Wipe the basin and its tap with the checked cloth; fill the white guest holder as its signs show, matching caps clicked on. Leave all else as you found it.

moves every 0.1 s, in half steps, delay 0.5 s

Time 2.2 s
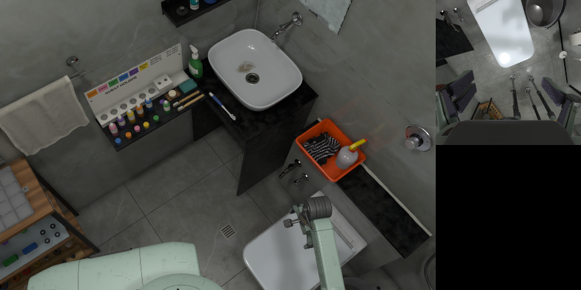C563 R583846344500600500520500402120e587811258

hold
B501501500
B502504502
B504509504
B506514506
B507518507
B509522509
B511525510
B513529512
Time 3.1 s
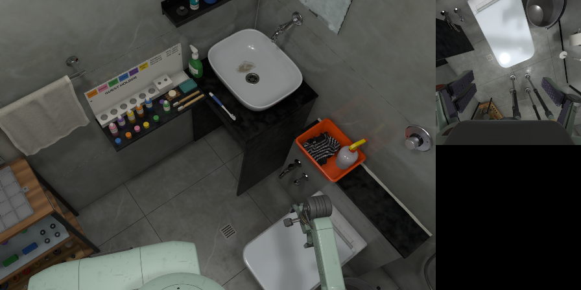C563 R583846347500600500521500402120e588811261

B514533513
B515536515
B516537515
B517539516
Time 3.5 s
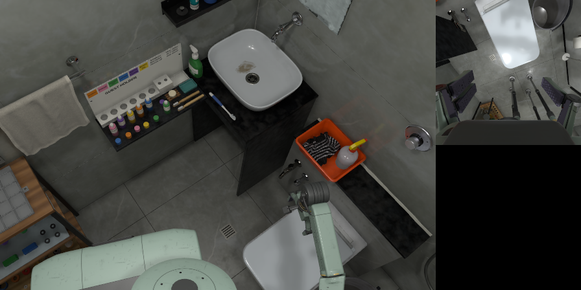C563 R582846360500600500524500403120e589811274

B517541517
B518543518
B518543518
B518543517
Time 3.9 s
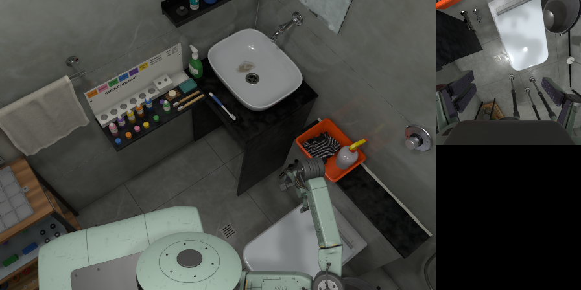C563 R581846383500600500528500404120e592811297

B519544518
B518543518
B517541517
B517540516
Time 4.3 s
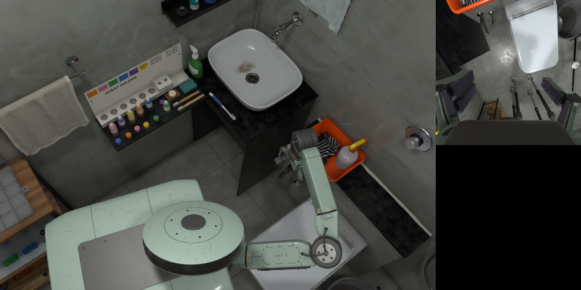C563 R578846409500600500533500406120e593811324

B516537515
B515536515
B514533513
B513530512
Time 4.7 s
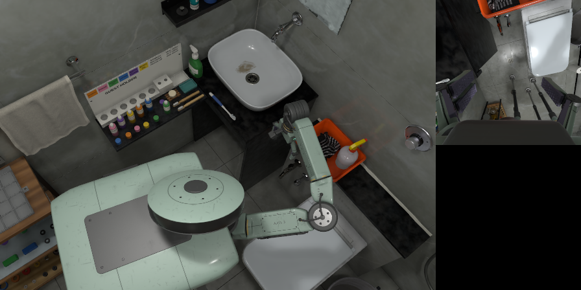C563 R573846436500600500538500408120e593811353

B511525511
B510522510
B508518507
B506514505
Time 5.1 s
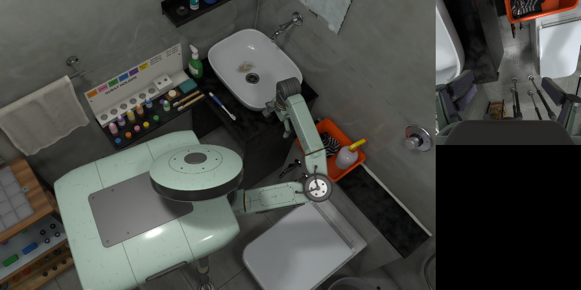C563 R568846459500600500542500409120e592811376

B504510504
B502506503
hold
hold
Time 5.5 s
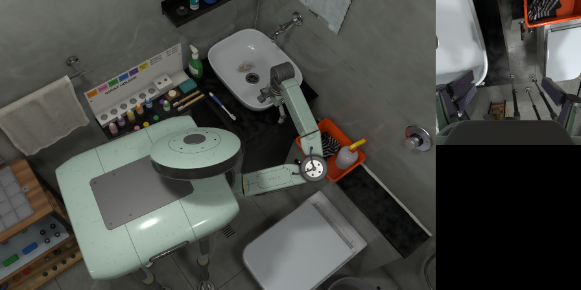C563 R565846473500600500545500411120e591811391

hold
R510510467494522522500e503498458
R520518437488546544497e508514418
R524512429490556553500e511534412
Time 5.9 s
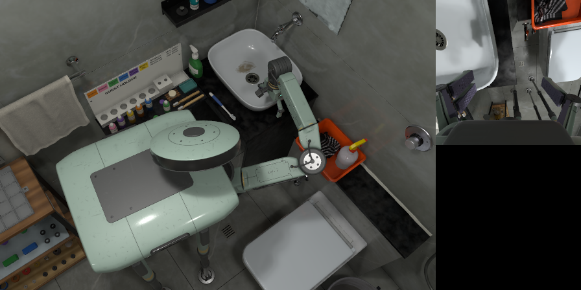C563 R563846477500600500545500411120e591811395

R517506439492556552497
R514498452492556549500
R513494458493560550500
R513488465494558548500
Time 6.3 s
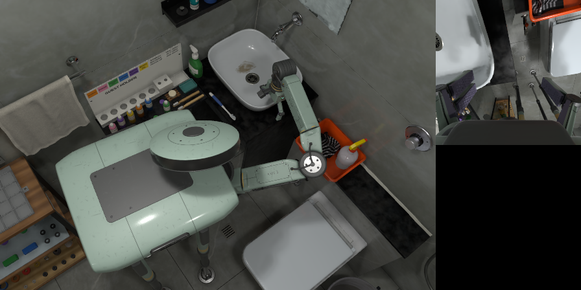C563 R566848470484599497530502405119e591812386

R515482474495560546496e485534421
R517480482495562546500e479532420
R520478487495562546500e477532427
R524476492495560546500e473530428
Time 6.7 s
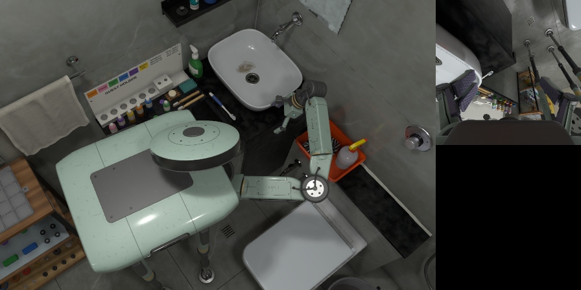C563 R569848459449585508485500401116e592822368

R528478497495558544497e472524436
R531478501494560545500e468520439
R535480503492560549500e465514441
R538484507492558549500
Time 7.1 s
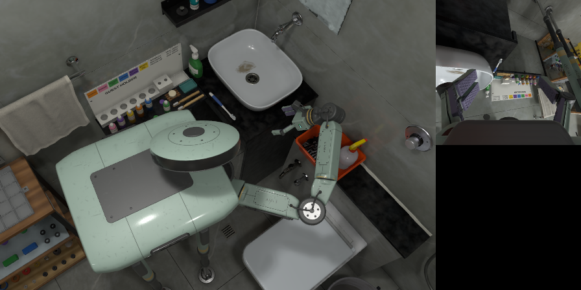C563 R573843454432564534444484418112e588830351

R540486510491558547497
R540490510489556548500
R541496511490556550500
R541504514492554552500
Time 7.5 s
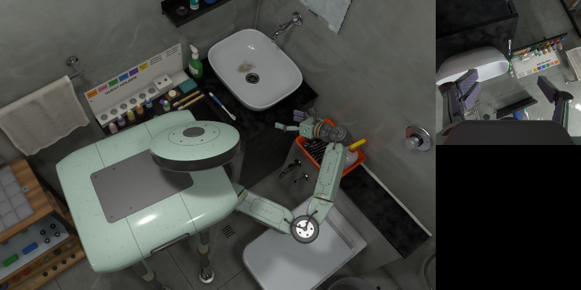C563 R579839454435543562425457450109e581834337

R539508515490552553497
R536512518488552554500
R535516519491552554500e473454481
R533524520492552556500
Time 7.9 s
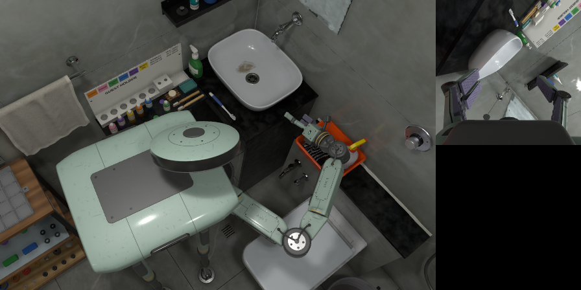C563 R588836456454528584433427487106e573834327

R530530523492552556497
R525532523494552555500
R523534523495552556500
R519534521498552554500
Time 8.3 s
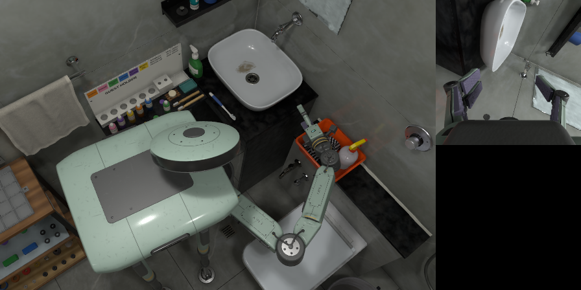C563 R596839460480520596469406513103e567827321

R516536521500554553496
R516536518503556550500
R520536513505558546500
R528538507504560545500
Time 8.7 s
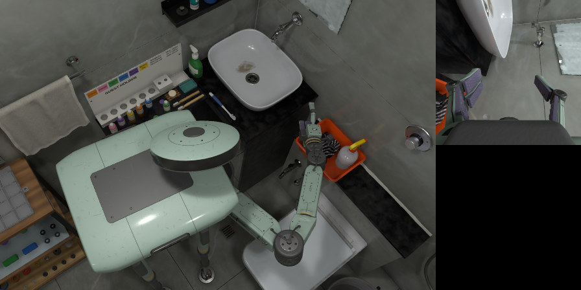C563 R602846465509522597518404520100e565817323

R536538501504560542497
R546542491501564537500e544498562
R557546482497568535500e545488576
R563550474491568534500e547506575
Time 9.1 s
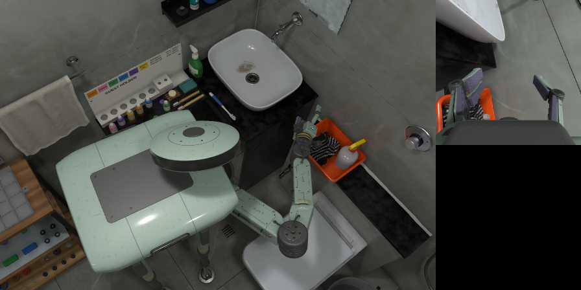C563 R606854469539529588559419501096e570813329

R564554469484566535497e545516576
R562560463477564540500
R553558460474558542500
R537554462475552549500
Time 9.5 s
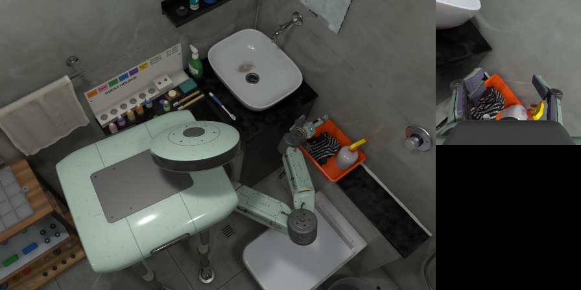C563 R616863467565544562573440467093e579813342

R523548470477546555497
R507540482483540563500
R495528496492534569500e519530551
R490510513503528570500e517536545
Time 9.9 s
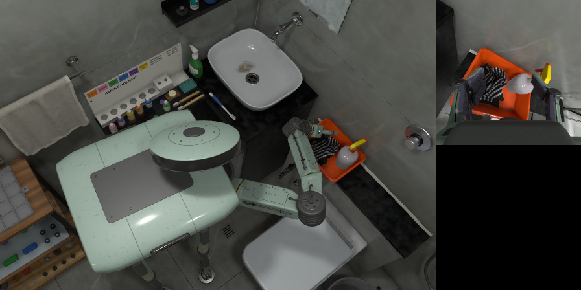C563 R629876459568570522566453442090e587814357

R489496526513522563500e515540539
R493494520511514542500
hold
hold
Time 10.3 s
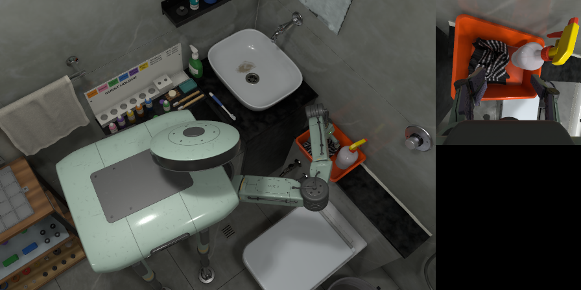C563 R631885455531595495563476426087e592819370

R500500500
hold
hold
R508544507
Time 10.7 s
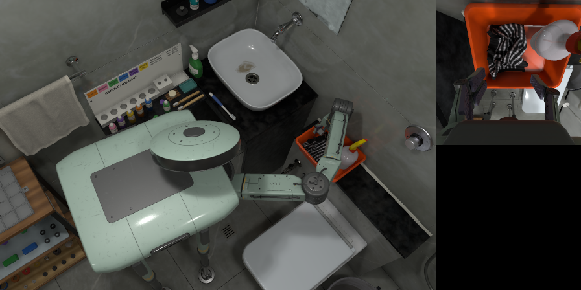C563 R630884459499600500558501419087e594825376

R517588512
R519606515500500500497e507550520
R518600514e505546519
R514592512
R512580509
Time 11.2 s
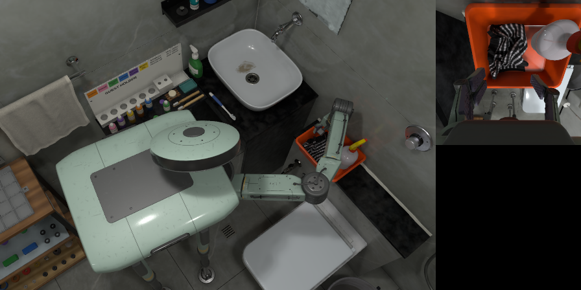C563 R630885459500600500558500419087e594827376

R505560506
R501540502
R500522500
Re500496500
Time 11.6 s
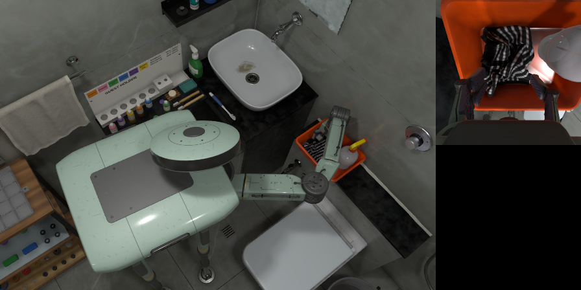C563 R634907462500600500558500419084e596839381

R500500500500498500500
R500498500500498500490
R500500500500500500490
R500500500500500500490
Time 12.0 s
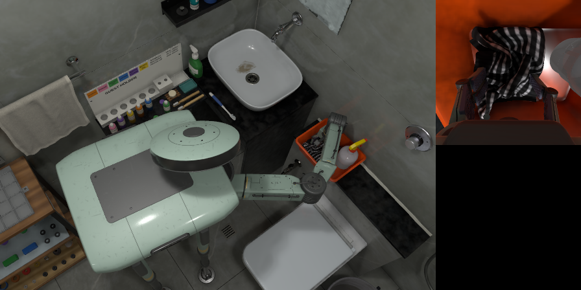C563 R635919463500600500558500419084e596844382

R500500500500500500490
R500500500500500500490
R500500500500500500490
R500500500500500500490
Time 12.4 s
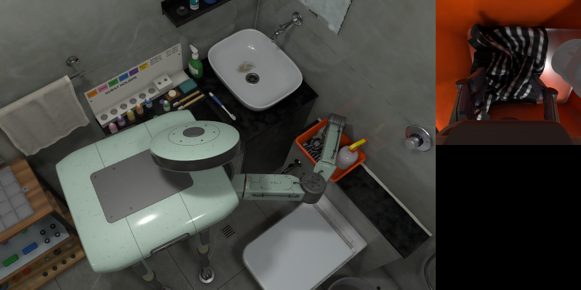C563 R635919463500600500559500419083e596843383

R500500500500500500490
R500500500500500500490
R500500500500500500490
R500500500500500500490
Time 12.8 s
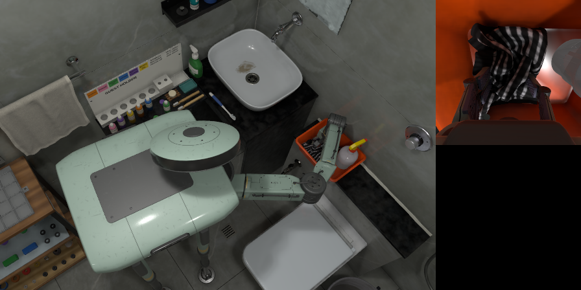C563 R635919463500600500559500419063e596844383

R500500500500500500490
R500500500500500500490
R500500500500500500490
R502502499500500500490
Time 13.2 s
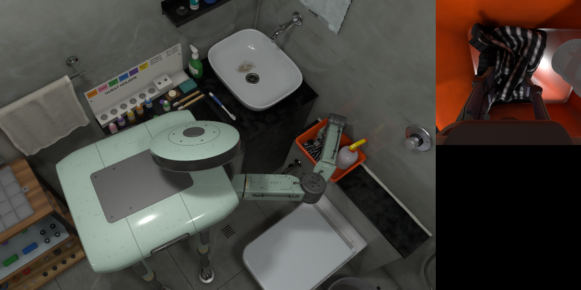C563 R635919463500600500559500419046e596843383

R502502499500500500490
R500500500500500500490
R500500500500500500492
R500500500500500500494
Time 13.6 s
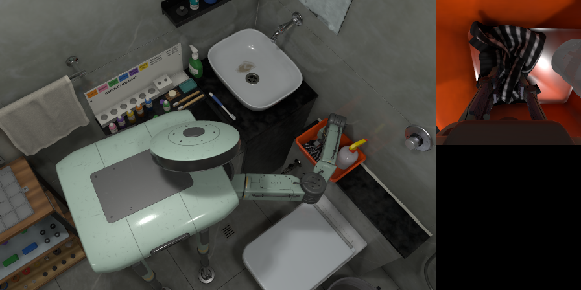C563 R635919463500600500559500419026e596843383

hold
hold
hold
hold
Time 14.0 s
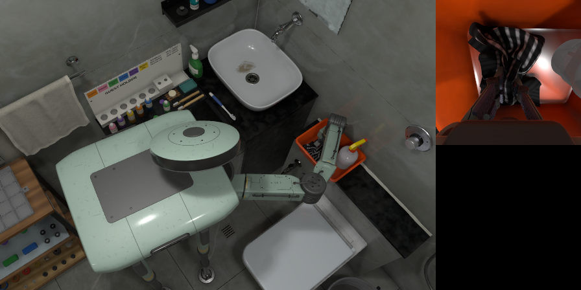C563 R635919463500600500559500419010e596844382

R500500500500500500490
hold
hold
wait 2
R500458500
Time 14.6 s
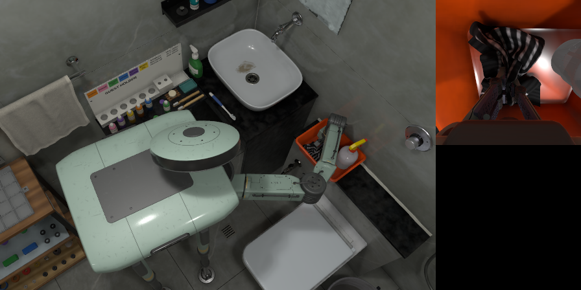C563 R635919463500600500559500419005e596844382

R498412501
R496392505e498440497
R493396510502500499500
R485404524502500496500
R477408535504498495500
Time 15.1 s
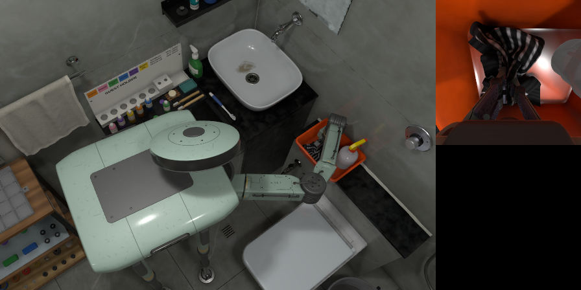C563 R635918463500600500559500419005e596842382

R468416547505498494500e495456519
R464420555508498491500e494452525
R464420558507498490500e491456524
R464420558507498490500e489458526
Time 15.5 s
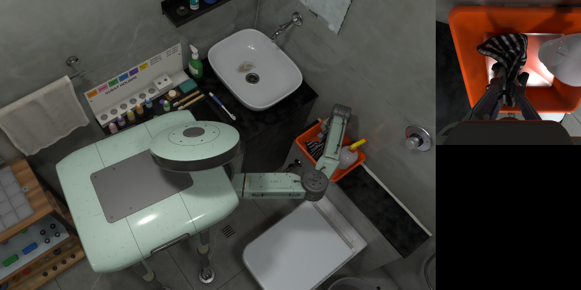C563 R634896464501600501559500419004e595830382

R462422556508498491500e490460533
R462420556508500491500e487460532
R462422556508500491500e485460536
R464422555507498490500e483460538
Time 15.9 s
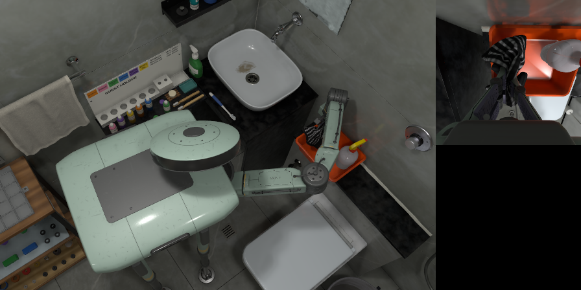C563 R627877475507600506560500420004e594821387

R462420556507498490500
R462422556508498491500e487482545
R464424555508498491500e485486549
R465422557507498490500e476474548
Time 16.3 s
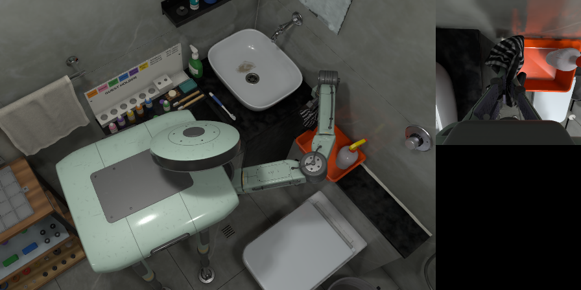C563 R619860488515598511560500420004e591812394

R462418559509498488500
R462420556509498488500e474480555
R464422555507498490500e471482557
R467430553507498492500e466474551
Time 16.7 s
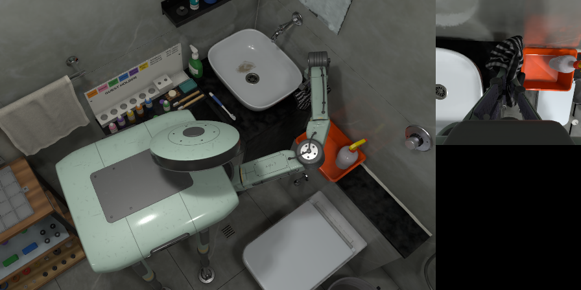C563 R610842500521596517562501421004e587806404

R477454533505498494500
R493486510
hold
hold
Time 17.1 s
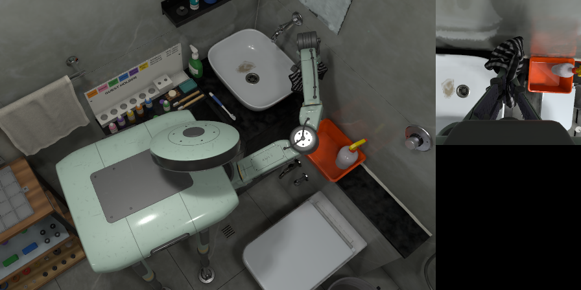C563 R602825512528593523563500422004e581801416

hold
hold
hold
hold
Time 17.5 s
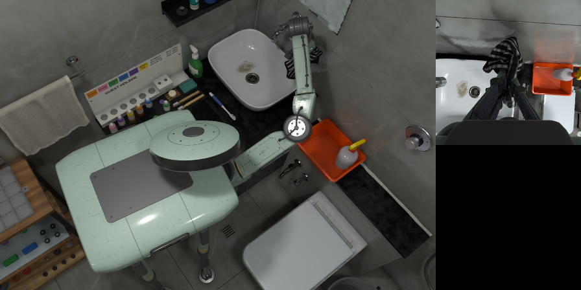C563 R599817518532591526563500422004e578798420

hold
hold
hold
hold
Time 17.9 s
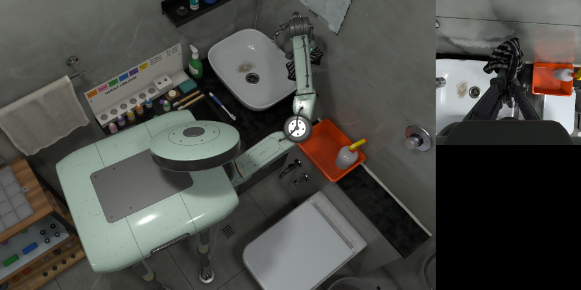C563 R599817518532591526563500423004e578798420

hold
hold
hold
hold
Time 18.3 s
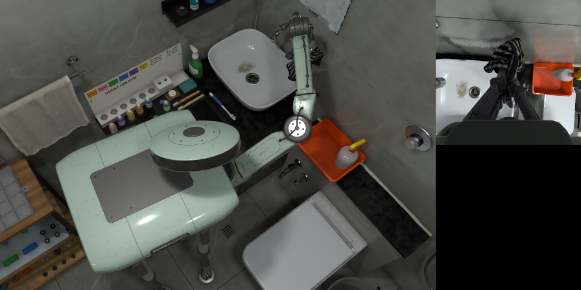C563 R599817518532591526563500423004e578798420

hold
hold
hold
hold
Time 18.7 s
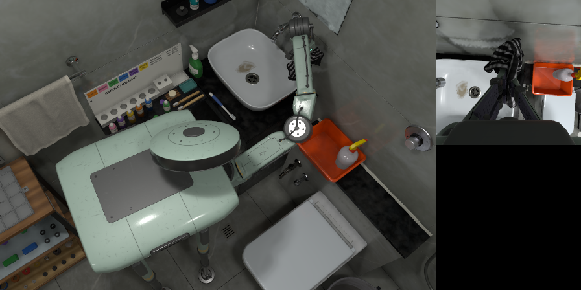C563 R599817518532591526563500423004e578798420

hold
hold
hold
hold
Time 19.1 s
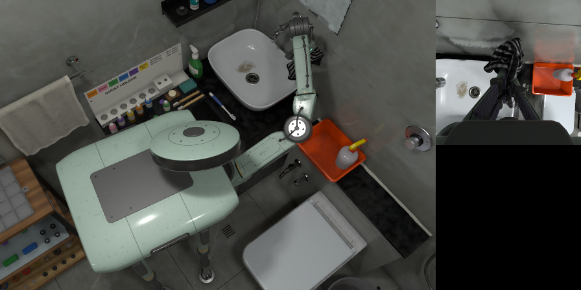C563 R599817518532591526563500423004e578798420

hold
hold
hold
hold
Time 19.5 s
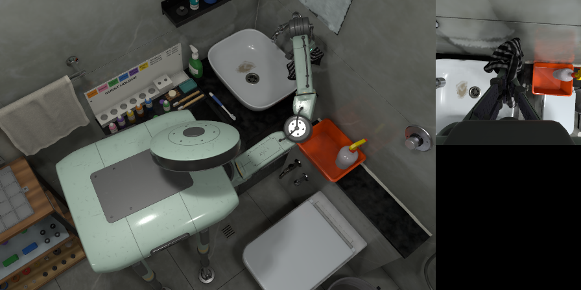C563 R599817518532591526563500423004e578798420

hold
hold
R469528516500492500500
R440556530498484501500
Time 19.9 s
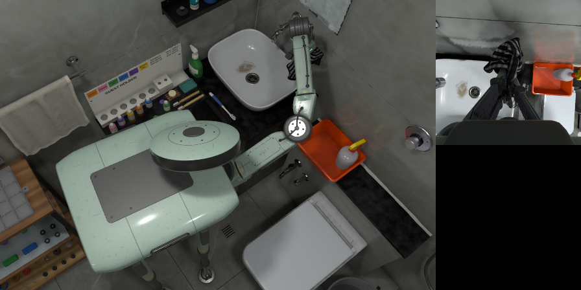C563 R599817518532591526563500423004e578798420

R429566536498480501500
R427568536498478501500e506530518
R427566536498478501500e501526522
R431564535498480501500e499528526
R429566536500480503500e499532528
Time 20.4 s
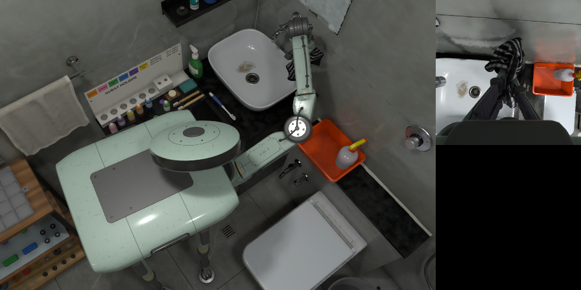C563 R594821520531591527566500425004e579801421

R429566536500480503500e496532531
R430566533498480501500e493532533
R428566534498478501500e491532534
R431566535498478501500e488530534
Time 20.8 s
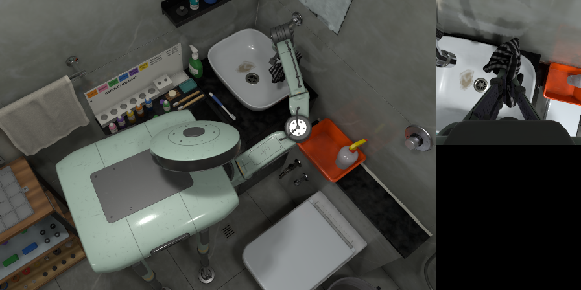C563 R578836528526592530577499436004e580807426

R428566534500478503500
R428564534500480503500
R430564533498480501500
R433562524498480501500
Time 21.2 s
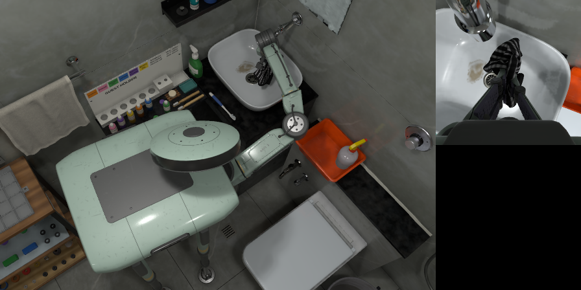C563 R563850536520593532586499449004e578814434

R438558514500484500500e487526522
R462548506500490500500e492518513
R488538504e501518502
R521522514e501514502
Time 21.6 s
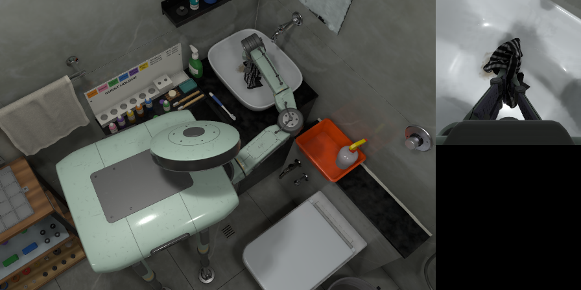C563 R547865544514593534593500463004e574822443

R542508526e498510504
R550504532e495508506
R552504536e493510508
R551504534e492508509
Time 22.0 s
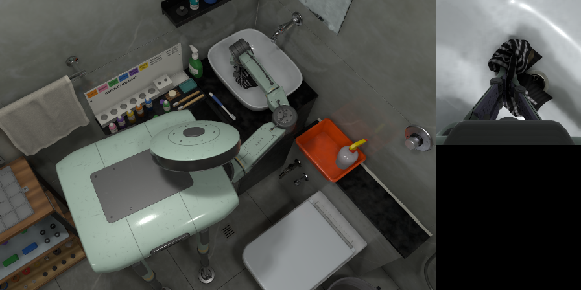C563 R536877547510593534596499472004e572827446

R543504530e490504510
R505502514
R462502499
R440502493
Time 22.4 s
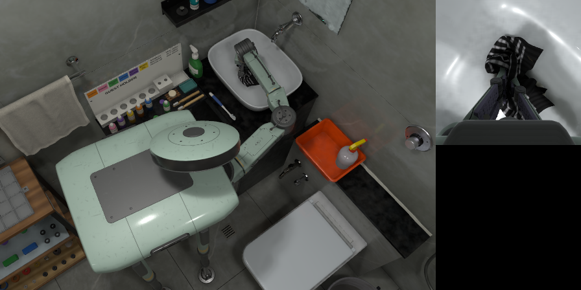C563 R545878553510594534596500473004e571829448

R438502492
R437502490e487490510
R444502492
R484502505
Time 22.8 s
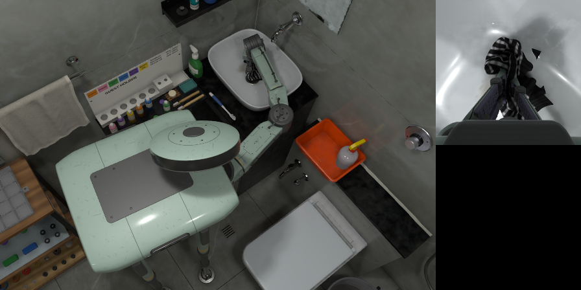C563 R549878557510593534596500472004e569829450

R529502518
R552502526
R556502528
R555502526
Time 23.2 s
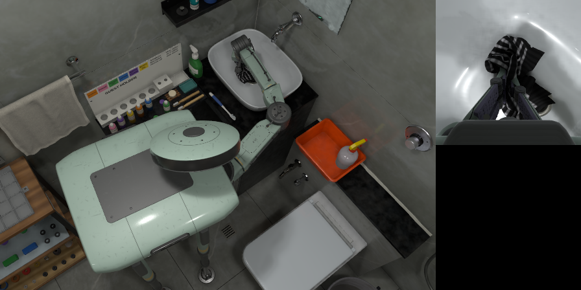C563 R536878555510593535596499472004e566827452

R550502522e495500504
R514502499
R477502473
R457502460
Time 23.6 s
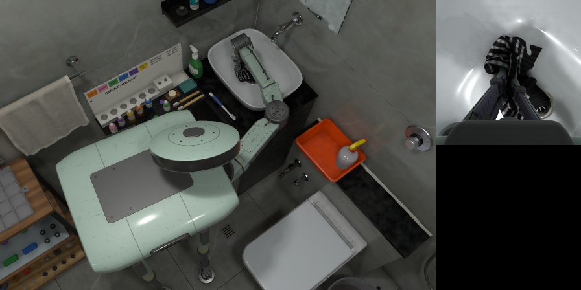C563 R541878559510594534596500473004e565829454

R454502459
R454502459e515494484
R457502460e512488486
R473504475
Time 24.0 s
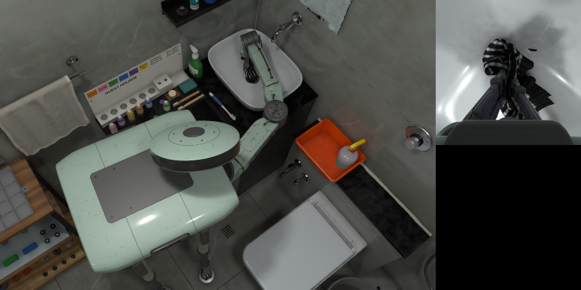C563 R547878561510593535596500472004e566829452

R491502492
hold
hold
hold
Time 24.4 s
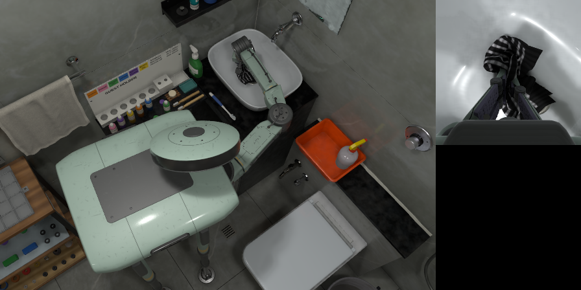C563 R537878552511593535596500472004e570827449

hold
R519464488506498501500
R538430474513496500500
R560426460519492498500e558476421
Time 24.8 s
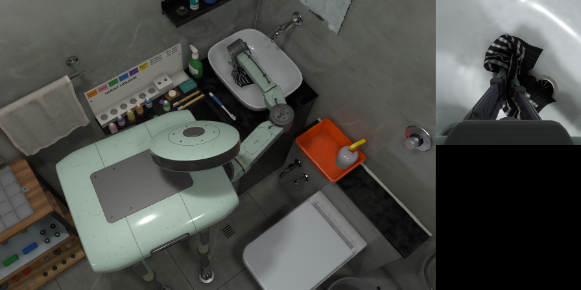C563 R535878550510593534596500473004e570827449

R572442450523490497500e566486402
R580448447526490498500e568502388
R580450444529490498500e560512384
R580452444529488498500e550520384
R580452444526488498500e542530383
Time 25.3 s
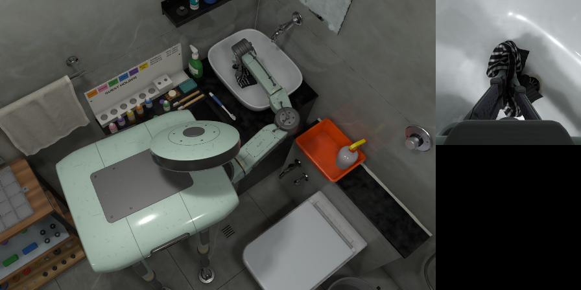C563 R542867545509590543597501476004e577824439

R580452447526490498500e531536391
R579452452526490498500e521538399
R578440471530488497500
R573428497533488497500
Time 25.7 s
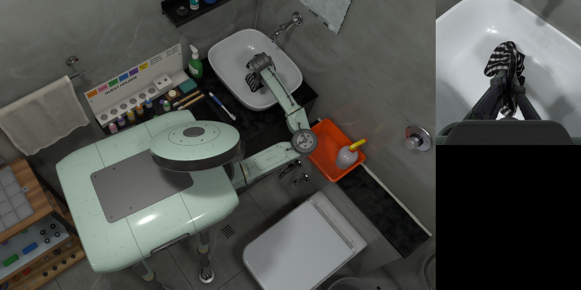C563 R560856532507578562599504484004e591826413

R559424531532488499500
R544422557530488497500
R534424572528490497500
R528424577529490498500
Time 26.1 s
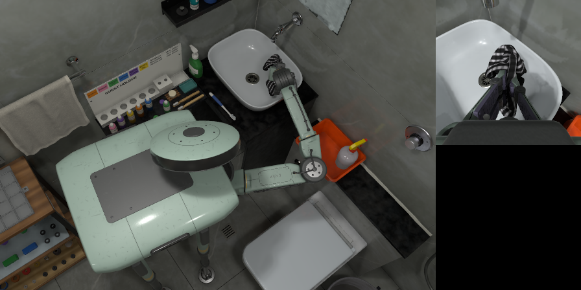C563 R577844522502563578600504494004e596834392

R509438578530490497500e491508557
R492454579530492497500e490508556
R476480561519494498500
R474496545
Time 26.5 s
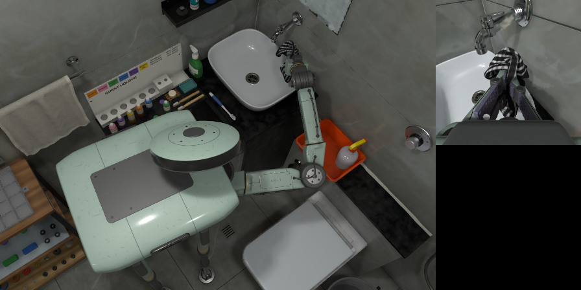C563 R588826533496544590600503504004e595839397

R490498530503500500500
R511498522
R521500521
R519502521
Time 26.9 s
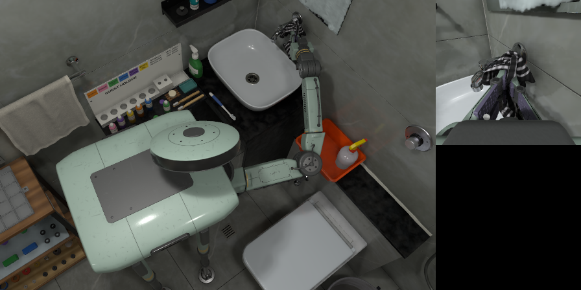C563 R588816548490527596599500510004e593841409

R499504506
R481506492
R471508485e505502481
R472508486e505498481
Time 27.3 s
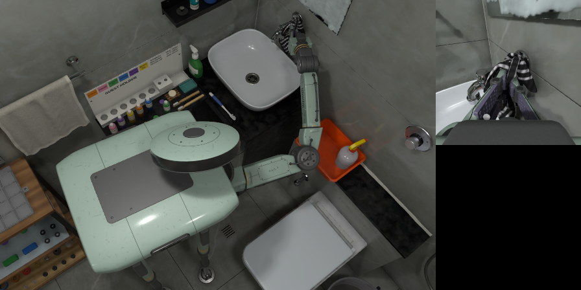C563 R590816553490526596599500510004e592841414

R490506500
R511502514
R520500520
R517500519
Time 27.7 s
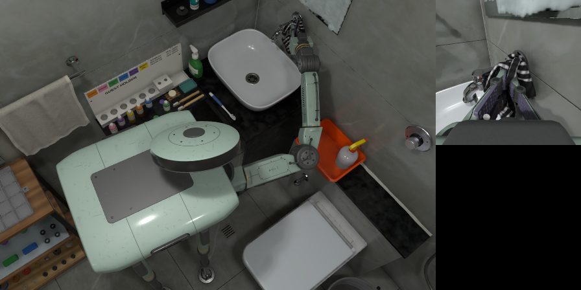C563 R588816552491525596600500510004e592842413

R500500507
R481500492
R471500485
R471500485
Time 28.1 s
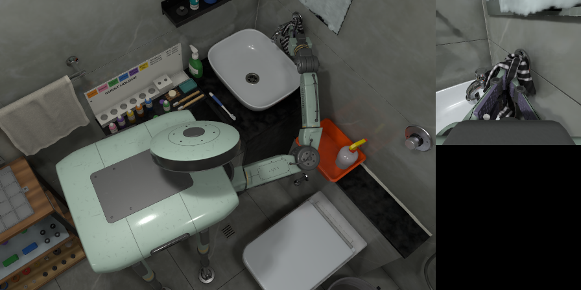C563 R590816553490526596599500510004e592841414

R480502493
R490504497
hold
hold
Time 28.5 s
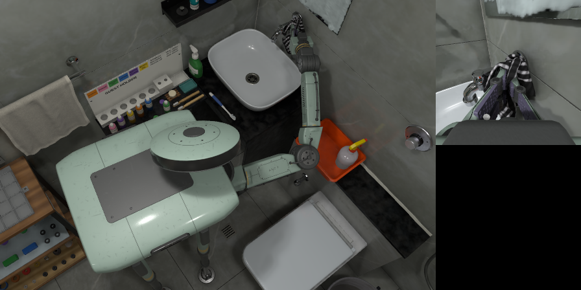C563 R588816552491525596600500510004e592841413

hold
hold
hold
hold
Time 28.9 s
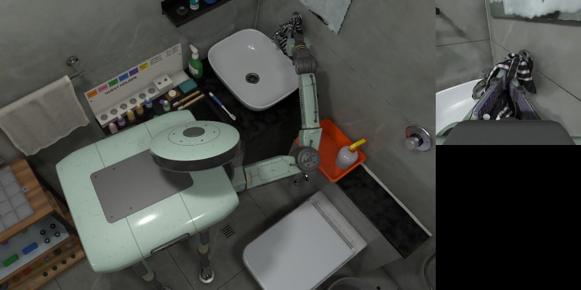C563 R586815551490525596600500510004e592841411

R512502483e505498484
R523500465496502501500e511494464
R518500454483516508500
R503500455470530513500
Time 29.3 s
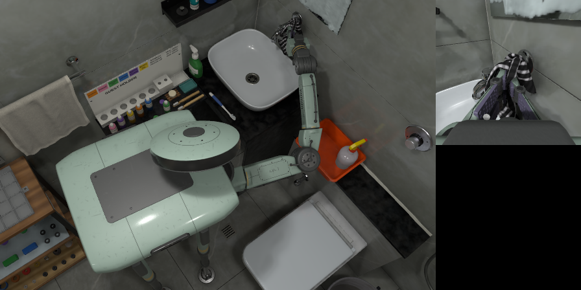C563 R586815551490525596599500510004e592841411

R502502456462538513500
R507504457461540515500
R516504458461542515500
R519502458462542516500e477416513
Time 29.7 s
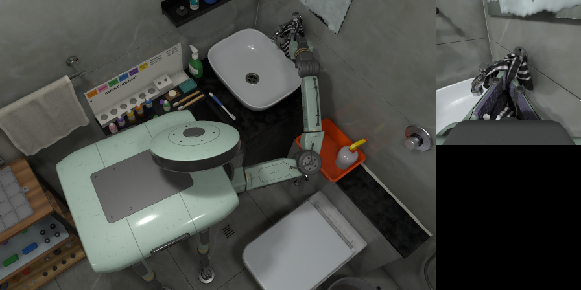C563 R589816544494530595600503505004e594838406

R520502457462542516500e471418522
R521502459461540515500e470436533
R520502460461540515500e472462549
R520502460462540516500e470470556
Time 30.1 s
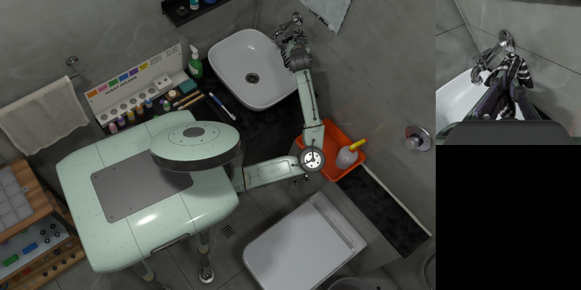C563 R591816535516556581596511474004e592820404

R520504460464540515500
R519502463464536512500
R512500476478522507500
R504500492492508503500
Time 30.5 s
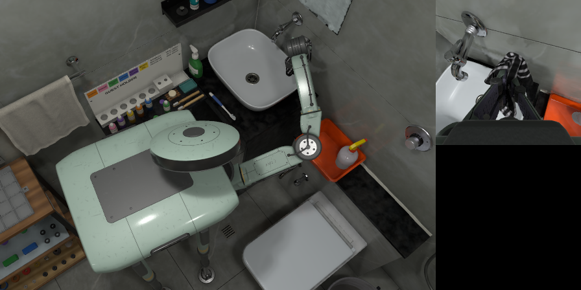C563 R596817525530579554581509442004e586807411

hold
R498502501500500500500
hold
hold
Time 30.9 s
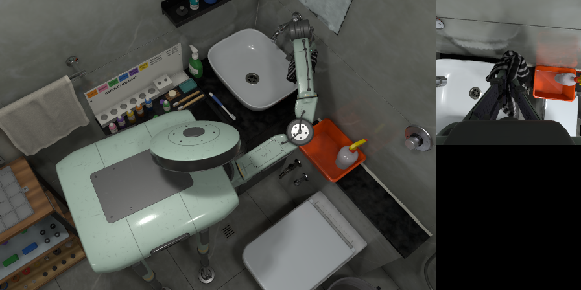C563 R599817518532591526564500423004e579801420

hold
hold
hold
hold
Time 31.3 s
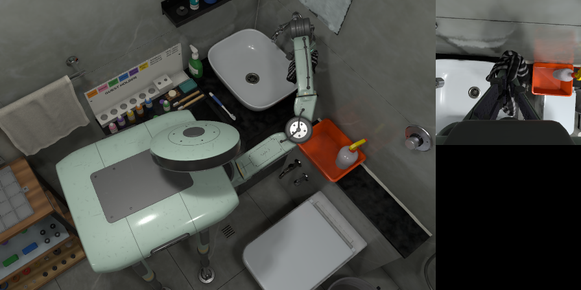C563 R599817518532591526563500422004e579801421

hold
hold
hold
hold
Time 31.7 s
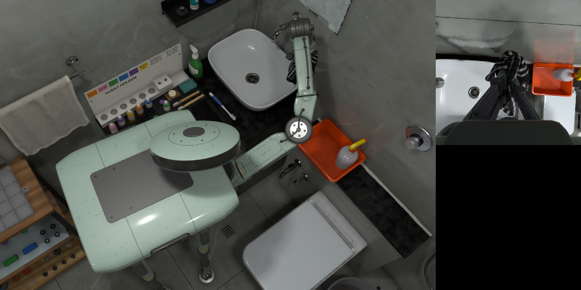C563 R599817518531591526563500423004e579801421

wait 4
R516536478495502504500
R531574454493502508500
R539592445493502510500e542546443
R537590447493502510500e534542446
R534588446493502510500e531546449
R536590445493502510500e528550451
R536588445492502509500e524548452
R536586448492500509500e520548457
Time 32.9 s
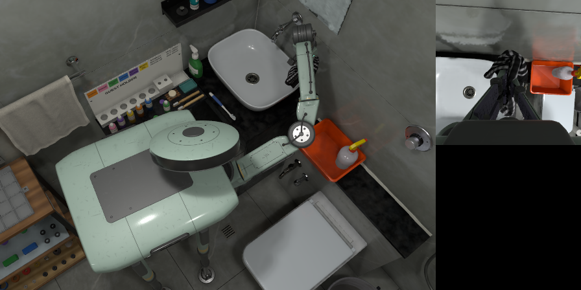C563 R604828511529593523563500422004e586807413

R536588448492502509500e517548459
R534588446493502510500e514548459
R534588446493502510500e511546462
R536586448492502509500e508546464
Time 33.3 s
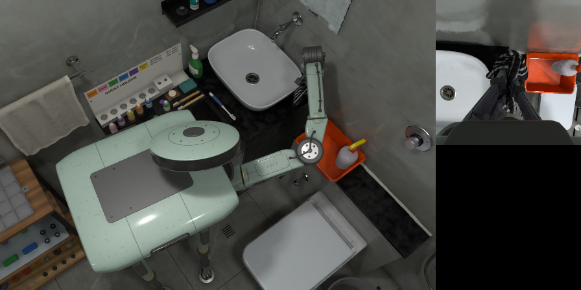C563 R611847499522596518562501421004e592818402

R534588446492502509500e506542468
R534588446492502509500
R534588446493502508500
R536584448493502508500
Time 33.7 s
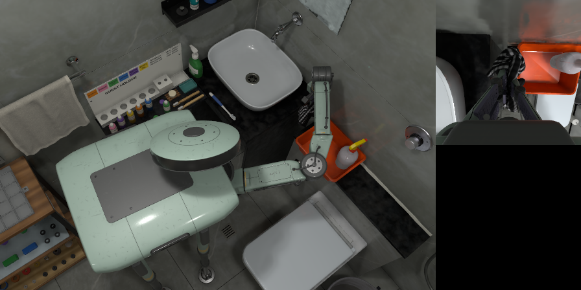C563 R619867487515598512561501421004e595829392

R536586448493502510500e499538478
R534586449492502509500e498534484
R524574462495500506500e496534485
R516564475497500502500e498530494
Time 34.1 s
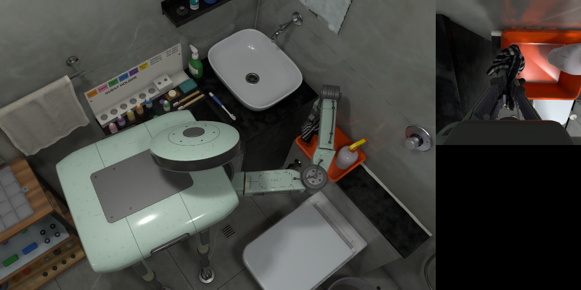C563 R627887476508600506560500420004e596839385

R509552488e498524497
R502538499500500500540e498516501
R500520500500500500540e498512501
R500506500500500500540e499504498
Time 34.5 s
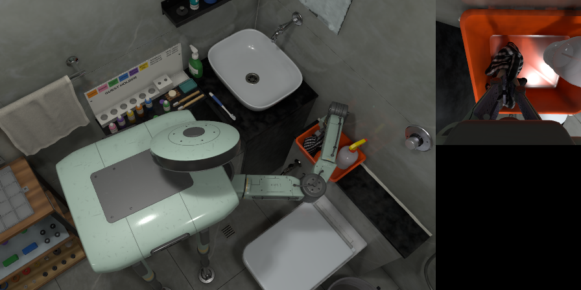C563 R634905465501600501559500419004e596847382

R500500500500500500540
R500498500500500500540
R498498501500500500534
hold
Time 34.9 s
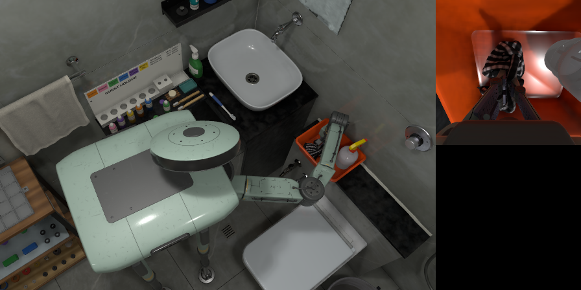C563 R636916462500600500559500419008e595851382

R500500500
hold
hold
hold
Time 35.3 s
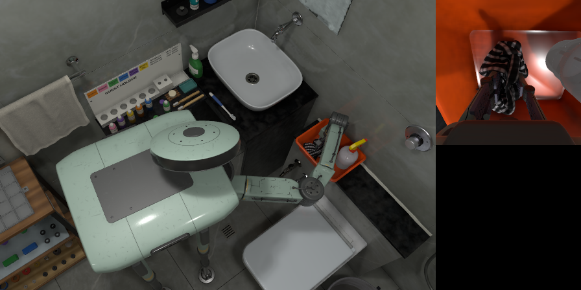C563 R636916462500600500559500419039e595851382

hold
R500454500
R496408501
R481392502502494499500e504446492
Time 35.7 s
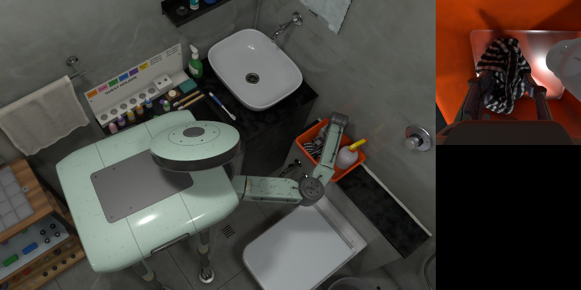C563 R636916462500600500559500419060e595851382

R462404503503488500497e501450482
R435424507504478499500
R413446508506470501496
R402460509506466501500
R396464511507464500500e497494477
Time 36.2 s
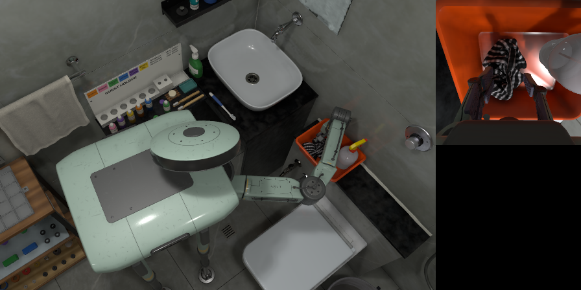C563 R634900463500600501561500420060e596844380

R396468511507464500500
R398468512507464500496e498494491
R397470510507464502500e499494496
R397466510507464502497e500490503
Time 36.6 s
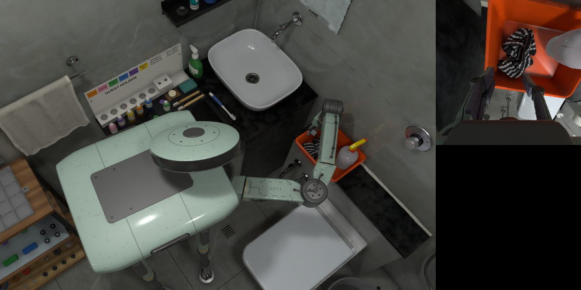C563 R616887464501600505576503435055e595839375

R396466511507464502500
R394464513507464500500
R394464513507464500500
R393466511508462501496
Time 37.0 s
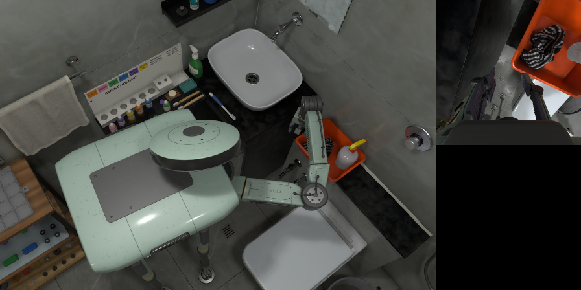C563 R594879467500599511590504457051e595838372

R396466511507464502500e502484536
R396466511506464501497
R398466512507464500500
R396466511508464501500
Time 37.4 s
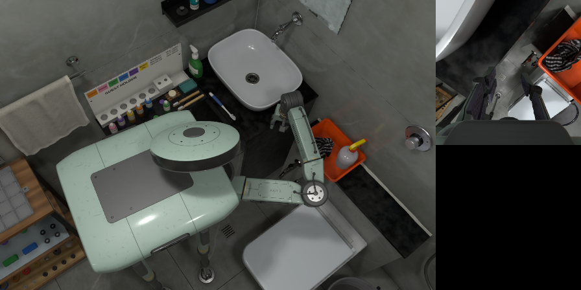C563 R571871469498599515598505483049e595836376

R396466511508464501500
R396466511507464500496e494476568
R396466511506464501500e487466572
R396466511506464501500
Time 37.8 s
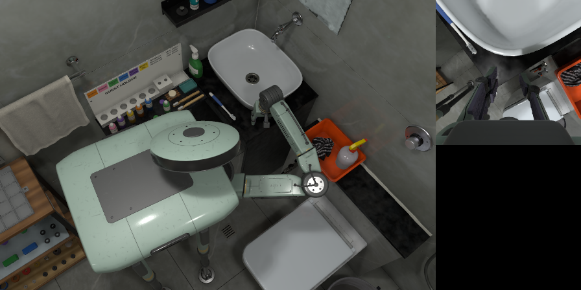C563 R549864471494598519599504511043e596832385

R394466510507466500500
R394464510507472500500
R398466512504480502500
R397466510502486503497
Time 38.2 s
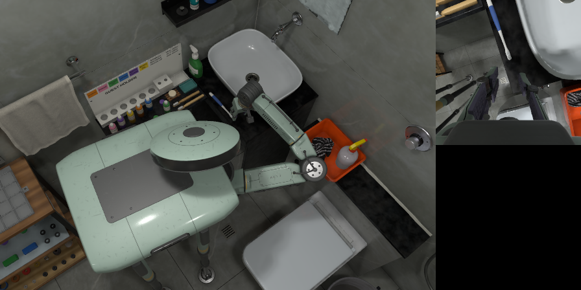C563 R526856474489597522593502537039e594826400

R397466510501492502497e446442574
R397464510
R400466511501500502500e431460578
R397466510e423478586
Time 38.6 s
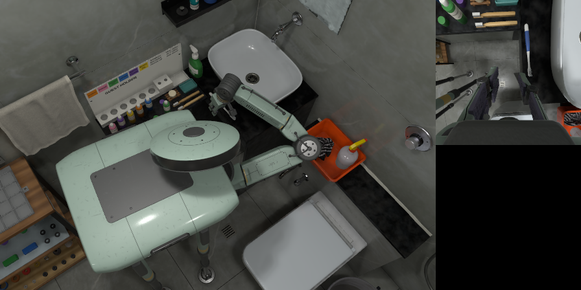C563 R503849476484596523583500556039e587818419

R400466511e417488586
R406468509e418492575
R441480505e447494543
R481494502
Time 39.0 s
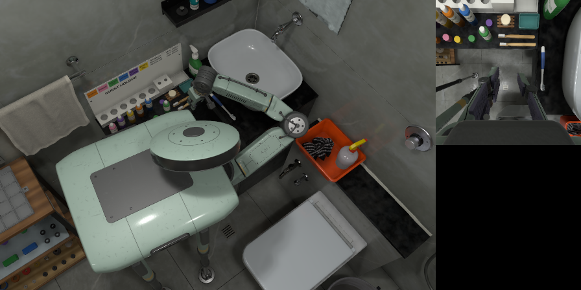C563 R480841478483596523581500559036e573806436

hold
hold
hold
R481532502
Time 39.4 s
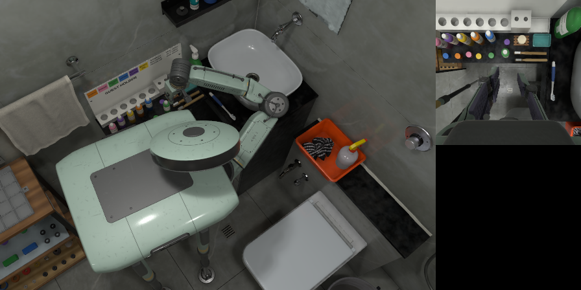C563 R461835480483596523581500559036e557804451

R461566505499500498500
R451580505
R452574503499500498500
R452574503e465516529
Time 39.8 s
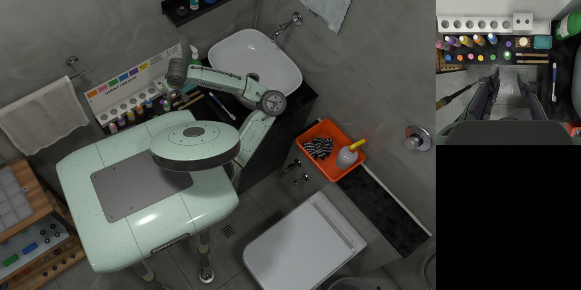C563 R461835480483596524581500559036e557804451

R451576505497500500500e462516529
R452574503
R457572503
R470560500500500500500
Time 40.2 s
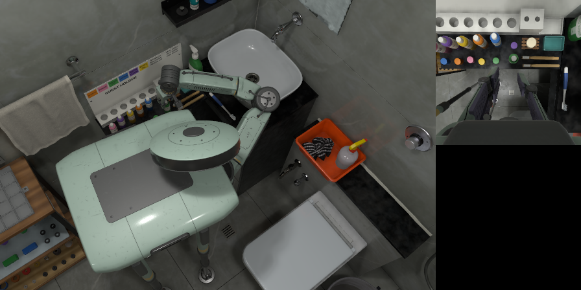C563 R452850481484596523581499559036e550807458

R483544501
R496522501
hold
hold
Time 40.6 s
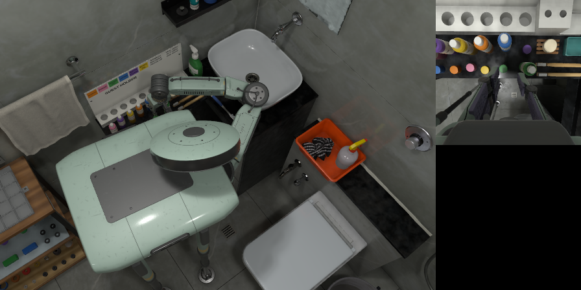C563 R442866482485597521581500559036e541812465

hold
hold
R499520498
R499538498e498512504
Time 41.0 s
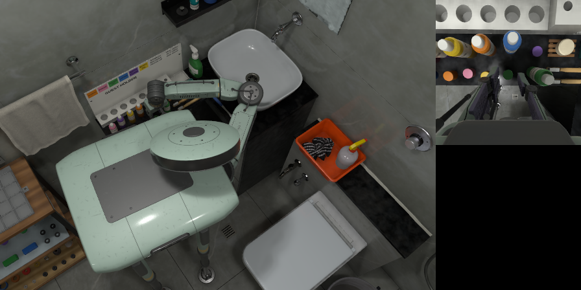C563 R440872482485597521581500559036e539815466

R500546500e498514504
R500542500e496516505
R500526500
hold
hold
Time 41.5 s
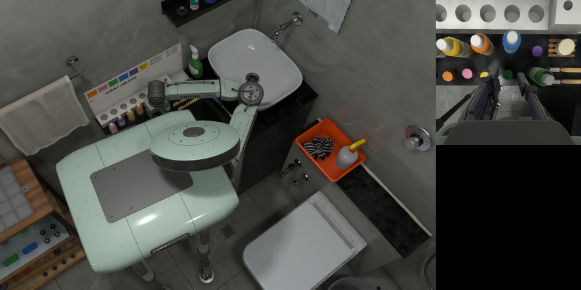C563 R439875482485597521581500559036e539816467

R500500500500500500478
hold
hold
hold
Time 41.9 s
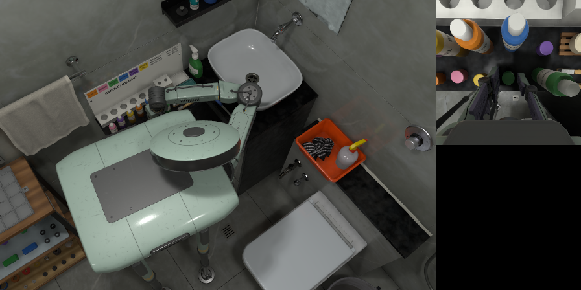C563 R439882482485597521581500559036e539819468

hold
hold
hold
hold
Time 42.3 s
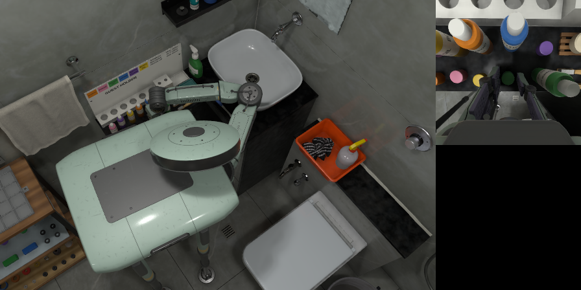C563 R439882482485597521581500559026e539819468

R505460504
R509422508
R514410512e509460483
R519414518e513462480
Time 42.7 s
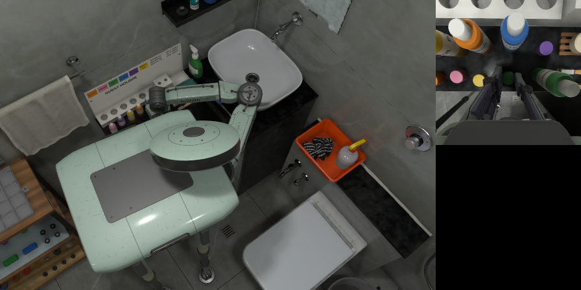C563 R439882482485597521581500559023e539819468

R533424530e523476480
R543444537e531490481
R542474539e529500485
R532502529
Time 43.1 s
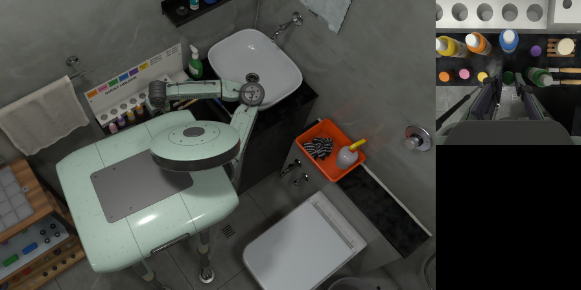C563 R441869483485597521581500559023e541813465

R516510515
hold
hold
hold
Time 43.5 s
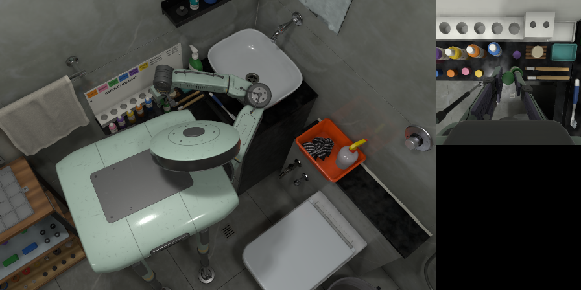C563 R449857491485597521581500559023e547810461

hold
R500512500
R497524500
R497528500
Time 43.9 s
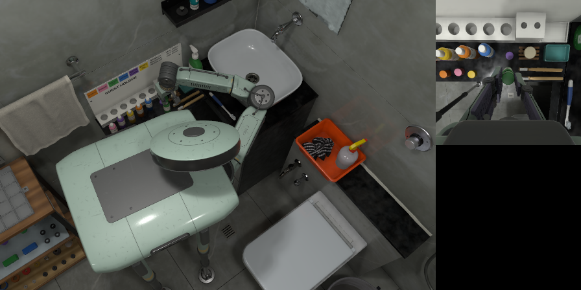C563 R452858493485597521581500559023e548811461

R500526500
R500526500
R500526500
R500524500
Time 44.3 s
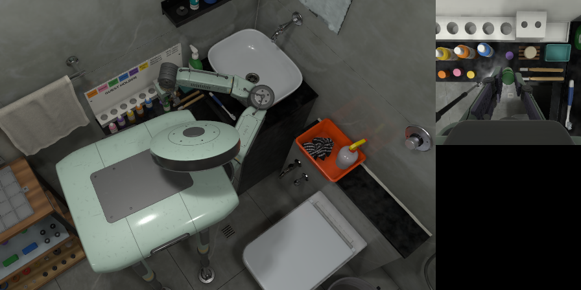C563 R451861492485597521581500559023e548813461

R501520502
R501502502
R500488500e496488498
R498484501
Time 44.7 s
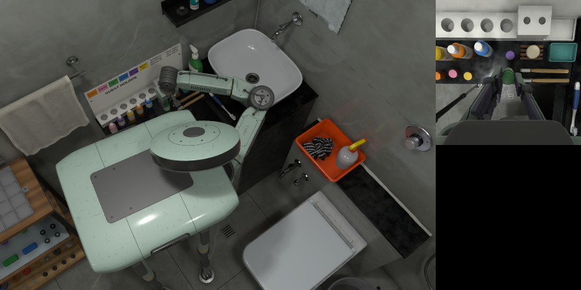C563 R451864492485596522581500559024e549815462

hold
R500498500
hold
hold
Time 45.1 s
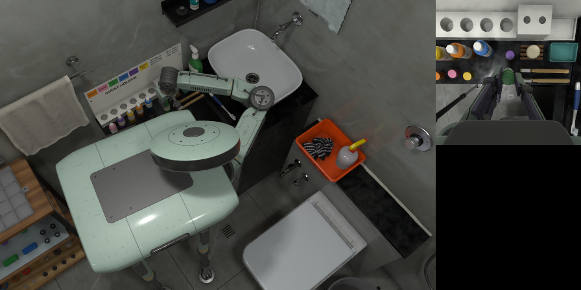C563 R451864492485597521581500559023e549814461

hold
R483460501
R464418502
R451404502e440478520
R445410504e431482522
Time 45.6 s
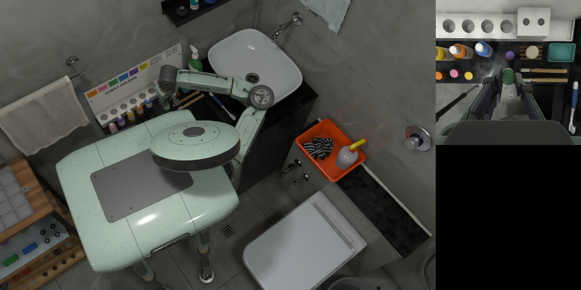C563 R451862492485597521581500559023e548813461

R438418504e425466514
R430428503e420458508
R417472503e418478512
R411518505e419500516
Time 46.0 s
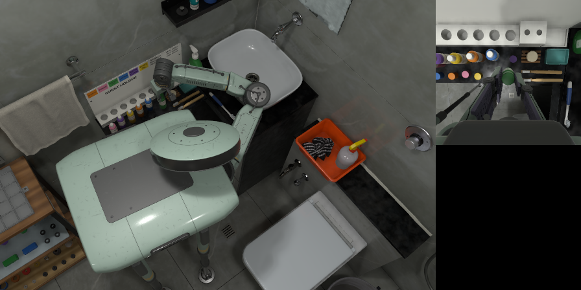C563 R445848493485597521581500559023e541809464

R411548505e423514518
R416562506e431524518
R418570505e432528516
R422570504e435530514
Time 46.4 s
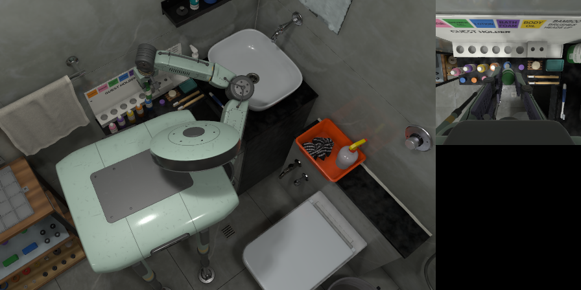C563 R429835494485597521581500559023e523802467

R442562504e454528509
R465550504
R487530502
hold
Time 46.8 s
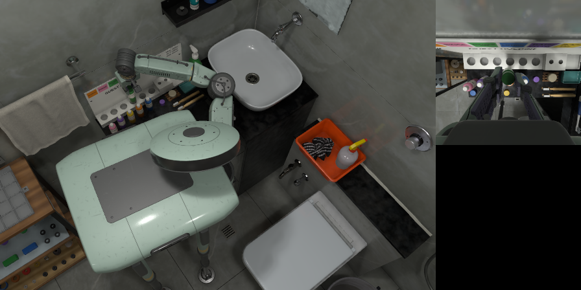C563 R410847495486597521581499559023e507807470

hold
R502500499
hold
hold
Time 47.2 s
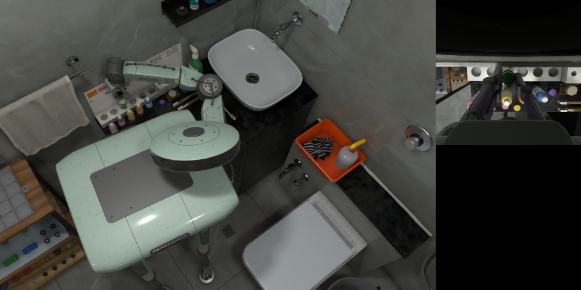C563 R401857496485597521581500559023e499811472

R500506500
R499514498
R500520497
R502522499
R501524502
R498522501
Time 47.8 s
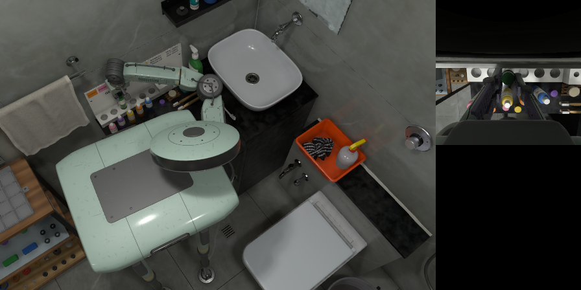C563 R402857495485597521581500559023e500812472

R500514500
hold
R500508500
hold
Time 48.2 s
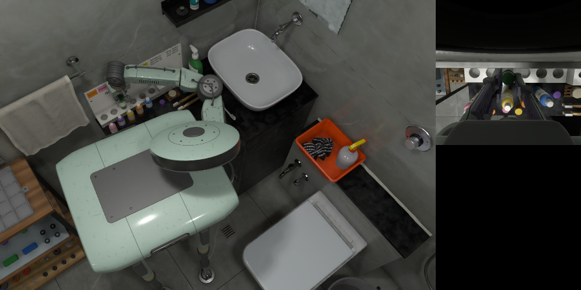C563 R402862495485597521581500559023e500814473

R500508500497500500513
hold
hold
hold
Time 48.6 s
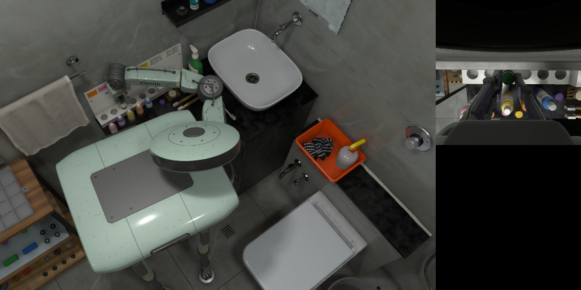C563 R402863495485596522581500559023e500815473

hold
hold
hold
hold
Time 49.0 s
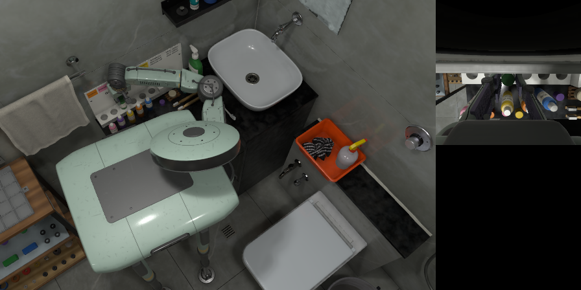C563 R402865495485597521581500559035e500815473

R506460491e502474493
R511424482e508456487
R514418462
R515442444e505482494
R507476427e500508503
R497508414e492510503
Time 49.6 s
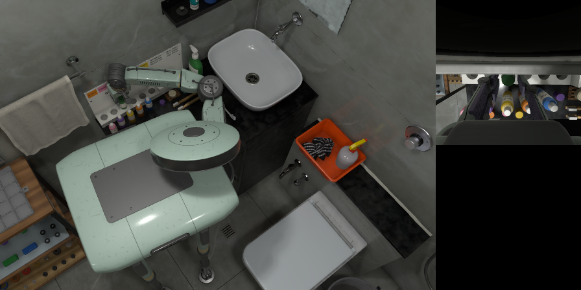C563 R402862495485597520581500559036e501813473

R491526409
R492532410
R492538410
R490544417
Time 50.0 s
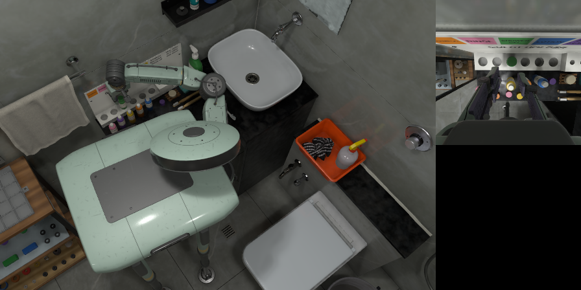C563 R405849483485597521581500559036e502809471

R486560435e473510501
R485572456
R490564477
R494550489500500500500
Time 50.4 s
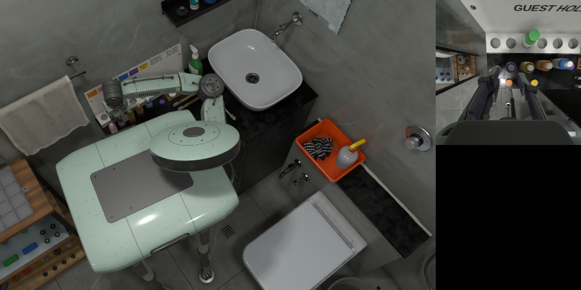C563 R403855463485597521581500559036e499810471

R498526497
hold
hold
hold
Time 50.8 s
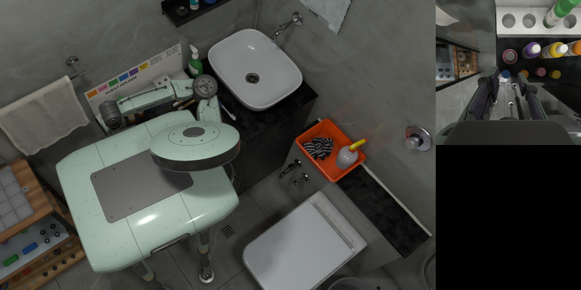C563 R400869452485597521581500559036e494814472

hold
R500518500
R500538500
R500546500
R502542499e501516504
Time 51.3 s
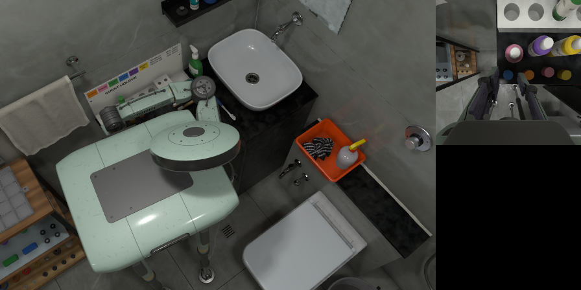C563 R400872452485597521581500559036e493815472

R500524500e501504502
R500508500
hold
R500500500500500500477
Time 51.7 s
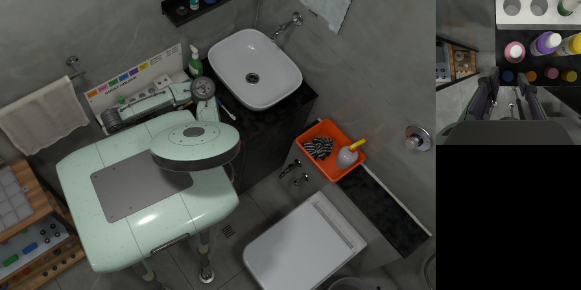C563 R400879452485597521581500559036e493819473

hold
hold
hold
hold
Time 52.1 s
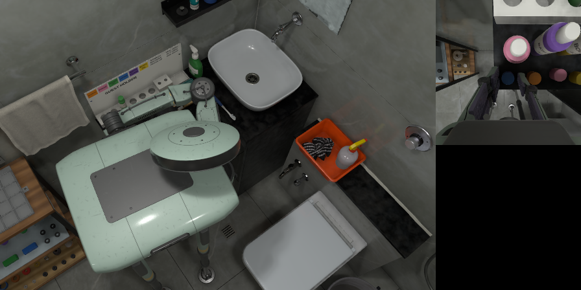C563 R400882452485597521581500559036e493820473

hold
hold
hold
R511462504
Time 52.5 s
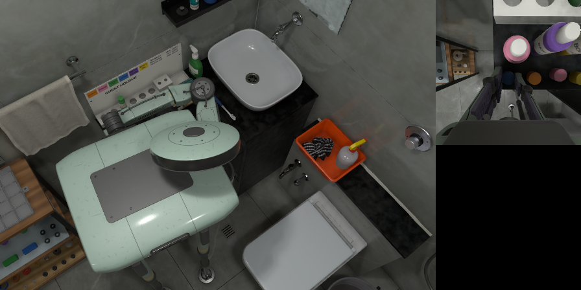C563 R400882452485597521581500559024e493820473

R523424510
R536416521
R544430535e554470494
R548448554e562480496
R549464568e564496499
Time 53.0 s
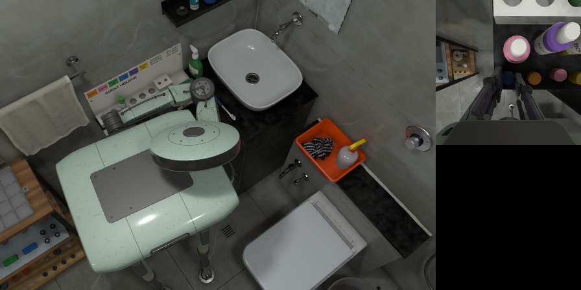C563 R400882452485597521581500559023e494818473

R548476579e562502498
R547482585
R546486581
R546486581
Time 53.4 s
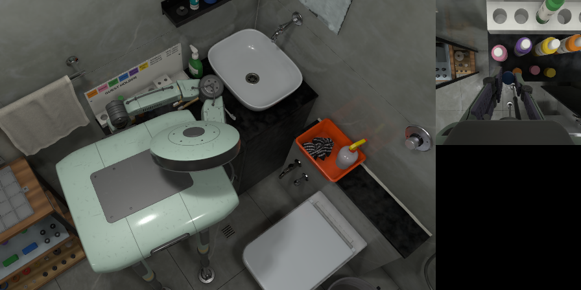C563 R408864458485596521581500559023e505812472

R549486584
R546486581e540504493
R536498563e531504494
R524510542
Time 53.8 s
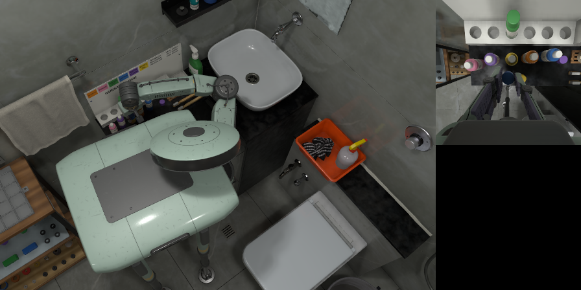C563 R419859475485597521581500559023e518814472

R511510522
hold
hold
hold
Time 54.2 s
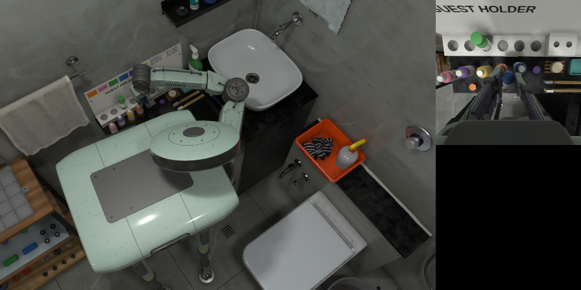C563 R429856492485597521581500559023e527816471

hold
R497512500
R497524500
R498528501
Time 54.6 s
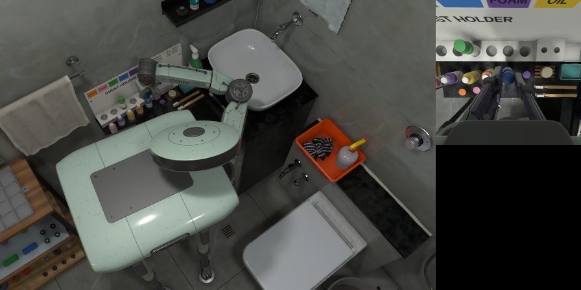C563 R431858497485597521581500559023e528817471

R498528501
R500526500
R500524500
R500526500
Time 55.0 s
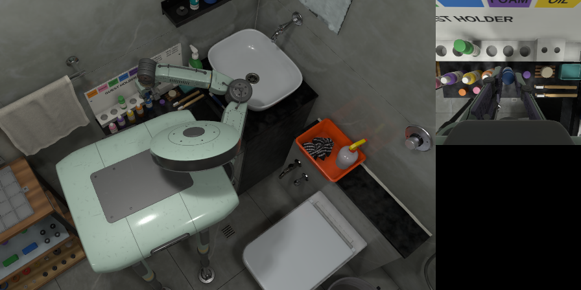C563 R431860496485597521581500558023e528818471

R500522500
R500500500
R500486500e496486498
R500482500
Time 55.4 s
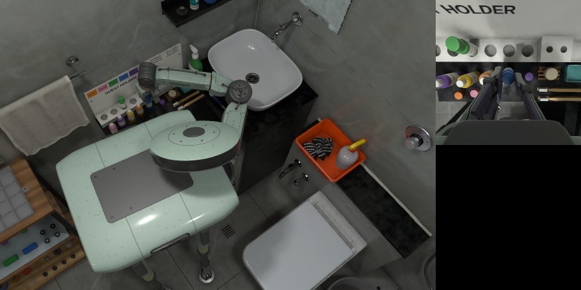C563 R431864497484596522581500559023e528821472

hold
hold
hold
hold
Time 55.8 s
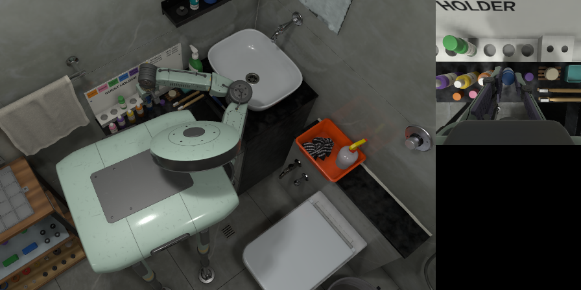C563 R431864497485597521581500559023e528820472

R476466508
R451440515
R427454520
R418484525
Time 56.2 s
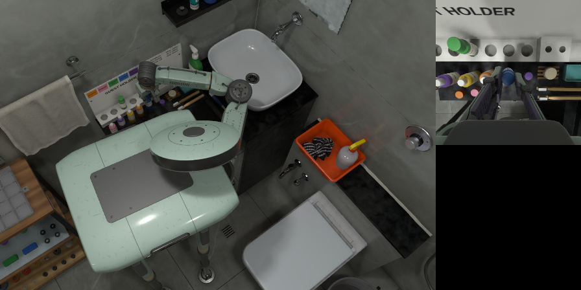C563 R431862497485597521581500559023e528819471

R436512521e438500504
R464526512e470506503
R485520506
hold
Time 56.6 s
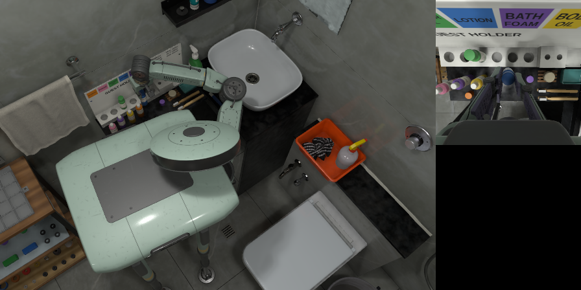C563 R421854499485597521581500559023e517815473

R500502500
hold
hold
R499506498
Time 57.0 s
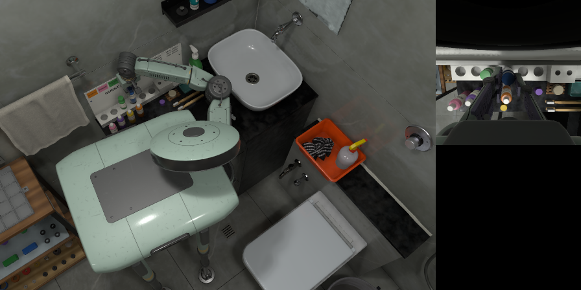C563 R412857503485597521581500559023e508816473

R499514498
R500520500
R500522500
R500524500
R500524500
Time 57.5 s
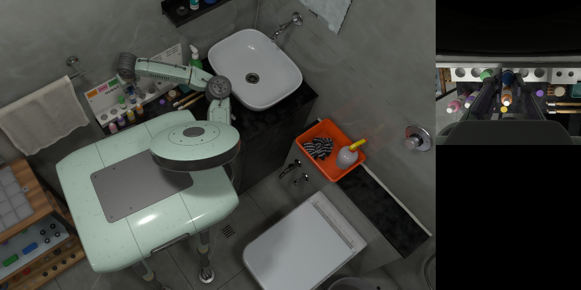C563 R412858503485597521581500558023e508816474

R500516500
hold
hold
R500508500497500500513
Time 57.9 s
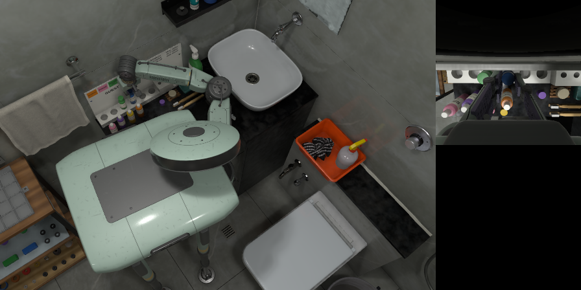C563 R412863503485597521581500559023e508819474

hold
hold
hold
hold
hold
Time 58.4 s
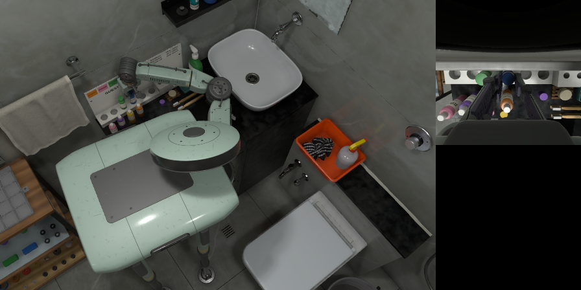C563 R412864502485596522581500559023e509820474

hold
hold
R508462497504508502500e505474494
R514432485507518502500e510454487
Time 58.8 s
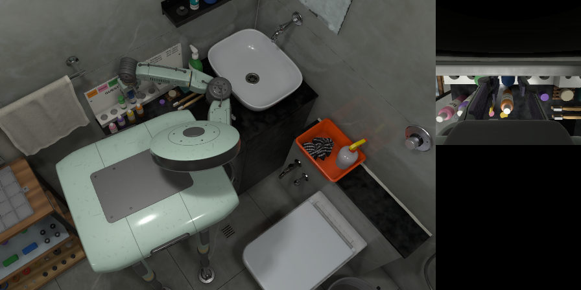C563 R412865502485597521581500559036e509820475

R511450449510524503500e510456487
R504492419510528503500e506472491
R499514403510528503500e497476492
R497520400508526504500e485478494
R497522397508526504500e472478493
R496524402507526502500e461478492
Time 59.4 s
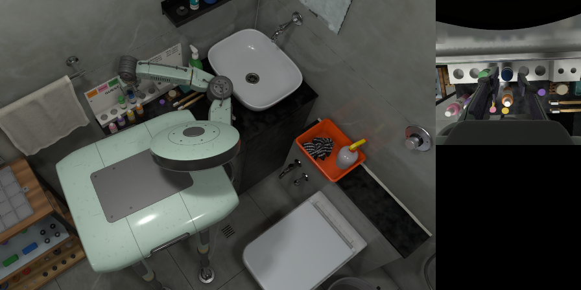C563 R413856500486596525586499551036e510813472

R490534407507528502500
R487544420508528504500
R488550451505520504500
R491548479501510502500
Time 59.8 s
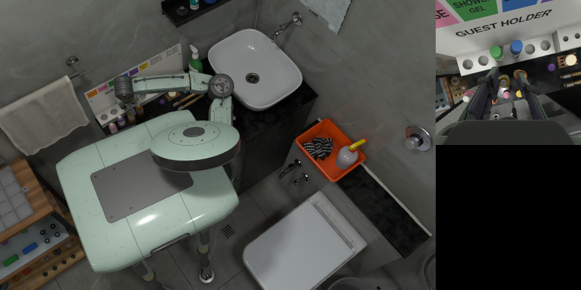C563 R413858478489593535595499532036e508808471

R495530494500504500500
hold
R500500500
hold
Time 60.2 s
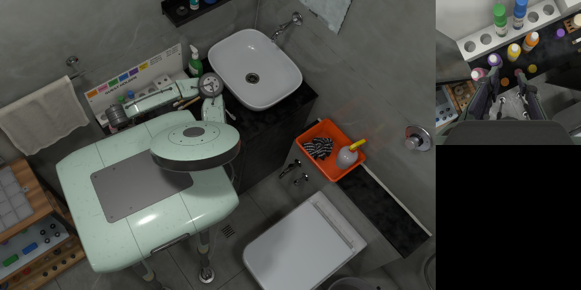C563 R411866460495590543599500513036e496806470

hold
hold
R500520500
R500540500e495512504
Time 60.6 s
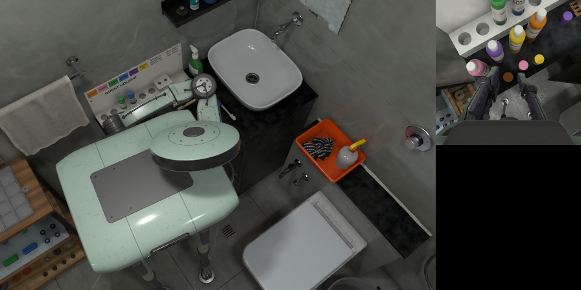C563 R410872458496590544600500510036e494808470

R500548500
R500540500
R500524500
hold
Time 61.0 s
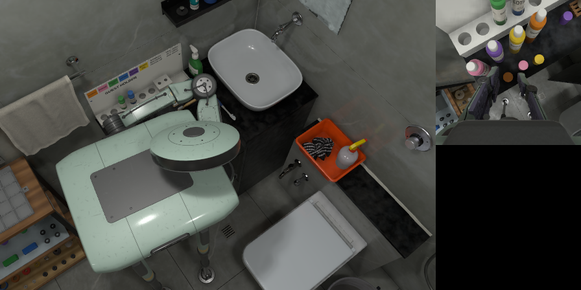C563 R410873459496590544600500510036e494809470

hold
R500500500500500500478
hold
hold
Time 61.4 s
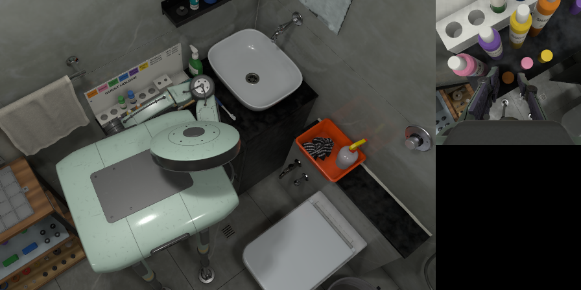C563 R410882459496590544599500510036e493812471

hold
hold
hold
hold
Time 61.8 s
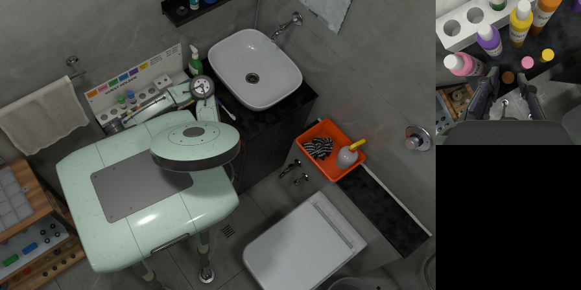C563 R410882459496590544599500510031e493812471

hold
R511466514500490500500
R526434531500482500500
R537430542500474500500e586504507
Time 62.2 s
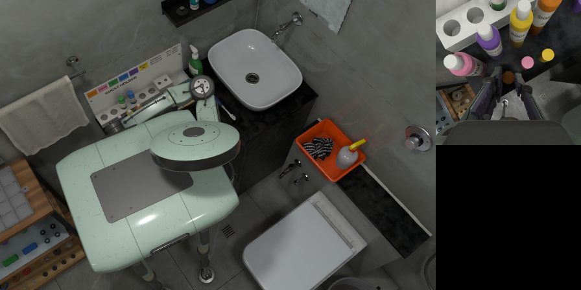C563 R410882459496590544599500510023e493813471

R543438550500470500500e593520507
R541446557500468500500
R536448561500466500500
R521454564502466499500
R508462570502468499500
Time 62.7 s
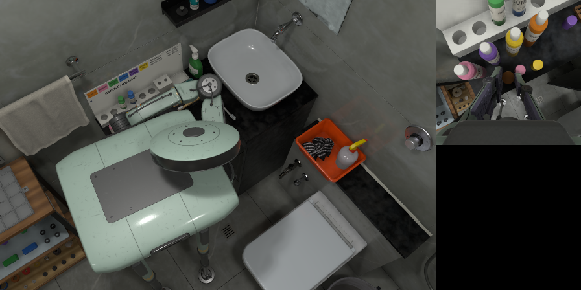C563 R415871464490590543597500522023e505811472

R500480563500474500500
R497498545500482500500
R497504522503490500500
R499502508
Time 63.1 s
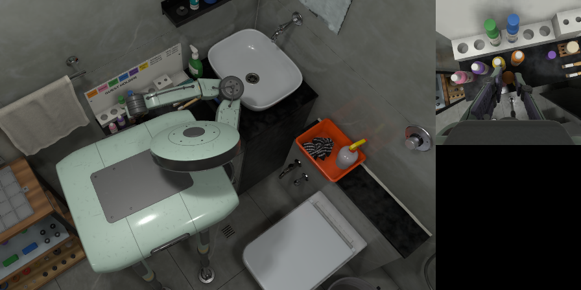C563 R422860477480590539589500546023e523815471

R500502500500500500500e503492498
Re500490497
R500500500
hold
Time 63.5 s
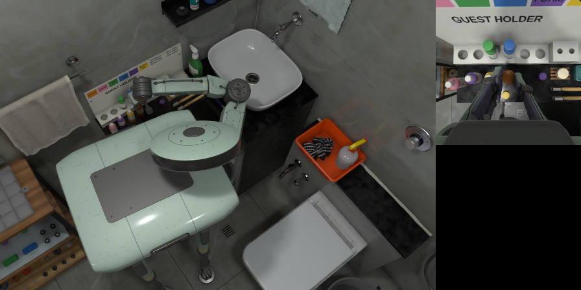C563 R422857487474590535581500558023e526818472

hold
R500510500
R500522500
R499528498
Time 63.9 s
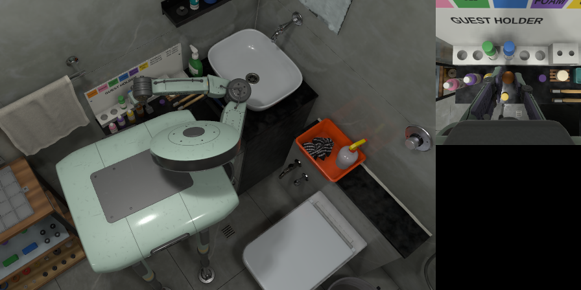C563 R422858487474590535581500559023e527817471

R499526498
R500526500
R500524500
R500524500
R500520500
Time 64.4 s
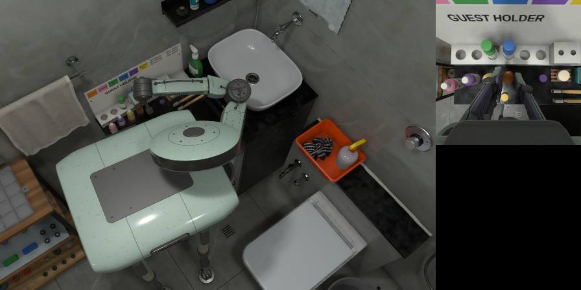C563 R422861487474590536581500558023e527819472

R498496501
R498482501
R500480500
R502488499
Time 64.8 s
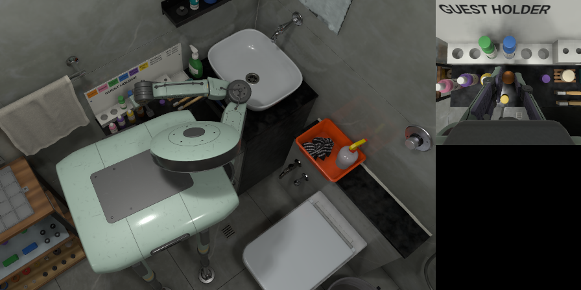C563 R422864487474589536581500558024e527821472

hold
hold
hold
R498460501500494500500
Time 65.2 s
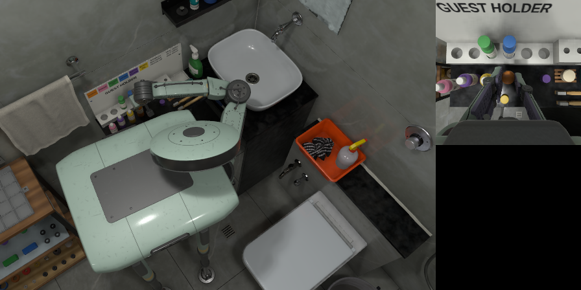C563 R422862487474590535581500559024e527820472

R497418500500486500500e498466491
R491404494500480500500e493460490
R478410491500478500500e481466495
R453432481500476500500e457472500
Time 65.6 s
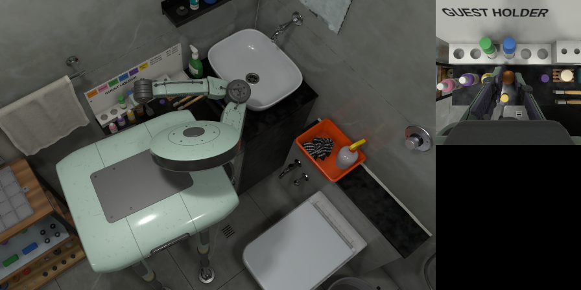C563 R422862487474590535581500559024e527820472

R430458470500476500500
R414486470501476502500
R412510477501476502500
R414534485501476502500
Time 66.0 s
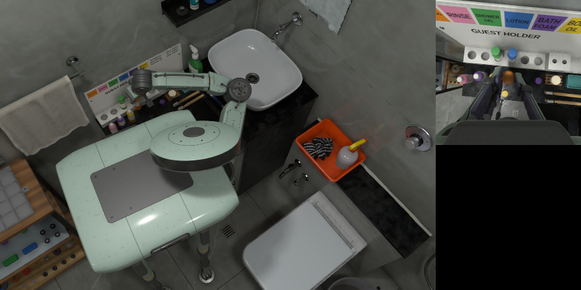C563 R420843486470590531572500569024e525813470

R420550493500476500500
R426560501500478500500e448532507
R432564504501480502500
R455556504501486502500
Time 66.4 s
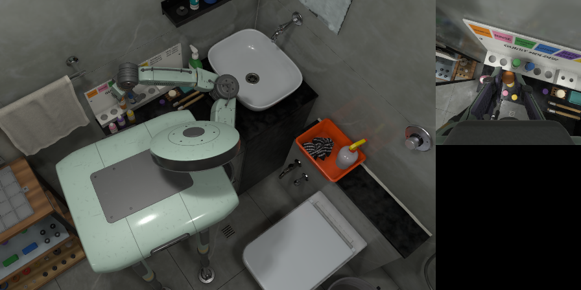C563 R402839481465590526559500581024e510811472

R476544501500492503500
R491524502
hold
hold
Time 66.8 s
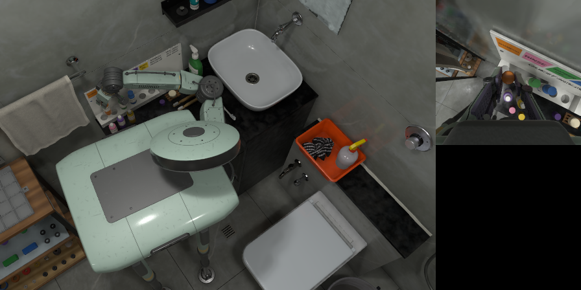C563 R386850480461590519544500590024e497818474

hold
hold
R500506500
R498514501
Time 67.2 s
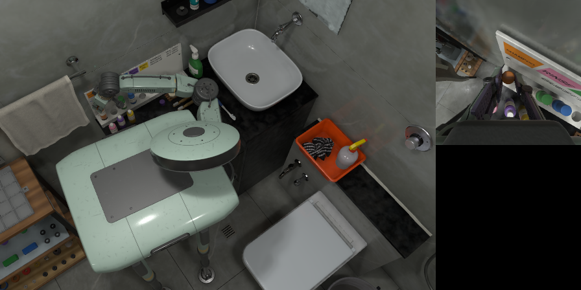C563 R382857480460590518541500591024e495822474

R498520501
R500522500
R502524499
R500522500e501506502
R501514502e500498500
hold
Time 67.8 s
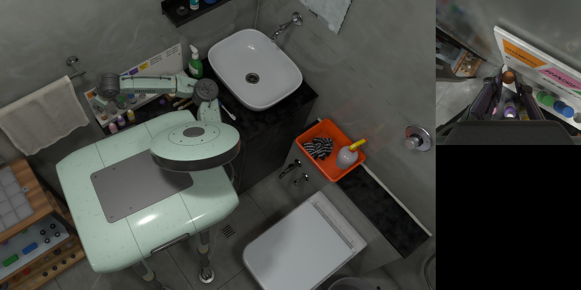C563 R382859480460590518541500591024e495824475

hold
hold
R500502500500500497513
hold
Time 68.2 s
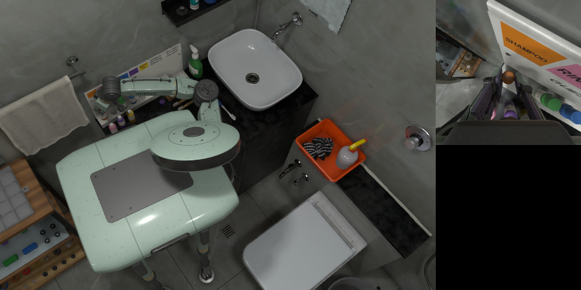C563 R382863480460590518541500591024e496825475

R500502500500500500500
hold
hold
hold
hold
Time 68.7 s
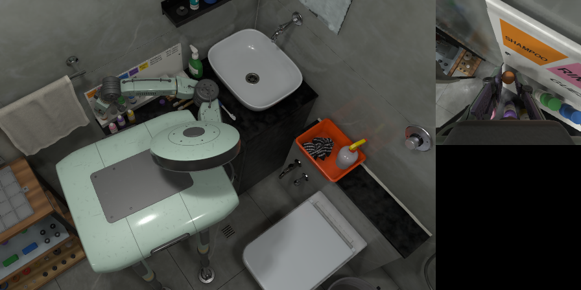C563 R382864480460590518541500591030e495825475

hold
R512462496499498498500
R530428493498494497500
R556440485499492496500
R579474478498490494500e566486500
R592506475498490494500
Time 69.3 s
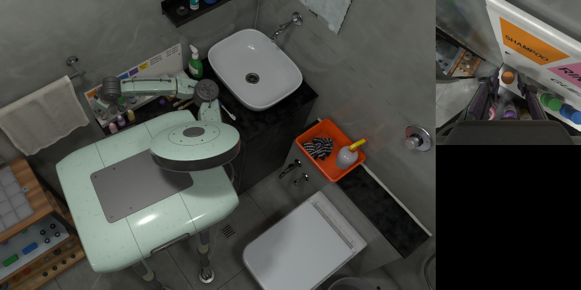C563 R382864480460590518541500591037e496825475

R592522475498492494500
R590530477498492494500
R587534476497490492500
R572550476497490492500e565528493
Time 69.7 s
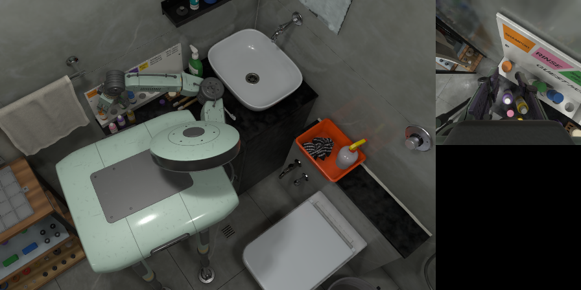C563 R394853477462591515536500593037e504820475

R550566477498490494500e546534495
R524566485496492495500e524534499
R505552494498496497500e508524501
R499530498
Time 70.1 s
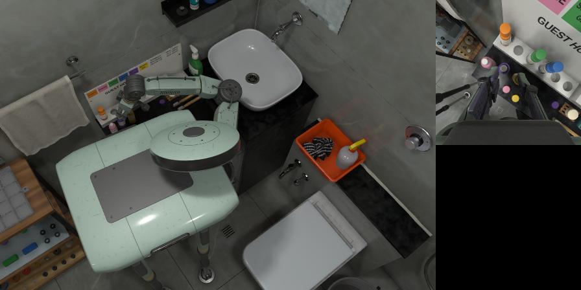C563 R413858472464593512530499595037e522825474

hold
hold
hold
hold
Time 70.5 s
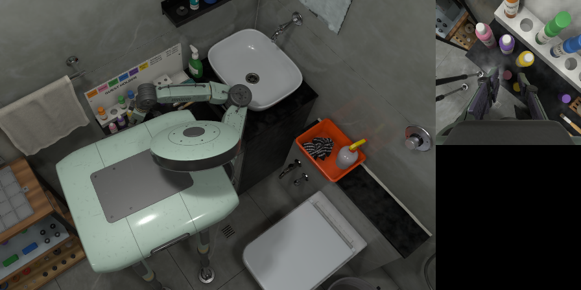C563 R420871469466594509525500597037e528832473

R499520498
R498540497
R499548498
R500542500
R502526499
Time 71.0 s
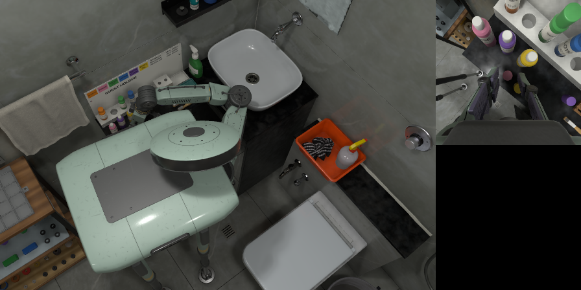C563 R420872469467594509525500597037e528832473

hold
hold
R500498500500500500477
hold
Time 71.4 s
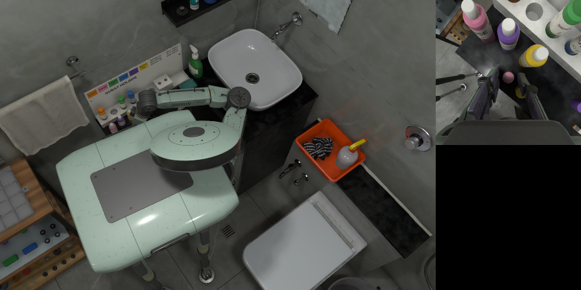C563 R420881468467594508525500597037e529837474

hold
hold
hold
hold
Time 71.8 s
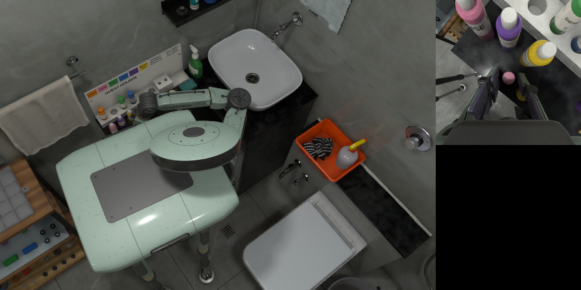C563 R420882468467594508525500597036e529838474

hold
hold
R489468496500510500500
R478438491500522500500e468448504
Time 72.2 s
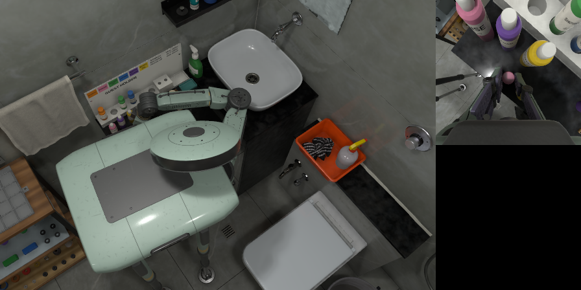C563 R420882468467594508525500597024e529838474

R470434487500530500500
R468448487500532500500
R465456487500534500500
R463458488500534500500
R459460489500534500500
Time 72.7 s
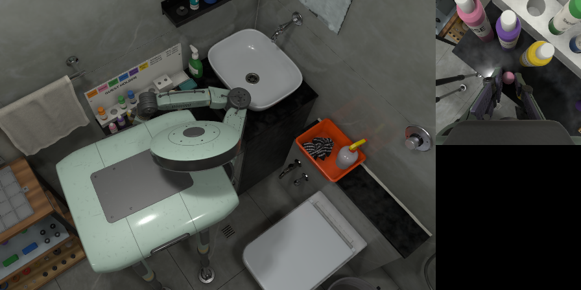C563 R418877468467594510530500595023e525832474

R456464491500534500500
R452470494500534500500
R451474495501532502500e435462487
R456486495501528502500e445470487
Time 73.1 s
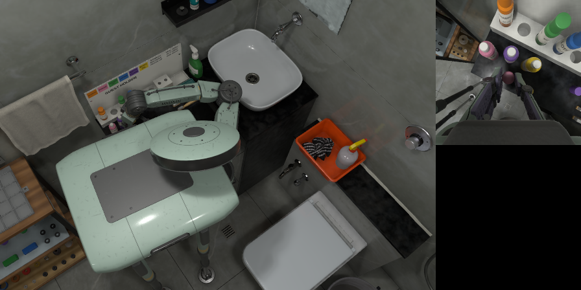C563 R411866465471594518553500585023e514822475

R468498497501522502500
R484504499500512500500
hold
R500500500
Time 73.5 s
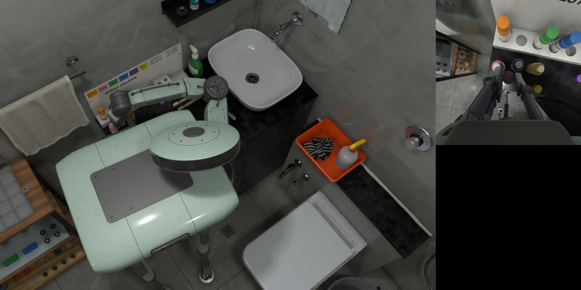C563 R401858463477594524573500569023e499814473

hold
hold
R500512500
R500524500
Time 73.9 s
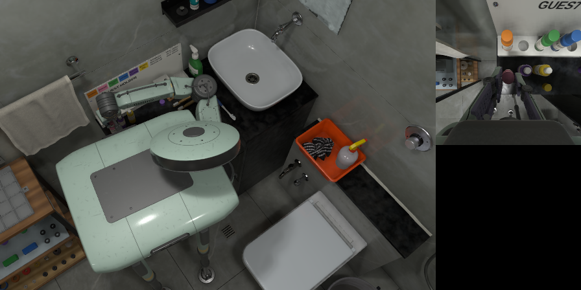C563 R395858462480594528581500558023e493812471

R500528500
R500526500
R500526500
R500526500
R500526500
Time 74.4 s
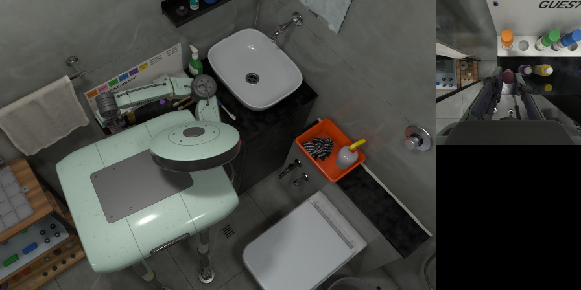C563 R395860462480594528581500558023e493813472

R500520500
R500502500
R500486500e500490497
R500484500e499486496
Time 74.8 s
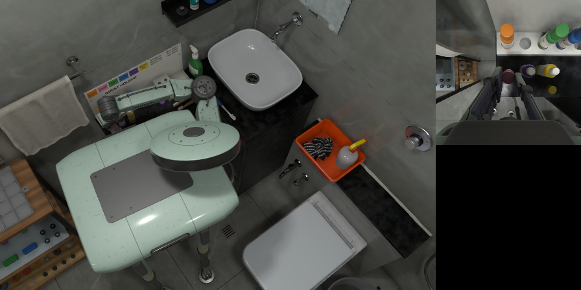C563 R395863462480594528581500558024e493815472

hold
R500498500
hold
hold
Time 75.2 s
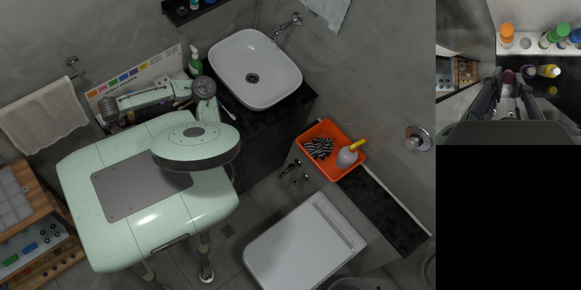C563 R395864462480594528581500559024e493815472

hold
R491470517500496500500
R483444538500490500500
R485452559500486500500
R488478574501486502500
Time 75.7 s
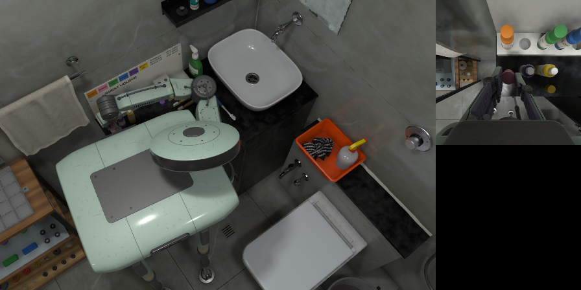C563 R395862462480594528581500559023e493814472

R494494585501486502500e515514506
R499502581500486500500e514510505
R501514557500488500500
R500522530
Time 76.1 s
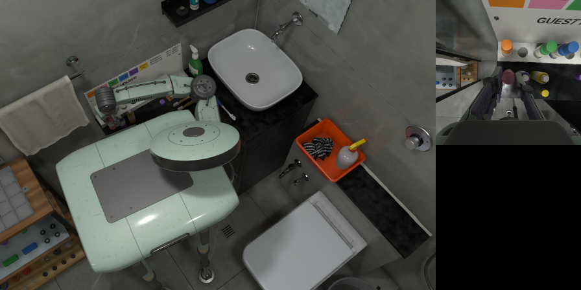C563 R393854470479594526577500564023e493813471

R500516513
hold
hold
hold
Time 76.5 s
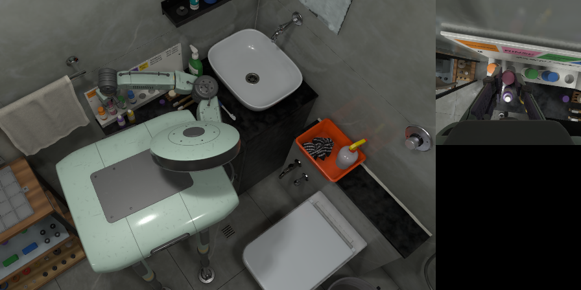C563 R392854486476594523570500571023e495816473

hold
R499506498
R499512498
R499520498
R499524498
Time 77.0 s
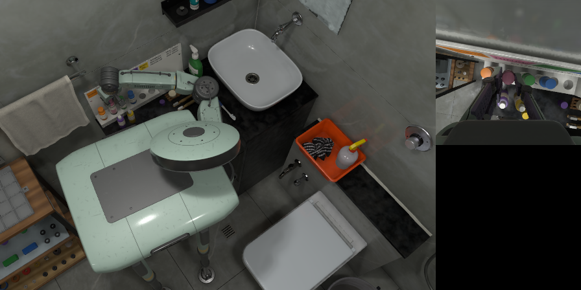C563 R392857488476594524570500571023e495817473

R500524500
R500522500
R500514500
hold
hold
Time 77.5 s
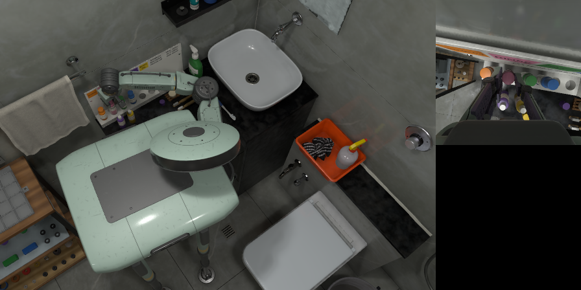C563 R392860487476594524570500571023e495819474

R500504500500500500513
hold
hold
hold
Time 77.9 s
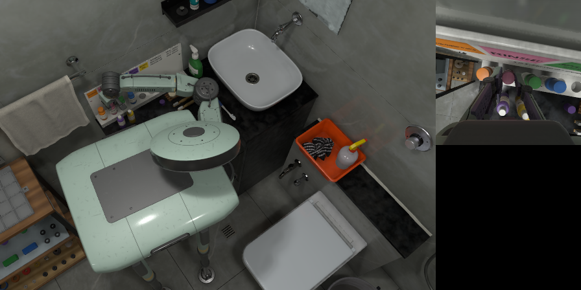C563 R392863487476594524570500571023e496821474

R500498500
hold
hold
hold
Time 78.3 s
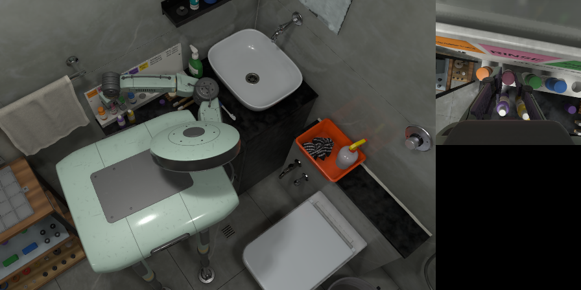C563 R392864487476594524570500571031e496821474

R512464489500502500500
R527434477499504498500e517460492
R551446468498508497500e538464494
R573480467496510495500e556482498
R585508470495510496500e570496500
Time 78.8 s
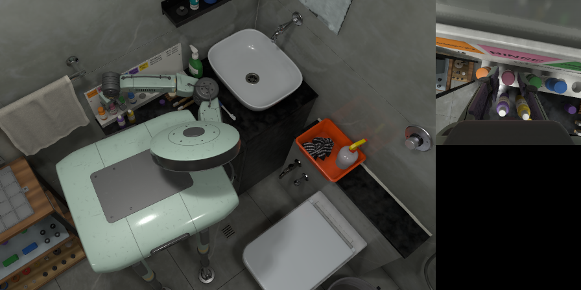C563 R392864487476594524570500571037e496821474

R589522472495510496500
R586530475495508496500
R585536476495508496500
R574550482495510496500
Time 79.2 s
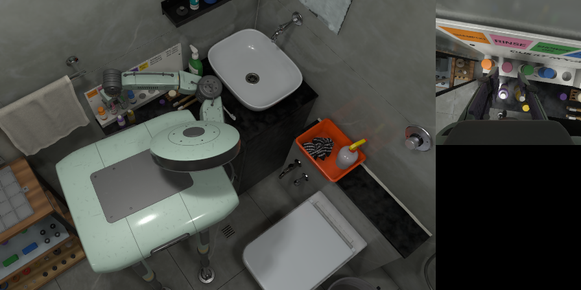C563 R400854482478595524573500568037e503815473

R556562485496510495500
R531560491496506495500e524520499
R510548497
R502528499499502498500
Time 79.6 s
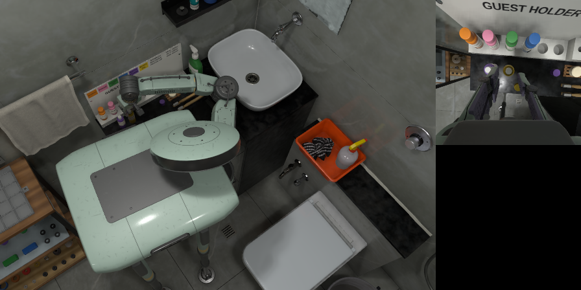C563 R419858476481596522577500563037e521817473

hold
hold
hold
hold
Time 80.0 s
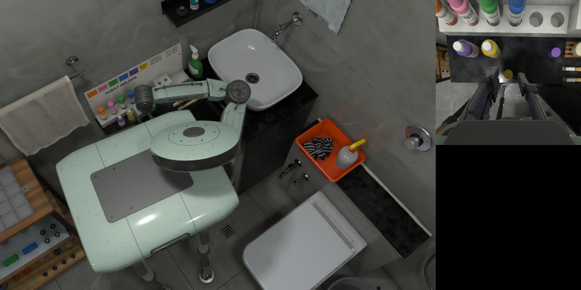C563 R429870473485596521581500559037e527822472

hold
R500518500
R499538498
R499546498
R500544500
R500526500
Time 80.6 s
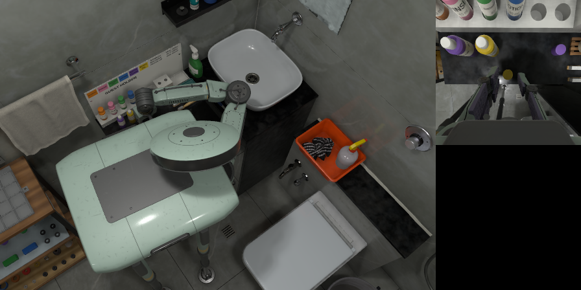C563 R429872473485597521581500558037e527823472

hold
hold
R500500500500500500477
hold
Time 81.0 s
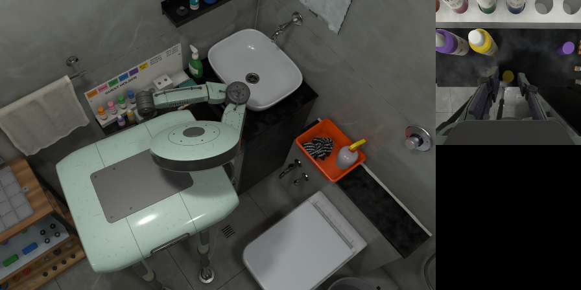C563 R429880473485597521581500558037e527827473

hold
hold
hold
hold
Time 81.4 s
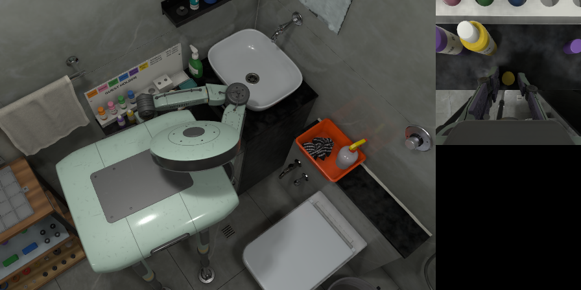C563 R429882473485597521581500558037e527828473

hold
hold
R497458502e498474497
R491420504e491454494
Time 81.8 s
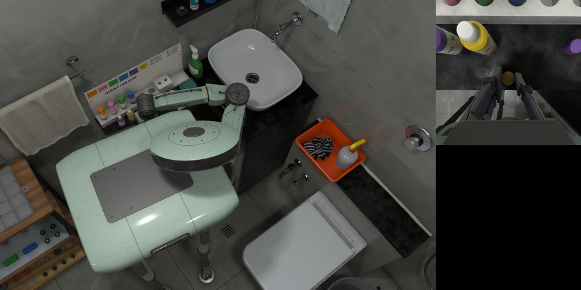C563 R429882473485597521581500558024e527828473

R476408508
R461414515
R449424522
R443436524
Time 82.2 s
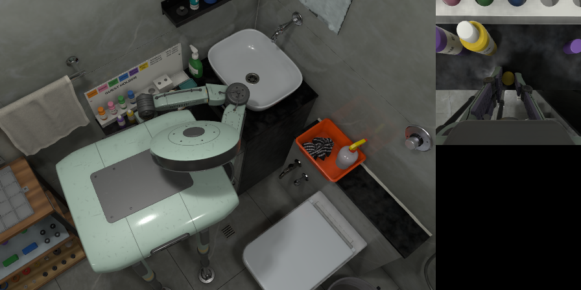C563 R428879473485597521581500558023e527826473

R449472522
R462506516
R479516509
Re500498500
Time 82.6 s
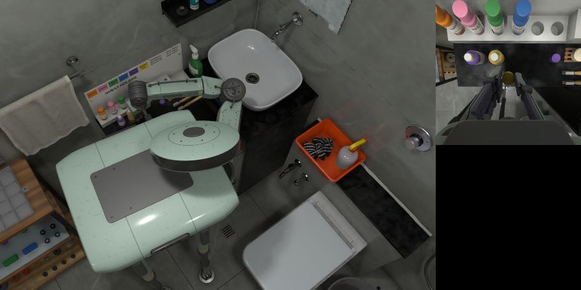C563 R421860476485597521581500558023e518817473

hold
hold
hold
hold
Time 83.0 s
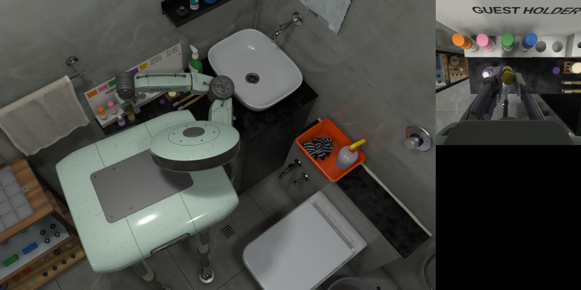C563 R412858480486597521581499558023e510816473

R500510500
R498522501
R498528501
R500526500
R500526500
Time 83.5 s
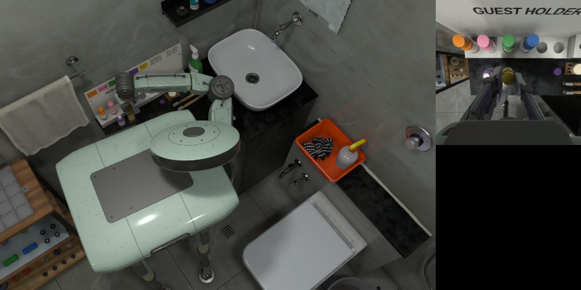C563 R412858480485597521581500558023e510815473

R500524500
R500524500
R501520502
R501502502
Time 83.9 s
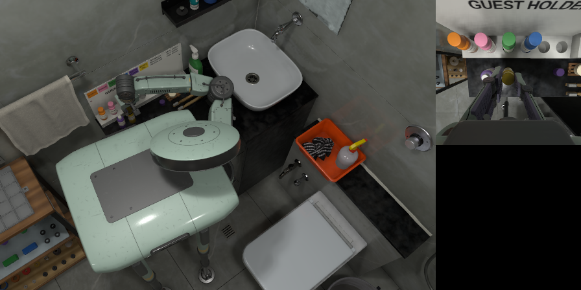C563 R412863480485597521581500558023e510818474

R501488502e500490497
R500484500e502484496
Re499492498
hold
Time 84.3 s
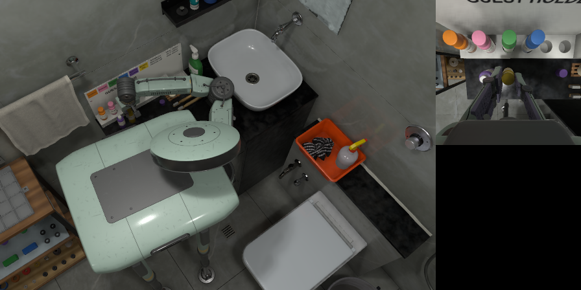C563 R412864480485596522581500558024e511819474

hold
hold
R515478526
R528460554
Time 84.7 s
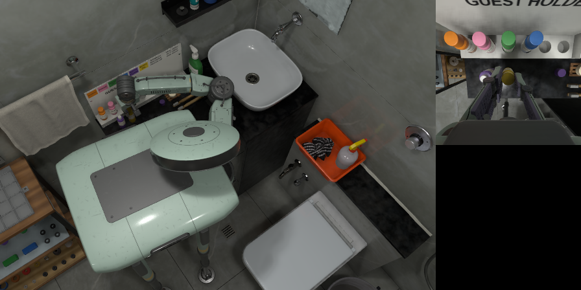C563 R412862480485597521581500558023e510817474

R539466571498500501500
R542482579
R544490585e532502496
R543490583e529500495
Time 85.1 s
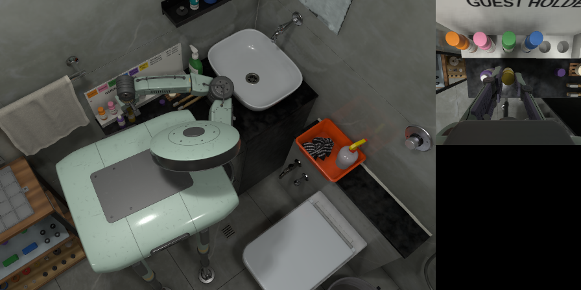C563 R412862480485597521581499559023e511817474

R545490582e523502497
R543494580e519506498
R531508557e514510499
R519518535
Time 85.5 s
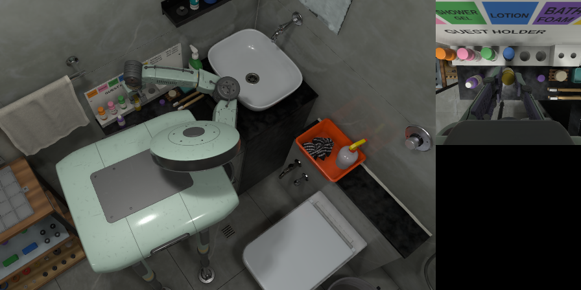C563 R421856497485597520581500559023e518817473

R506514515
hold
hold
hold
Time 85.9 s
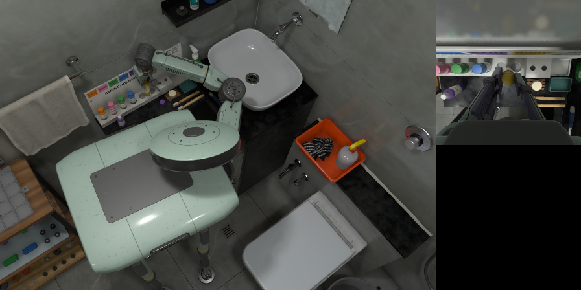C563 R431854514485597520581500558023e522819473

hold
R500506500
R498512501
R498518501
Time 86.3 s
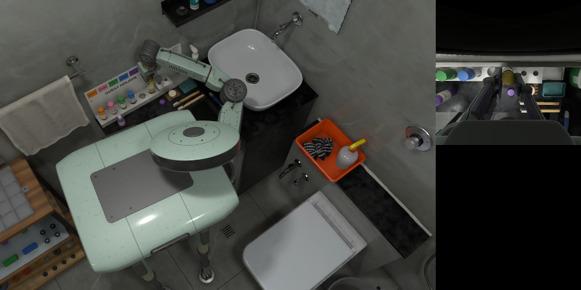C563 R432857517485597521581500558023e523820473

R499522498
R502524499
R500524500
R500514500
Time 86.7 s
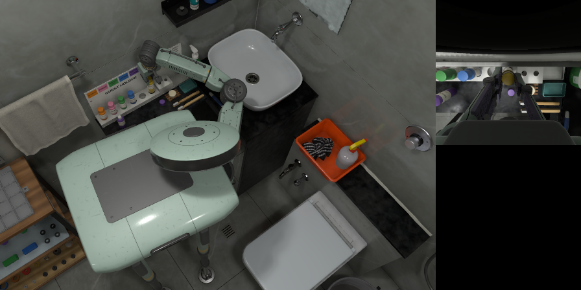C563 R432858517485597521581500558023e523821473

R500504500
hold
hold
R500502500500500500513
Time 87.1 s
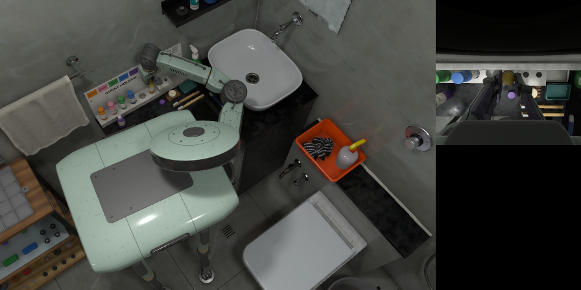C563 R432863517485597521581500558023e524824473

hold
hold
hold
hold
hold
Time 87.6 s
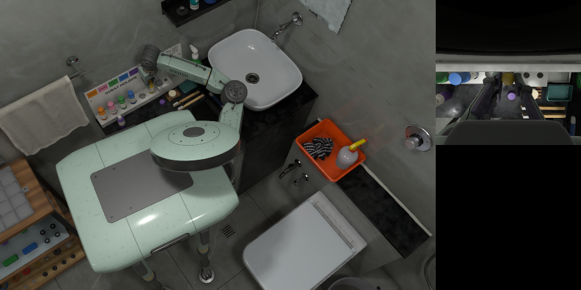C563 R432863517485597521581500558024e524824473

hold
hold
R505474494500480500500
R512452486500458500500e515482494
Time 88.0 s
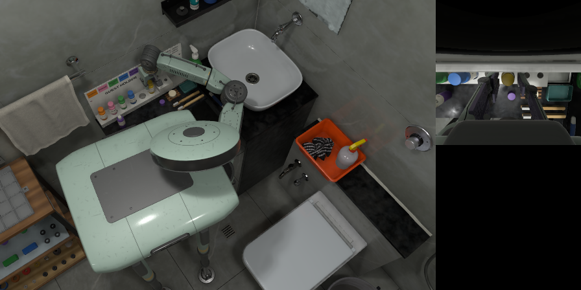C563 R432864517485597521581500558037e524824473

R520466480500446500500
R526496475500440500500
R531516474500438500500
R532524473500438500500
R531526471499438498500e531532494
R532528473499436498500e528530494
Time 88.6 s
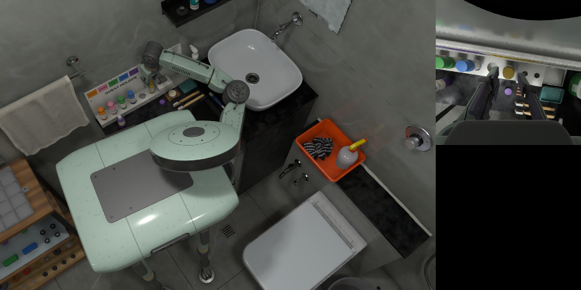C563 R434857514480597517564500577037e527822472

R526530478500436500500e524534495
R519534483500440500500e513534498
R510542490499454498500e503530500
R503542498499470498500
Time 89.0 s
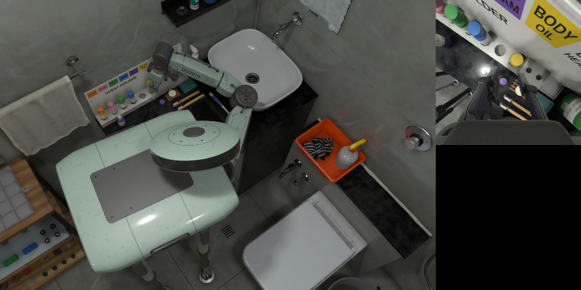C563 R441861508475597506522500598037e535830471

R500526500500484500500
hold
R500500500
R500500500
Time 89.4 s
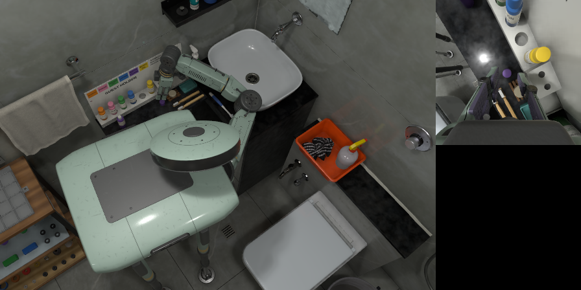C563 R445869504475597495479500598037e539837470

hold
hold
R500518500
R499538498
R499548498
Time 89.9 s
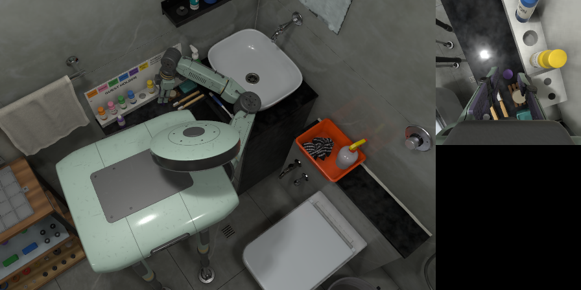C563 R445872504475597493472500596037e538839471

R499544498
R499526498
hold
hold
R500500500500500500477
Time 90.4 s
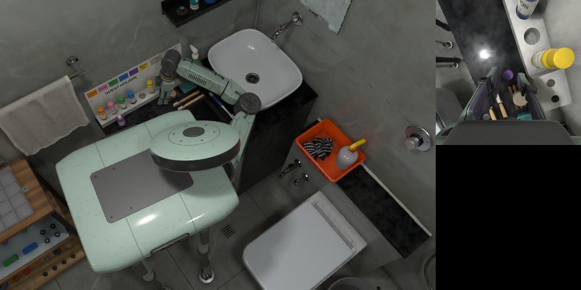C563 R445878504475597493473500596037e539843470

hold
hold
hold
hold
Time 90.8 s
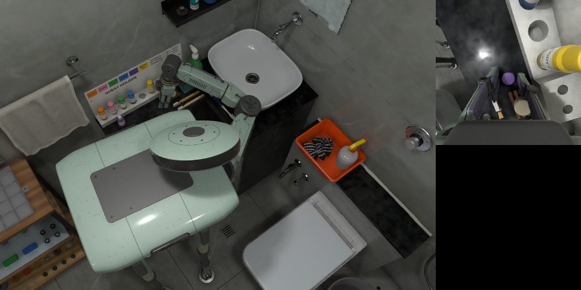C563 R445882504475597493473500596037e539845470

hold
hold
hold
R478470484500518500500e489472506
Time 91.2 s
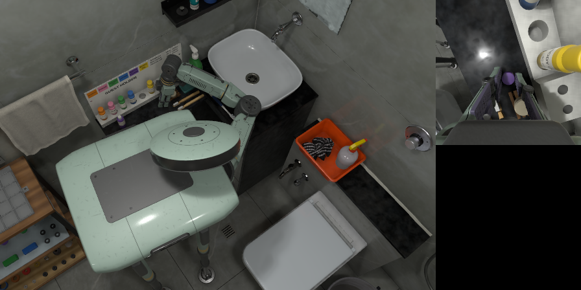C563 R445882504475597493473500596024e539845470

R455442467500538500500
R437440453502550499500
R431454449500556500500
R426460446498560501500e451450512
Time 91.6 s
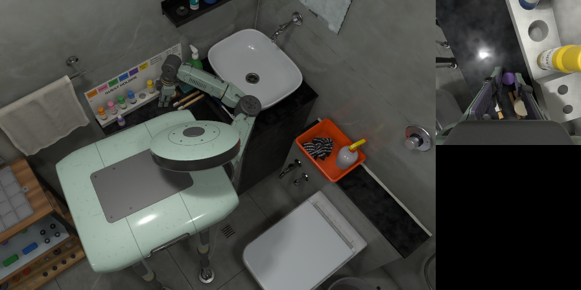C563 R445882504475597493473500596024e539845470

R425462444498562501500
R425462444498562501500
R425462444500564500500
R428462444500562500500
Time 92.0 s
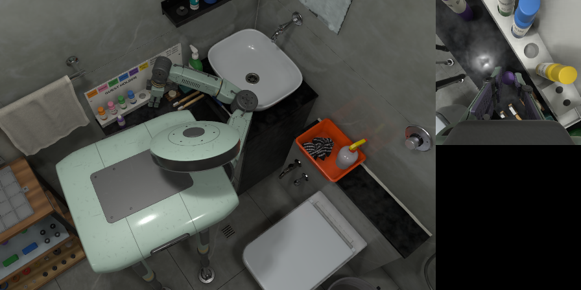C563 R433871495475597503507499600023e533836472

R430466448500558503500e414442493
R442480456500548503500e427456490
R456494465501538502500
R478502484500520500500
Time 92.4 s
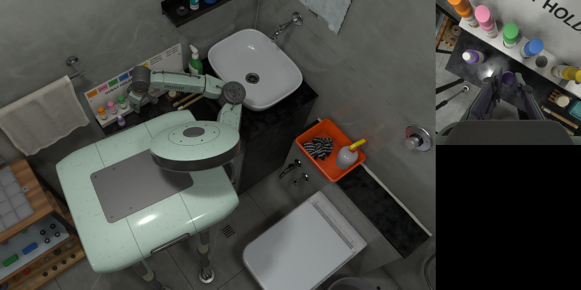C563 R416863483479597514552499585023e517824475

hold
R500500500498500501500
hold
hold
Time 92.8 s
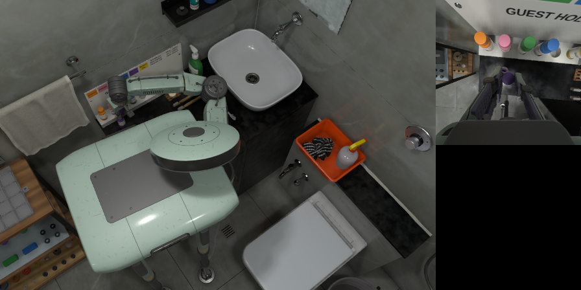C563 R403858473485597521580499561023e501815473

R502512499
R502524496
R502528496
R500526500
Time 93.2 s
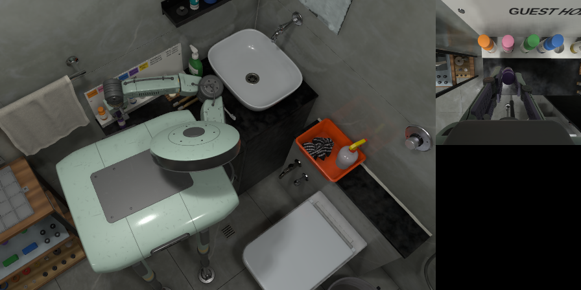C563 R402858473485597521581500558023e500815473

R500528500
R500526500
R500524500
R501520502
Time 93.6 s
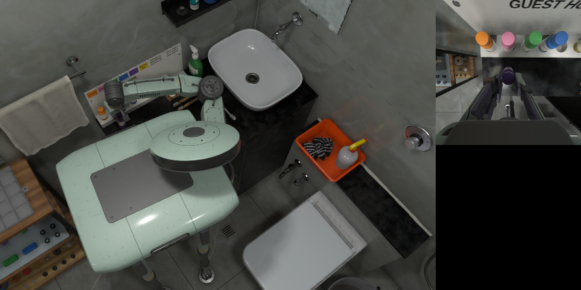C563 R403862472485597521581500559023e500817473

R501506502
R501492502
R500488500
hold
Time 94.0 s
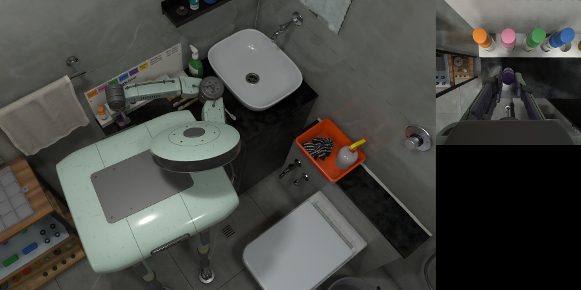C563 R403864472484596522581500559023e500818474

hold
hold
hold
R522482526e524490499
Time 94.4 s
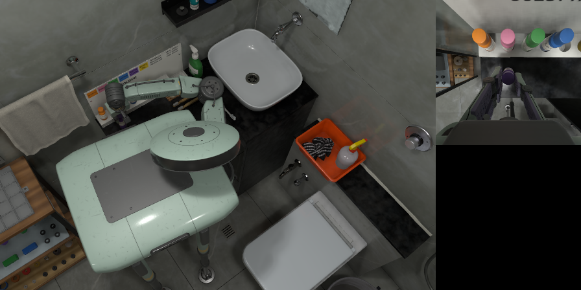C563 R403863472485597521581500559023e500818474

R546466553e549484498
R560466570e562492498
R560478572e559502498
R561482577e558504496
R555484579
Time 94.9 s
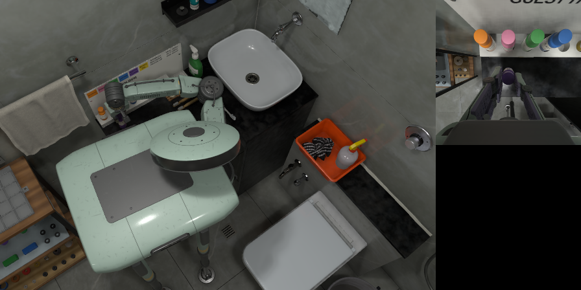C563 R404861474485597521581500559023e502817474

R537486585
R518492587
R504506568
R495518544
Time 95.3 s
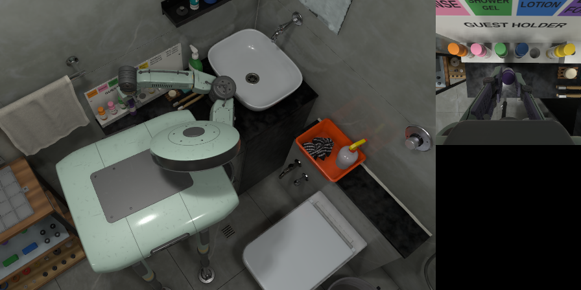C563 R417855490484597520581501559023e515816473

R493516520
hold
hold
hold
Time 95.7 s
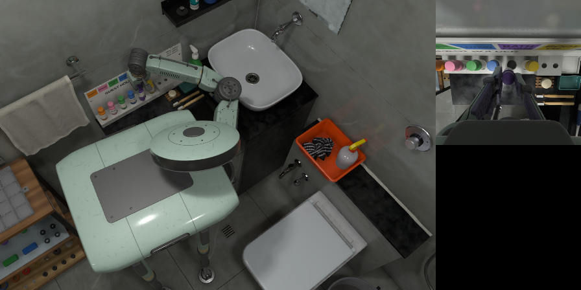C563 R423854507485597520581501559023e517819473

hold
R499506498
R499512498e500498500
R499518498
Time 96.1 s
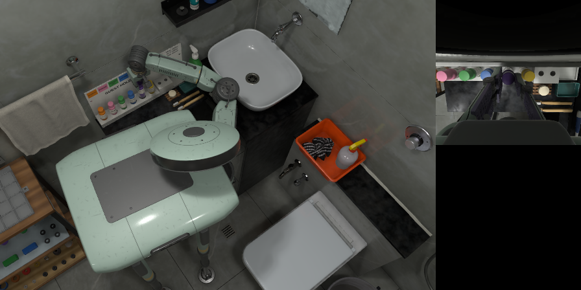C563 R422856510485597521581500559023e516820474

R499522498
R500524500
R500522500
R500514500
hold
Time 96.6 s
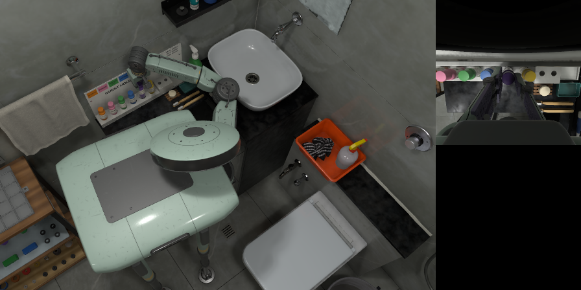C563 R422858510485597521581500559023e516820474

hold
R500500500500500500513
hold
hold
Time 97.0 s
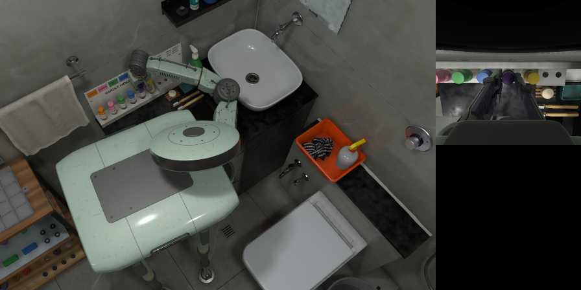C563 R422863509485597521581500559023e517823474

hold
hold
hold
hold
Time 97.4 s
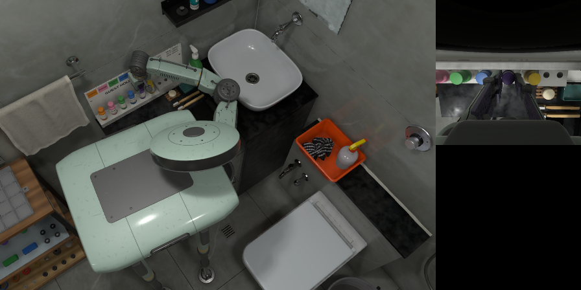C563 R422863510485597521581500559028e517823474

hold
R508464494497518500500
R518434491493536500495e496458491
R536452498491546502500e510464490
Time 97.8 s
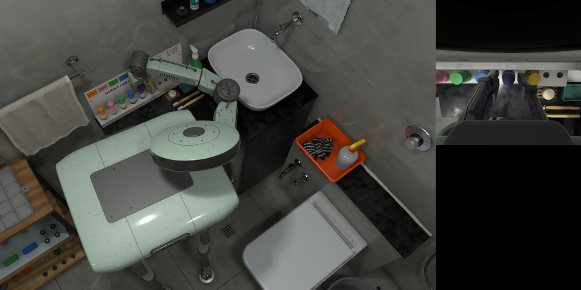C563 R422863510485597521581500559037e517823474

R557490509491554502492
R572514518488558501500
R577524522488558501500
R578528524488558501500e547508492
R578528524488556501495e547506489
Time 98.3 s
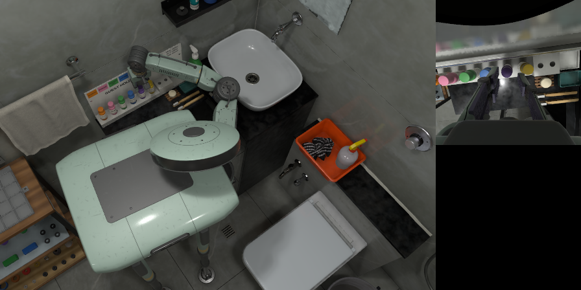C563 R426854508489597520592503539033e517817473

R580530522490556500500
R581530524490558500496
R578528524488558501500
R578530524488558501497e545514486
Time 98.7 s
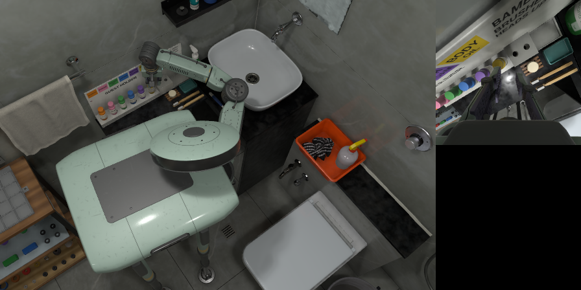C563 R442858513495599515600506495029e527818471

R578530524490558500500e539508485
R574530522490554500500e535510486
R555532516493540500500
R534532509496524501500
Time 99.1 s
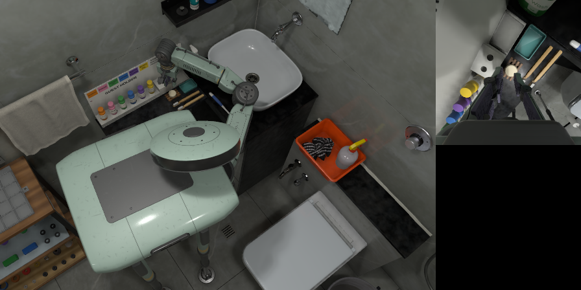C563 R460864518499600508588504453021e537821469

R516520505498512501500
R504508502500504500500
R498500501
hold
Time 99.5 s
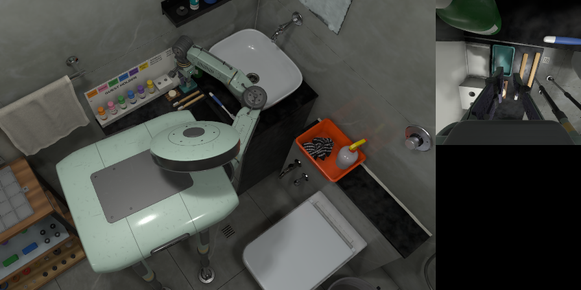C563 R475872522500600501563500423019e545824466

hold
hold
hold
R498516501
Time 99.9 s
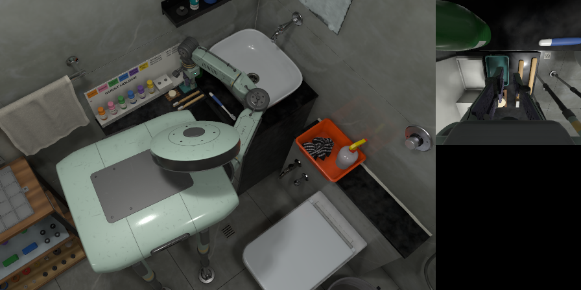C563 R477874523500600500559500419019e546826466

R498534504
R498542504
R498538501
R500524500
hold
R500500500
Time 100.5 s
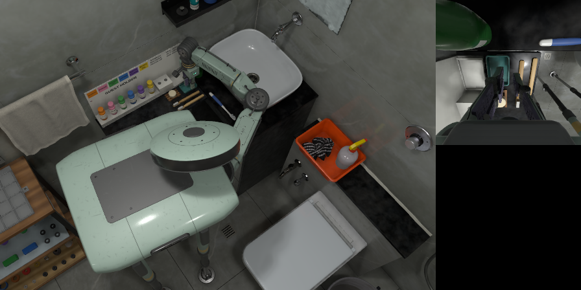C563 R477876523500600500559500419019e546828466

R500500500500500500481
hold
R500500500
hold
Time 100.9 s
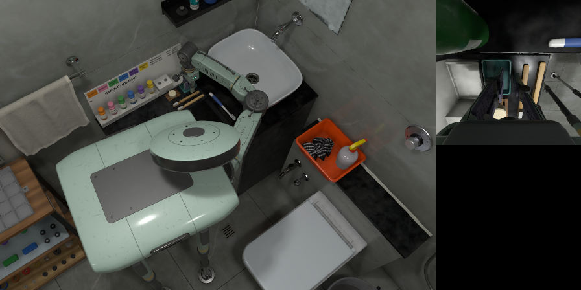C563 R477883524500600500559500419019e546831467

hold
hold
hold
hold
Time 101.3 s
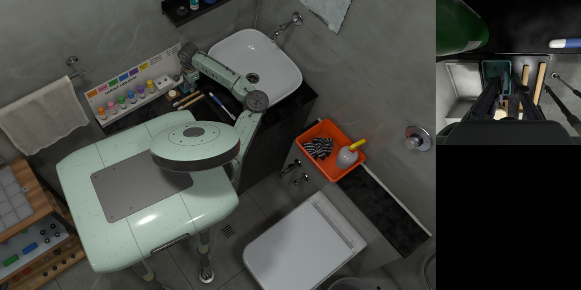C563 R477883524500600500559500419008e546831466

R490458497501500502500e494472499
R478426501504500502500
R461452527505500504500
R450504556505500504500
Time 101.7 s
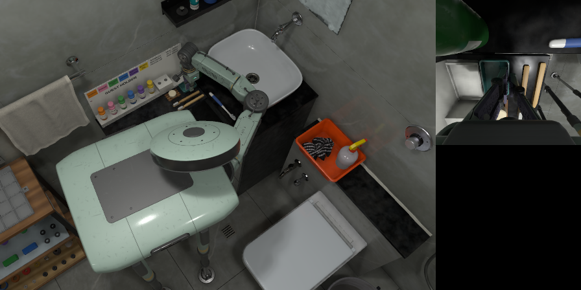C563 R477883524500600500559500419002e546831467

R457532553
R473530533504500502500
R488518514
hold
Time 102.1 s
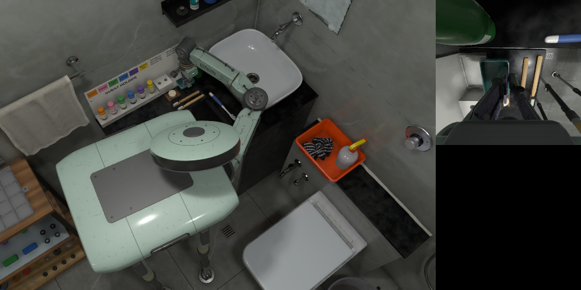C563 R472873526498600502559503419002e542826468

R500500500
hold
hold
hold
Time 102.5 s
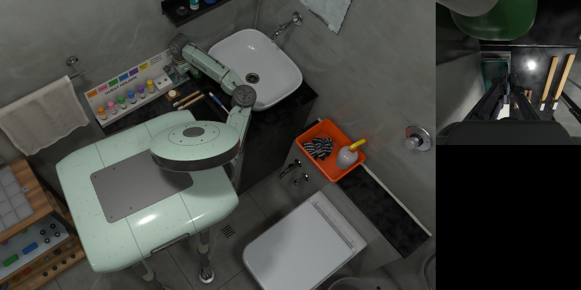C563 R465879534497600504559505419002e534829471

hold
R500502500
R500504500
R500508500
R500510500e502496499
R500512500e502496499
R502508499e501506502
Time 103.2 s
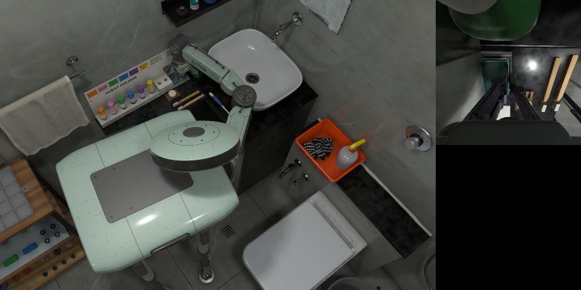C563 R465879534497600504559505419002e534830471

R500506500e503508500
R500502500e500498500
hold
hold
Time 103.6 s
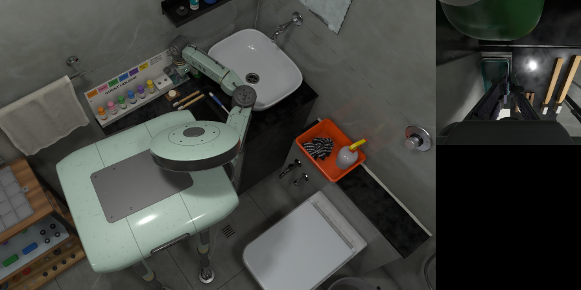C563 R465881534497600504559505419002e534829471

R500500500500500500510
R500500500500500500507
hold
hold
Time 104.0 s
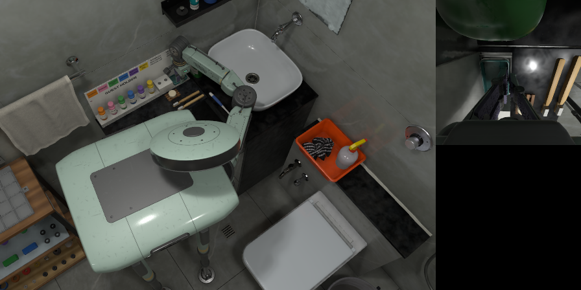C563 R465882534497600504559505419002e534830471

hold
hold
R503472498502482499510
R505446494503462498523
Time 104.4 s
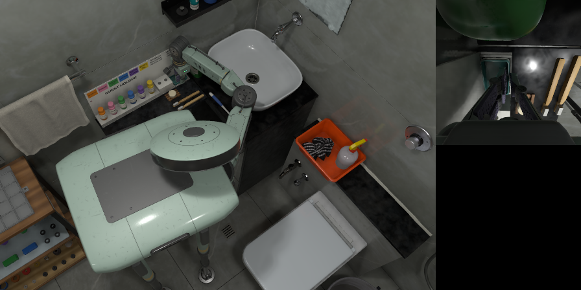C563 R465882534497600504559505419013e534830471

R506446488503452498500
R505462486503446498533
R502474483503444498500e511486494
R496480478503442498540e512488493
R491490474503444498500e508494497
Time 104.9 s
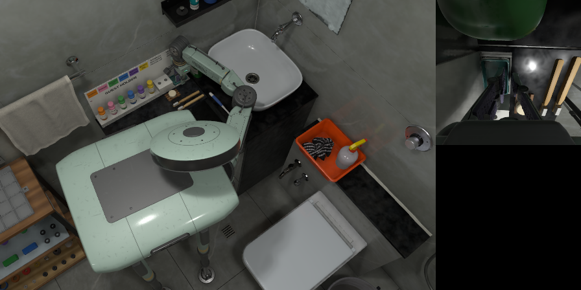C563 R466878534497600505566506425013e535827471

R487496470502442496538
R485500466505442496500
R483502465505442496528
R482504466503444498500
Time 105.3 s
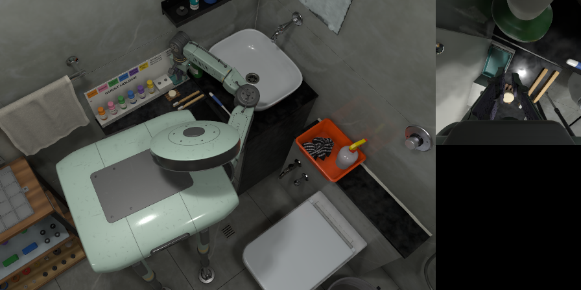C563 R467870530497600506591506458018e538825469

R482504466502444496517e506502498
R483502465502444496500e508500497
R482504466503446498504e506504498
R485514474502460499500
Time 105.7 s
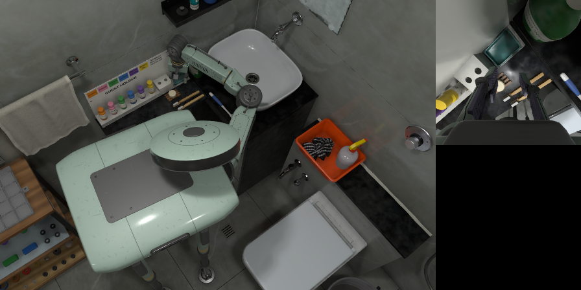C563 R464869523496600508600504501052e540826469

R491522484500474500500
R497516492500486500500
hold
hold
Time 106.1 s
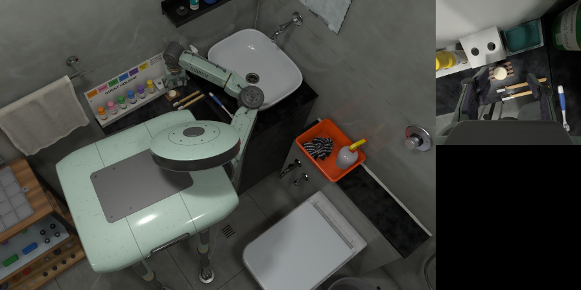C563 R460870516495599509590501543074e541826468

hold
hold
R500520500
R500540500
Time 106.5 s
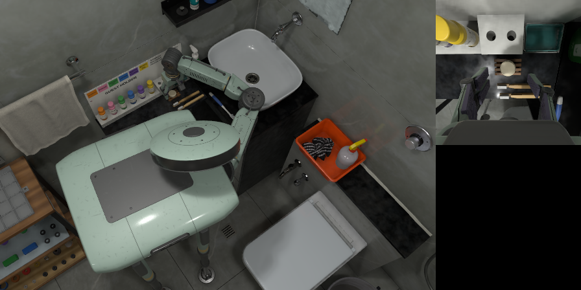C563 R458873512494599509581500558076e542829468

R500548500
R500542500
R500526500
hold
hold
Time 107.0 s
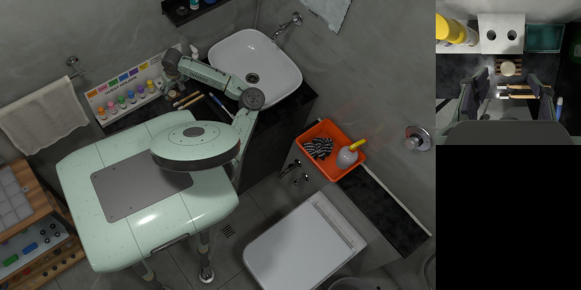C563 R458876512494599509581500558076e542831469

R500498500500500500482
Re502494499
R500500500
hold
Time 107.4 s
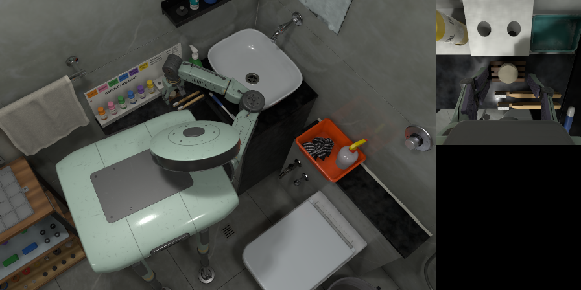C563 R458883512494599508581500558076e542834469

hold
hold
hold
hold
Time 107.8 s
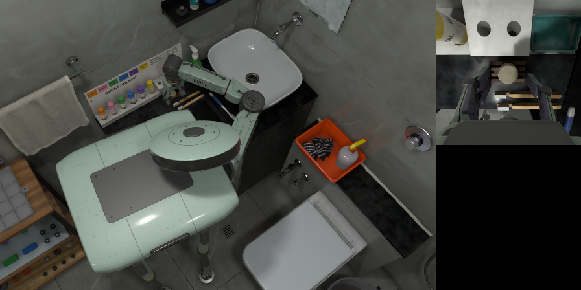C563 R458883512494599508581500558066e542834469

R509462506500500500490
R519424515
R525410526e496450495
R526424541
R518458564
R509496581
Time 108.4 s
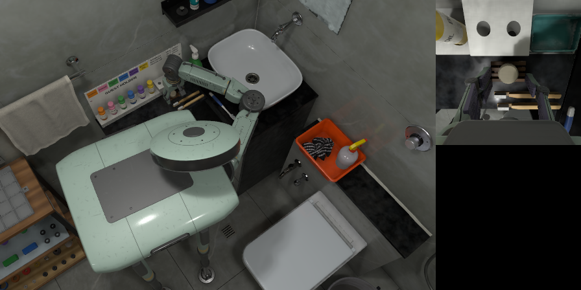C563 R458882512494599508581500558065e543832468

R501528584
R499548571
R498552544e482520509
R498548514e500518503
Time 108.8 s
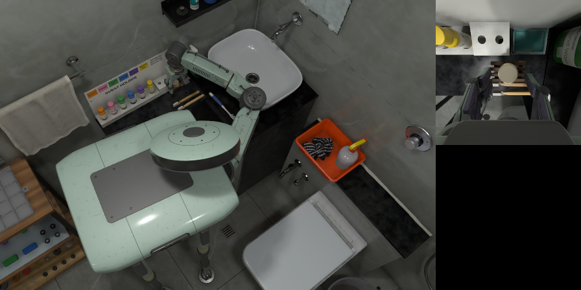C563 R463865520494599508581500558065e541825468

R498530501e506514501
Re506506498
hold
hold
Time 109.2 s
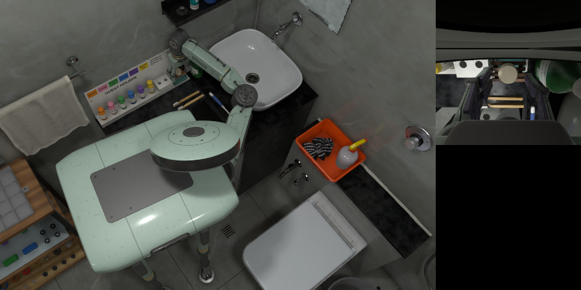C563 R464871536494600507581501558065e533829472

hold
R500500500
hold
hold
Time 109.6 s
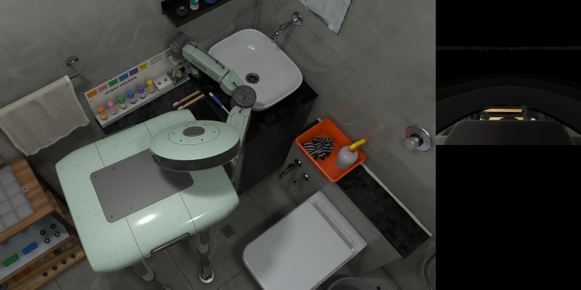C563 R464876537494599509581500558065e534830472

R499502498
R500506497
R500508497
R500510500
R500510500
R500508500
R500504500
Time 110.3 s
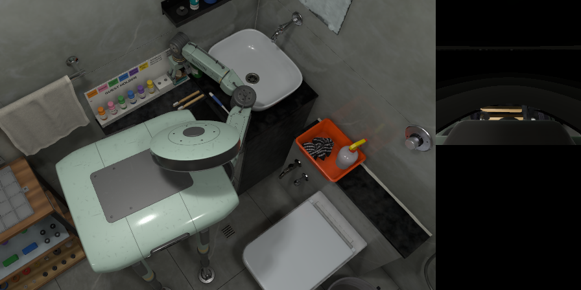C563 R464877537494599509581500558065e534831472

hold
hold
R500500500500500500510
R500500500500500500504
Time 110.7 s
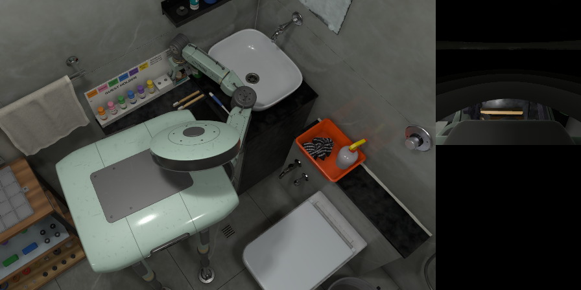C563 R464879536494599508581500558065e534832472

hold
hold
hold
hold
hold
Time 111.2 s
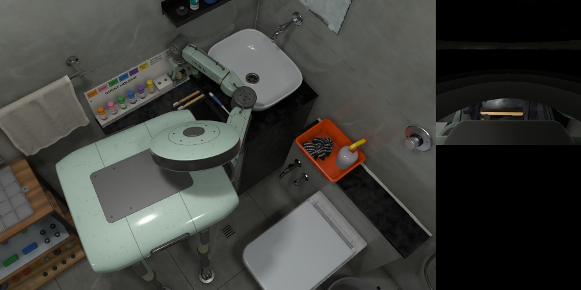C563 R464879537494599508581500558067e534832472

R497498500500500500492
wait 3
R502500499
hold
R500500500
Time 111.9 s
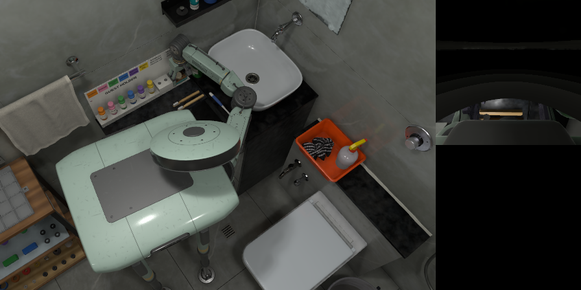C563 R464879537494599509581500558067e534832472

hold
hold
hold
R507478492500520500494
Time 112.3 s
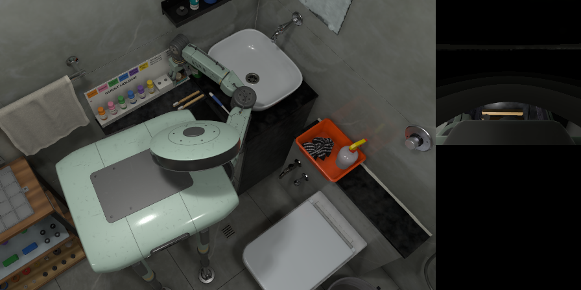C563 R464879536494599509581500558061e534832472

R514458482500540500488
R517460477502550499500e520468487
R518476474502554499489
R515484471500558500500
R513490468500558500493
R509496466502558499500
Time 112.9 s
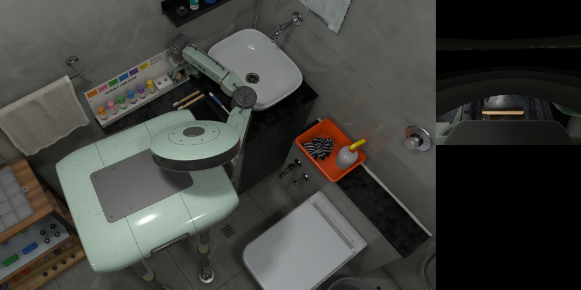C563 R465876535495599509587500549057e536830471

R506500465502558499495e514486492
R502502463501558502500e512488493
R501502462500556500496e506488495
R503504460500558500500
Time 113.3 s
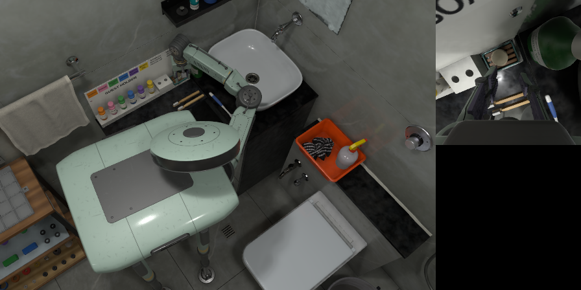C563 R468871529500599511599499510042e540826469

R504504462500558500496
R503504460500558500500
R501504462502556499500
R501514472502544499500e503496498
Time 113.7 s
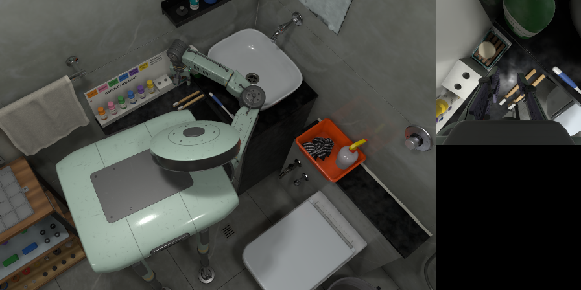C563 R469871521505599512594500467034e543823467

R501522482500528500500e502498499
R501516492498514501500
R500506497498504501497
R500500500500500500497
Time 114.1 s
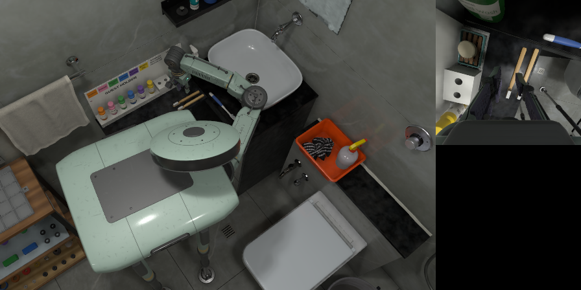C563 R470871513510599510572500430028e544822466

hold
hold
hold
hold
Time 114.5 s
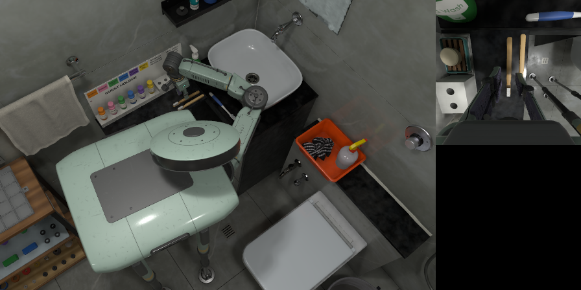C563 R470875509512599508557500418028e544822466

hold
R498518501500500500497
R498536501500500500496
R498542501
R498536501
R499522498
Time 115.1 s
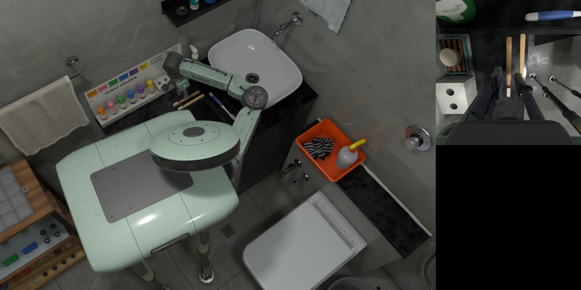C563 R470874509512599508558500418025e544822466

hold
hold
R500502500498500501479
hold
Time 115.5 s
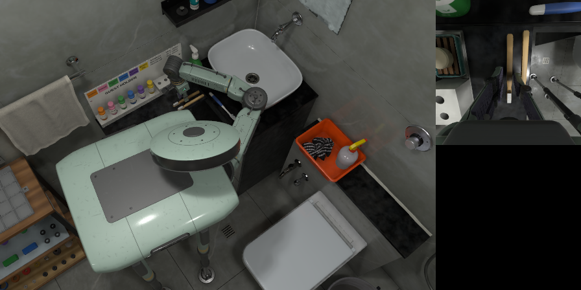C563 R470883509512599508558500418021e544827467

hold
hold
hold
hold
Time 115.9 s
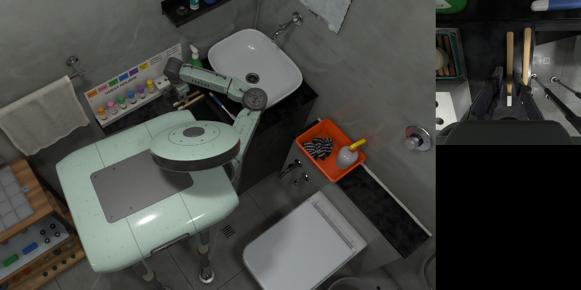C563 R470883509511599508558500418019e545827467

hold
hold
R498472504503486488500
R496448508509470476500e460448507
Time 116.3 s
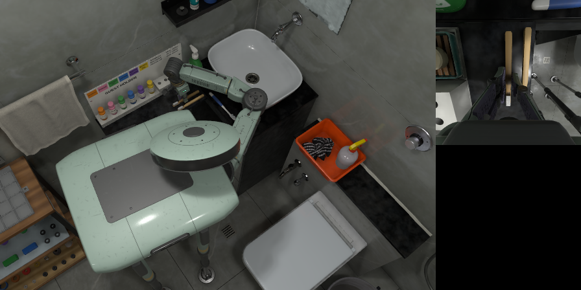C563 R470884509511599508558500418011e545828467

R493450508510458467500e455442507
R493468508509452463500e452452506
R493476510509452463500e454460505
R493476510512454463500e463462501
R493474510512452463500e463460498
R493474510511452462500
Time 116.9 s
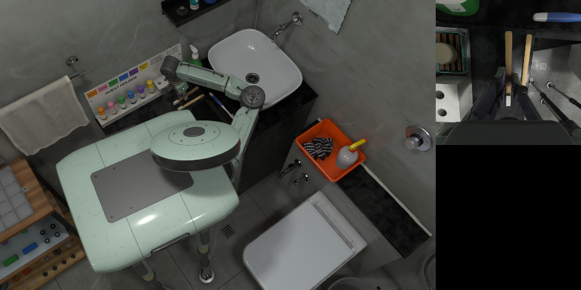C563 R469877510521597514569495428011e538819468

R493474510509454463500
R490474510509450463500
R490476510511452464500e483464488
R490476510511452462500e488466487
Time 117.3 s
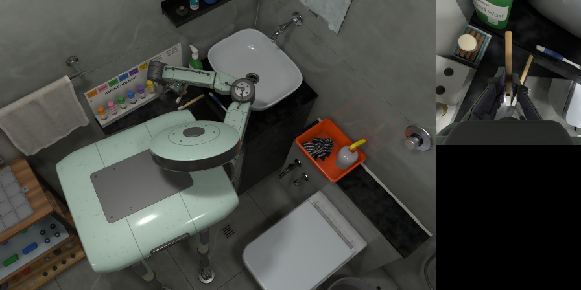C563 R468871512539586533587477456011e529810468

R490474510511452462500e501490494
R491474512509452463500e512496496
R491476512511452464500e520502497
R489476508512452463500e528508497
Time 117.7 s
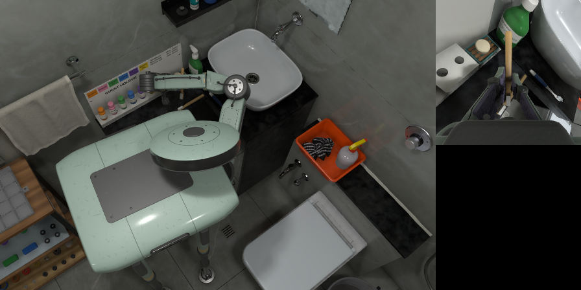C563 R466865515546570554588454486011e525803466

R489476508511452462500e537522499
R490476510509452463500e552532498
R490476510509452463500e554524492
R489476508511452462500e555520486
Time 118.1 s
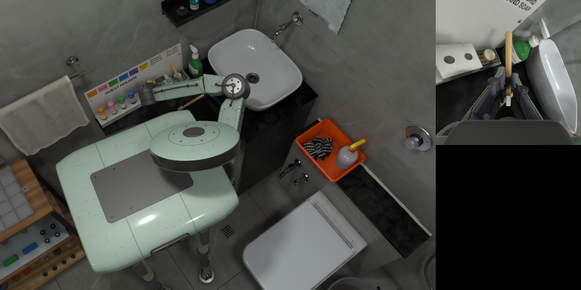C563 R464860517540553575571431511011e526801465

R489476508513454460500e562530486
R490476510511454459500e562538483
R490476510513456455500e560532480
R489476508513462455500e547520479
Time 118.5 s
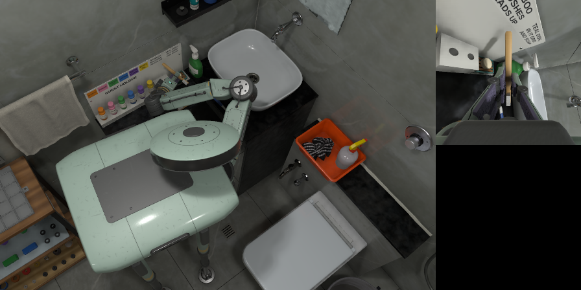C563 R461855519522538590542413526011e536806464

R488478507515468451500e528508484
R488482507517474447500e520502490
R486488505519476445500e508490491
R484496502519478445500e504492495
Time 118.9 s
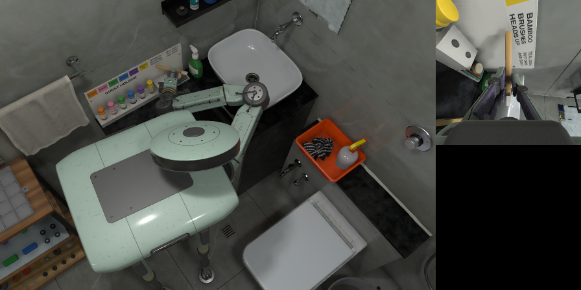C563 R459849521498527596503404527011e549813461

R479504499520478444500e503506500
R476510498519478445500e501508502
R476512498519478445500e501508502
R478510497520478444500e503508500
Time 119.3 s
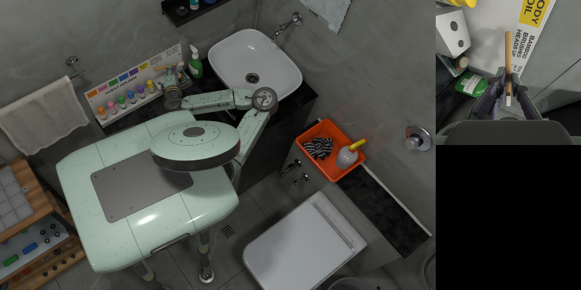C563 R456845523485519597461408511011e554813458

R478512497519478445500e506502498
R476512498519478445500e503500498
R478512497519478445500e505500496
R476514495518478448500e500492497
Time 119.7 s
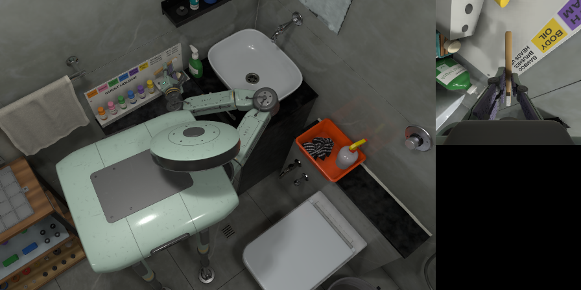C563 R451845523475513596427432490011e554814458

R482522496514484459500e493486500
R489528498511488472500e495502504
R494518499505494486500e502512503
R500506500499498496500
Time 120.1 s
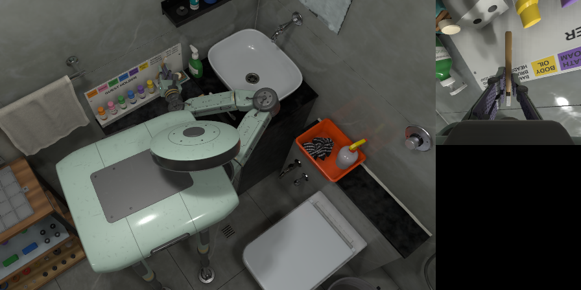C563 R446848522464512593410471469011e555814458

hold
R500500500500500500500
hold
hold
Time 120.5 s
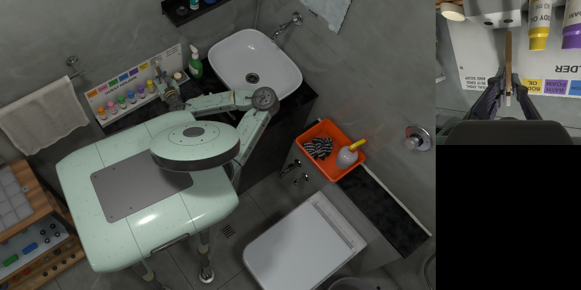C563 R443853522457513589410499457011e554814458

hold
R497506500
R494512499
R496516498
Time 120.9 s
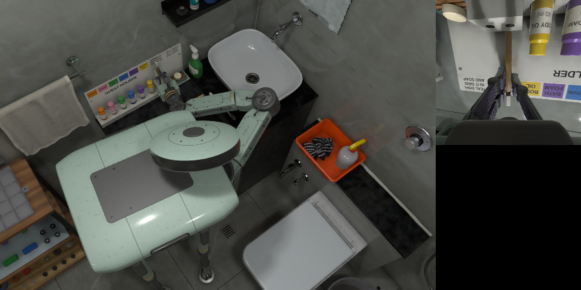C563 R443853521457514589410500456011e554814458

R499520498
R500532500
R501542502
R500546500
R500544500
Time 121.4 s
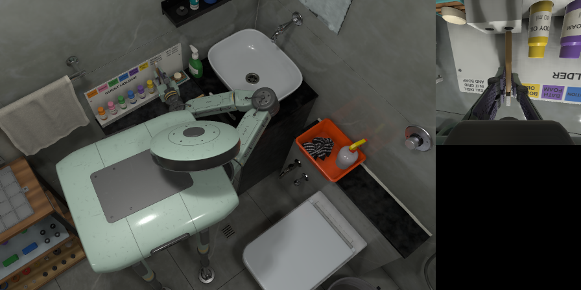C563 R442855521457514589410500456011e553816459

R500528500
hold
R500504500
hold
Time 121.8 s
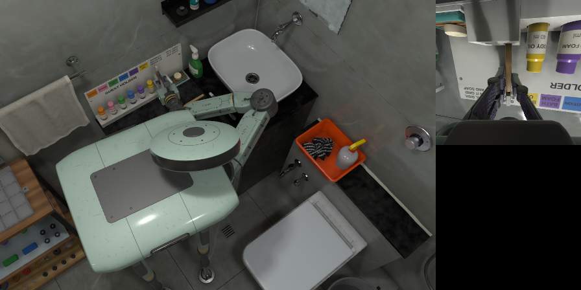C563 R442862521457514589410500457011e553823461

R500504500500500500510
hold
hold
hold
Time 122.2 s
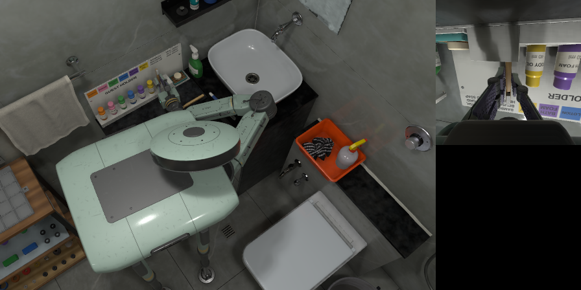C563 R442867521457514589410500456011e553826462

hold
hold
hold
hold
hold
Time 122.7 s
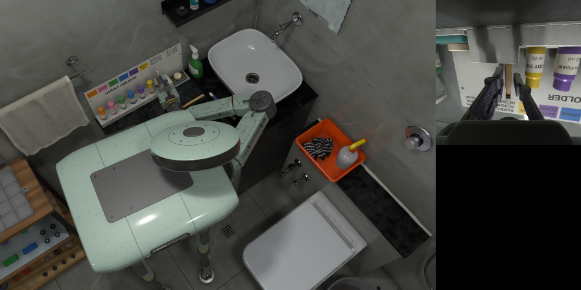C563 R442867521457514589410500456021e553826462

hold
hold
hold
hold
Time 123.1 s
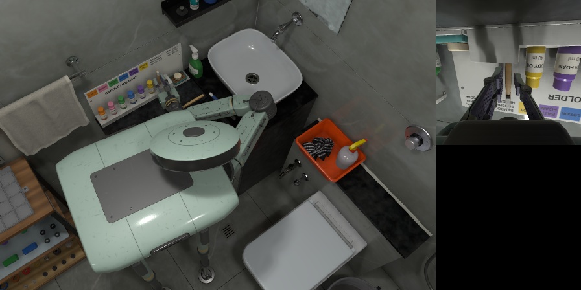C563 R442867521457514589410500456021e553826462

R508490481
R519484465498498504500
R521488469494488522500e556518465
R519496485490476543500
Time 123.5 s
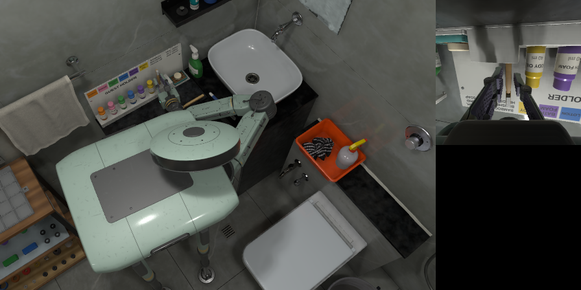C563 R442867521457514589410500456021e553826462

R517502492486470554500
R520502493486466554500
R523502487488456537500
R529506485491448514503
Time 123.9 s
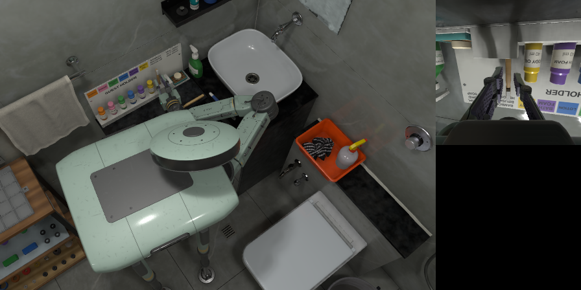C563 R445865516455513588411497455021e559826458

R529508485496448488500
R530510487503452465500
R524508489506456452500
R521506491510462450500
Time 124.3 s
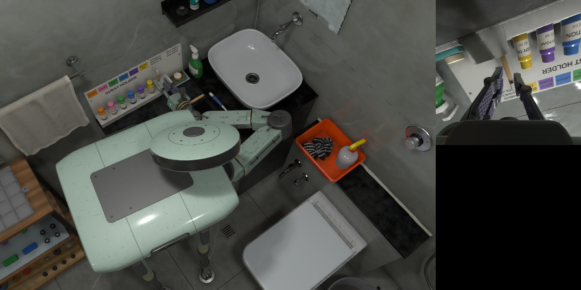C563 R448865514433501574431461438021e577849441

R518506491511464449500
R520506490511464449500
R520506490513464448500
R521508491511464449500
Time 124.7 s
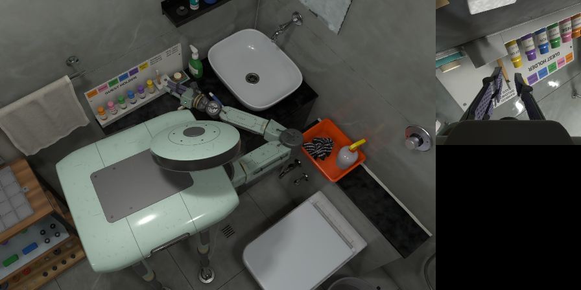C563 R455867511412513545453468418024e583843433

R521506491510464447500
R521506491511464449500e454434525
R520506490511464449500e459464529
R521506491513464448500e462490536
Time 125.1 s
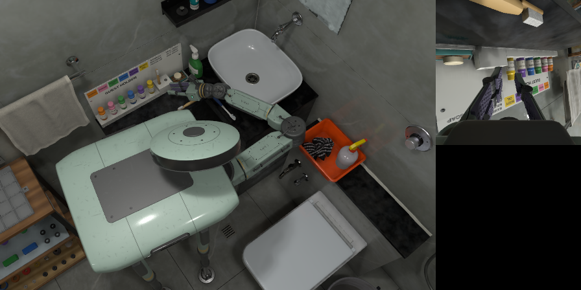C563 R459868509414545523470491405024e579823437

R522506493513466448500e463502541
R522506493511466449500e461508542
R522506493510464447500e454502542
R522506493511464449500e453504541
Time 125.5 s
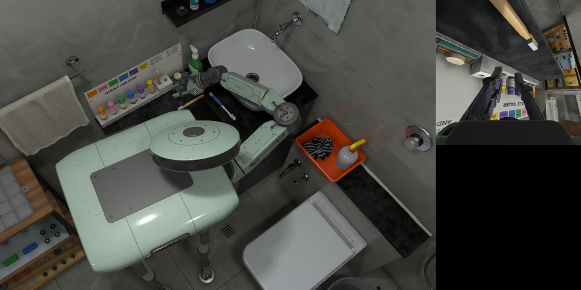C563 R464870507433574507497507400024e569810443

R522504493513464448500e453506538
R522508493512466450500e454506535
R518516494510472460500e462508529
R512522496507482472500e473508521
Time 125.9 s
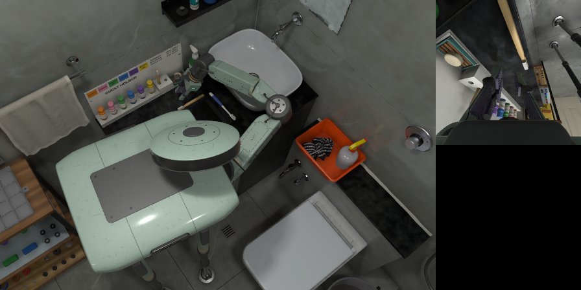C563 R469870505466594501527511404024e561810451

R506518498504490485500
hold
hold
hold
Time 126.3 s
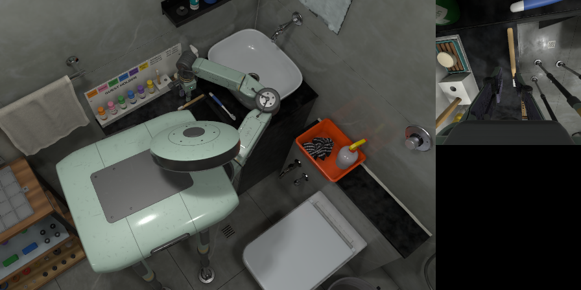C563 R474872504502600506553504416024e552811458

hold
hold
R500518497
R502536496500502500500
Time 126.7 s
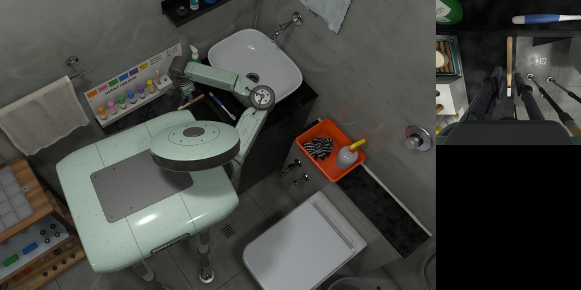C563 R476874504511599508559500419024e550812460

R500544497
R499538498
R499522498
hold
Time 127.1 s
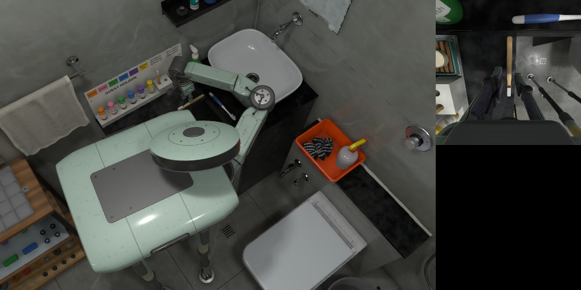C563 R476875504511599508559500419024e550812460

hold
R500502500499500498476
hold
R500502500500500500500
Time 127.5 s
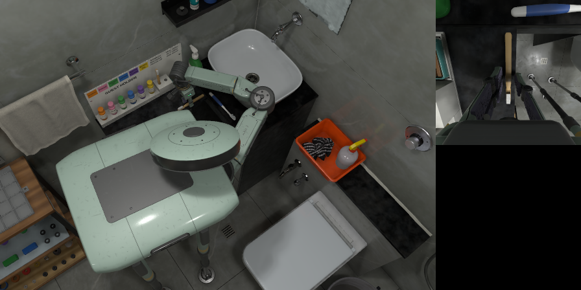C563 R476883503511599508558500419024e551816461

hold
hold
hold
hold
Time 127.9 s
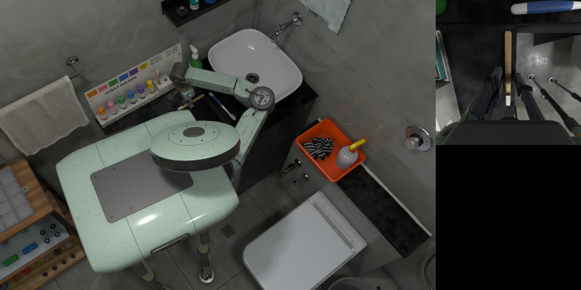C563 R476883503512599508558500419023e550816461

hold
hold
hold
hold
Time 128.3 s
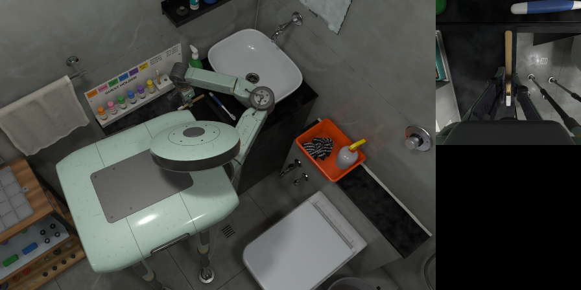C563 R476884503511599508558500419011e551816461

hold
hold
hold
hold
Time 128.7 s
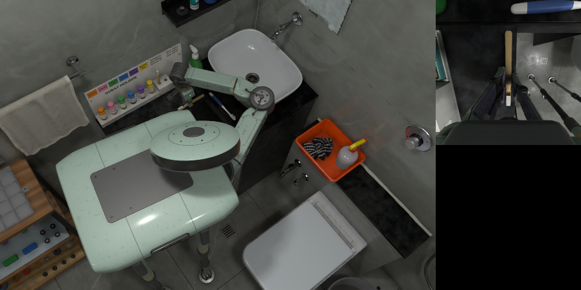C563 R476884503511599508558500419011e551816461

hold
hold
hold
R492470509499510516500
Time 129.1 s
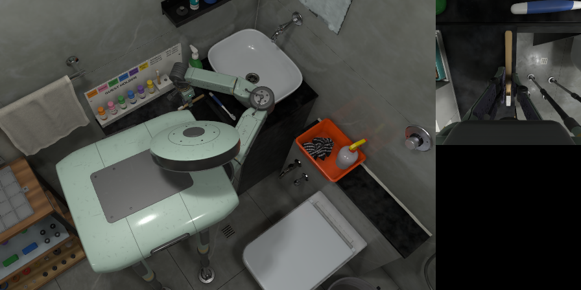C563 R476884503511599508558500419011e551816461

R482444516498520534500
R477444520499526546500
R473460523500528550500
R471464525500530556500
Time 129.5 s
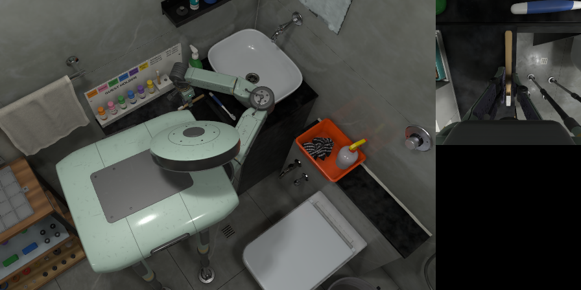C563 R476884503511599508558500419011e551816461

R474466525498530554500
R472466526498530554500
R472466526500530553500
R471466525500530553500
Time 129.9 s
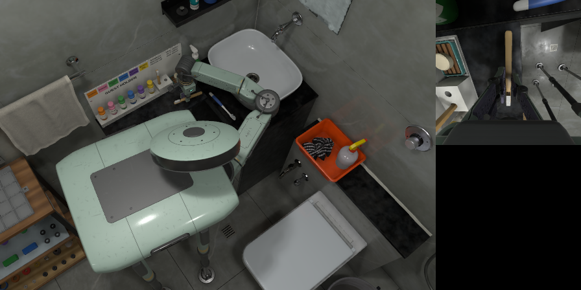C563 R472874507487599508543513411011e559820456

R472464526501532554500
R474464525500530553500
R474464525500530553500
R474466525500530553500
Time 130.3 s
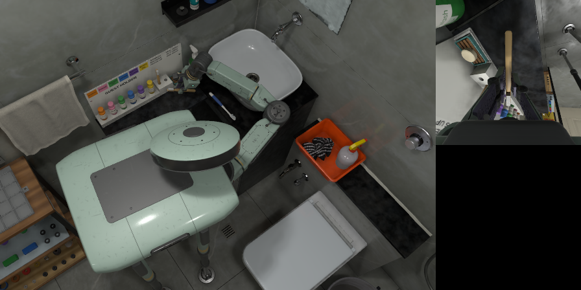C563 R465866512451586514514524404011e568833451

R475468527500530553500
R475470529500530556500e498572484
R476478531500530553500e489578488
R481498525500524540500
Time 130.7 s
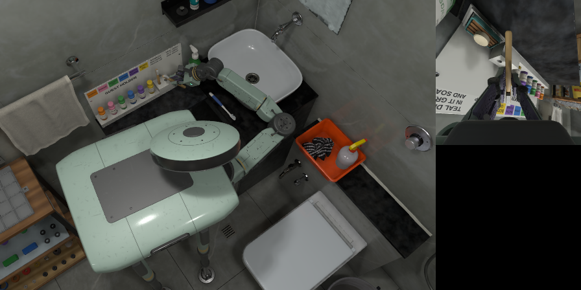C563 R459858518426561529481523404011e573847446

R485514516501516527500
R492514509501508514500
hold
hold
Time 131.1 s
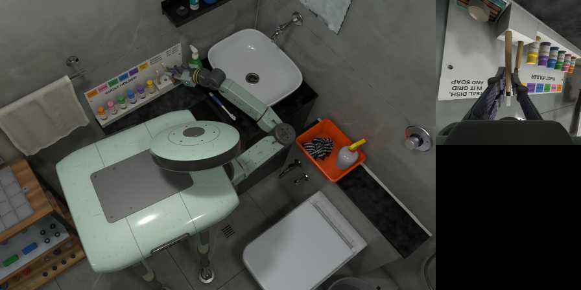C563 R454851524417529547453509412011e573862443

hold
hold
hold
hold
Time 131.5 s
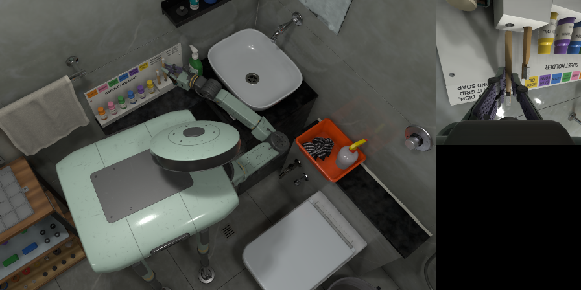C563 R451853527418514556444500417011e570872441

hold
hold
hold
R499506498
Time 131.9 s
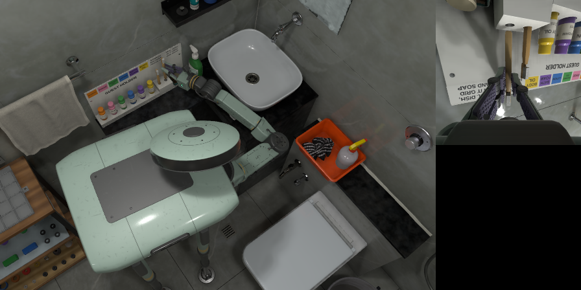C563 R451853527418514556444500417011e570872441

R498514497
R499518498
R500522500
R500532500
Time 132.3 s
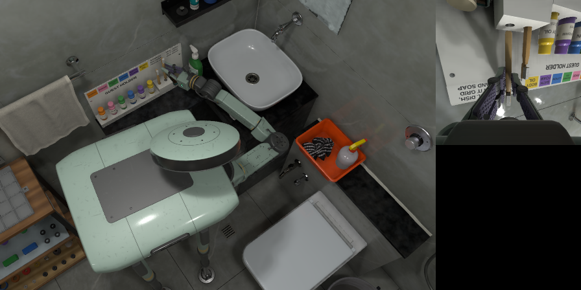C563 R451853527418514556444500417011e570872441

R500540500
R500546500
R500542500
R500528500
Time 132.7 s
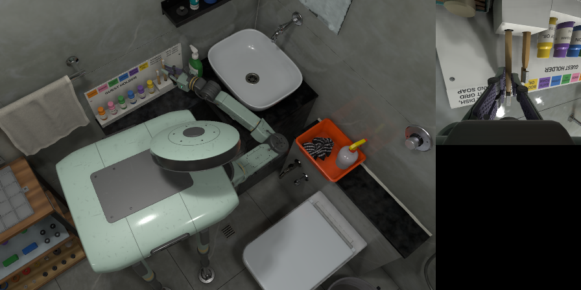C563 R451856527418514556444500417011e570874440

hold
hold
R500502500499500498510
hold
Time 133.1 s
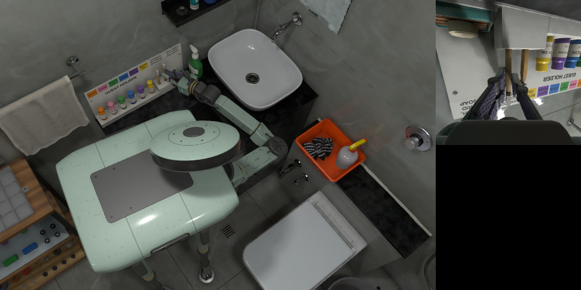C563 R451865527418514556444500417011e569879438

hold
hold
hold
hold
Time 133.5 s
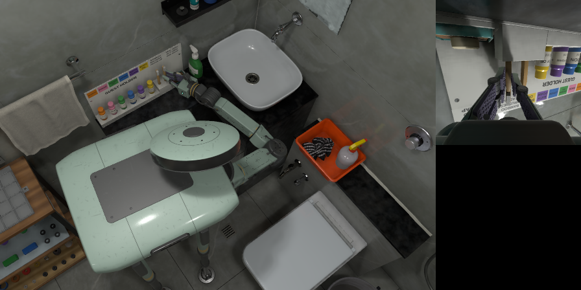C563 R451867527418514556444500417011e569880437

hold
hold
hold
hold
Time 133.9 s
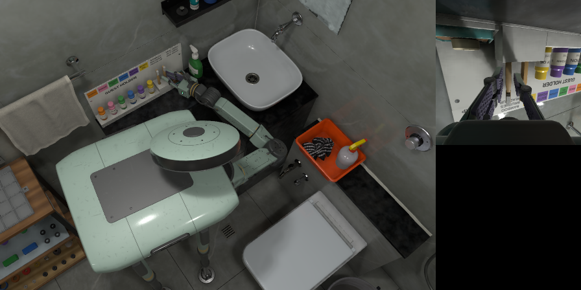C563 R451867527418514556444500417021e569880437

hold
hold
hold
hold
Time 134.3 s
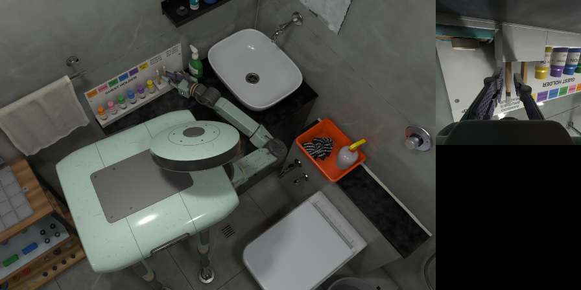C563 R451867527418514556444500417021e569880437

hold
hold
hold
hold
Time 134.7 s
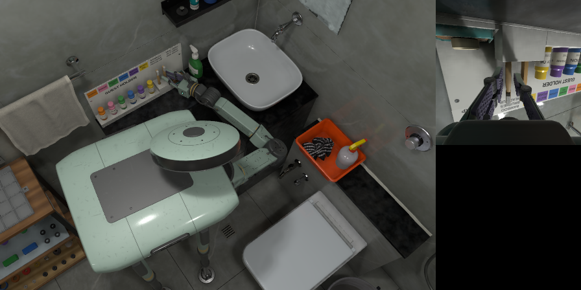C563 R451867527418514556444500417021e569880437

hold
hold
R516492488e519486488
R535480476500500500518e533476475
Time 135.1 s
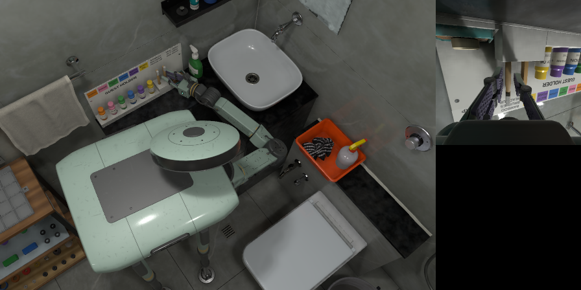C563 R451867527418514556444500417021e569880437

R545460471
R547442469500500500535
R546436468
R547436467500498500540
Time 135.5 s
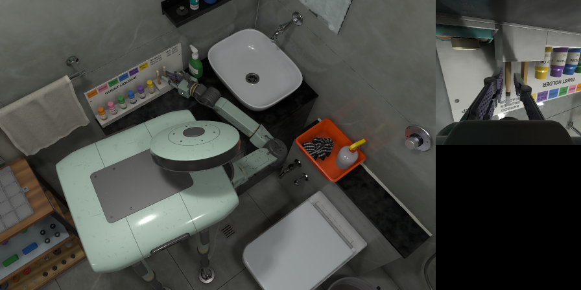C563 R451867527418514556444500417021e570879436

R549436468
R544440472
R525462481
R510486493
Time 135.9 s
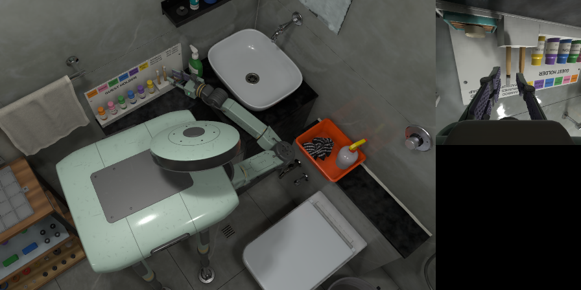C563 R461857520418514556443500418039e579871429

hold
hold
hold
hold
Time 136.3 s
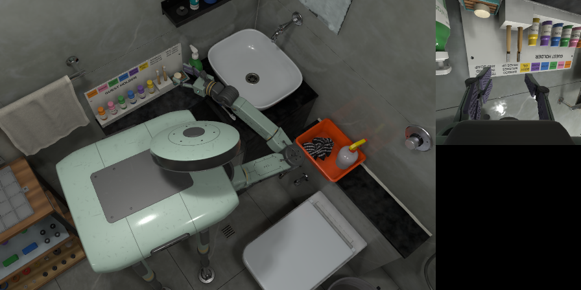C563 R471844514418514556444500417074e585864422

hold
hold
hold
hold
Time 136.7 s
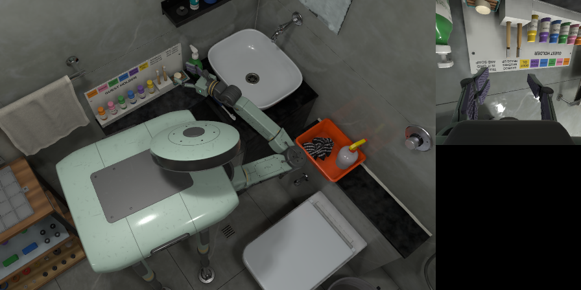C563 R471843513418514555444500417075e585865422

hold
hold
hold
hold
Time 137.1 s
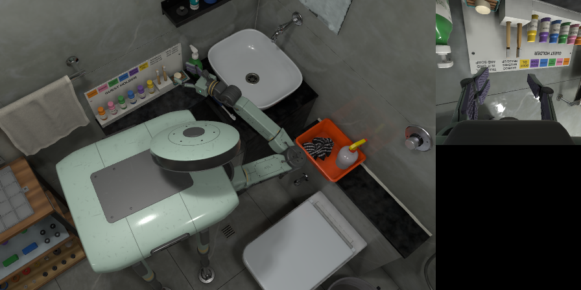C563 R471843513418514555444500417075e585865422

hold
hold
hold
hold
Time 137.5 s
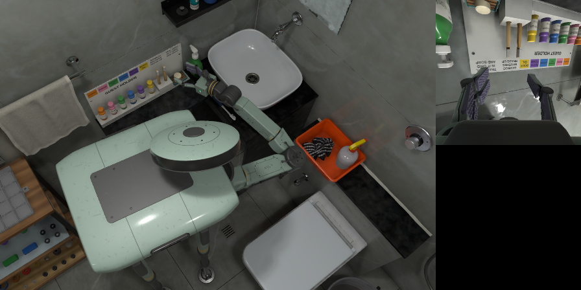C563 R471843513418514555444500417075e585865422

done
